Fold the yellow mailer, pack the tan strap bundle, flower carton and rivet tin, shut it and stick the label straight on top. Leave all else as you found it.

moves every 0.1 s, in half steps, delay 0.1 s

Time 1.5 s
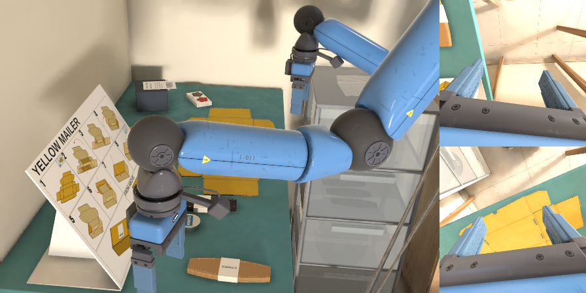C528 R556634556500600499468499405094e629600534 L478635392500600500468500405094e554586415

hold
B502498501
B507493504
B514486509
B521479513
B527473515
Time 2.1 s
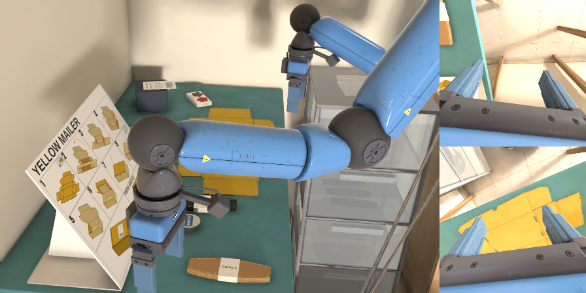C528 R553633559499600500470500405094e626600538 L478635393500600500470500405094e553586418

B531470517
B533468519
B533468519
B531469519
B529471518
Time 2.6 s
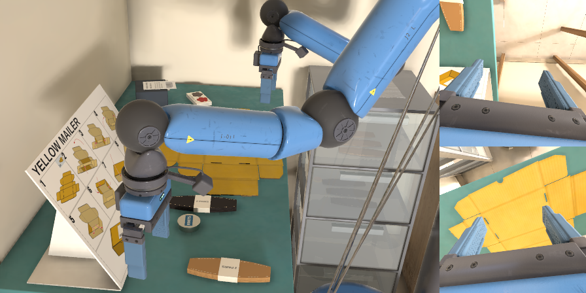C528 R535634576500600499476499403094e611600558 L472635405500600500476500403094e546586434

B525475515
B520480512
B513486508
B507493504
hold
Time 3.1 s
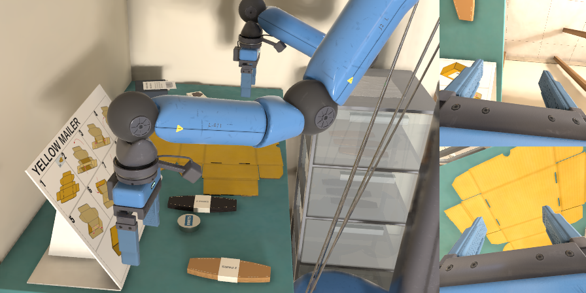C528 R523634586500600499481499402094e598600573 L468635412500600500481500402094e540586445

hold
hold
hold
hold
B500500500
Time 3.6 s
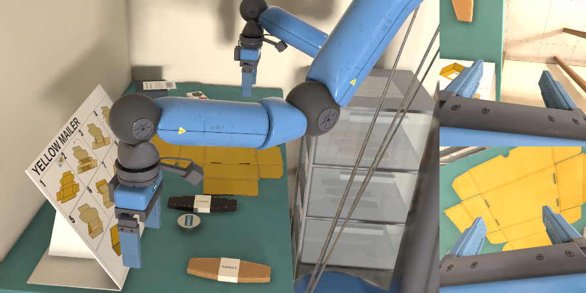C528 R523633585499600499481499402094e598600573 L468635411500600500481500402094e540586445

R499506501 L499504501
R501518499e500518500 L501520499e500518500
R503532497e500536500 L503534497e500536500
R501542499e500544500 L501542499e500544500
R500540500e500542500 L497540500e500542500
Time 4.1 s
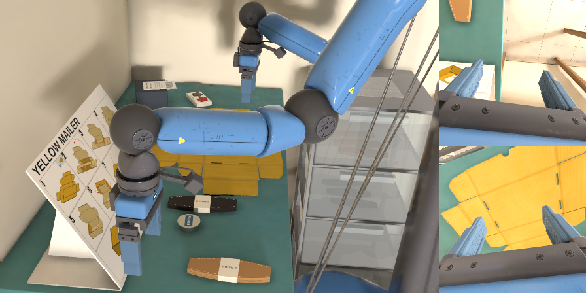C528 R523639585500600499481499402094e598604573 L468641411500600500481500402094e540590445

R499532501e499538501 L499532501e500538500
R500516500e497520500 L500514500e500520500
hold
hold
hold
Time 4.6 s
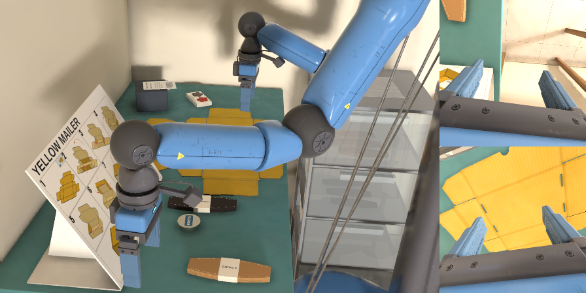C528 R523645585500600499481499402094e598612573 L468646411500600500481500402094e540597445

hold
R474502534500496500460 L506502544500498500460
R447506569500494500460 L511502589500496500460
R434508587500492500460 L514502612500496500460
R429508594500490500500 L515500622500496500460
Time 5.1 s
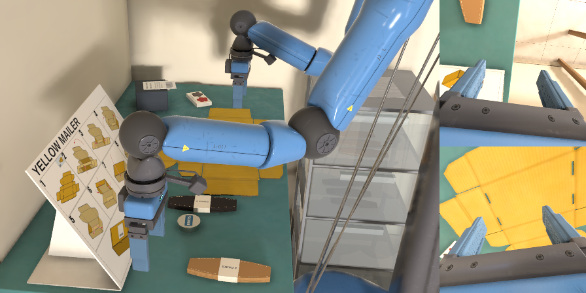C528 R516646594500600499484499401091e592611575 L470647424500600500483500401079e543600450

R425506595503490500460 L515502625500494500460
R425504595503490500460 L517502623501494499460
R427504594501490501460 L517502620501496499460
R428508592501490501460 L515502622500496500460
R435522583501492501500 L517504623500494500471
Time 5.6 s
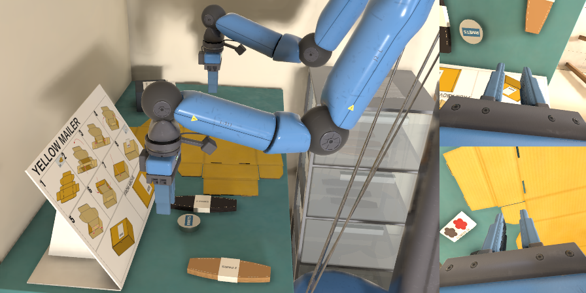C528 R495648621500600499494499400018e569603587 L474647458500600499487499401021e552606463

R447538569501492501500 L517502623503494500500
R468550539 L517502623503494500500
R490552513 L515502625
R500534500 L517502623501496499500
L517500623501494499500
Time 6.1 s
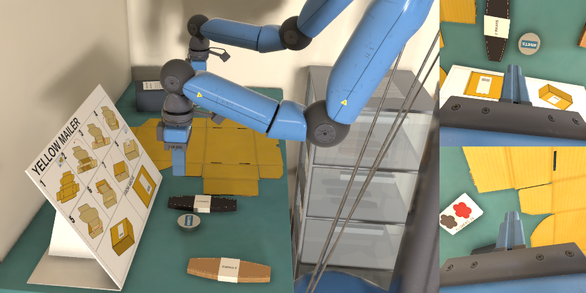C528 R486659633500600500498500400000e557594596 L479648493500600499492499400000e555607473

L517500623501494501500
L514504620501494501500
L511518609
L510534591501496499500
L506548552
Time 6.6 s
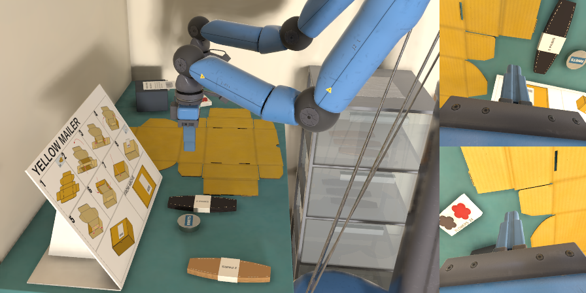C528 R486660633499600500498500400000e557594596 L483651525500600499497499400000e552604484

R501500499 L501552518
L500536500
hold
hold
hold
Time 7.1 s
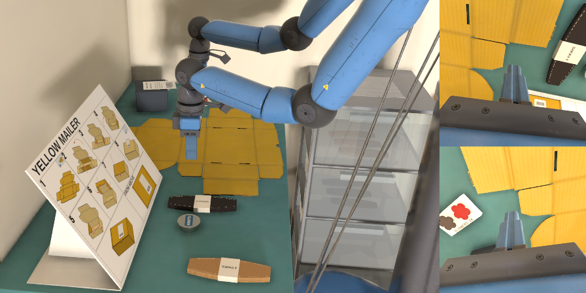C528 R486660632499600500498500400000e557594596 L484660529500600500498500400000e551603487

R497538503500500497500 L497536500
R496574504 L494572500
R496570501 L497570500501502501500
R499552501 L497550500
R501534499 L500534500
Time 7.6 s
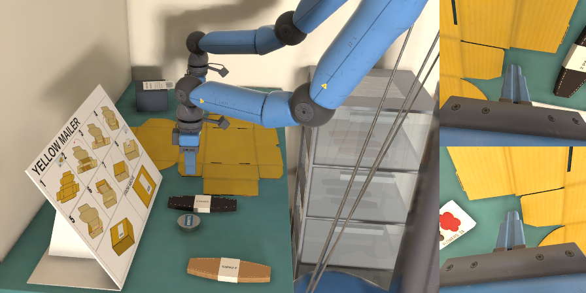C528 R485673633501600500498500400000e553591598 L483673529500600500497500400000e550602487

R503520500 L501522499
R500512500 L501512499
R500508500 L500508500
R500504500
hold
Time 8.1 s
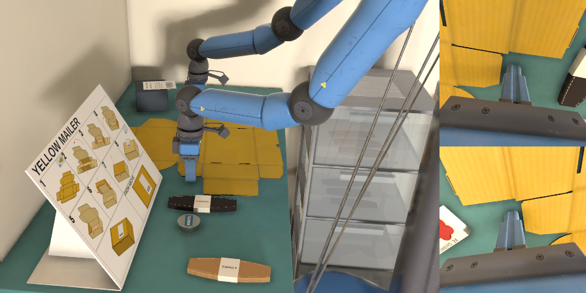C528 R485678633501600500498500400000e550588599 L483678529500600500497500400000e549602488

hold
R499502487 L500502514
R499500476 L500500525
R500494480 L501494521
R500486492 L501484510
R500476489 L500472511
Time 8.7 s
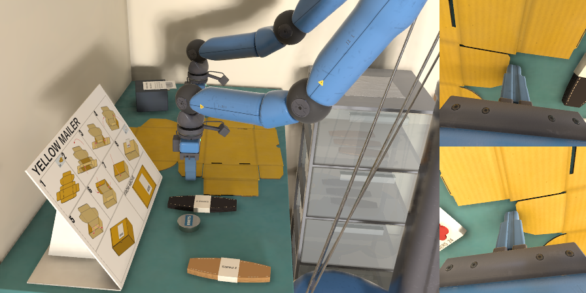C528 R485677631501600501497501400000e552590597 L483677531500600500497500400000e549601489

R502470484 L500466514
R502468479 L501464518
R500470477 L501464521
R500478477 L500474520
L500488514
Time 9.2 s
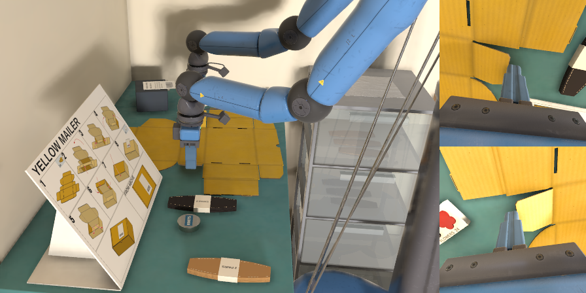C528 R485669628500600502498502400000e555594595 L483669534500600499498499400000e549601490

R501514499 L500508500
R501530513 L499528487
R501536518 L499534479
R501534521 L500532477
R500530514 L500532483
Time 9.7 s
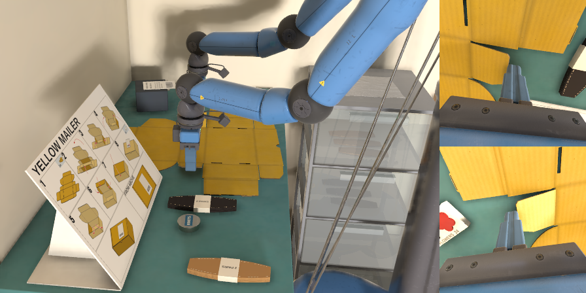C528 R485672630501600500498500400000e554592596 L483672532500600500497500400000e549602489

R500526503 L501528496
R502514493 L500512508
R500498486499500501500 L500498514
R500480483484500501500 L503490511
R500464480470500501500 L503488506
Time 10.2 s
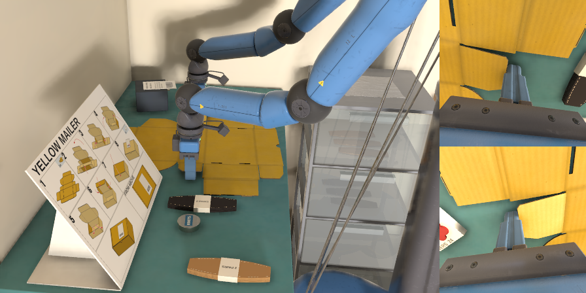C528 R485677630501600500498500400000e552590598 L483677532500600501497501400000e549601489

R500460472459500501500 L501492504500500500500
R501462463456500501500 L500496503
R499470456465500501500
R499480448477500500500
R498488441500500500500
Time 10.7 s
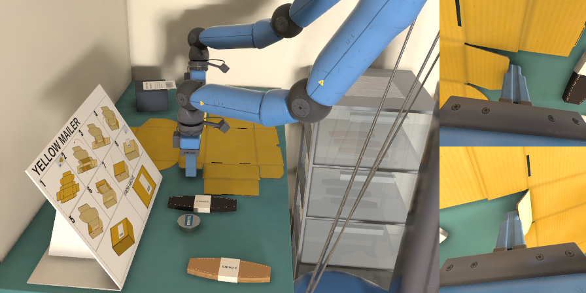C528 R485667622499594467498467406000e551587603 L483675533500600500497500400000e549601489

R498494438521500499500
R501504441533500499500
R501514449535500499500
R498526460528500500500
R499536470520500500500
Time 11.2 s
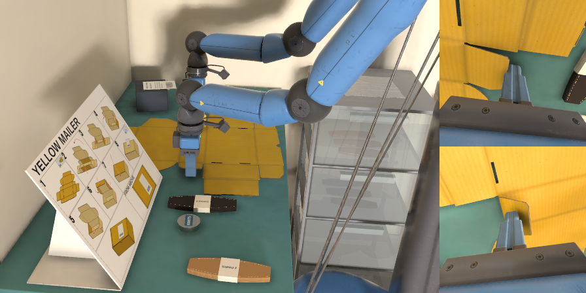C528 R485667606500599484498484401000e559597589 L483675533500600500497500400000e549601489

R500542480511500500500
R500540489506500500500
R500524497503500500500
R500510500 L501498501503500500500
L498490507516500499500
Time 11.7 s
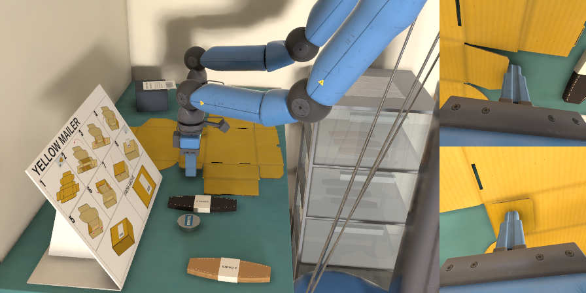C528 R484676601500600495498495400000e559598584 L483675533500600500497500400000e549601489

L498480513530500499500
L498470524538500499500
L500466534541500499500
L499470545535500499500
L501480555524500499500
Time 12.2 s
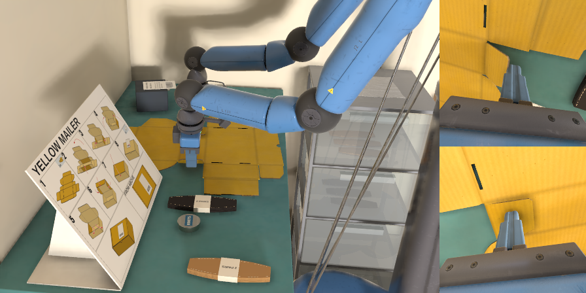C528 R484676601500600495498495400000e559598584 L483670536500597524498524403000e553604483

L499488562500500500500
L499496562477500500500
L498506558467500501500
L499516551466500500500
L501528541472500500500
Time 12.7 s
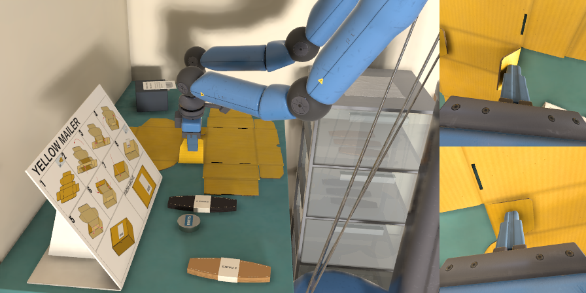C528 R484676601500600495498495400000e559598584 L484666553500597523498523403000e548599493

L500536531479500501500
L498542521487500501500
L498540513494500500500
L499526504
R500506500 L499506499
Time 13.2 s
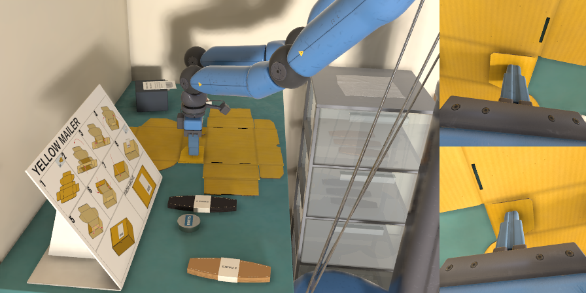C528 R484676601500600495498495400000e559598584 L484675561500600506498506400000e539588508

R501490501 L497488497
R501468504 L499466493
R500446514503500500500 L499446484497500500500
R501438524506500500500 L502440473494500500500
R502446540506500500500 L502446459494500500500
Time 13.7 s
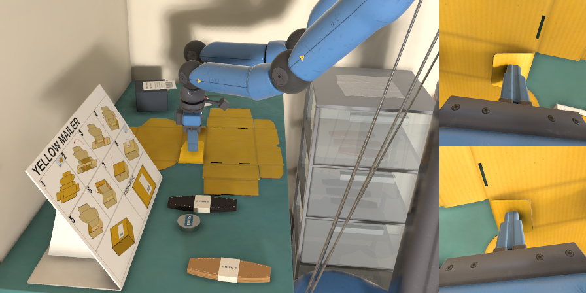C528 R484669603500600496498496400000e561599584 L483669559500600505498505400000e541591505

R505460554507500499500 L504460446492500500500
R520476567 L519478434
R543490573 L542492426
R580502562 L577502433
R611506545 L607506446
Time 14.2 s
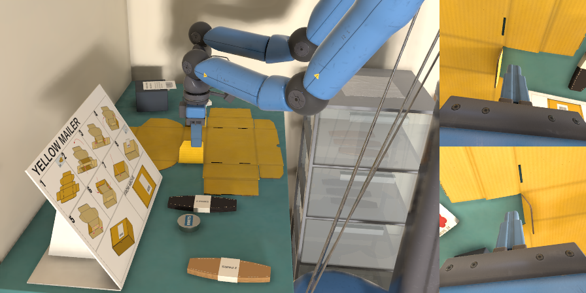C528 R489660618501600500498500400000e563600588 L488660544500600500498500400000e551601493

R625508534 L625510457
R627510527 L629512464
R626514526 L628514468
R621514524 L621516469
R600510520 L599514473
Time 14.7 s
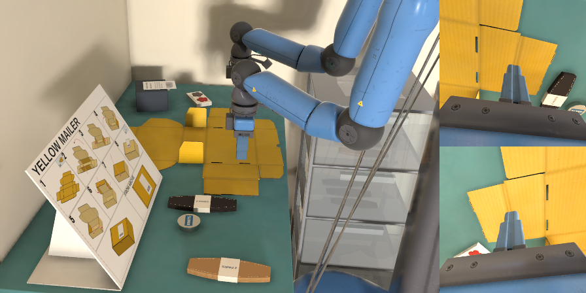C528 R523662629500600500498500400000e588609583 L520662532499600500498500400000e576611475

R573508515 L575508480
R539506509 L543504489
hold
hold
hold
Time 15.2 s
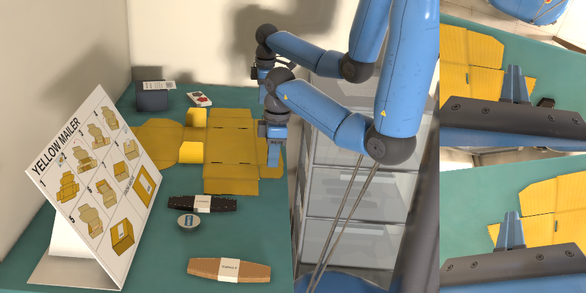C528 R539664632500600500498500400000e598611578 L537664528499600500498500400000e586612464

hold
hold
hold
L503500500
hold
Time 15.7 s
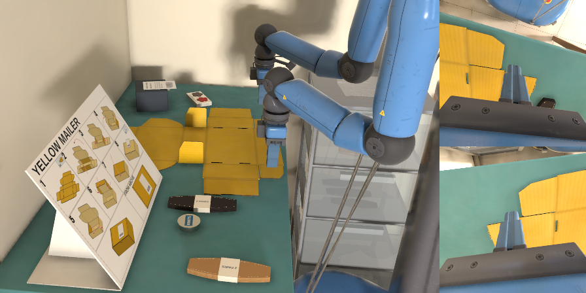C528 R539664632500600500498500400000e598611578 L537664528500600500498500400000e586612465

hold
hold
R501526501 L500526500
R503552503 L501552501
R503554503 L501554501
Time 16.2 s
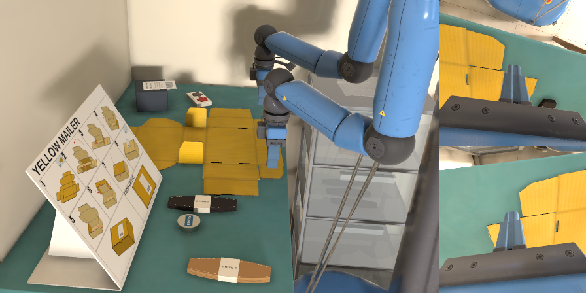C528 R539667632500600500498500400000e598611578 L537667528500600500498500400000e586612464

R501542501 L500542503
R500530500 L500530500
R500520497 L501520501
R500508486 L501510513
R500500477 L500500523
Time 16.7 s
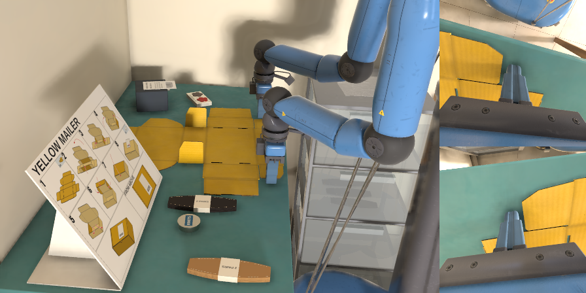C528 R539677632501600500498500400000e598611578 L537677528500600500498500400000e585612465

R500494483 L500494523
R499486493 L500486511
R500478492 L498474513
R502470487 L498464516
R502466482 L500462517
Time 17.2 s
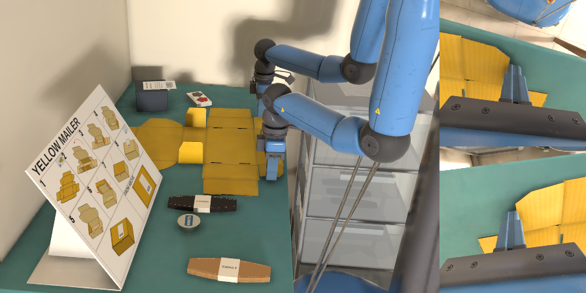C528 R539675630500600501498501400000e600612577 L537675531500600499498499400000e584612467

R500468477 L500464520
R500478480 L500474520
R502492487 L498486516
R501512501 L499506501
R501530513 L499526487
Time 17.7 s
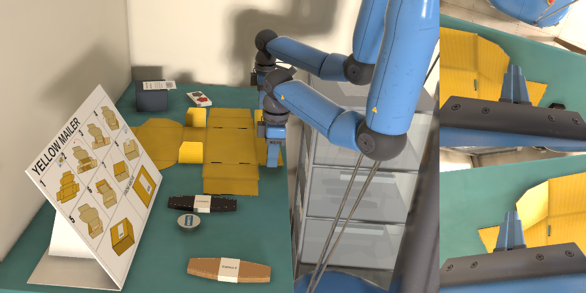C528 R539667627500600502498502400000e601612575 L538668534500600499498499400000e583612469

R503534520 L499534479
R503532523 L497530477
R498530516 L499528484
R500528503 L500528497
R500516492 L501516507
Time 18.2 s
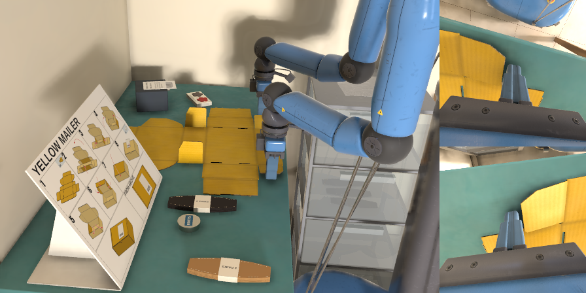C528 R539675631501600500498500400000e598611578 L537675529500600500498500400000e585612465

R500498486497500500500 L501500513
R500478483484500501500 L500490511
R500464480470500501500 L501486507
R499460473462500501500 L500490506
R499462465456500501500
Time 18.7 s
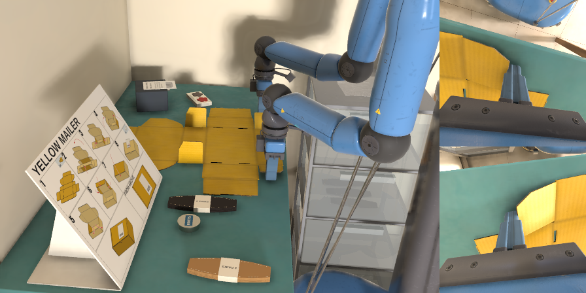C528 R539673628500599489498489401000e597611579 L537676531500600500498500400000e584612467

R501472455463500499500
R499480448477500500500
R498488441500500500500
R499494439521500499500
R501504443533500499500
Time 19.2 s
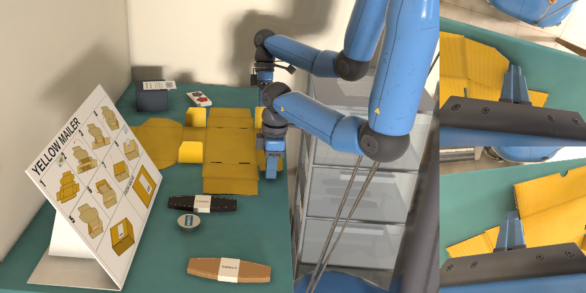C528 R539666615500594465498465406000e597611580 L537676532500600500498500400000e584612467

R499514450534500500500
R498526460527500502500
R499536470520500500500
R500542480511500500500
R500540489506500500500
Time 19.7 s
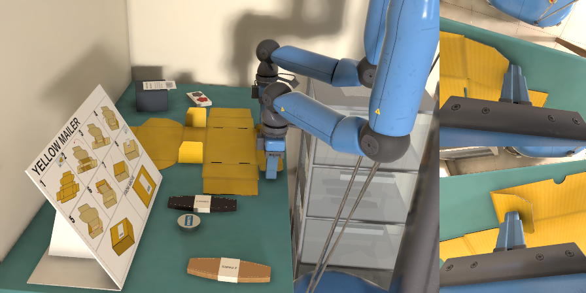C528 R539670603500600490498490400000e609612570 L537675532500600500498500400000e584612467

R501524496
L500498500503500500500
R500508500 L500488506516500499500
L500478514530500499500
L498468524540500501500
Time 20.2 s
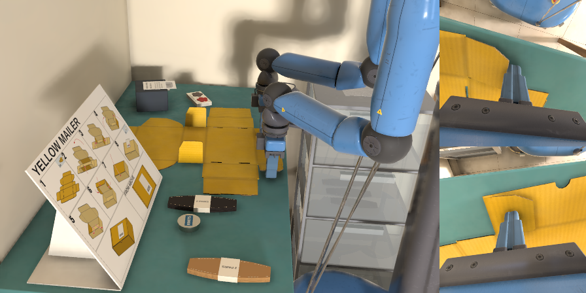C528 R539676601500600495498495400000e610612569 L537674532500600505498505400000e585612465

L500464534542500501500
L501470547535500499500
L501478555523500497500
L501488561499500499500
L499496562477500500500
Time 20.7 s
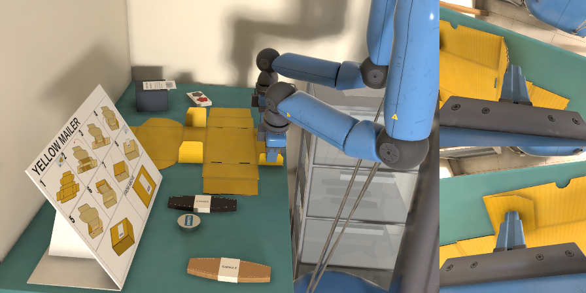C528 R539676601500600495498495400000e610612569 L538666542501593537498537407000e589611460

L499506559467500501500
L499514551467500501500
L499524540473500501500
L500534531479500501500
L500542520486500500500
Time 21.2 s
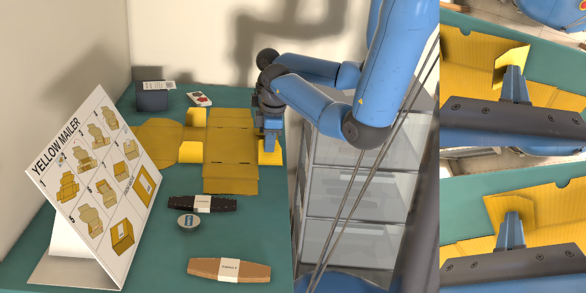C528 R539676601500600495498495400000e610612569 L538668556500599514498514401000e577610480

L500540511
L500526503
R500504500 L500506500500500500500
R500488500 L499488499
R501466504 L500466494
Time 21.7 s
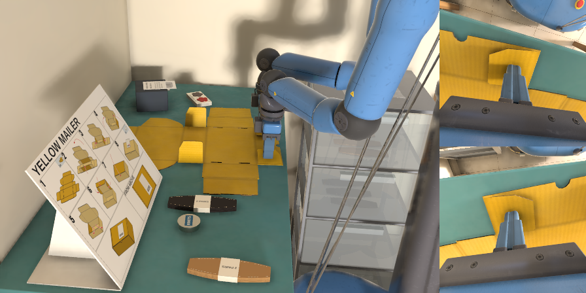C528 R539676601500600495498495400000e610612569 L538676560500600506498506400000e574609486

R500446514503500500500 L499446487497500500500
R501440524 L500440475
R501448538506500500500 L501448460494500500500
R501458547508500500500 L499458450492500500500
R501458538 L499458462
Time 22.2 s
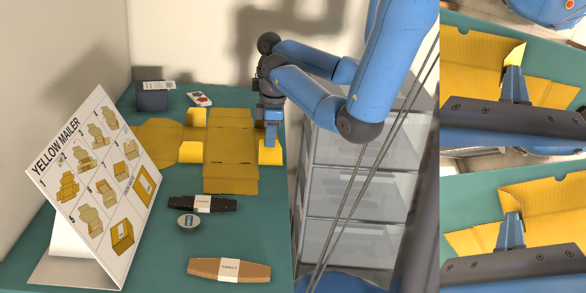C528 R539663606500600497498497400000e609612570 L538663554500600503498503400000e576610482

R500456523501500499500 L499458479
R500472508 L499472493
hold
R500500500
hold
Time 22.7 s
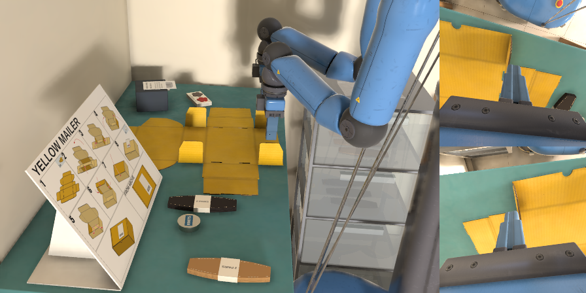C528 R539655612500600500498500400000e606612571 L538655549500600501498501400000e577610480

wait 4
L499500501
hold
hold
hold
R480500483500470500540 L500500500500532500540
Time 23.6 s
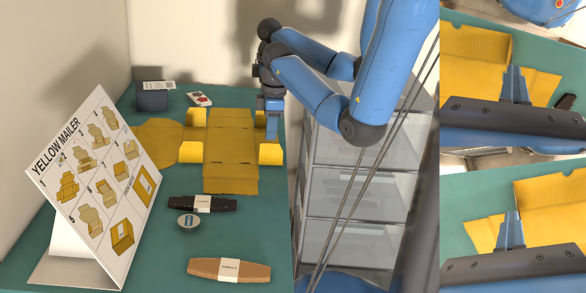C528 R539655612500600500498500400000e606612571 L537655549500600500498500400000e576610480

R461500463500438500540 L501500501500566500540
R450500454500424500540 L503500503500582500540
R446500450500416500540 L503502503500590500540
R444498448500412500540 L503502503499594501540
R446500450499412499540 L503500503499594501540
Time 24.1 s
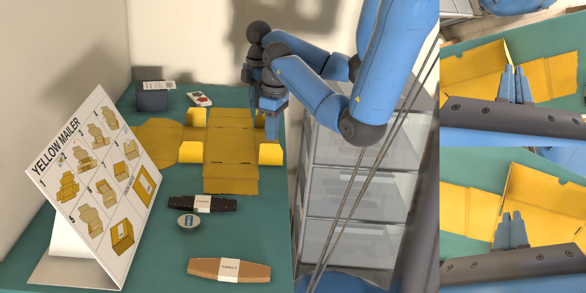C528 R529655602500600500551500414012e601612573 L538655549500600500442500418011e576610480

R446500450499414499540 L503500503500594500540
R446500450499416501540 L501500504500590500540
R448510453499420501539 L500500503500576500531
R457522458500430500500 L501500501500556500500
R473538476500458500500 L500500500500530500500
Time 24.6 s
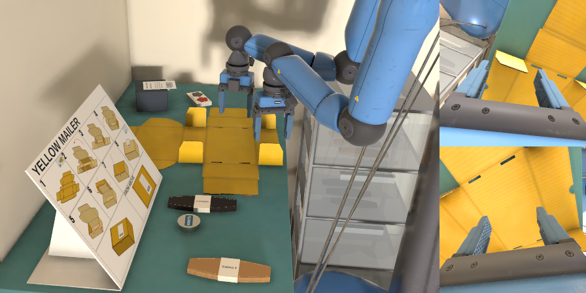C528 R513656588500600500598500479084e591611574 L538655550500600500401500489083e576610481

R493548493499486501500 L500500500
R500534500499498501500
hold
hold
hold
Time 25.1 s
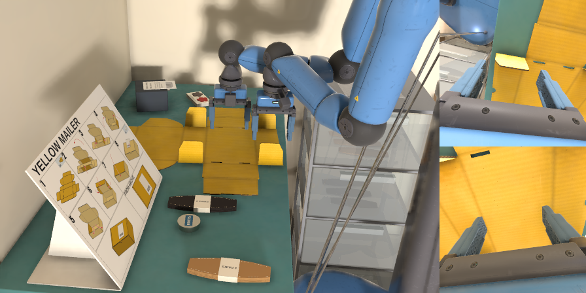C528 R510665585500600500600500498094e589610574 L538655550500600500400500502086e576610481

R503528500 L501518499
R503554500 L501540499
R501554501 L501552499
R499542501 L501552501
R500532500 L500548500
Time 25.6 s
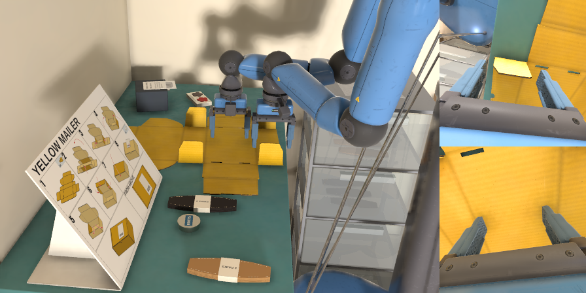C528 R510673585500600500600500498094e589610574 L539663550500600500400500502086e577610480

R501524499 L499540499
R501522499 L493522498
R503528500 L484506501500500497500
L482498504499500479500
R503528500 L482494504498500463500
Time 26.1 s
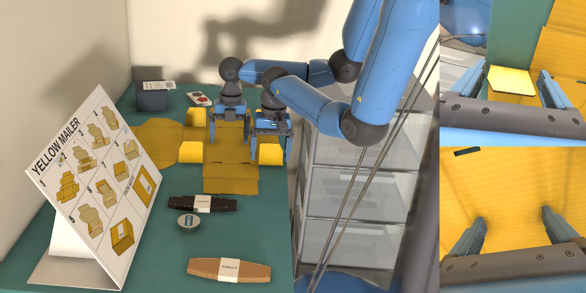C528 R510677585500600500600500498093e588610574 L538671550500600500400500502086e576610481

L477486503499500465500
L472476502500500477500
L463466502500500500500
L452458502500500520500
L442460503501500533500
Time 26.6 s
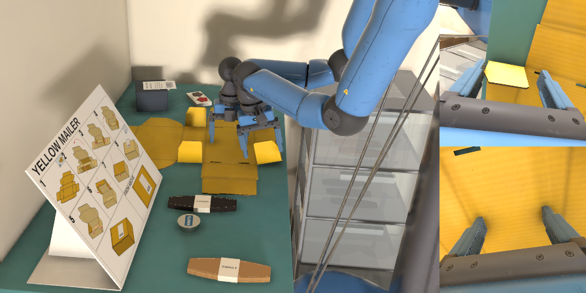C528 R510677585500600500600500497093e588610574 L533666550523597500403523503087e568607488

L435466505501500538500
L435480505500498528500
L438496502
L442508501
L448516501
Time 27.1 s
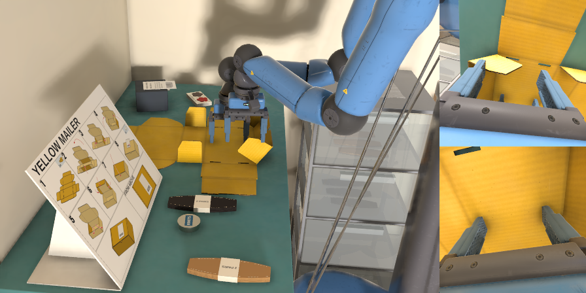C528 R510677585500600500600500497093e588610574 L518657551501600500400501502086e566607489

L455520502
L463524502
L476520501
hold
hold
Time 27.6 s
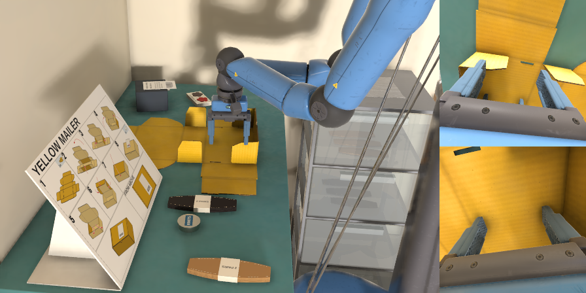C528 R510677585500600500600500497093e588610574 L508660551501600500400501502085e561605492

hold
R503490500500500500467
R501450499
R494408500
R503394500500502500500
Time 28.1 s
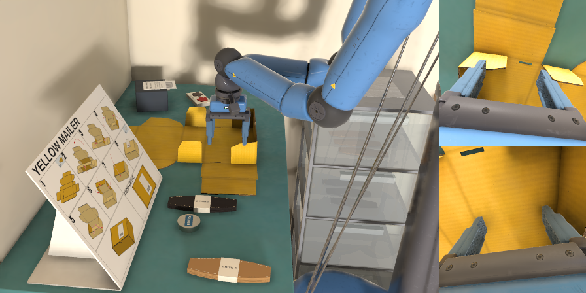C528 R510672585500600500600500497094e589611574 L507660551501600500400501502085e561605492

R533416502
R561446505
R586476508
R597500508
R573536507
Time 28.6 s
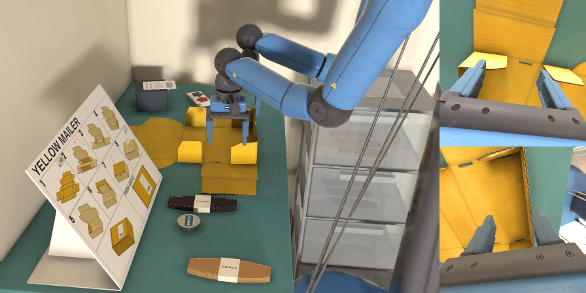C528 R525654586500600500600500496060e599612573 L508660551501600500400501502085e561605492

R538568505
R513576502
R500564500
R497536500
hold
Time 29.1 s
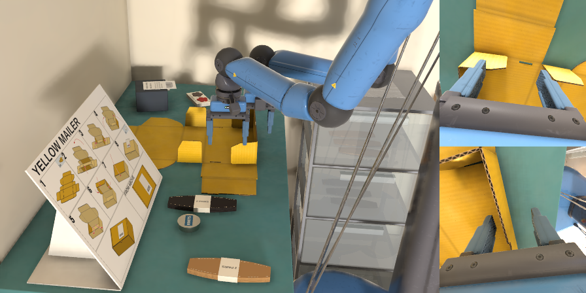C528 R532670587500600500600500496060e610612571 L508660551501600500400501502085e561605492

hold
hold
hold
R500500500500500500460
R499500501500500500460
R499500501500500500460
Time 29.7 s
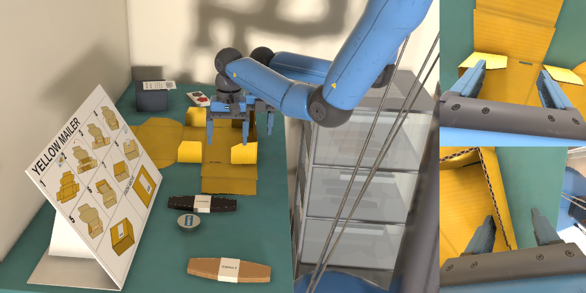C528 R532670587500600500600500496060e610612571 L508660551501600500400501502085e561605492

hold
R500500500500500500460
R500500500500500500464
hold
R500502500
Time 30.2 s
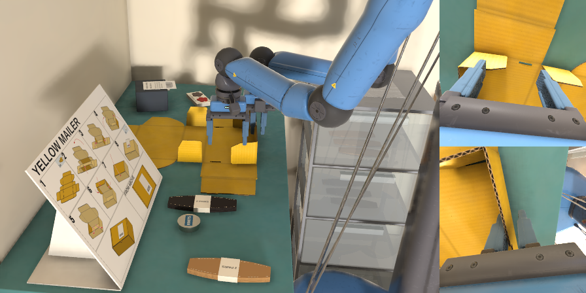C528 R532670587500600500600500496020e610612571 L508660551501600500400501502085e561605492

hold
hold
hold
R497502500
R490502498
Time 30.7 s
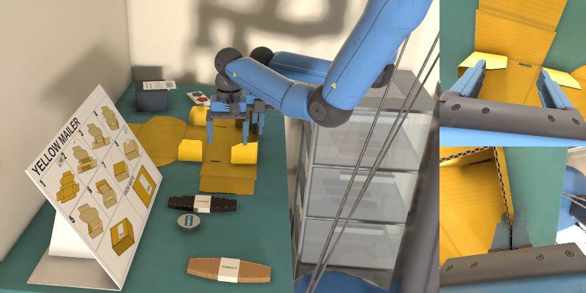C528 R532670587500600500600500495008e610612571 L508660551501600500400501502086e561605492

R490504498 L487494498
R493508498 L469470500
L431464503500502503500
R497510500 L392482504
L392518504500502500500
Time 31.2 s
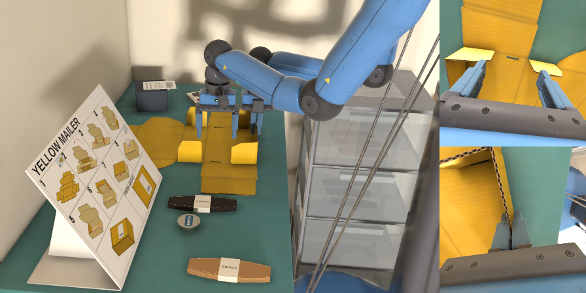C528 R531670587500600500600500496007e609612571 L497655551500600500400500503086e556602495

L419552503
L453572501
L482574501
L506554500501500516500
L521524502502500537500
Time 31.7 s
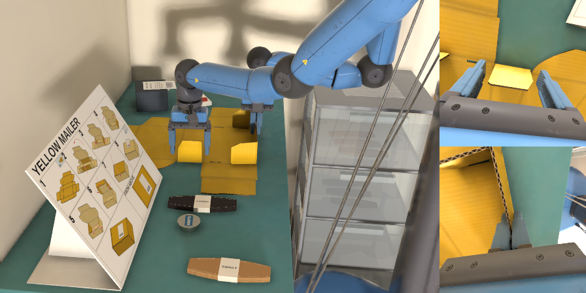C528 R530670587500600500600500496007e608612571 L482670552499600500400499504086e541592502

L528502500502500548500
L525492500502500548500
L528486498501500533500
L533478499500500508500
R497510500501502501500 L537470501499500484500
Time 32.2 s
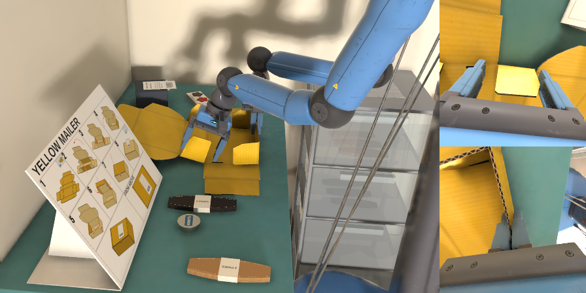C528 R531670587500600500600500497007e608612571 L488668551464593502407463503087e561605492

L544464499498500463500
L550464499496502453500
L552470499498502455500
L555482499499500465500
L557498498499500482500
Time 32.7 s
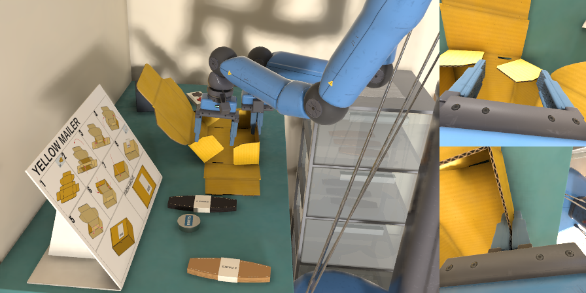C528 R531670587500600500600500497007e609612571 L500659551494600501400494504086e559604493

L554510498
L550516496
L537516498
hold
R494510500
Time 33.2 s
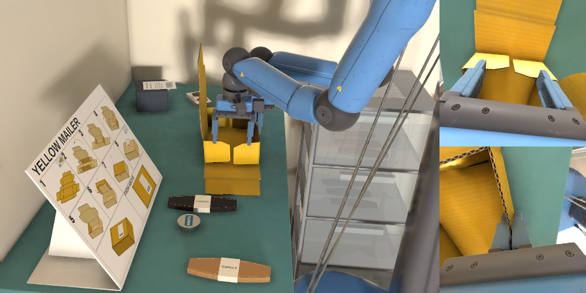C528 R531670587500600500600500497007e609612571 L511659551498600501400498504085e564606490

hold
L503508500499500496500
hold
hold
L501508499
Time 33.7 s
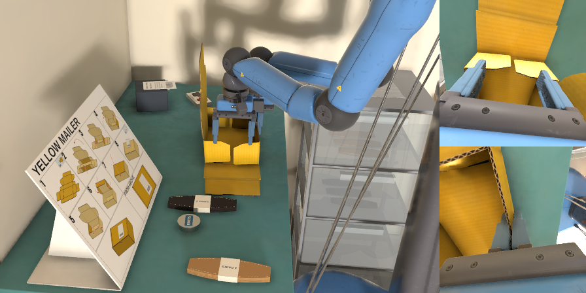C528 R531670587500600500600500497007e609612571 L511659551498600500400498503086e564606490

R494510500500502500517 L501508499499502496488
hold
hold
hold
R497508500
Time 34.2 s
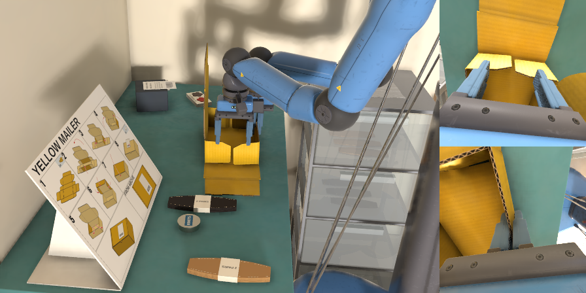C528 R531670587500600500600500497017e608612571 L512660551499600500400499504074e564606490

hold
R501476501 L500510500499498499500
R503434500 L501518501499496499500
R501414510500508500500 L501520501
R494424528500522500500 L500520500500498497500
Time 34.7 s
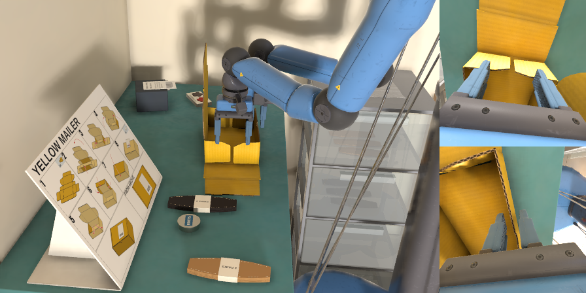C528 R531661587500600500600500496024e609612571 L511660551499600500400499502073e563606491

R487452552500538500500
R479482576500556500500
R475500589500568497500
R475504592500570497500
R476504593500570500500
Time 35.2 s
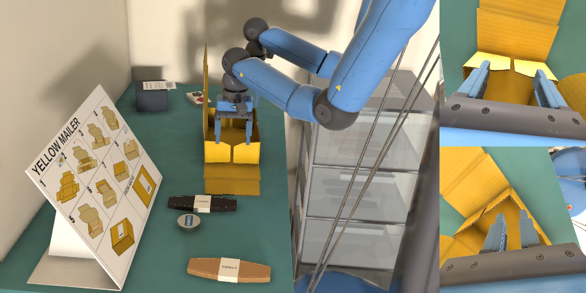C528 R527653605500600500586500450024e600612574 L511660551499600500400499502073e563606491

R475504594501570501500
R472508600503566500500
R467516604501562499500
R466520608500562500500
R464522610501562501500
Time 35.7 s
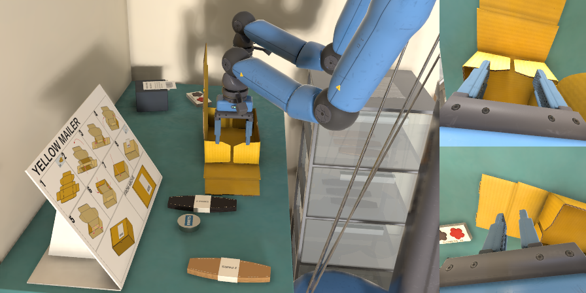C528 R520655633500600500539499408024e585608585 L511660551499600500400499502073e563606491

R467520599503556500500
R473516579503544500500
R481510552501528501500
R491506523
hold
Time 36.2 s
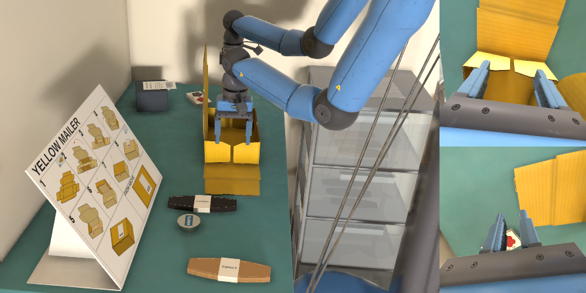C528 R514659654500600500498500400024e573601600 L511660551499600500400499502073e563606491

hold
hold
hold
R496502501
R493504501
hold
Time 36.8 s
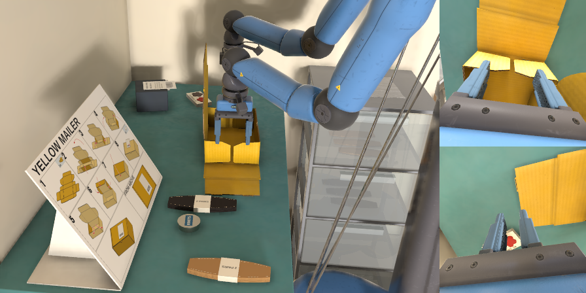C528 R514659654499600500499500400024e573601600 L511660551499600501400499502073e563606491

hold
hold
R496522501499500499476
R496542501
R494552503
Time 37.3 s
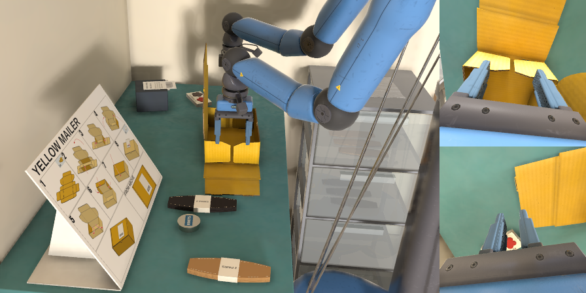C528 R513662654500600500499500400024e572601601 L511660551499600501400499502073e563606491

R494556503
R496552501
R497546500
R497534500
R497524500
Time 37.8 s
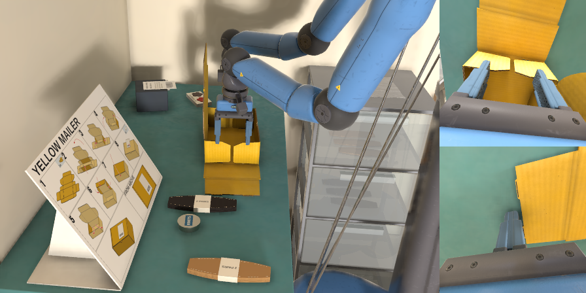C528 R513676654500600500498500400000e570599602 L511660551499600501400499502073e563606491

R499512493
R497504486
R497496489
R497488494
R497478494
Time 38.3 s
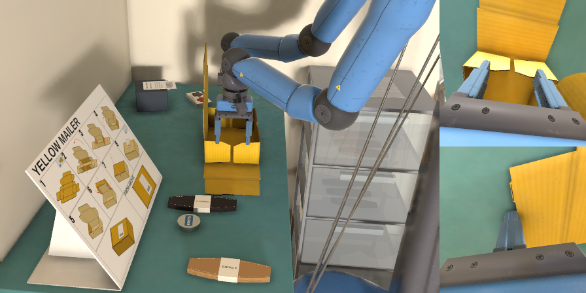C528 R513677652500600500498500400000e571600601 L511660551499600500400499502073e563606491

R499468490
R497464483
R497464477
R496468470499500499500
R498476472
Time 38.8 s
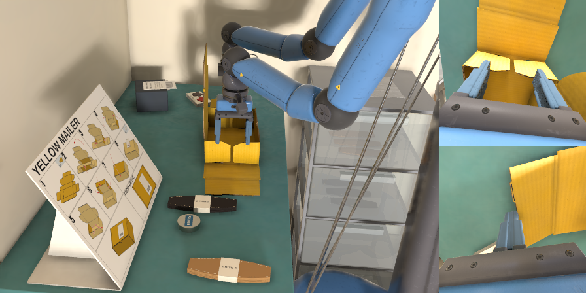C528 R513667649500600501498501400000e573602598 L511660552499600500400499502073e563606491

R497500494
R498530518
R497548534
R498552535
R498546521
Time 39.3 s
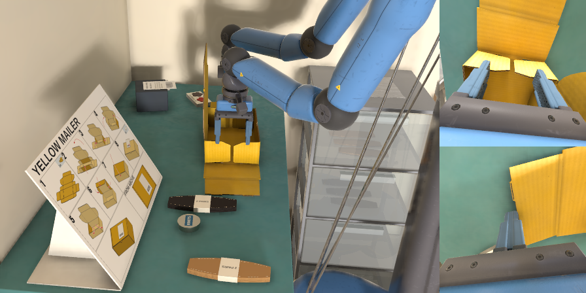C528 R512672652500600500498500400000e572601600 L511660552499600501400499502073e563606491

R499536504
R497518491
R497500486497500500500
R497480483483500500500
R497462480467500501500
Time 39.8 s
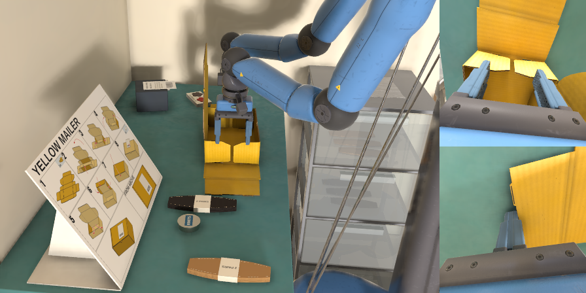C528 R513676651500600498498498400000e571600601 L511660552499600501400499502073e563606491

R498460469456500501500
R498464458452500499500
R497472448458500499500
R495488443469500500500
R496514453475500500500
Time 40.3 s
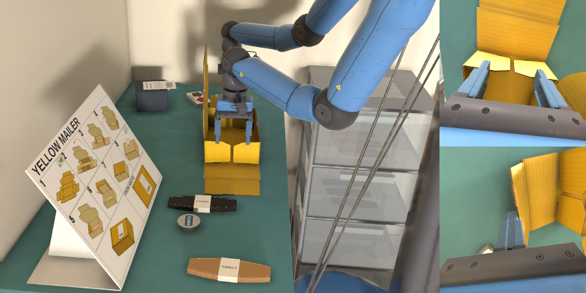C528 R512666641499592460498460408000e567595609 L511660552499600500400499502073e563606491

R498536466480500500500
R499544476489500500500
R502550473
R502534473511500497500
R502516473524500496500
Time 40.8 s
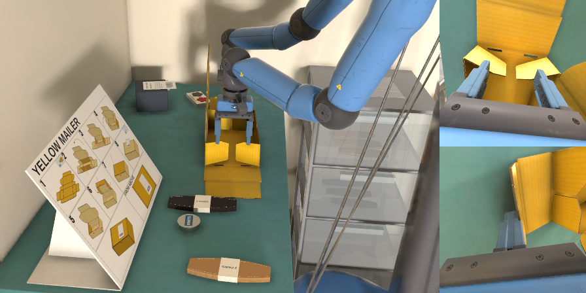C528 R512670637498587451499451413000e565591613 L512660551500600500400500502074e563606491

R502504473533500496500
R502492470541500496500
R499480470548500498500
R498466466545500498500
R498452455535500499500
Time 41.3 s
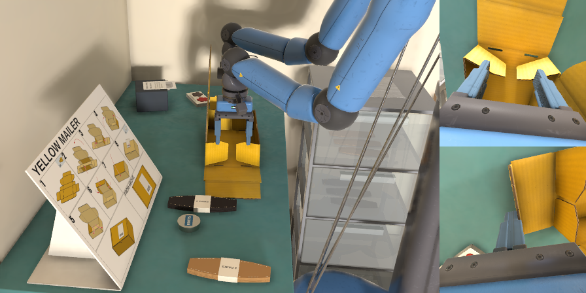C528 R512664631500599486498486401000e575604594 L512660551500600500400500502074e563606491

R498458446523500500500
R497474448510500499500
R496486462
R497496483
hold
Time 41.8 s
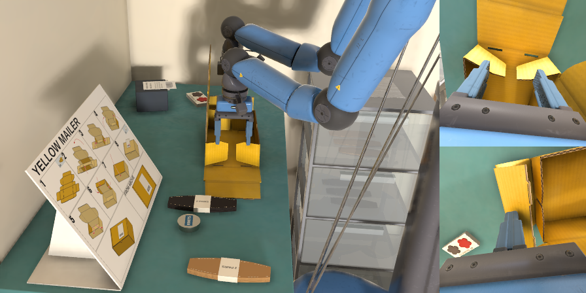C528 R512656619500600501498501400000e582608583 L512660551500600500400500502074e563606491

hold
R499504501500500500540
R499502501500500500540
R497502500499500499540
R497504500499500499540
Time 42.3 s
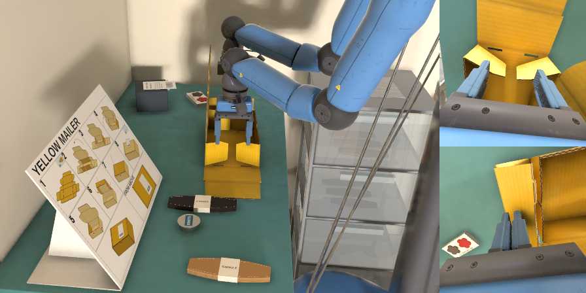C528 R512656619500600500498500400014e582608583 L512660551500600500400500502074e563606491

R497504500500500500540
R497502500500500500532
hold
hold
R497504500496500501500
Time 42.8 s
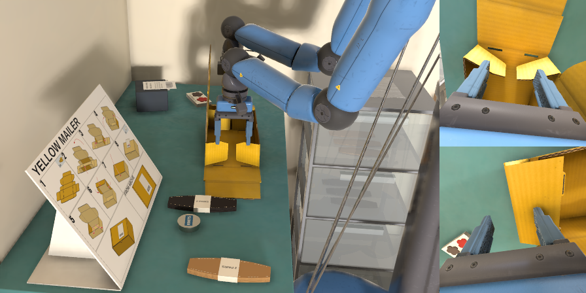C528 R512656619500600500498500400067e582608583 L512660551500600500400500502074e563606491

R494512494475500500500
R490520487452498499500
R492522489439498501500
R494520491439500501500
R496510484470502501500
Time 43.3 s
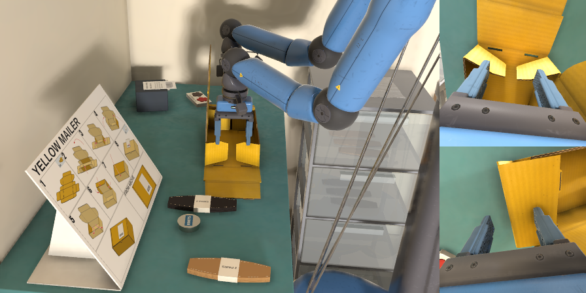C528 R511659616500593463499463407068e577605590 L512660551500600500400500502074e563606491

R496500470503502500500
R496496459521500499500
R496496459527500499500
R496498476
R497502494506500500500
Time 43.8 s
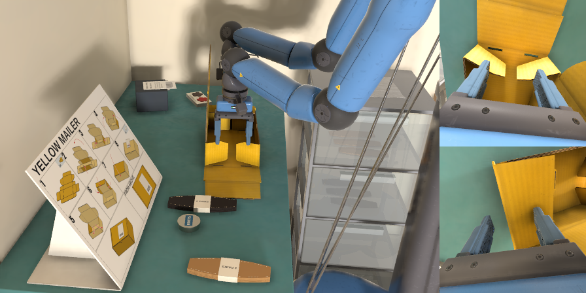C528 R511659609500594467499467406067e579607587 L512660551500600500400500502074e563606491

hold
hold
hold
R494504494501500499472
R493504490
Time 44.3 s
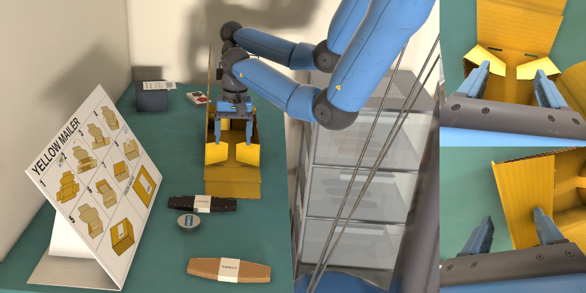C528 R511658608499595469499469405068e580607586 L512660551500600500400500502074e563606491

R494506491503500500500
R496508493506500500500
R496516496521500499500
R497524500535500499500
R497534500538500499500
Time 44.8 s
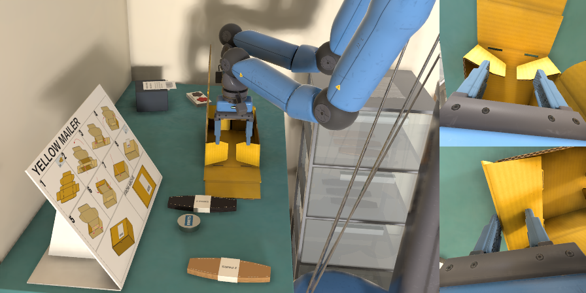C528 R510660606500597476499476403042e581608584 L512660551500600500400500502074e563606491

R497544500535500499500
R497564500521500499500
R499584504
R490508507499500499500 L489506505499500499500
hold
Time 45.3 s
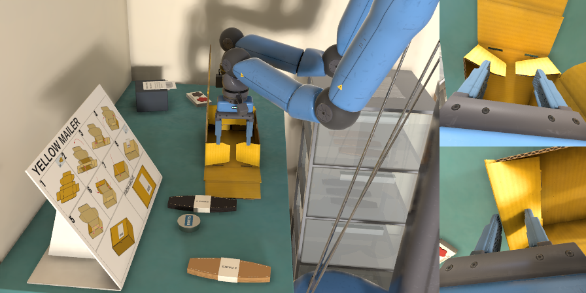C528 R510662605500600497499497400040e584609580 L512660551500600501400500501073e563605491

R491502506504500501500 L494508503
hold
hold
hold
hold
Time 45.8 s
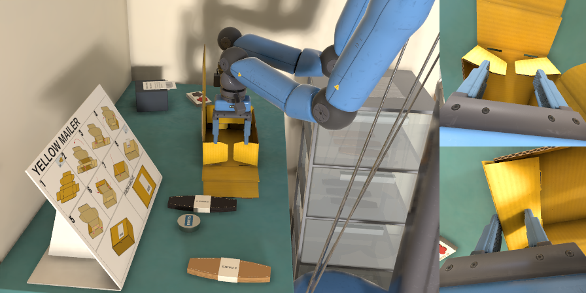C528 R509661606499600498499498400040e584609580 L510660552499600501400499501074e563606491

hold
R501500501473500498500 L503514497499500499500
R504494501448502498500 L504520496
R503490503459502498500 L503524492497500497500
R500490500480500500500 L503528486
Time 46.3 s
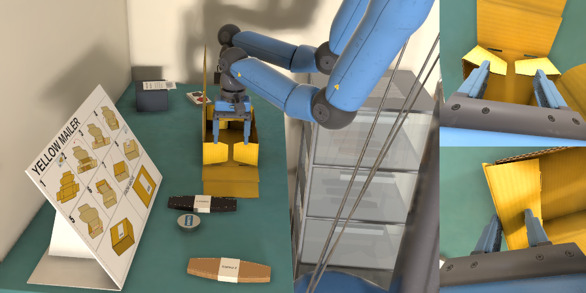C528 R509660606500597475498475403040e581608584 L510660552500600501400500501073e563605491

R497494494 L503530480
R497500491 L503530477
R497502489 L505532479
R497502489
R497504491501500499500
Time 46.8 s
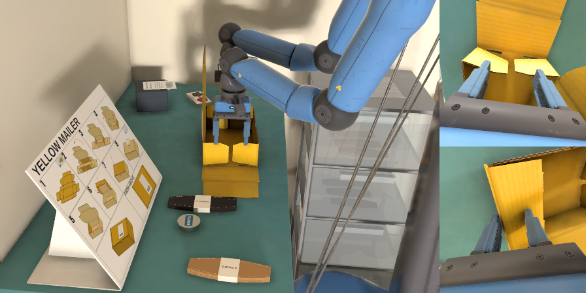C528 R510659605499595470499470405040e580607585 L510660550499600502400499501072e563606490

R496506496
R496506499501500499500
hold
hold
R497502500
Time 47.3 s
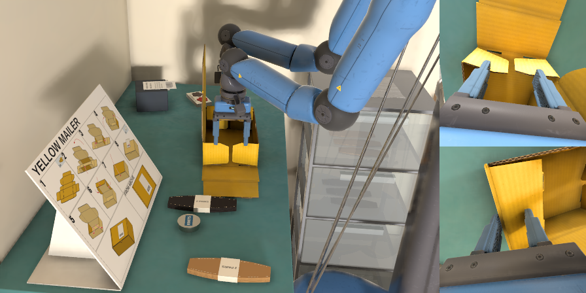C528 R510660604500596471499471404040e580607584 L510660550499600502400499501071e563606490

R497504500503500500500 L504532487
R497512500518500499500
R497524500533500499500
R496534499538500499500
R497540500535500499500
R497544503521500499500
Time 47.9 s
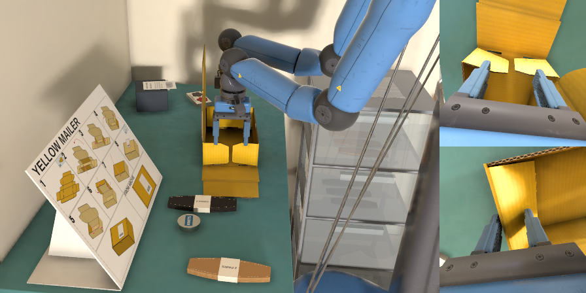C528 R510664604500600491499491400040e583609580 L510660550499600502400499501072e563606490

R497554506
R497550514
R497540520500500500500
R497524514
hold
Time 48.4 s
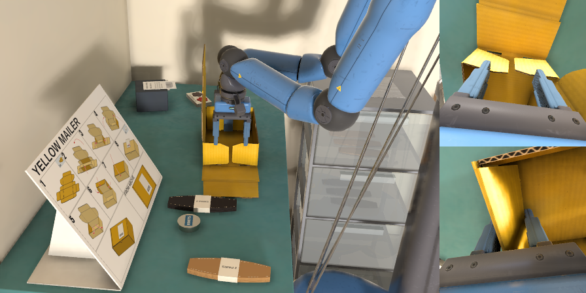C528 R510676606500600500499500400040e584609579 L510660550499600501400499501072e563606490

hold
R496502501500500500460
hold
hold
R497502503
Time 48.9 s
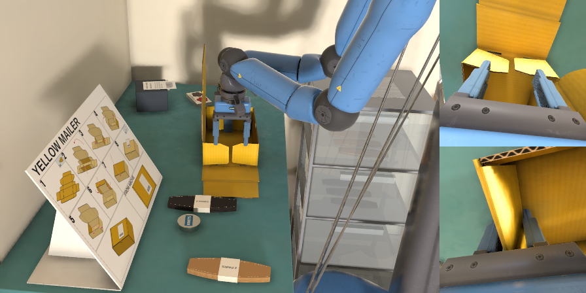C528 R510677606500600500499500400028e584609579 L510660550499600501400499501072e563606490

hold
hold
hold
hold
hold
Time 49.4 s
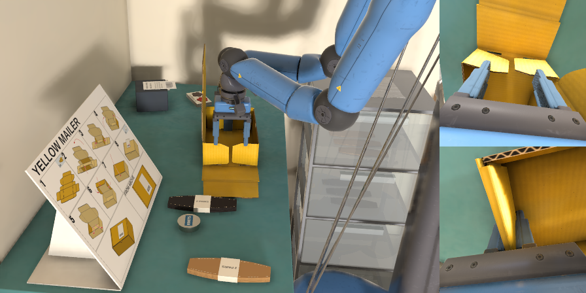C528 R510677607500600500499500400014e584609580 L510660550499600501400499501071e563606490

hold
hold
R497502500501500499506
hold
R492500500501500513500
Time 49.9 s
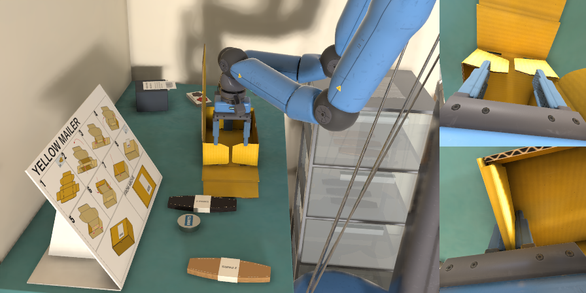C528 R510677607500600500499500400013e584609580 L510660550499600501400499501071e563606490

R482500501502500540500
R470496501502500562500
R466490502502500571500
R472494502502500559500
R483508503502502534500
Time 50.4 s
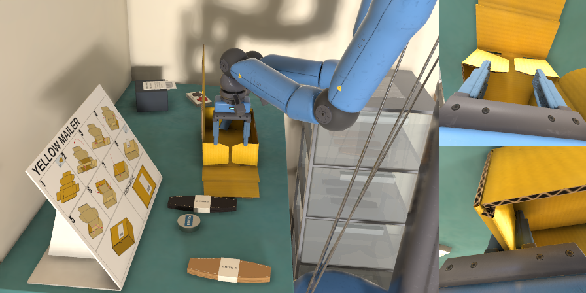C528 R505675607460592500500500400014e599611575 L510660550499600501400499501071e563606490

R491524503
R494532503
R496538501 L506532492496500496500
R496540501
hold
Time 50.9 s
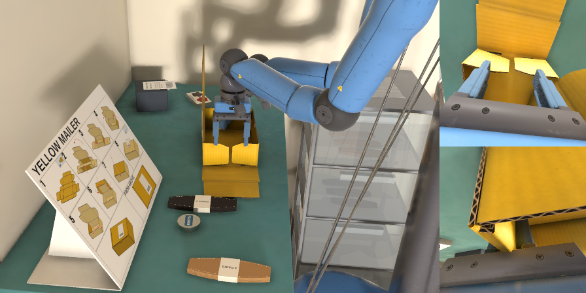C528 R504674607453588501499501400014e602612573 L510660550499600502400499500072e563606490

R496538501
hold
hold
R496530501 L504502490494496497460
R496522501 L504478485494488497460
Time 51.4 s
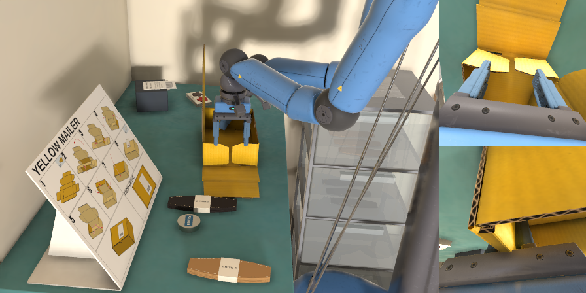C528 R504675607453588501499501400014e602612573 L510659549500600502400500500072e563606490

R496520504 L499472476497464500460
R496520510 L496480462499440499460
R497520517 L498494455499430499460
R497520523 L499502453499428499460
R497520523 L498504452497426500460
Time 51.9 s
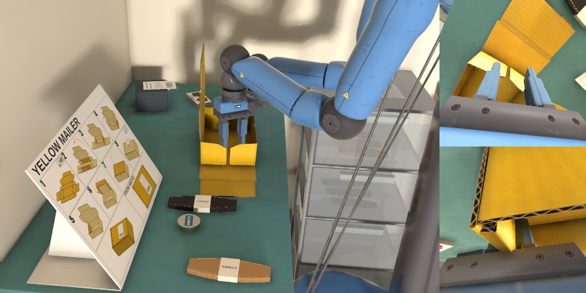C528 R504675609453588502497500400014e602612573 L511655540501600500408501460041e566608485

R497520520 L496506450497426500500
R498520513 L498514446500428500500
L499520439500430500500
L500526431497430500500
L498528429497432500500
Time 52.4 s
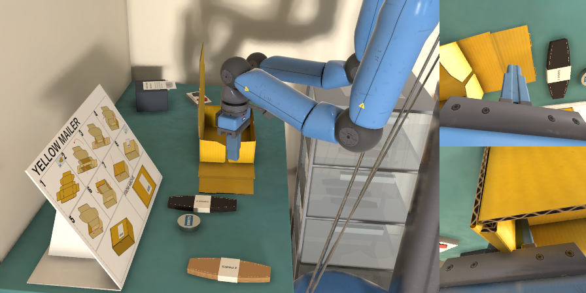C528 R503675612453588502497501400014e601612574 L511658522501600501462501408000e572610476

L498526441500444500500
L499520456500458500500
L497510477497476500500
hold
L499502504
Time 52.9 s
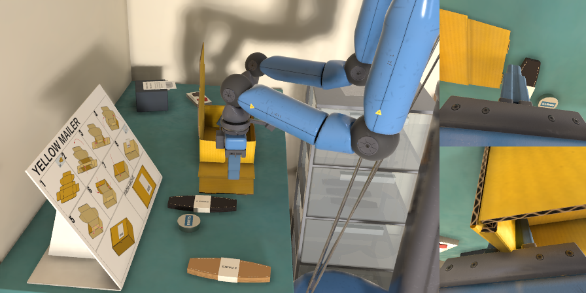C528 R503675612453588502497501400014e601612574 L511663509501600500501500400000e579611469

hold
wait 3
L497502506
hold
L497500506
hold
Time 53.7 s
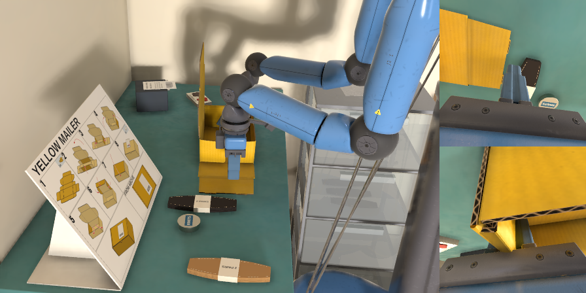C528 R503675612453588502497501400014e601612574 L511663510501600500501500400000e578611470

hold
L491516503500502500500
L484530501500504500500
L480534500500504500500
L477536500
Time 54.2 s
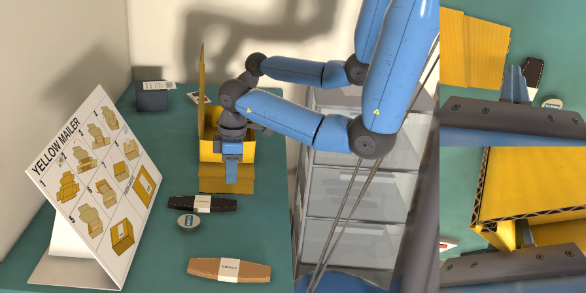C528 R503675612453588502497501400014e601612574 L509666510501600500499500400000e578611470

L486542500500502500500
L496544501
L499534504
L500522506
L498512513
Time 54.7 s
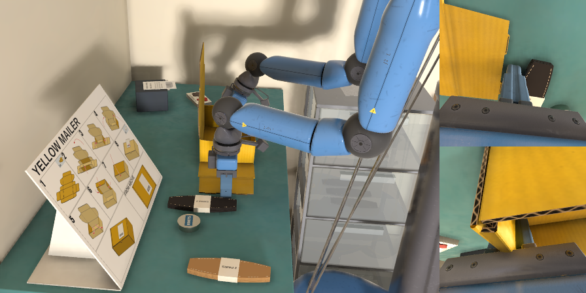C528 R503675612453588502497501400014e601612574 L506677509501600500498500400000e575611471

L498502518
L498496516
L498488510
L498474510
L498466513
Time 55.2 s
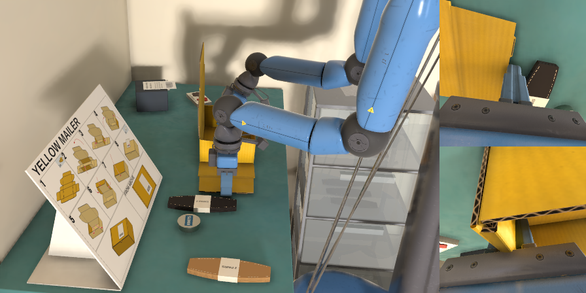C528 R503675612453588502497501400014e601612574 L507676511501600500498500400000e575611472

L498462518
L498460524
L498462530
L498472530
L498498510
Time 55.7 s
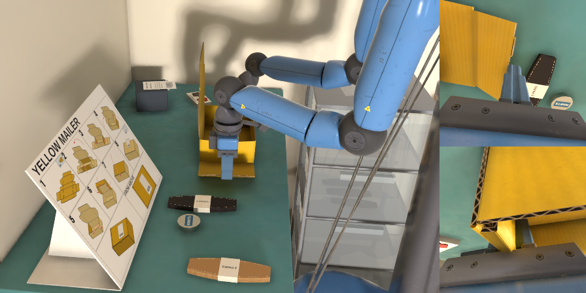C528 R503675612453588502497501400014e600612574 L507665516500600500498500400000e574611473

L497526486
L498544469
L498550466
L497546480
L499536499
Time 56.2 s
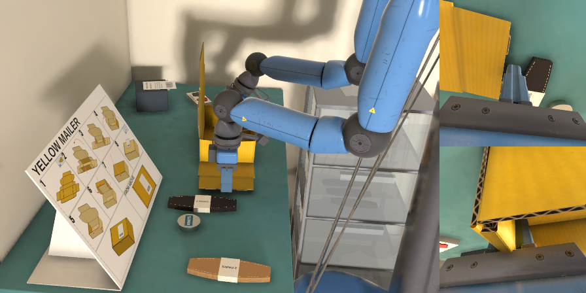C528 R503675612453588502497501400014e601612574 L507674510501600500498500400000e575611471

L498520513
L498500518503500500500
L498476521517500500500
L500460523533500499500
L498456533544500499500
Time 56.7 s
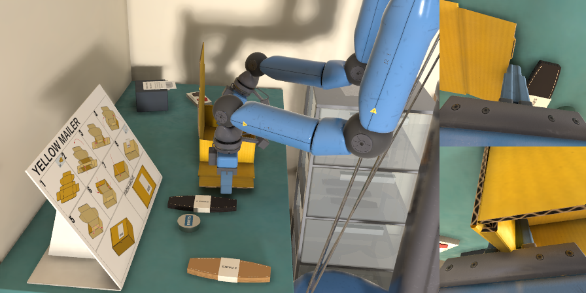C528 R503675612453588502497501400014e601612574 L507674513501600509498509400000e576611471

L499460545547500499500
L499472557541500499500
L499488562533500499500
L499514551524500499500
L498536535518500499500
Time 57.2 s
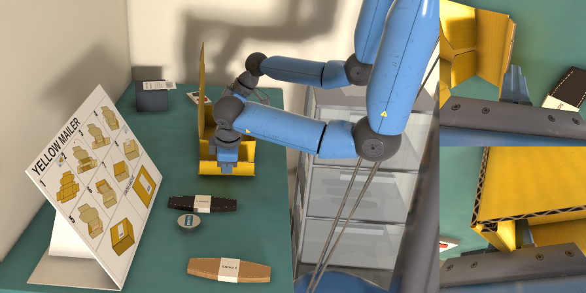C528 R503675612453588502497501400014e600612574 L507666524501591542498542409000e579612468

L500540525
L501546527501498499500
L501530530482500498500
L501510533462500498500
R494508506499500499500 L494506503510500499505 B500500500
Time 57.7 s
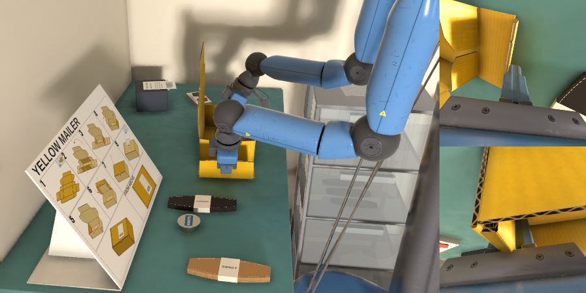C528 R504674613453588502497501400014e599611575 L507668528500591541498541409000e578611469

L493512493
hold
hold
hold
R501514501 L500490494
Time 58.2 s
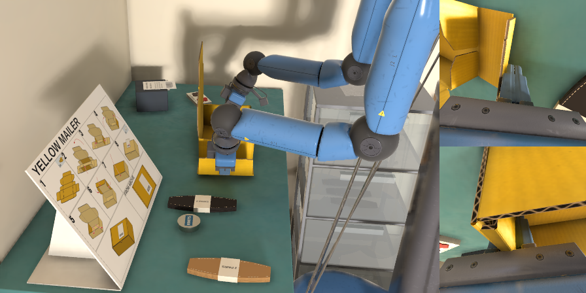C528 R503675614454589501497500400014e599612575 L506669527501587549498549413000e579612468

R500520500 L499482490
L501484496494500500500
L504492507490500498500
L503514517499500499500
L498536524510500499500
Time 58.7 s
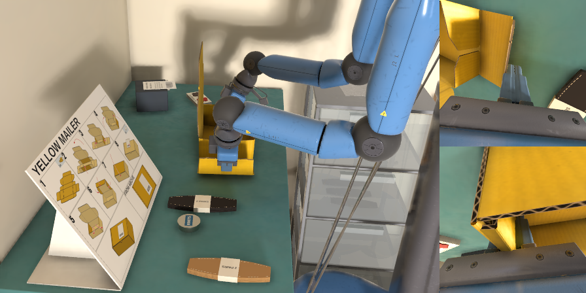C528 R503675614454589502497500400014e599611575 L507666527501589546498546411000e579612468

L500542523510500499500
L498534518500500500500
L500506514482500501500
L498474513462500501500
L498454521448500501500
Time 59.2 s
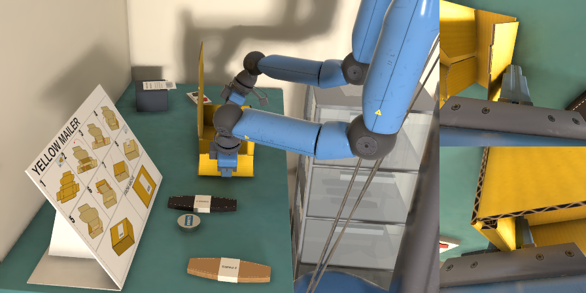C528 R503675614454589501497500400014e599611575 L507672531501591541498541409000e577611469

L498446530442500501500
L497444542452500502500
L498446552467500501500
L498460555483500500500
L498478549
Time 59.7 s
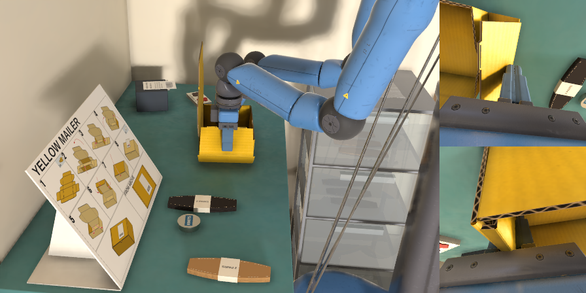C528 R503675614454589502497500400014e599611575 L507658541500600502498502400000e565608484

L497490531
hold
hold
L497502503
L497502503500500500540
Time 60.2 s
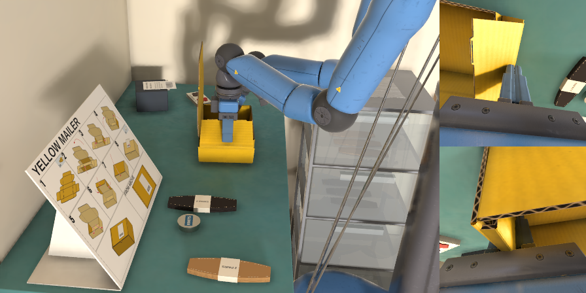C528 R503675614454589502497500400014e599611575 L507655546500600500498500400000e562606489

hold
hold
hold
hold
hold
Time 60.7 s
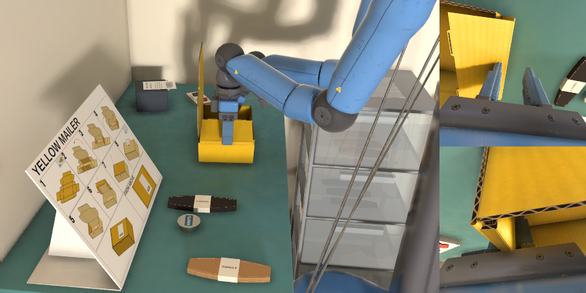C528 R503675614454589502497500400014e599611575 L507655546500600501498501400040e562606489

hold
L494510506514498500500
L491516514535498499500
L490518521547500499500
L493516530545500501500
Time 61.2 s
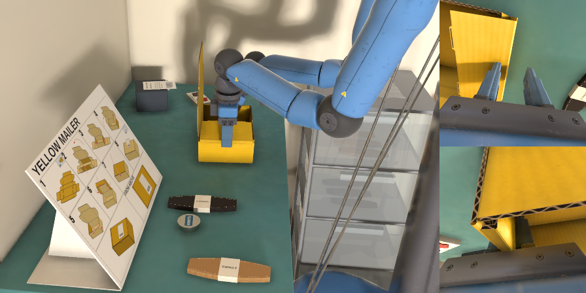C528 R503675614454589502497500400014e599611575 L507657548501598518498518402040e564607485

L494512540525498500500
L492510549500498500500
L492516544480500500500
L495522524466500500500
L497532508460498502500
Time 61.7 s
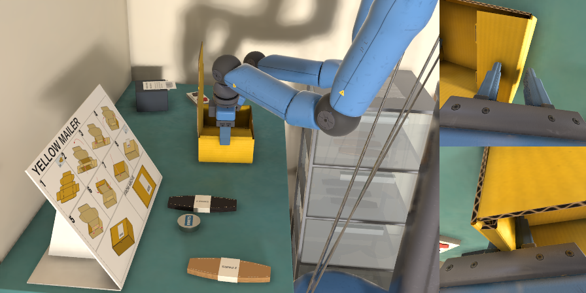C528 R503675614454589502497500400014e599611575 L506660557501597524498524403040e563607486

L497542503462500501500
L499546499472500500500
L499546499
L500558489496500499500
L496548484
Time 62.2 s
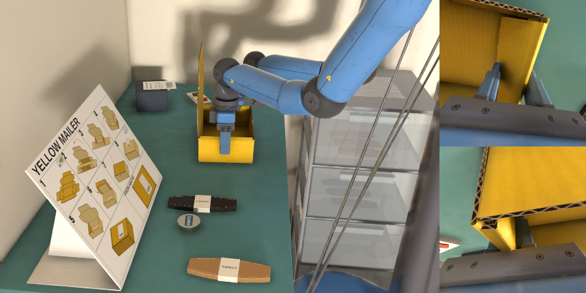C528 R503675614454589502497500400014e598611575 L506670557500600501498501400040e558602497

L496532484
L499514493
hold
L499502501
L499502501500500500460
hold
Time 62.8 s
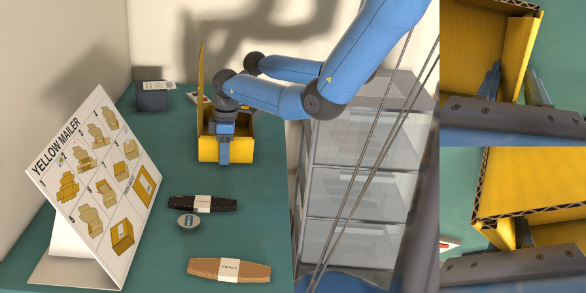C528 R503675614454589502497500400014e599611575 L506675555500600501498501400040e558602496

hold
hold
hold
hold
hold
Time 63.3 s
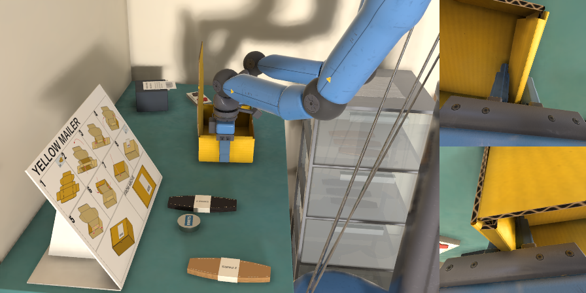C528 R503675614454589501497500400014e599611575 L506676556500600501498501400016e558602496

hold
hold
hold
hold
L497500497500500500506
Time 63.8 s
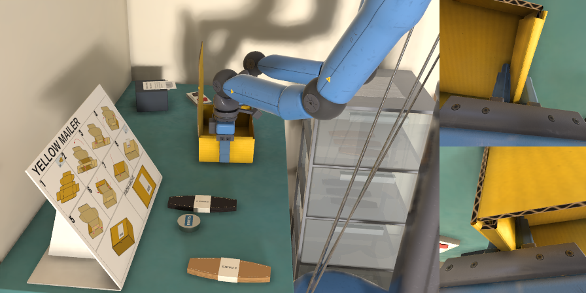C528 R503675614454589501497500400014e599611575 L506676555500600500498500400013e558602496

hold
L493498498500500508500
L483496497501500535500
L472494497502498559500
L468492495502498568500
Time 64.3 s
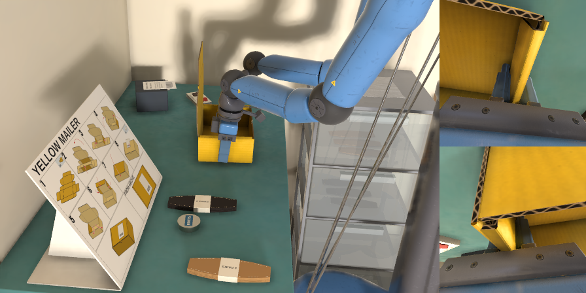C528 R503675614454589501497500400014e599611575 L505676555489599500498500400014e561604494

L470490495502498562500
L480500497502498540500
L489514497
L492524497
L494530497
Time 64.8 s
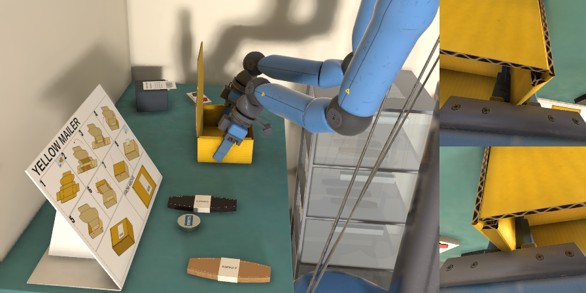C528 R503675614454589502497501400014e598611575 L500674555453588502498501400013e570608488

L494534497
L494536497
hold
hold
R493512498498498507518 L494514497498500507518
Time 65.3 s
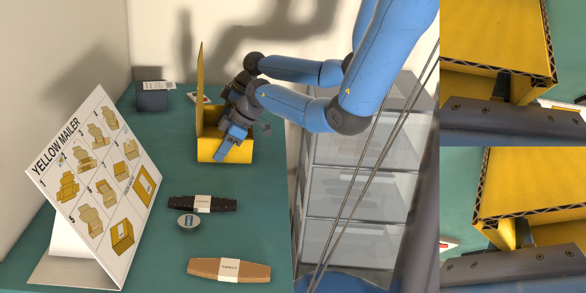C528 R503675614454589502497501400014e598611575 L500674555453588501499501400014e570607489

R487504496500498511500 L494498497
R489502497500498511500 L494496497
R493500498500498506500 L497492500501502504500
R501482499500498492500 L506478500500502489500
R513462499500500475500 L513458499499500473500
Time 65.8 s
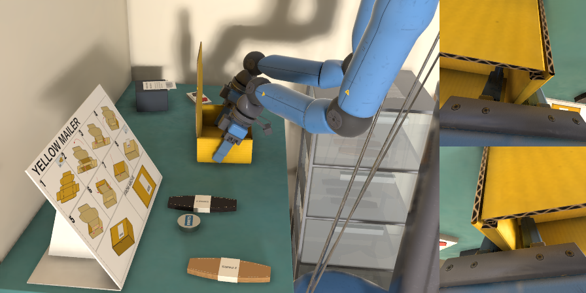C528 R502674613453588501498500400032e599612575 L501673555453588501498500400032e571608488

R520444500499500462500 L518442499499498462500
R525438500498500455500 L523436500499500453500
R525442500499502453500 L524440505499500453500
R521454496499502459500 L521452505499500459500
R514472492499500470500 L513472507500500472500
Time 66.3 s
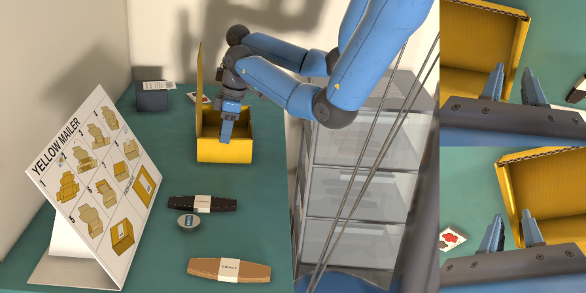C528 R507659613488599501498500400032e588610579 L506658555490599501499500400032e564605492

R506488489500500483500 L506488509500500486500
L503496506499500493500
R503498497
L500500500500500500500
R500500500
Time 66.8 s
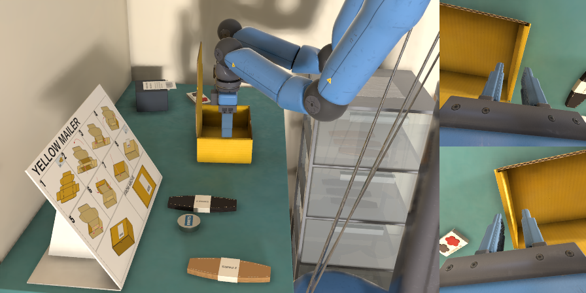C528 R509656611499600501498501400032e582608581 L507655556500600500498500400032e559603496

hold
L500500500
L501500499
R503498500 L501500496
L501500496
R501500499
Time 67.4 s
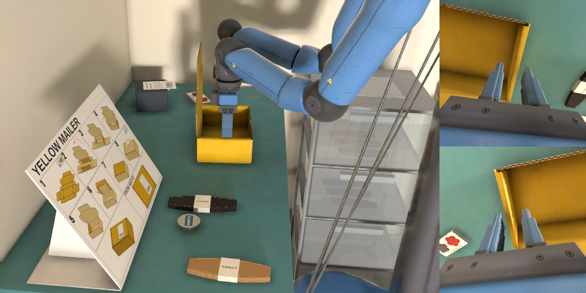C528 R508656611499600501498501400032e582608581 L507655556500600500498500400032e559603495

hold
hold
R500500500499500499468 L500500500500500500468
hold
hold
hold
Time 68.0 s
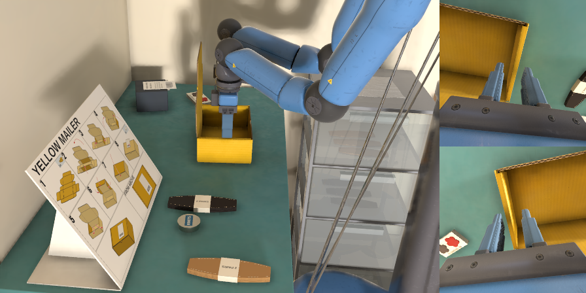C528 R509656611500600500498500400032e582608581 L507655555500600500498500400032e559603495

hold
hold
R499502501 L499502501
R494508500 L494512503
R492514500499500499500 L491522503500502500500
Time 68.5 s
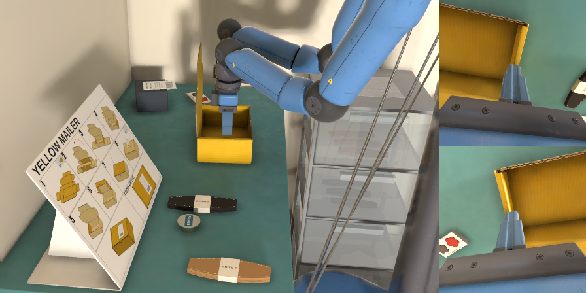C528 R509656611500600500498500400000e582608581 L507655556500600500498500400000e559603495

R494522500 L493526501
R499526501 L497526500
R500528500 L501528499
R500534500 L500534497
R499534501 L500536497
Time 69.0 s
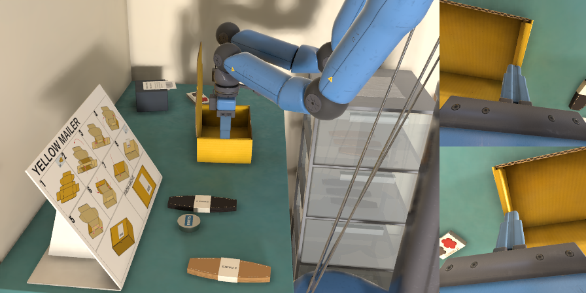C528 R507659611499600500498500400000e580607582 L506658556499600501498501400000e558602496

R501536501
hold
R503532500 L500532497
R503514500 L500516497
R501496501 L500496497
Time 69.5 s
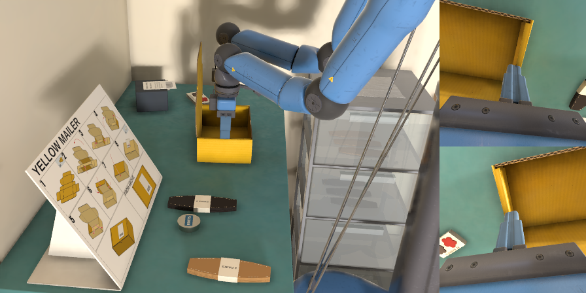C528 R507659611499600501498501400000e580608582 L506659556499600501498501400000e558602496

R501478501 L500478497
R503466500 L501466499
R506474497 L504476499
L504490499
hold
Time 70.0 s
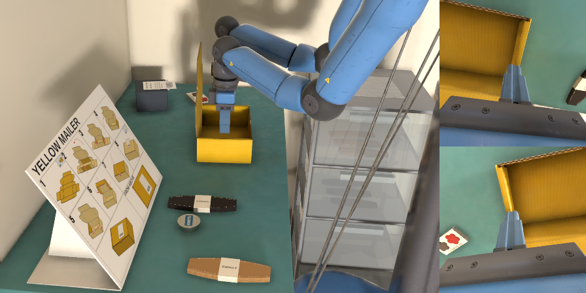C528 R507654611500600499498499400000e580608582 L506654556500600500497500400000e558603496

hold
hold
hold
L500500500
L500500500
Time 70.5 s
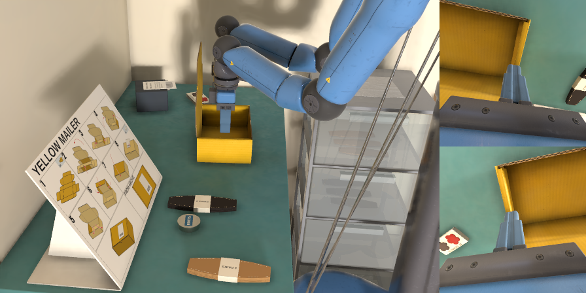C528 R507654611500600499498499400000e580608582 L506654556500600500497500400000e558603496

hold
hold
R511496531501492504500 L506496458500502503540
R525492565503482509500 L511492414500502506540
R533490582503476511500 L510494390500502508540
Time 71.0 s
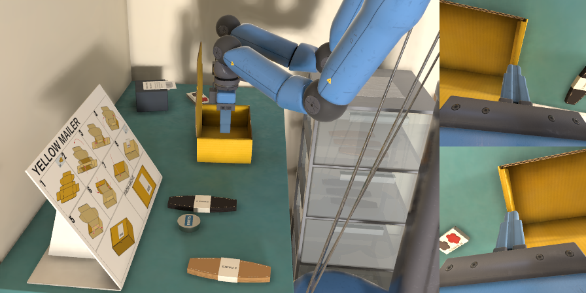C528 R508653614499600500501500400000e581608582 L506653553499600500497500400000e560604493

R536488588503474514500 L507498378500504508540
R537488592504474513500 L503502374500504508540
R534488590504474513500 L499504376500504508540
R527490577503478511500 L496506375498504507540
R520494555503484506500 L496506375498502507529
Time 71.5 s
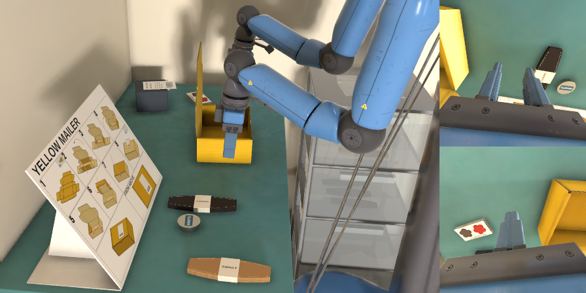C528 R518650638486599500524504403000e586608588 L508653520492600502493501400044e575611473

R512498527503492503500 L498506374500502508500
R504498507 L499506373500504508500
L499504373498504510500
L498504374498504510500
L499506376500502508500
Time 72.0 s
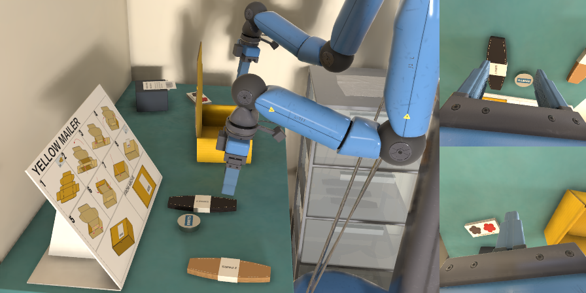C528 R521649646483598501531506405000e586608590 L507654485484599503490501400073e592611464

L499506376500502508500
L498506374497504508500
L496504378497504508500
L499504398498502507500
L498504424499502504500
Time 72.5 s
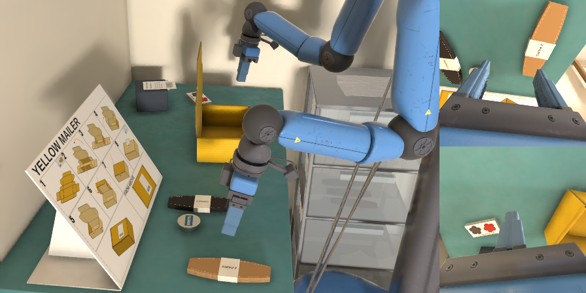C528 R521649646483598501531506405000e586608590 L507655451477597504487501401073e597611469

L498502458
L500500486499500501500
hold
hold
hold
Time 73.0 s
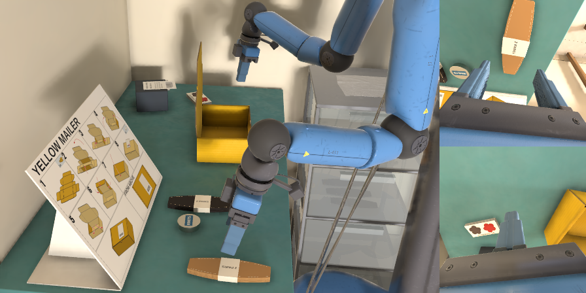C528 R521649646483598501531506405000e586608590 L507656441474597504486500401073e594611470

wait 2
R500500500
hold
L501498499
hold
L500500500
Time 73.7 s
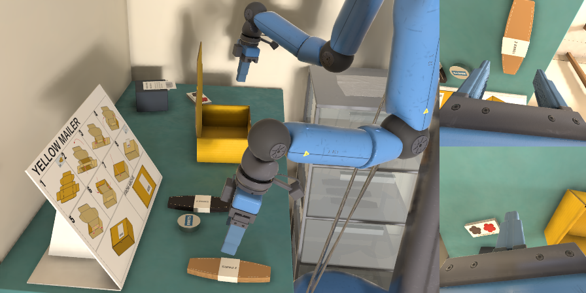C528 R521650646483598501531506405000e586608590 L507656441474597504486500401073e594611470

L500512500
L500534500500498500500
L501552499
L501560499500498500500
L501558499
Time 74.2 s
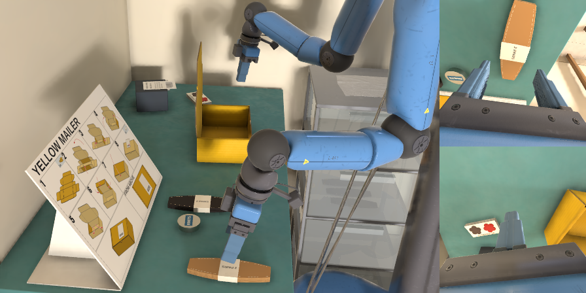C528 R521650646483598501531506405000e586608590 L507662441474597504486500401073e595611470

L500550500
L500540500
L500530500
L500518500
L500508500
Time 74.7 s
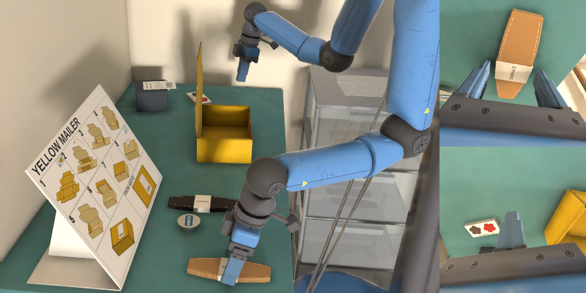C528 R521650646483598501531506405000e586608590 L507676441474597503487500401073e595611470

hold
hold
hold
L500498500500500500497
hold
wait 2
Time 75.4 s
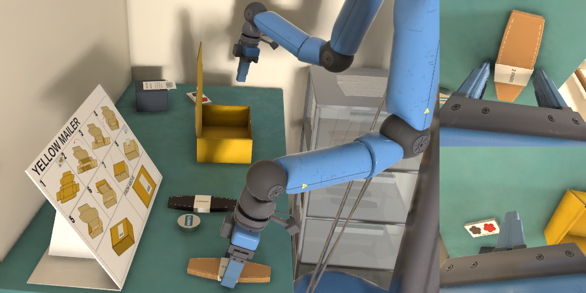C528 R521650646483598501531506405000e586608590 L507676441474597503487500401073e595611470

L500500500500500500497
hold
L501500499500500500497
hold
L500500500500500500497
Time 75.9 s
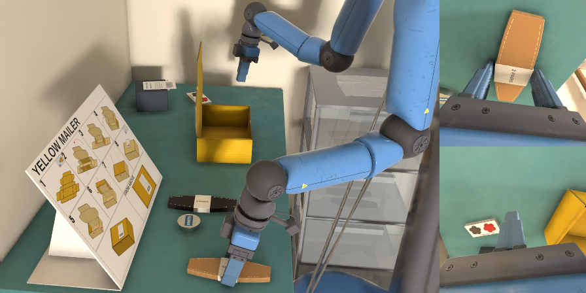C528 R521650646483598501531506405000e586608590 L507677441474597503487500401064e595611470

hold
L500498500500500500497
hold
L500500500500500500497
hold
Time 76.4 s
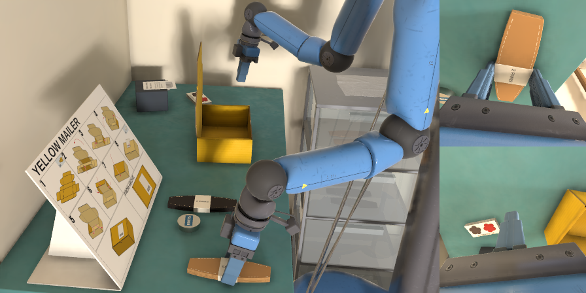C528 R521650646483598501531506405000e586608590 L507676441474597503487500401058e595611470

L500500500500500500497
hold
L500500500500500500497
hold
L500486500500500500497
L500462500
L500442500
L500430500
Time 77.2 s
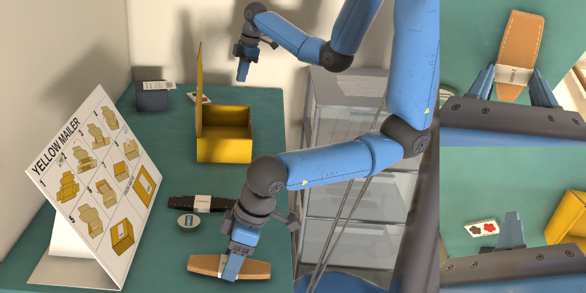C528 R521650646483599501531506405000e586608590 L507673441474597503487500401055e595611470

L500444500
L500474500
hold
hold
L501466527500516500500
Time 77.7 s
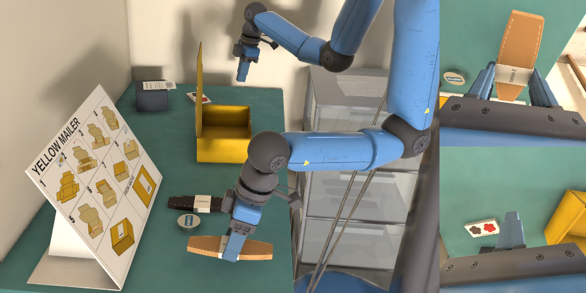C528 R521650646483598501531506405000e586608590 L507662441474597503487500401055e595611470

L503436558500532500500
L507444585500538500500
L507466605500542500500
L507484616500544500500
L507496622501546499500
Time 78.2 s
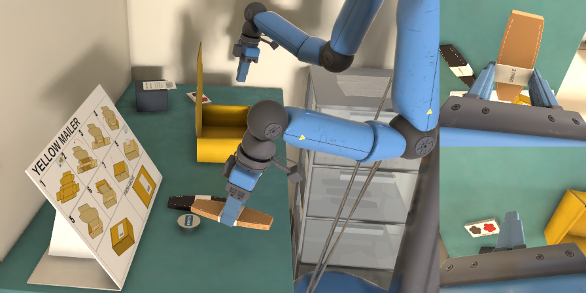C528 R521650646483598501531506405000e586608590 L508651458476597510461499408055e598611469

L510500625501546499500
L510500625503544500500
L507500625503544500500
L507500625500546500500
L508500626500546500500
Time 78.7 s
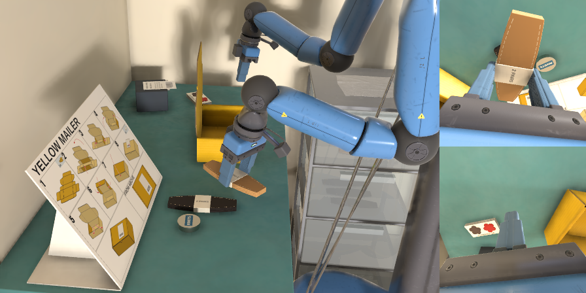C528 R521650646483599501531506405000e586608590 L510650489482597518429500430055e596611463

L508500626503544500500
L508500626503544500500
L507500625501544499500
L502500626501538499500
L497500626501532499500
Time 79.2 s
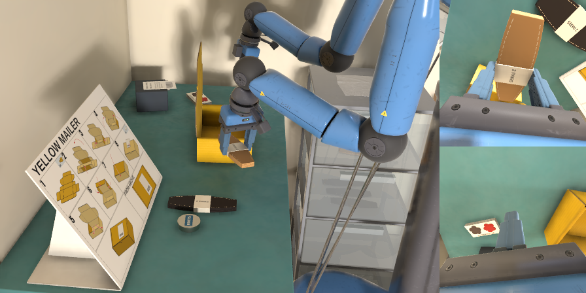C528 R521650646483599501531506405000e586608590 L512650527492597524405500470055e581612468

L493498624501526499500
L488498626503520500500
L485498626501516501500
L487500624501516501500
L488506617501516499500
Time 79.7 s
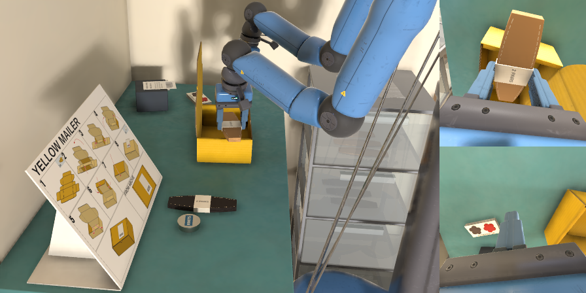C528 R521650646483599501531506405000e586608590 L510650561498597525400500492055e564607488

L487518604501514499500
L492556566
L497592525501502501500
L499594504
L499574499
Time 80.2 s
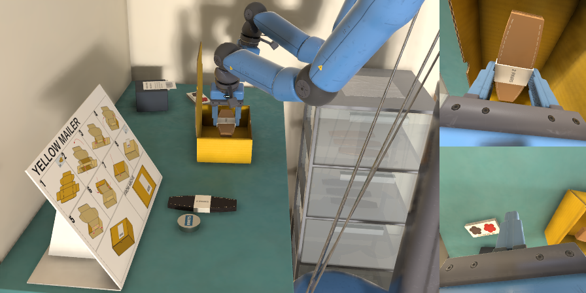C528 R521650646483599501531506405000e586608590 L507663583501597525400500502055e555597505

L500548497
L499528499
L497514500
L499508499
hold
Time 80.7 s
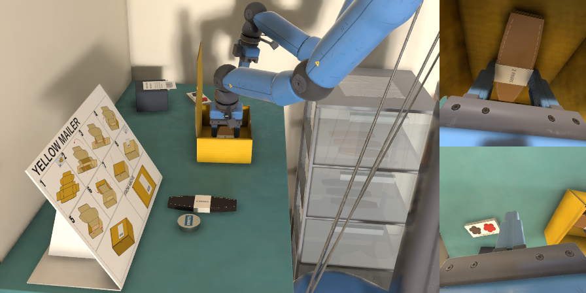C528 R521650646483598501531506405000e586608590 L507675583501597526400500502055e553596507

L501500499
hold
hold
R500500500500500500540 L500500500500500500518
R500500500500500500540
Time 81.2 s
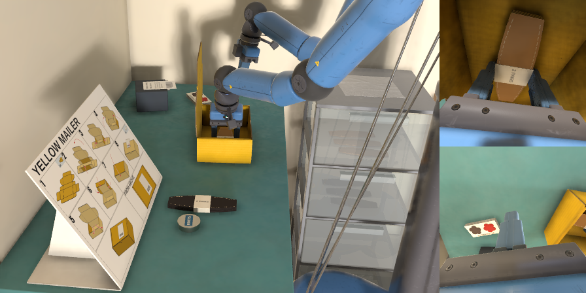C528 R521650646483598501531506405000e586608590 L507676583501597526400500502055e553596507

R500500500500500500540
R500498500500500500540
R500498500500500500540
R500500500500500500540
R501500499500500500529
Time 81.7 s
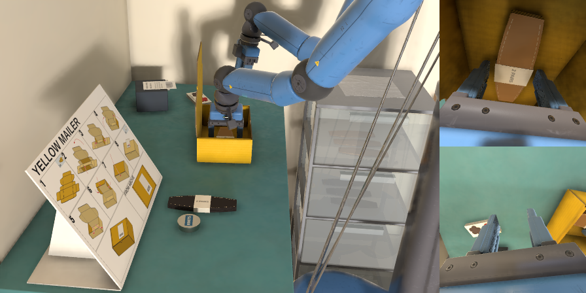C528 R520650646483599501531506405048e586608590 L507676583501597526400500502073e553596507

hold
hold
hold
R497500503501496499500 L500492500
R483502511507478496500 L500456500
R466504519514458492500 L501418499
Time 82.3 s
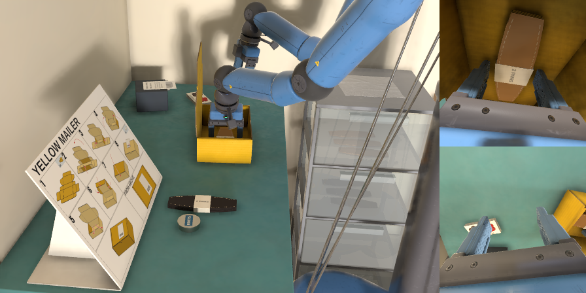C528 R520650646483599501532506406077e586608591 L507675583501597526400500502073e553596507

R454506525521444488500 L502400493500496500500
R450508526523438486500 L503404477499488499500
R449508528523436486500 L509434441496468499500
R449506528524436488500 L516470404493446498500
R449506528524436488500 L519490384493434498500
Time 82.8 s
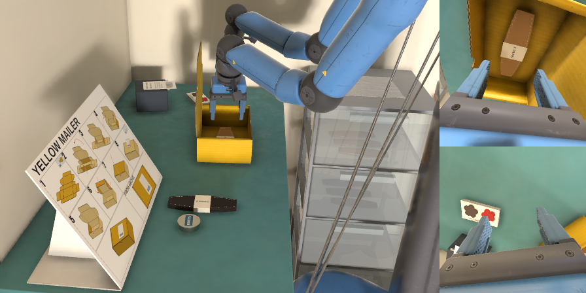C528 R508652653491599513576515437077e575603596 L508652577497597525401500490073e559601499

R450506526524436488500 L520494377494432500500
R452506528524436488500 L522496376492432500500
R450506529523434486500 L522496376492430500500
R449508530523434486500 L520498377492430500500
R450508529524438488500 L519498381493432498500
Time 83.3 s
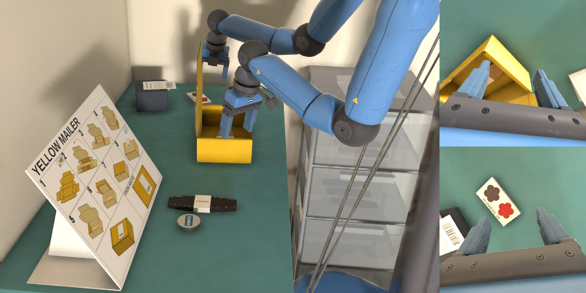C528 R494654661490595529599511497077e566598599 L514650544485598513426498432073e574610478

R459506523521448490500 L516498398493442498500
R470504515516462493500 L512498424494458500500
R484502507507480496500 L506498460497478500500
L502500487
L501502499499498499500
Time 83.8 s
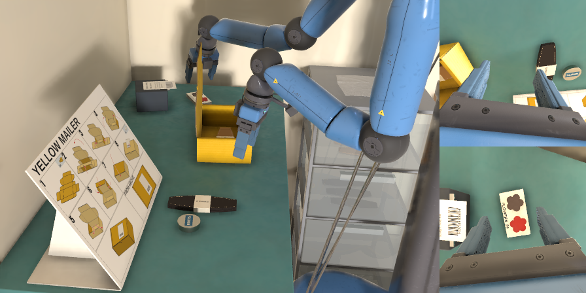C528 R484656666484591539592499539077e560595600 L517649521482598501463495407073e584612467

hold
hold
hold
hold
L500498500
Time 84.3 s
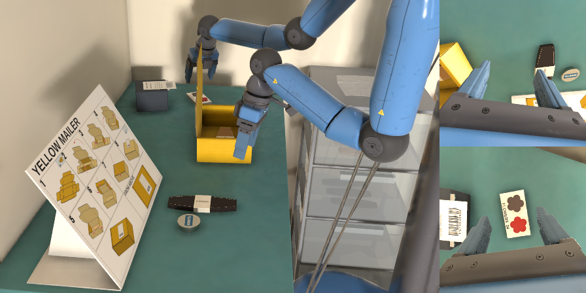C528 R484656667484591539592500539077e560595600 L517650520483599501464494407073e584612467

R503498500
hold
hold
hold
R500522500
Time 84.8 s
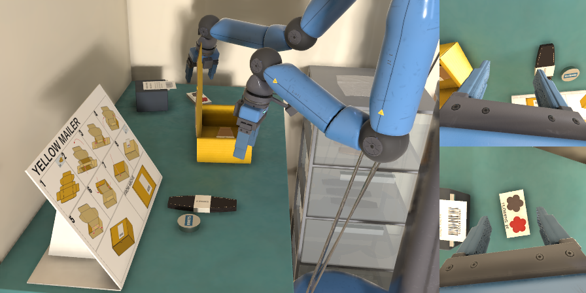C528 R485656667484591539592500539077e561595600 L517649520483599501464494407073e583612467

R500546500
R499558501
R499560501
R500554500
R499542499
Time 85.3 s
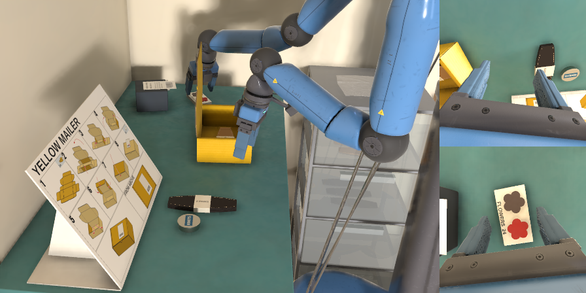C528 R484668667484591539592499539077e558593602 L517649520483599501464494407073e583612467

R501532499
R500524500
R500514500
hold
hold
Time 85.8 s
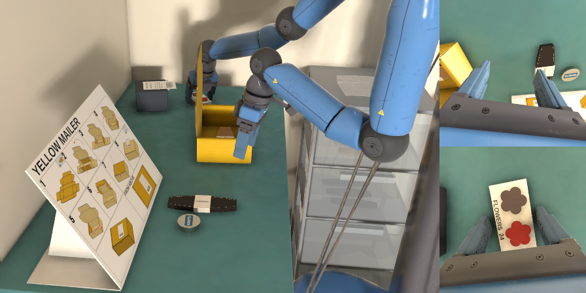C528 R484676667484591539592500539077e554589604 L517649520483599501464494407073e583612467

hold
R501500499500498500497
hold
hold
R500498500500500500497
hold
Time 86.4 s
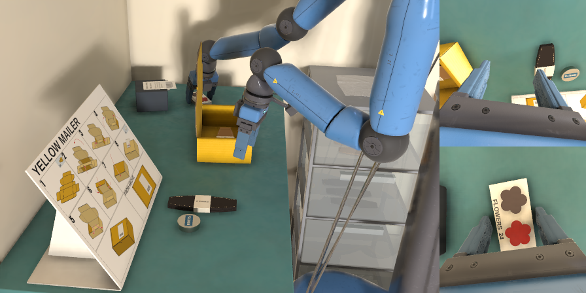C528 R484676667483591539592500540070e555589604 L517649520483599501464494407073e583612467

R500498500500500500497
hold
R500500500500500500497
hold
R500498500500500500497
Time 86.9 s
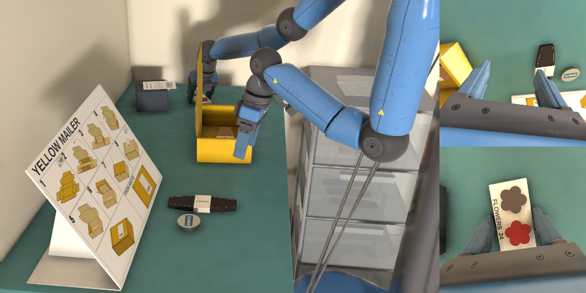C528 R484676667483591539592500540064e555589604 L517649520483599501464494407073e583612467

hold
R500500500500500500497
hold
R500500500500500500497
hold
hold
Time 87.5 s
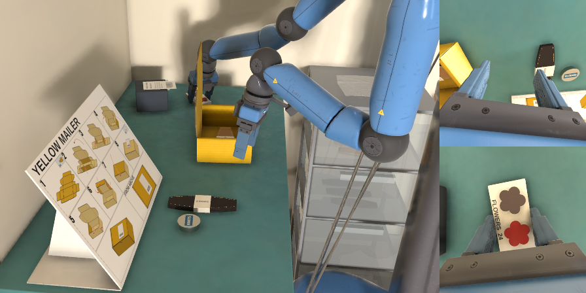C528 R484676667483591539592500540058e554589604 L517649520483599501464494407073e583612467

R500486500
R500462500
R501442501
R503432500
R501446499
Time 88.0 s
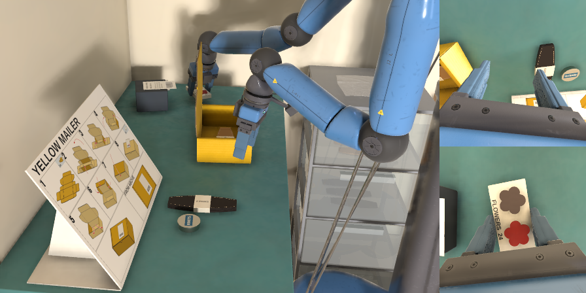C528 R484667667483591538592500540057e558592602 L517649521483599501464494407073e583612467

R500474500
hold
hold
hold
hold
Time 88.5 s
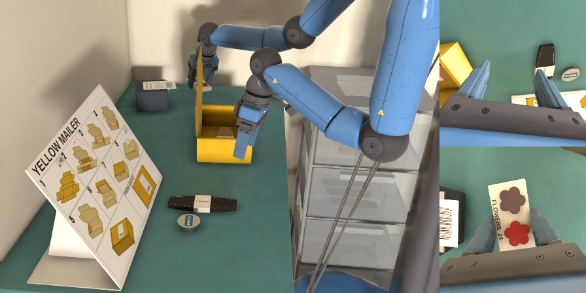C528 R484662667483591538592500540057e560594601 L517649521483599501464494407073e583612467

R513460493501504501500
R530426488501510501500
R563440475500514500500
R590470463500518500500
R604490452500522500500
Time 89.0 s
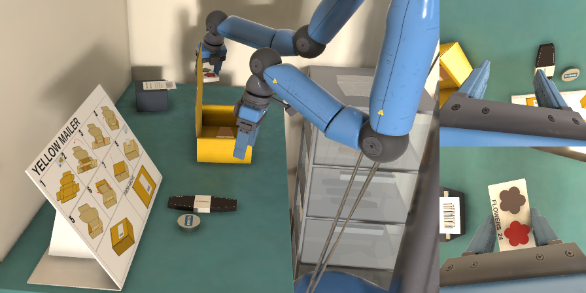C528 R494651663486591540595500533057e567599597 L517649520483599501464494407073e583612467

R600496442500524500500
R572500416500526500500
R543502392500526500500
R523502380500522500500
R510500376499520499500
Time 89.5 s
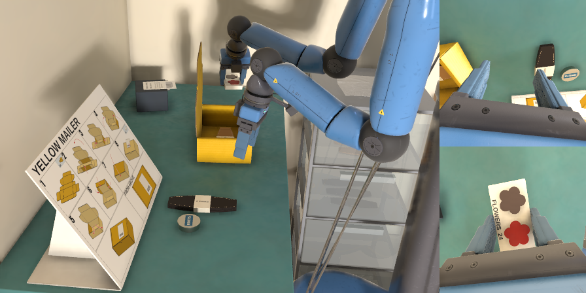C528 R513650640495590542599501511057e586609582 L517649521483599501464494407073e583612467

R498500374499514499500
R488502375500508500500
R482502375500506500500
R479502375
R479502375500504500500
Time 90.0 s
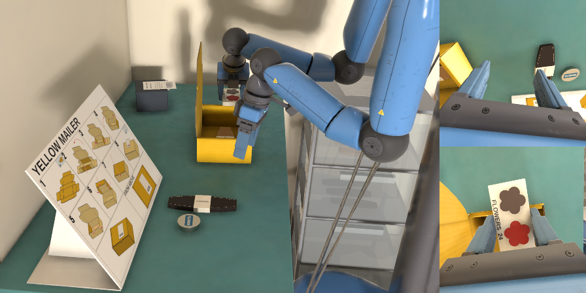C528 R512650609499590543600501501057e590611574 L517649521483599501464494407073e583612467

R480510382499506501500
R486544416497504500500
R492578457
R497584483
R499572496
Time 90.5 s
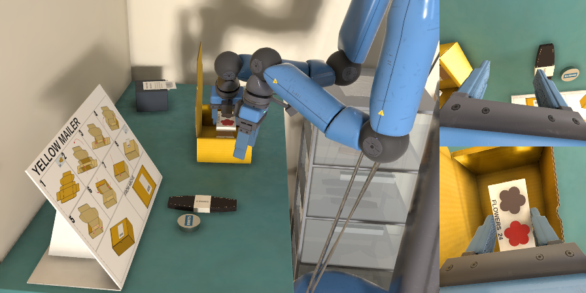C528 R508662584501590543600500497057e586610569 L517649520483599501464494407073e583612467

R500548500
R499526499
R500514497
R501508499
hold
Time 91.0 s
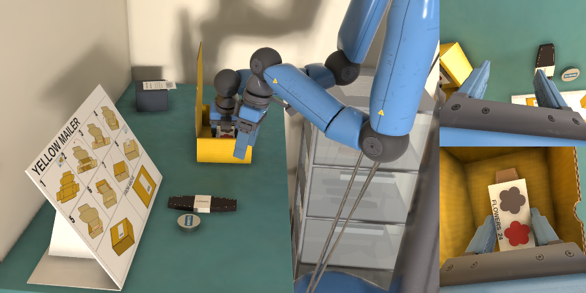C528 R507672584501591542600500497057e586610569 L517649520483599501464494407073e583612467

hold
hold
hold
R500500500500500500519
hold
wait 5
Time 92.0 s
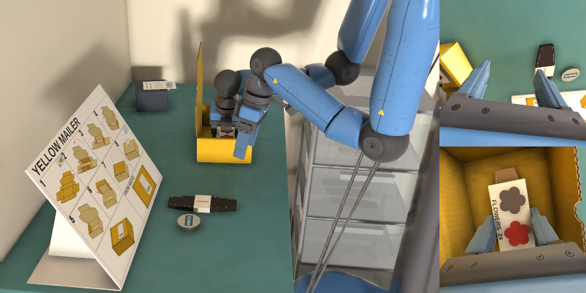C528 R507672584501591542600500497057e586610569 L517649520483599501464494407073e583612467

hold
R500476500 L487502484500514500500
R500434500 L465506456503538500500
R501412507497500500500 L446510433506556500500
R503416517492500500500 L436512420507566502500
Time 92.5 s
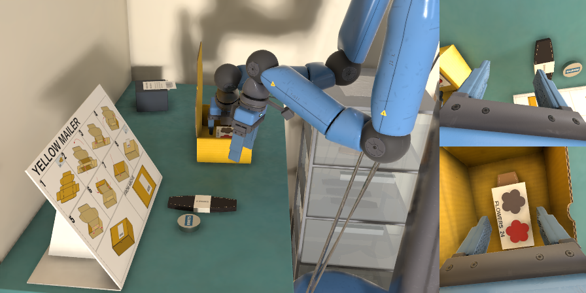C528 R507665584501591542600500498076e586610569 L514650516483599504452495413073e584612466

R504440538483500500500 L433512417507572502500
R505472568472500500500 L432512416507574502500
R506494584466500500500 L430512417507574502500
R506500586465502501500 L430512417507574502500
R504500585463500499500 L437512424504566501500
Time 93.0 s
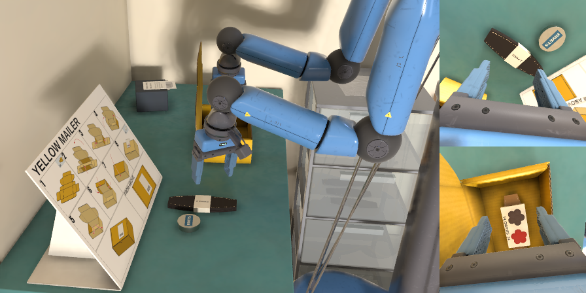C528 R509652597500597522600500498076e586610574 L495654493492597521407500462073e578611467

R504500582463500499500 L451508438504552501500
R503496581465500501500 L468504461501534501500
R497492581462500501500 L487500484
R479482576459500501500
R457468567459500501500 L501498501500500500500
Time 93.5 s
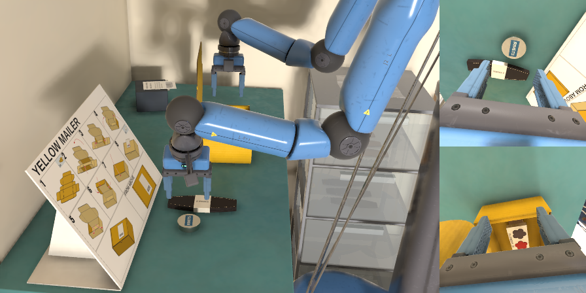C528 R509651620499599486600500498076e577606588 L484656479501597526400500502073e563609465

R444460554462500501500
R446462542466500500500
R451464536470500501500
R460468531475500502500
R470476524480502500500
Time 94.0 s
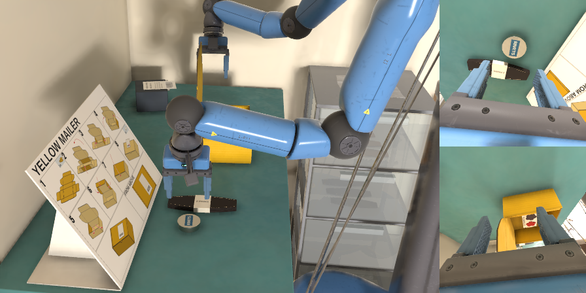C528 R495642635499588452600500498076e557587612 L484656479501596526400500503073e563609465

R476484518484502498500
R481486515487500501500
R491490508
R499498501
hold
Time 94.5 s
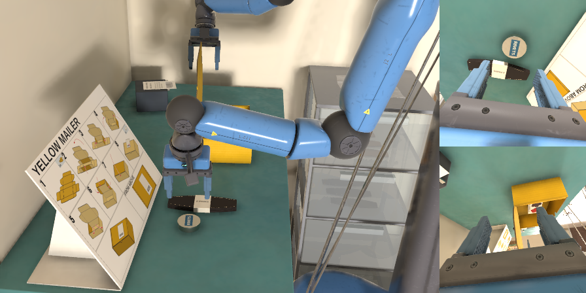C528 R489637640498580440600501497076e547568624 L484656479501597526400500503073e563609465

hold
L500522500
L500546500
L500560500
L500562500
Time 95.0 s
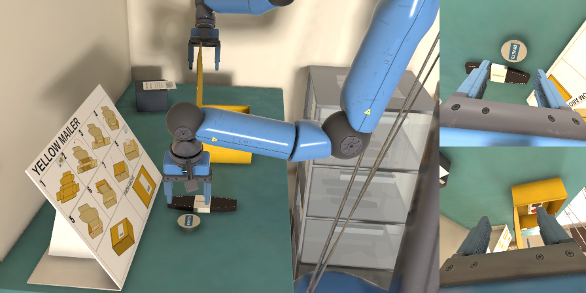C528 R489637640498580440600501497076e547568623 L484661479501596526400500502073e563609465

L501554499499500501500
L501544499
L501534499
L500526500
L500514500
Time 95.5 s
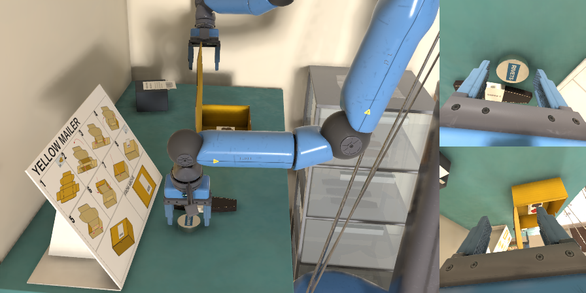C528 R489637640498580440600501497076e547568623 L484675479501597526400500503073e563609465

hold
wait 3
L500498500500500500496
hold
hold
hold
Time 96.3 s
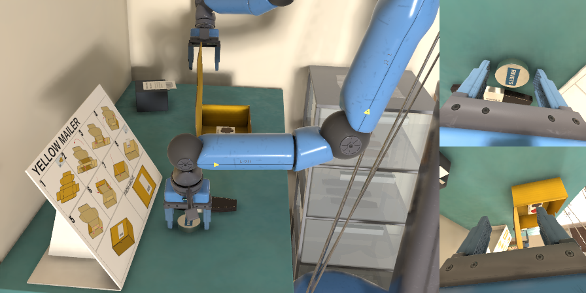C528 R489637640498580440600501497076e547568623 L484677479500597526400500503073e563609465

hold
L500500500500500500496
hold
L500500500500500500496
hold
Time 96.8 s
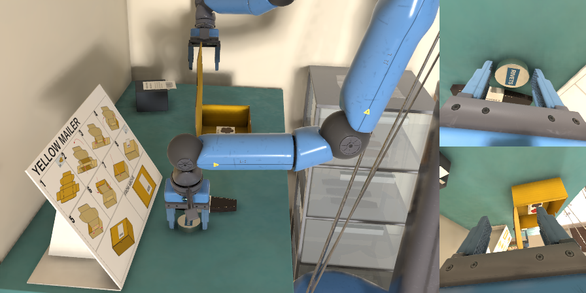C528 R489637640498580440600501497076e547568623 L484677479501597526400500503061e563609465

L500498500500500500496
hold
L503500500500500500496
hold
L500500500500500500496
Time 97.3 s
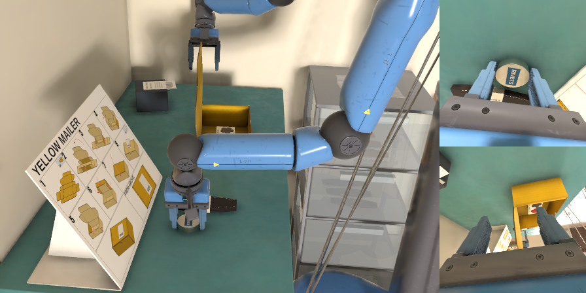C528 R489637640498580440600501497076e547568623 L484677479501597526400500503054e563609465

hold
L500500500500500500496
L500486500
L500462500
L500442500
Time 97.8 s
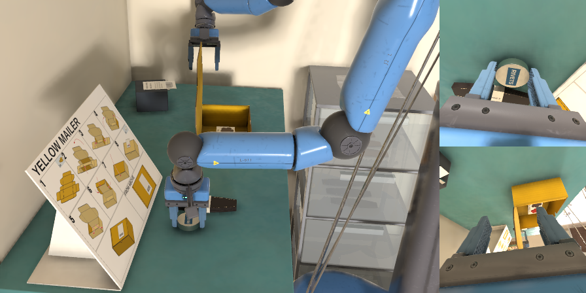C528 R489637640498580440600500497076e547568623 L484675479501597526400500503053e563609465

L503430500
L503442500
L500474500
hold
hold
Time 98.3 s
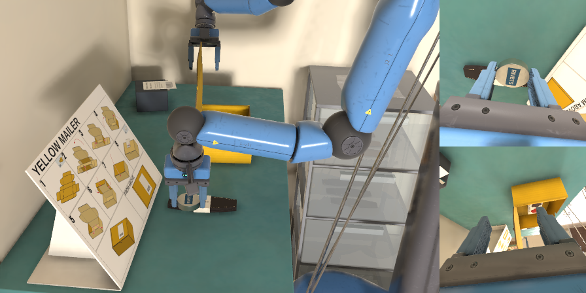C528 R489637640498580440600501497076e547568623 L484662479500597525400500503053e564609465

hold
L510460507
L525428517
L553442535
L578470555
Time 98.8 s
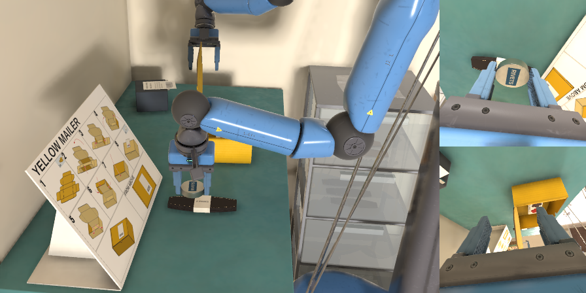C528 R489637640498580440600500497076e547568623 L488652482500597525400499502053e566610466

L588490568
L582498579
L559500596
L532500611
L520500620
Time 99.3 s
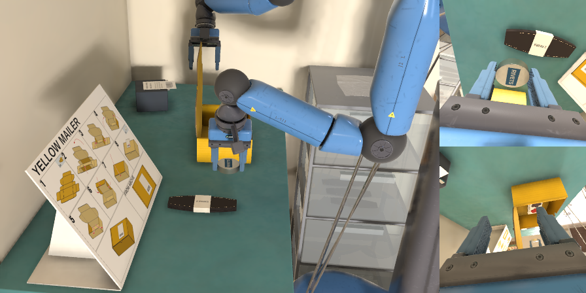C528 R489637640498580440600501497076e547568623 L508650504500597525400500502053e582612467

L515500622
L515500622
L512498622
L502498623503500500500
L491498623
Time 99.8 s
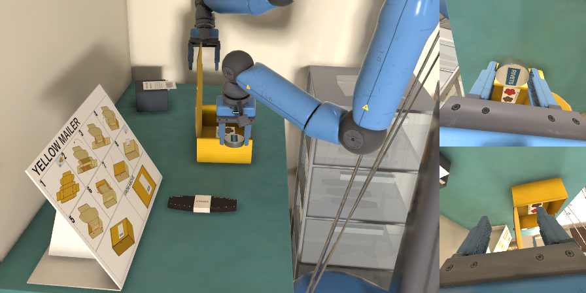C528 R489637640498580440600501497076e547568623 L512650537501597525400500503053e574611473

L487498624
L486498623
L486498623
L487504619
L489526595
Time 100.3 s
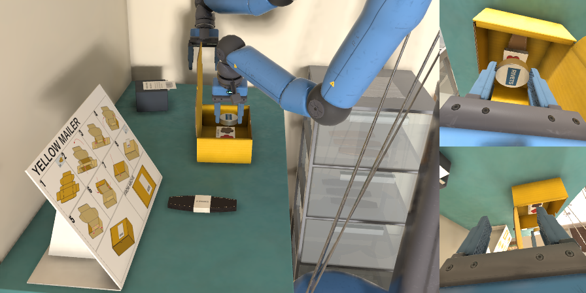C528 R489637640498580440600500497076e547568623 L508650571501597525400500503053e561604493

L492552564
L495564532
L498562510
L497546500
L499526499
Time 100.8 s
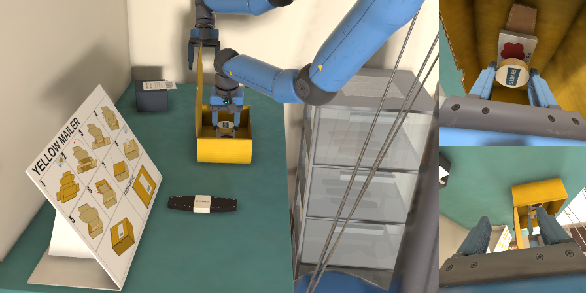C528 R489637640498580440600500497076e547568623 L507665583501597526400500503053e555598505

L500514500
L500508500
L500502500
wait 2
L500500500500500500519
hold
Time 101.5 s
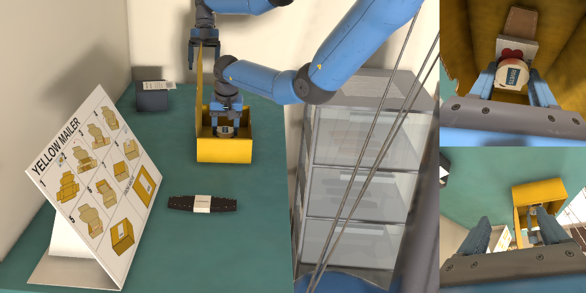C528 R489637640498580440600501497076e547568623 L507668583501597526400500503053e555597505

hold
hold
hold
hold
L501476499
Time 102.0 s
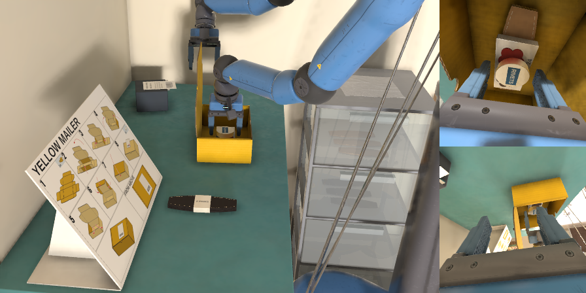C528 R489637640498580440600501497076e547568623 L507668583501597526400500503072e554597505

L501434499
L500416480
L501426449501500499500
L501448418503500500500
L500466391503500500500
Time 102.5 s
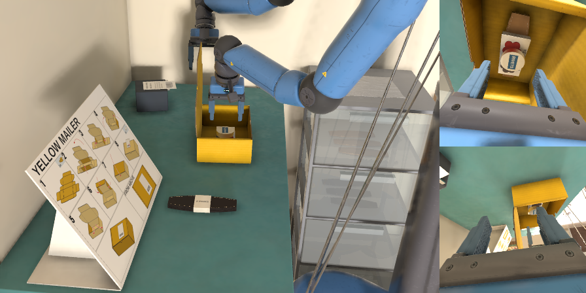C528 R489637640498580440600501497076e547568623 L507652576501596527400500503072e557600500

L500478377504500499500
L502482373504500499500
L496480378503500500500
L485478389503500500500
L457472410504500499500
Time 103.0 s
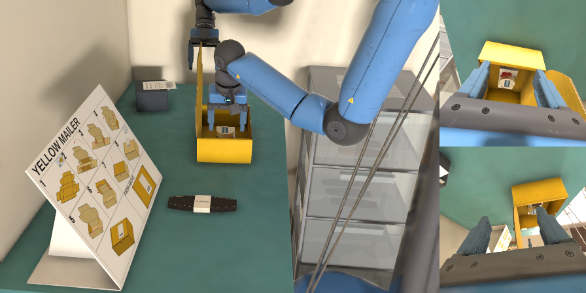C528 R489637640498580440600501497076e547568623 L506645543500595531400500502072e567609480

L422466437504500499500
L407464459503500500500
L418470473
L447480482500500500500
L479490493
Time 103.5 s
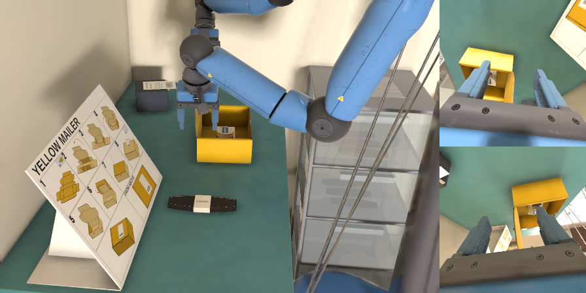C528 R489637640498580440600500497076e547568623 L487636529501594534400500502072e557607478

hold
L503498500
hold
R497500486499500499464 L501500516500500500468
R495498457 L501500544
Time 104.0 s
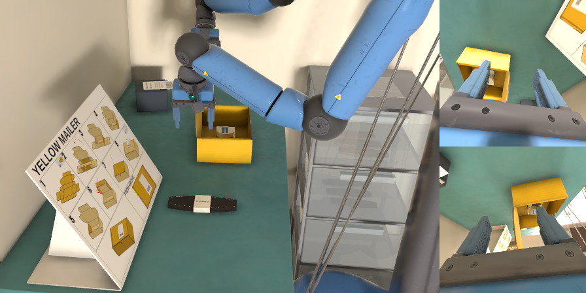C528 R489637640498580440600500497076e547568623 L486636529501594534400500502072e555606479

R497496436 L502498562
R499496436 L503496564
R501496443 L505496557501500501500
R500498466 L504496533
R500500489
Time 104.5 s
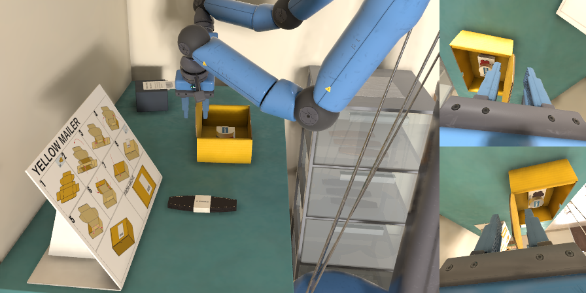C528 R488636625499580440600500498040e552583612 L486635544501594534400500502040e552603485

hold
L500500500
R500498500
hold
R500498500500500500460 L500500500500500500460
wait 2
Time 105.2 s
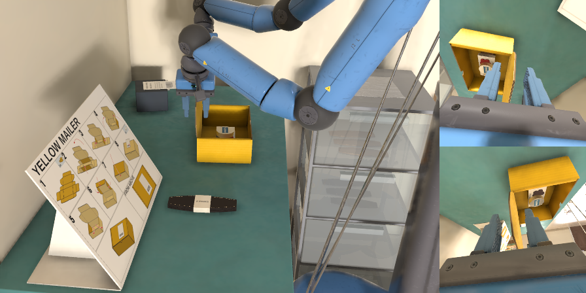C528 R488636624499580440600500497040e552583611 L486635544500594534400500502040e552603485

hold
hold
hold
hold
hold
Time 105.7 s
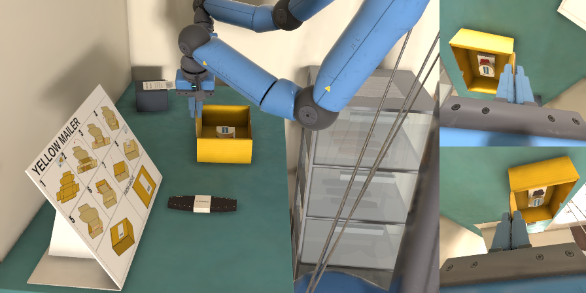C528 R488636624499580440600500497007e552583611 L486635544500594534400500502006e552603485

R507498499500514500500 L506496500500488500500
R517494497501538501500 L517492500500464500500
R526492492500558503500 L520490503500446500500
R530494485500572503500 L515492504501440501500
R530500476500580506500 L508496509503438506500
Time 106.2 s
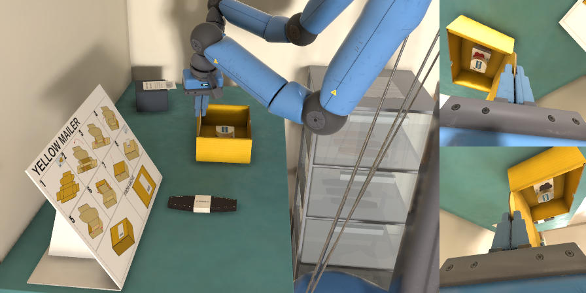C528 R491635624483580442596500472006e563593607 L488634545492594533402500478006e557605484

R527506465498588510500 L496502510506438509500
R525508454496594513500 L484504510505442511500
R516508445497598514500 L474506511508444511500
R511506442496596515500 L469504511511448511500
R505504448496580515500 L473504510511460511500
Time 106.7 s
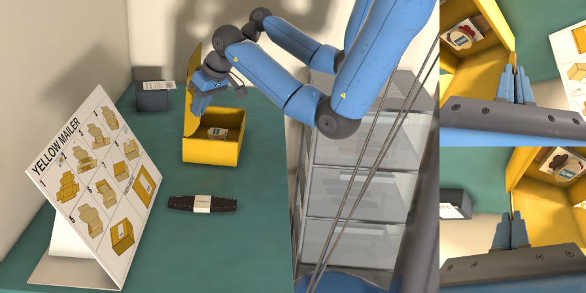C528 R498637613436575483532505405006e595611580 L485635547466591525434495425006e563608483

R502506456496566515500 L476504510511468511500
R498508460496560515500 L477506508510470510500
R496508462497554517500 L479506507511474509500
R493508462498548518500 L482506507513478510500
R493510462498544518500 L484508504514480512500
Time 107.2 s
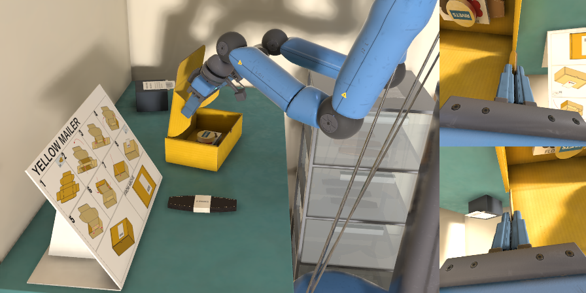C528 R498638602427565523471501404006e616611568 L479637549451584521459499409006e565608484

R496514465503538523500 L487512498517486517500
R500520469507528527500 L490516493517494523500
R507530476511514531500 L500526489517498529500
R512538483512504533500 L507534490517498531500
R509534486510500524500 L510530493512500521500
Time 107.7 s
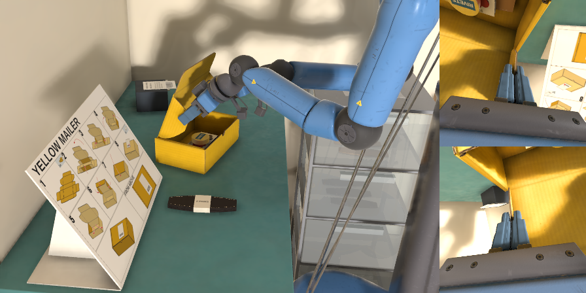C528 R499643595423543546447495416006e623610573 L477642547432567528467505406006e573610477

L504516499
L499506501500500500500
hold
R497506500
hold
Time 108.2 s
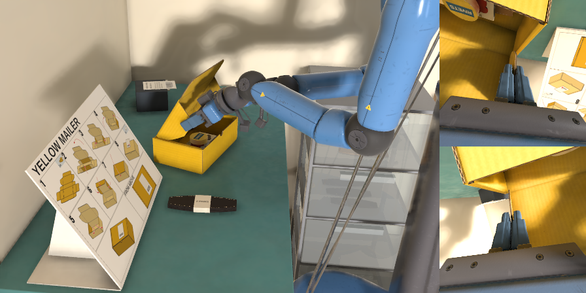C528 R500646594419536547447493415006e625609574 L478645547427561530467507406006e578611473

L500500500500500500540
L500500500500500500540
L499500501500500500540
L499500501500500500540
L500500500500500500540
L500500500499500499540
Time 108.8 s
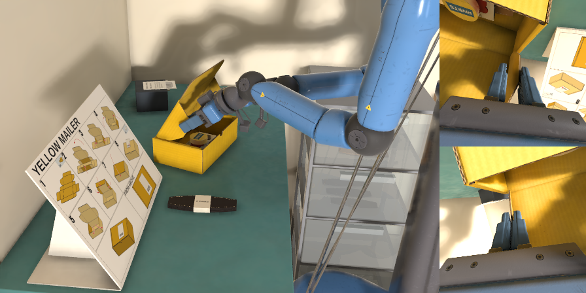C528 R500646594419536547447493415006e625609574 L478645547427561530467507406030e578611473

L500500500499500499531
hold
hold
hold
hold
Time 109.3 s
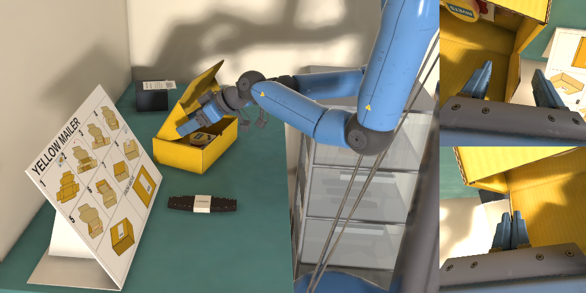C528 R500646594419536547447493415006e625609574 L478645547427562530467506406068e578611473

L519484490
L544460477500502500500
L532456452494508503500
L497468428484516504500
L470472435473528507500
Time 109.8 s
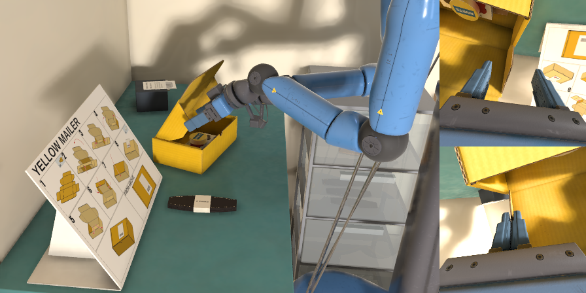C528 R500646594419536547447493415006e625609574 L484638539428562531462503407068e583612467

L458464460463538511500
L455452485457544514500
L457448505455548513500
L460444514453550512500
L463442514452550513500
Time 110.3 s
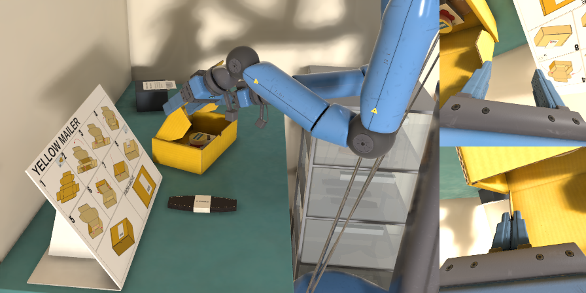C528 R500646594419536547447493415006e625609574 L473626532434567535432467435068e578611470

L463442514452550513500
L462444515453548512500
L471448525456546512500
L485456537457544511500
L509470561465536509500
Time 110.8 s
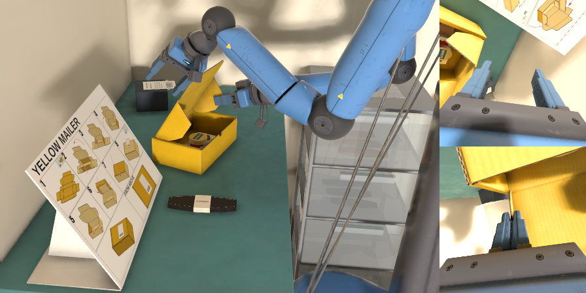C528 R500646594419536547447493415006e625609574 L464611538442575532420441492068e559607481

L536486585474528508500
L552494600479524507500
L555496603480522505500
L547494591483518505500
L537496570487514504500
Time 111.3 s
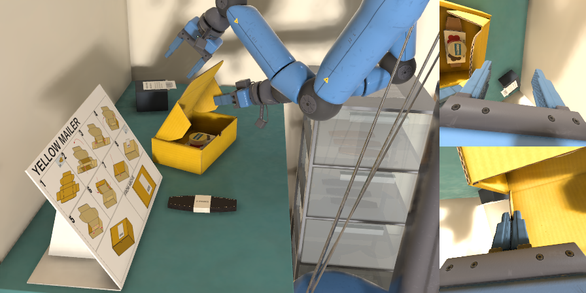C528 R500646594419536547447493415006e625610574 L475607563444578528427438527068e556602495

L522498540493508501500
L507500513497504500500
hold
hold
hold
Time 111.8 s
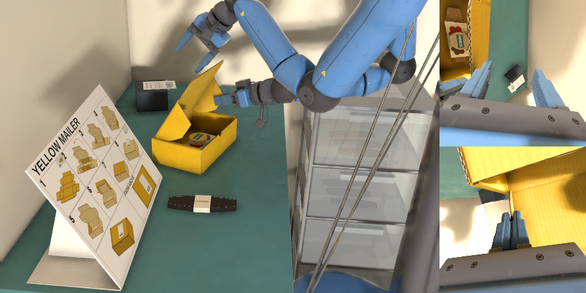C528 R500646594419536547447493415006e625609574 L479607570444579527429438534068e556600501

L499500501
L501502499
L513512490
L523520483
L524522485499500499500
L521524488497500494500
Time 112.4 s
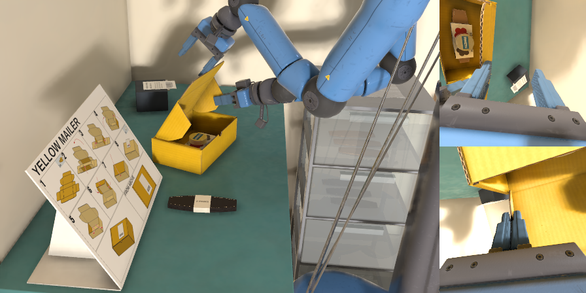C528 R500646594419536547447493415006e625609574 L483610568445579527429438534068e559602498

L519530490496500490500
L517538492495500489500
L511544495493500487500
L506548497493500487500
L497548500493500487500
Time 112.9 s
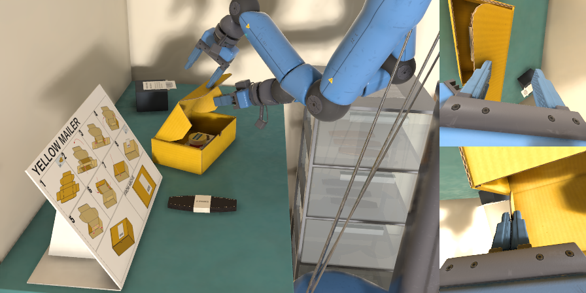C528 R500647594420536547447493415006e625610574 L487617566451584524424446536068e560603496

L490544504495500489500
L487536507
L486530508
L486522508
R501500499501498501500 L489512505
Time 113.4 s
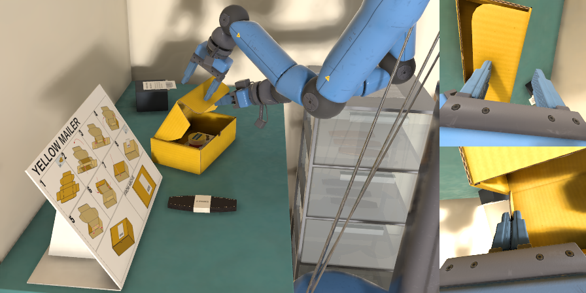C528 R500646594420536547447493415006e625610574 L485628567458589520420453539068e558602497

R501502499503498503500 L500500500501500499500
R503504497501500504500 L509490497500500497500
R503506497501500504500 L511484495
R503506497501500504500 L511480495
R503506497501500504500 L509478497
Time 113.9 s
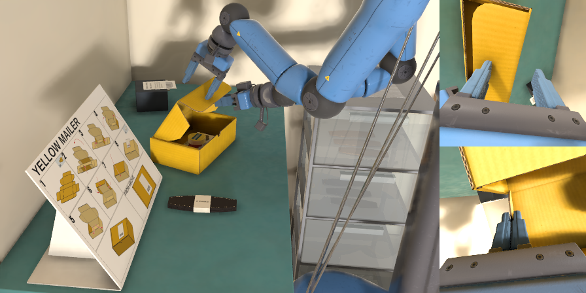C528 R500647593418532547448493415006e625609574 L486626566459589520420455539068e558602497

R501504499503500503500 L506484500
R501502499 L503490500
hold
L500500500
hold
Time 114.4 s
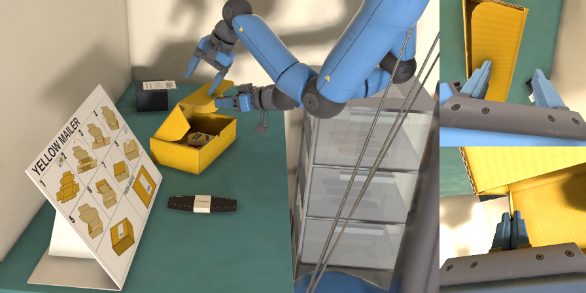C528 R500648593417530548448493415006e626609574 L487623565459589520420454539068e558602497

R500500500500500500524
hold
hold
hold
hold
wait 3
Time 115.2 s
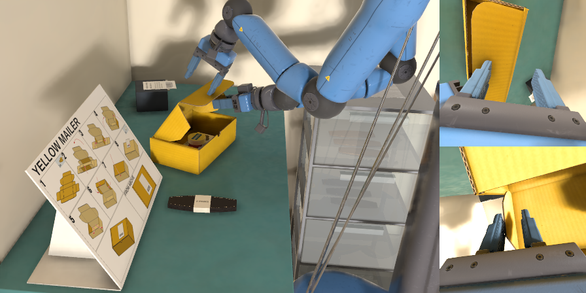C528 R500648593417530548448493415030e626609574 L487623565459589520420455539068e558602497

R509496494
R540486481
R563478478501496499500
R558482511504486493500
R543490542504480487500
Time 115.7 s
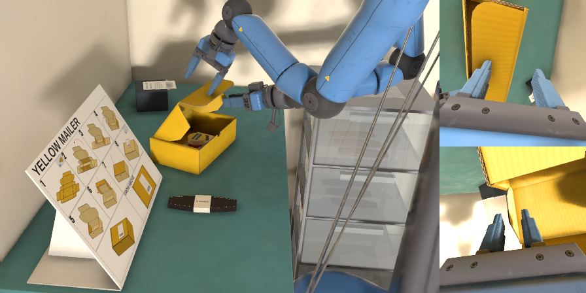C528 R509645590417531545451494413030e633607577 L487623565459589520420455539068e558602497

R528496540503482489500
R507500524503484492500
R494500520503486494500
R493502518503490494500
R494502517503490494500
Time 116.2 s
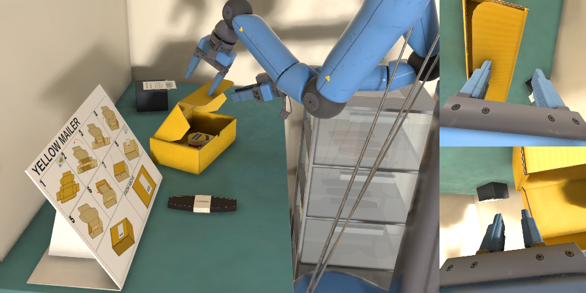C528 R513644599413537533464500407030e641604565 L487623565459589520420454539068e558602497

R494500517503488494500
R494502517504488493500
R491502514504488493500
R479504515504482493500
R463508519506472489500
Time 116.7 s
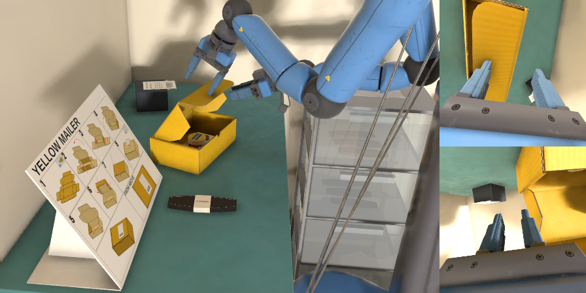C528 R511644604412541525475505403030e636605560 L487623565459589520420454539068e558602497

R454508522507468485500
R446510525509464480500
R435516530510456476500
R426516539512448475500
R423516541513446473500
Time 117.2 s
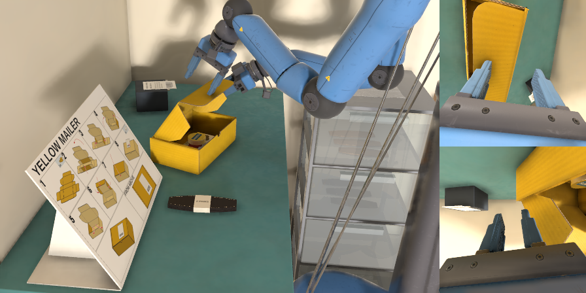C528 R496647611416555497513515402030e614611566 L487623565459589520420454539068e558602497

R422518537512446472500
R422518531513446470500
R426516507513450473500
R434518464510456476500
R440522424509462480500
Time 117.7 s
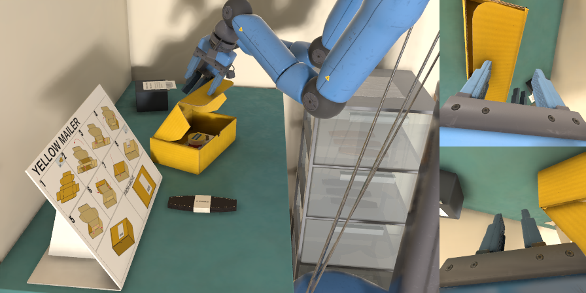C528 R476652618439573470559516421030e578605590 L487623565459589520420455539068e558602497

R443524402510464482500
R446526393510466482500
R448526392507470485500
R459526400506478489500
R476522418503488494500
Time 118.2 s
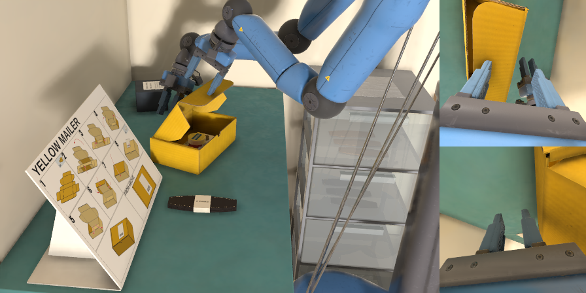C528 R459660589467585460585509448030e554594589 L487623565459589520420454539068e558602497

R491514442 L501508496
R503506472 L507524490500502500500
R507500493 L510538487500504500500
L509544492500502503500
L504542496503500506500
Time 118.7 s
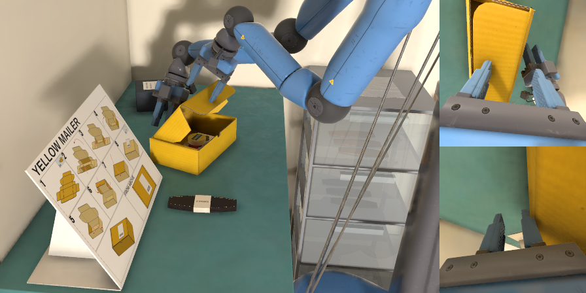C528 R458663579470586459587508451030e551593585 L489629564460589521420454540068e560604495

R500500500 L500540497504500510500
L497532500504500510500
hold
hold
hold
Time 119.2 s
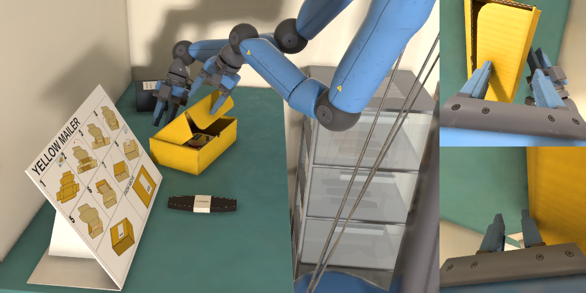C528 R458663579470586459587508451030e551593585 L489636563455586523423449538068e565606490

L497502500500500503477
hold
hold
hold
hold
hold
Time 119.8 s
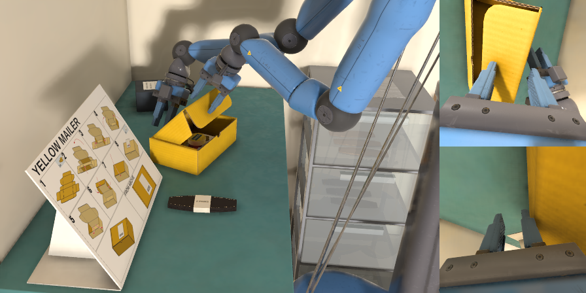C528 R458663579470586459587508451030e551593585 L489636563454586523423449539053e565606490

L497506500501502501500
L497520497501504504500
L500532494503504509500
L503536494508502517500
L506536494511500523500
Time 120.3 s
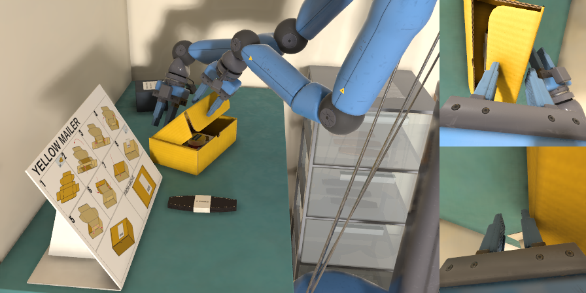C528 R458663579470586459587508451030e551593585 L490640563453584525426446540045e567607487

L509534494511500523500
L507534496511500520500
L506534497510500516500
L503528497505500511500
L501516499
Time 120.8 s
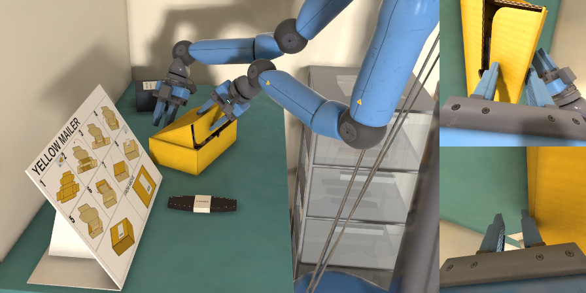C528 R458663579470586459587508451030e551593585 L492649561438571533437430533046e576611478

hold
hold
hold
L500502497489500480505
L506504494478500457500
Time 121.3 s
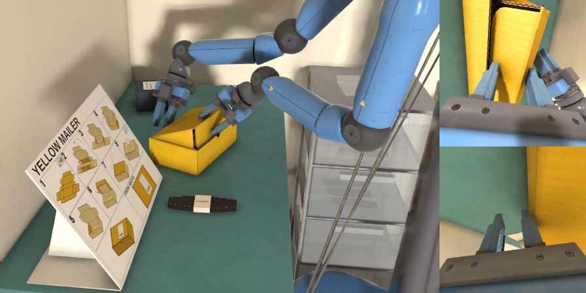C528 R458663579470586459587508451030e551593585 L493651561438571533437430534046e577611476

L509508494472500449500
L510514496470500446500
L510518496472500449500
L509522497477500456500
L506524497482500464500
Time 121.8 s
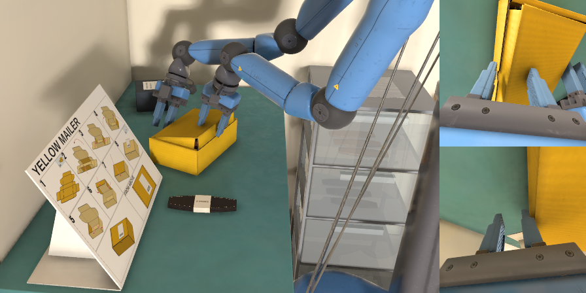C528 R458663579470586459587508451030e551593584 L495654559478597512415475546051e563605491

L504520499486500474500
L501518499492500486500
R499494501 L501516499
R490470504 L501510499
R483448514497504500500 L501500499
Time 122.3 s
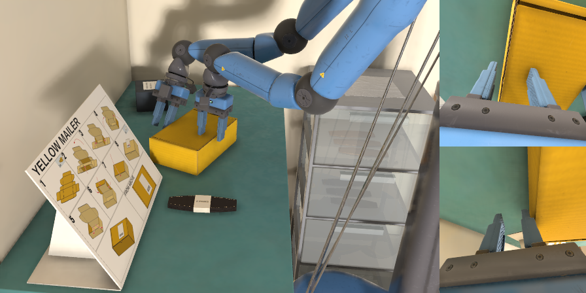C528 R457662579470586459587508451030e551593585 L496659559494600503412493547051e554600498

R494460537485520496500 L500480500
R509484558472538491500 L496458499501504501500
R517494575463550491500 L477450491508524506500
R521494582458556491500 L458452482518546510500
R520492584458558491500 L442450475525562515500
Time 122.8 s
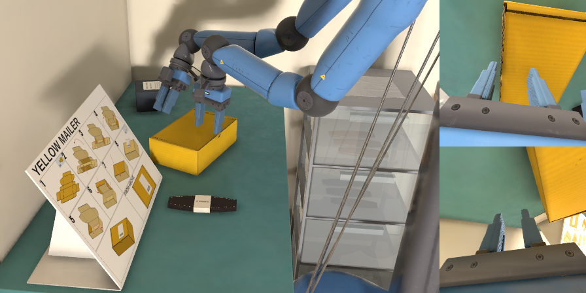C528 R458654594460578451568489427030e553593591 L493651557492599509419488558051e554601497

R519492582458558491500 L438448471527566516500
R519494579456556489500 L447456474522556514500
R519494582458556488500 L461468482517542512500
R519494585459558490500 L479482493508524506500
R519494585458558491500
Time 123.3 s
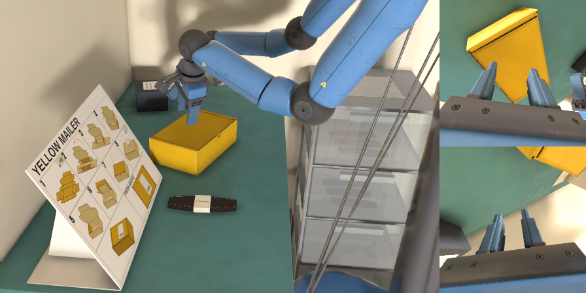C528 R463652617439562450518450415030e561595601 L479640551491594534459466584051e550602489

R516492585456558489500
R514492584458558488500 L501500499
R513494582459558490500
R512494584458558491500
R510492585458558491500
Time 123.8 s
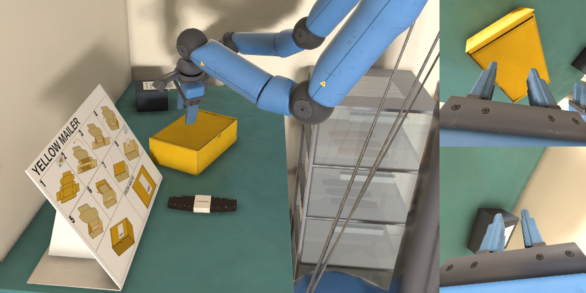C528 R468651641421551467471420447030e568596607 L479639551491594534460465585051e550602489

R512492584459556490500
R510494568466546491500
R506496550475534494500
R504498527486518497500
hold
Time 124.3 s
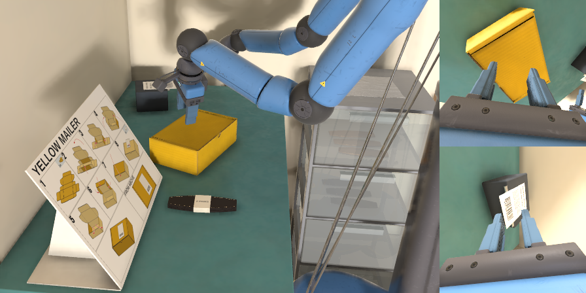C528 R470649659414550486451413492030e571595610 L479639551491594534460465585051e550602489

hold
R499498499
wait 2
L500498500
Re503510494 Le500506503
R500498500e506524492 L500498500e499516501
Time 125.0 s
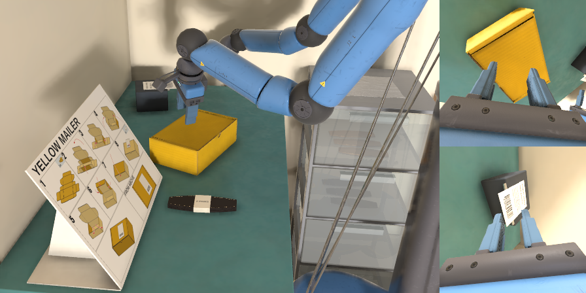C528 R470649660414550486451413492030e570595611 L479639551491594534460465585051e550602489

Re507534490 Le496524504
Re507538490 Le494528503
Re506540492 Le493530504
Re506540492 Le491530506
R500498500500502500500e504538493 Le493528504
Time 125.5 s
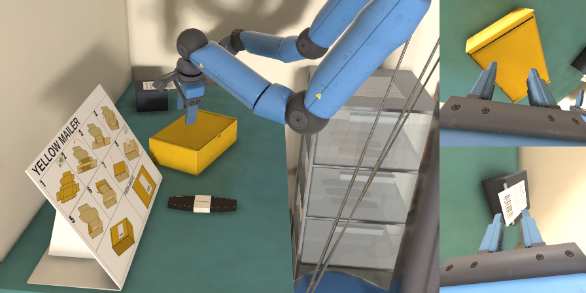C528 R470649660414550486451413492030e572604609 L479639551491594534460465585051e548608489

Re503534494 Le493526504
R500500500e501526499 L500500500e494520503
Re500518500 L500502500500500500500e497514503
hold
hold
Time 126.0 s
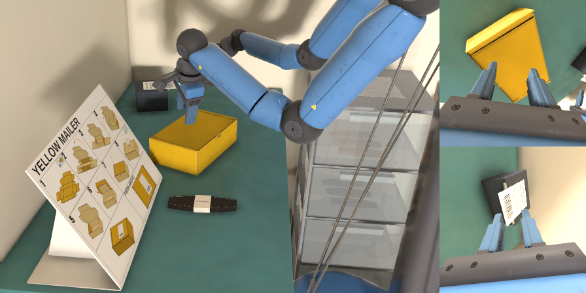C528 R470649660414550487451413493030e573613608 L479639551491594534460465585051e546614491

hold
L501500499
hold
R499502499500500500520
R480522497500496500500
R458548497501494499500
R452542494501496499500
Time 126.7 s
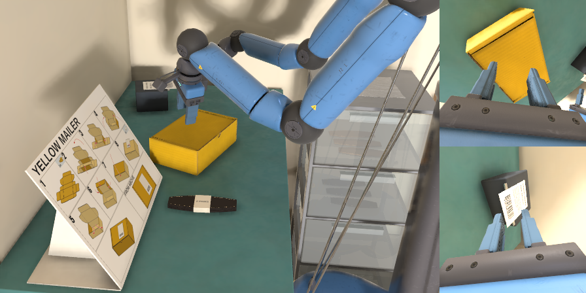C528 R468651660414550486451413492032e571611609 L479639551491594534460465585051e546614491

R459518492500498500500
R470502495
R480498494
R490498496
R497498500
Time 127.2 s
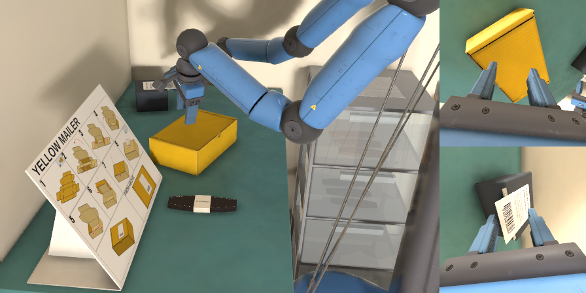C528 R458657658415550484451413491050e562604614 L479639551491594534460465585051e546614491

hold
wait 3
R501500499500500500460 L500498500500500500460
R501500499500500500460 L500500500500500500460
R500500500500500500460 L500500500500500500460
hold
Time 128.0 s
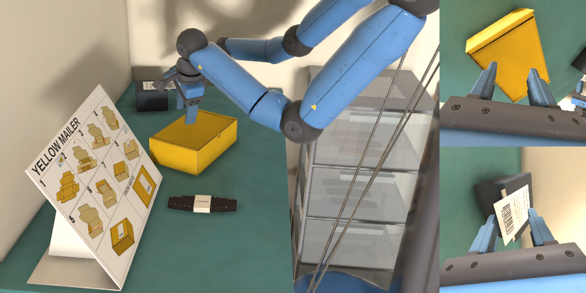C528 R458657658415550484451413491050e562604614 L479639551491594534460465585051e546614491

R500498500500500500461
L501498499500500500460
hold
L500500500
hold
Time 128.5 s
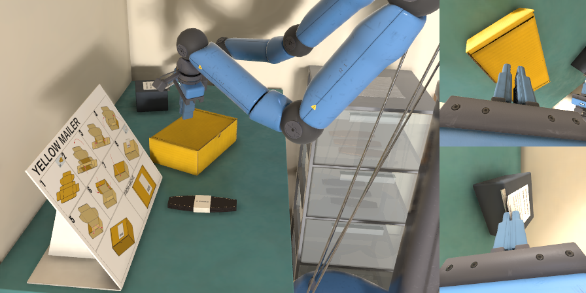C528 R458657658415550484451413491000e562604614 L479639551491594534460465585003e546614491

hold
R500484500 L497504503503506503500
R500444500 L490516513508518506500
R504418493500502500500 L483526520513530507500
R515420472500508500500 L480530522515538510500
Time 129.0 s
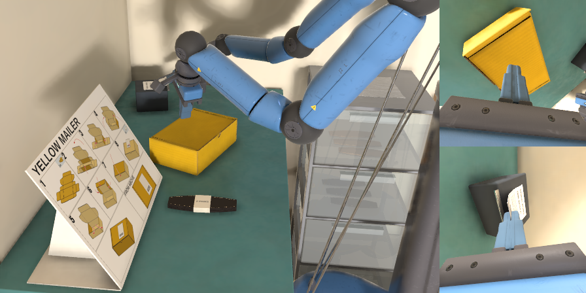C528 R457651658415550484451413491000e563605613 L478641552491592537466462586000e546614490

R523440444501512499500 L480530522515540510500
R534470414500518497500 L481524518513532507500
R540492394499524499500 L487516513508522506500
R544498387499526499500 L494508506504510504500
R545498389499524499500
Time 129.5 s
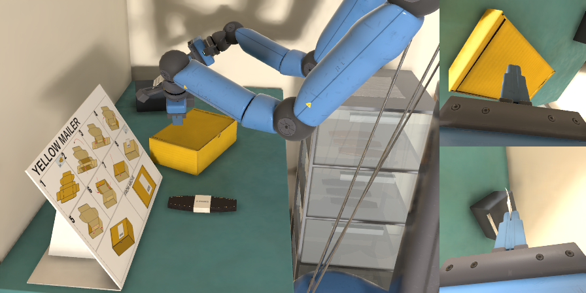C528 R465639640415552496448415498000e577619594 L473648558499587549497451587000e542612490

R544498390500524497500
R544498390500524497500
R544498390499524499500
R543500392499526499500
R544500393500526497500
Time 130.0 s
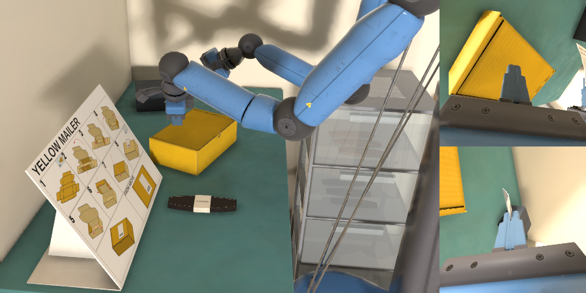C528 R477638609418555516447416511000e598626574 L473649558498587550498450587000e542612490

R544498393500524497500
R544498393499524499500
R540498403499524499500
R532498421499520499500
R521500447499514499500
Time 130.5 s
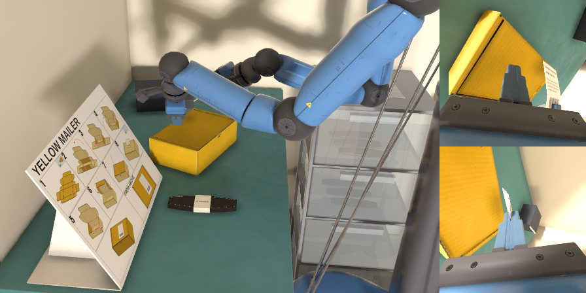C528 R490638580425556535449417523000e609627572 L473649558498587550498450587000e542612490

R509502475
hold
hold
hold
hold
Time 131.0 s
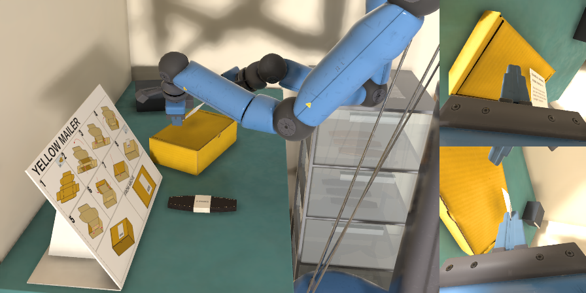C528 R493638573428557539450418527000e608627573 L472649558498587550498450587000e542612490

hold
R499500499
hold
hold
R504530499497500494500
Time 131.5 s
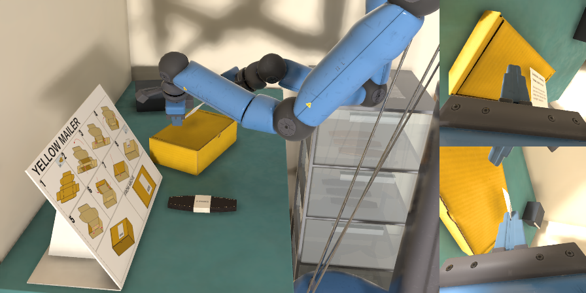C528 R492638573428557539450418527000e608627573 L472649558498587550498450587000e542612490

R510558496495500489500
R513562493493500490500
R511550495496500493500 L503500506
R509538494499500496500 L514504534
R506528497 L523510567501500499500
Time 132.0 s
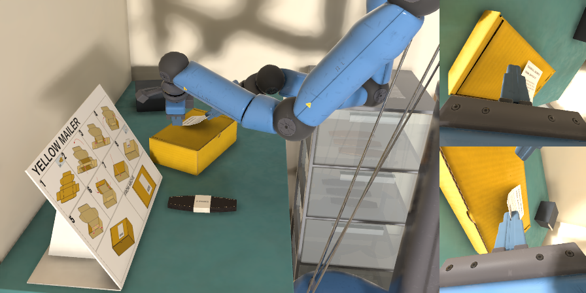C528 R494650572432564537444423530000e610627573 L473649559498587550498450587000e542612490

R503520500 L530518582
R501512501 L530524580
L520524553
L508522520
L503522503
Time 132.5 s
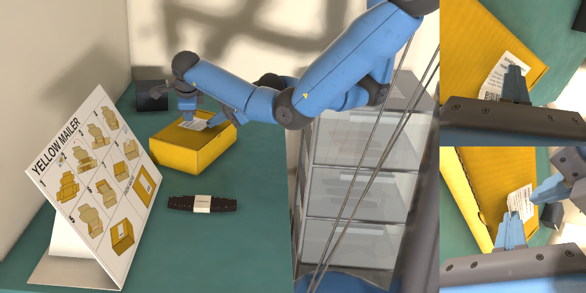C528 R495655571433564537444423530000e611626573 L479654577499587550497450587000e543610498

L501520499
L501512499
hold
hold
R500502500499500499516
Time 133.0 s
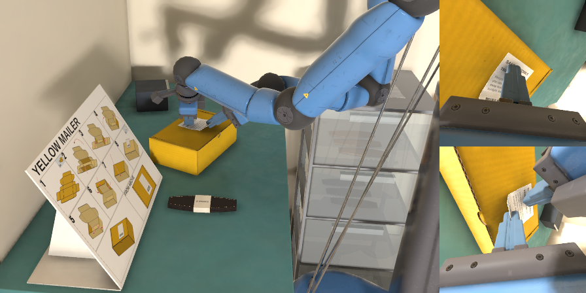C528 R495655571433564537444423530000e610626573 L480657578498586551498449586000e543610498

hold
hold
hold
hold
hold
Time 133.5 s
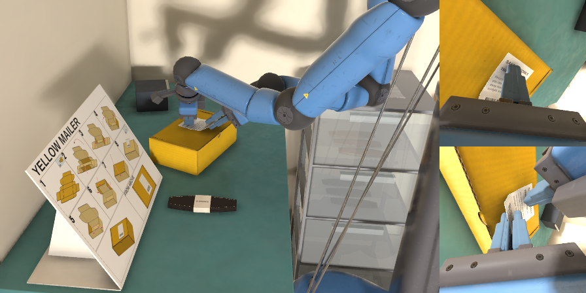C528 R495655571433564537443424531015e610626573 L480657578498586551498449586000e543610498

R503496497
R509490494
R517482492
R524476488
R532474505
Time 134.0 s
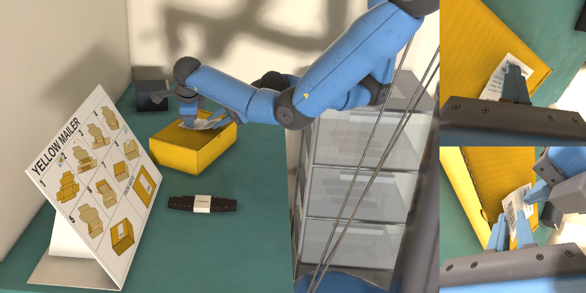C528 R498653570433565536443424531016e612626574 L480657578498586551498449586000e543610498

R540474539
R547472569 L500500500
R555468583 L500488500
R553470577 L514480492
R543476561 L541482477
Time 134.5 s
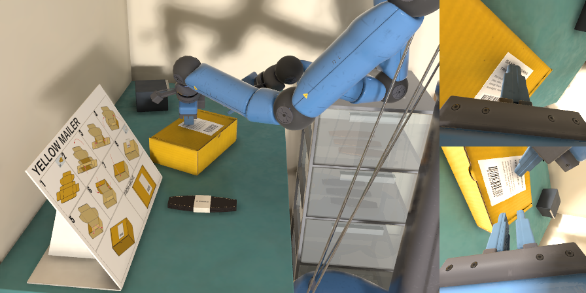C528 R510645582433565536443424531016e626624576 L480656578499586550497450586000e543610499

R528482537 L546496472
R511492514 L523510486
L503518497
L499522501
L499510501
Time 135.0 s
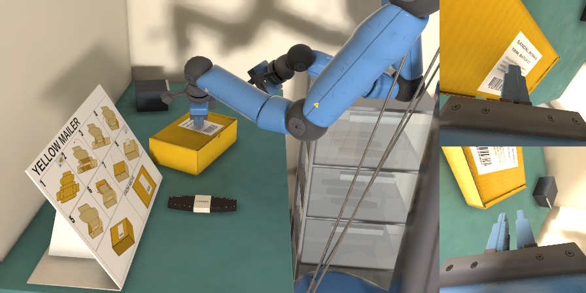C528 R516641591433564536443423531016e633622573 L487656573499586550497450586000e549615494

L500488500
L519480490
L548484472
R501498499 L553496471
L528508486
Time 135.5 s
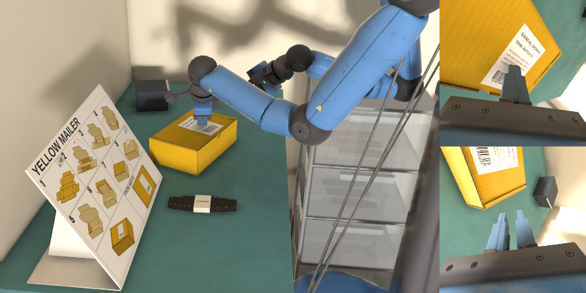C528 R516642591433564536443424531016e633622573 L492655571499586550497450586000e553617491

L506518497500502500500
L499522501
L499508501
L500486500
L500480500
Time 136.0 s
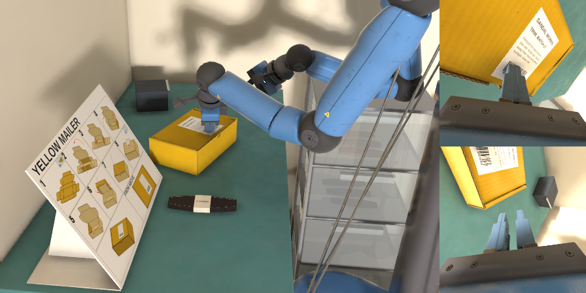C528 R516641591433564536443424531016e633622573 L495658569499586550498450586000e557619489

L500486500
hold
hold
hold
R500500500500500500540 L492486472500500500540
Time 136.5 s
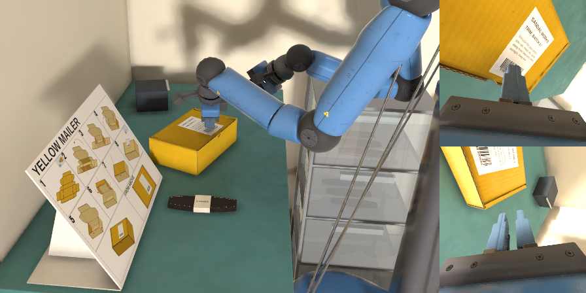C528 R516641591433564536443424531016e633622573 L495655569499586550498450586000e556619489

R500500500500500500540 L484470440500500500540
R500500500500500500540 L478462423500500500540
R501498499500500500540 L476460420500500500540
R501498499500500500540 L481466432500500500540
R500500500500500500540 L488474450500500500540
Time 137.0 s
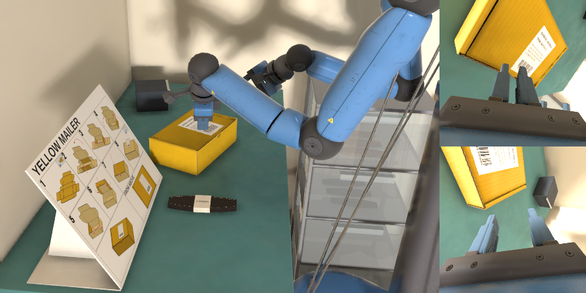C528 R516641591433564536443424531057e633622573 L490646552498586551498449586023e556620484

R499500501500500500531 L492486474499500499540
L496496493499500499540
R501500501 L500500500500500500535
hold
hold
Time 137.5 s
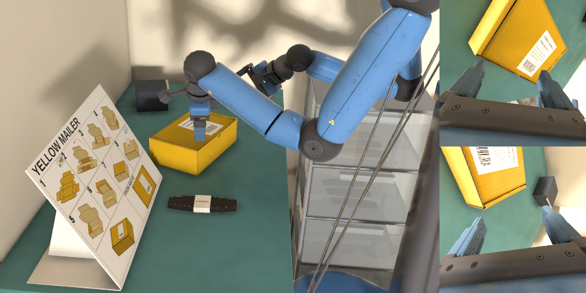C528 R516642591433564536443424531094e633622573 L489644547499586550498450586094e555620482

hold
hold
hold
hold
hold
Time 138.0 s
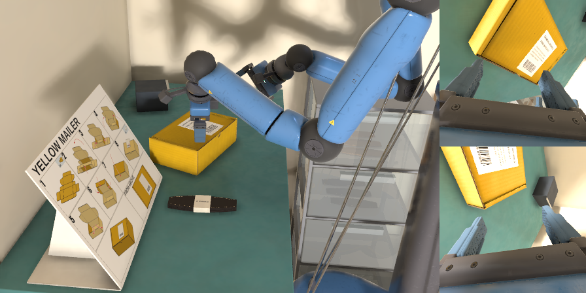C528 R516641591433564536443424531094e633622573 L489644547499586550498450586094e556620481

hold
hold
hold
hold
hold
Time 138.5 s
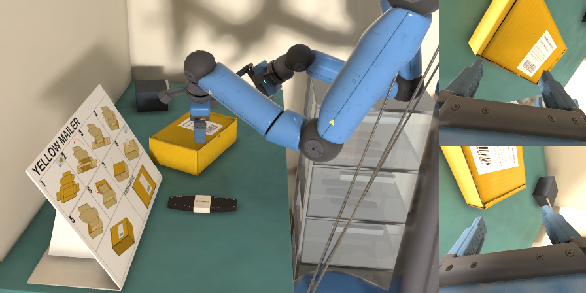C528 R516641591433564536443424531094e633622573 L489644547499586550498450586094e556620482

done
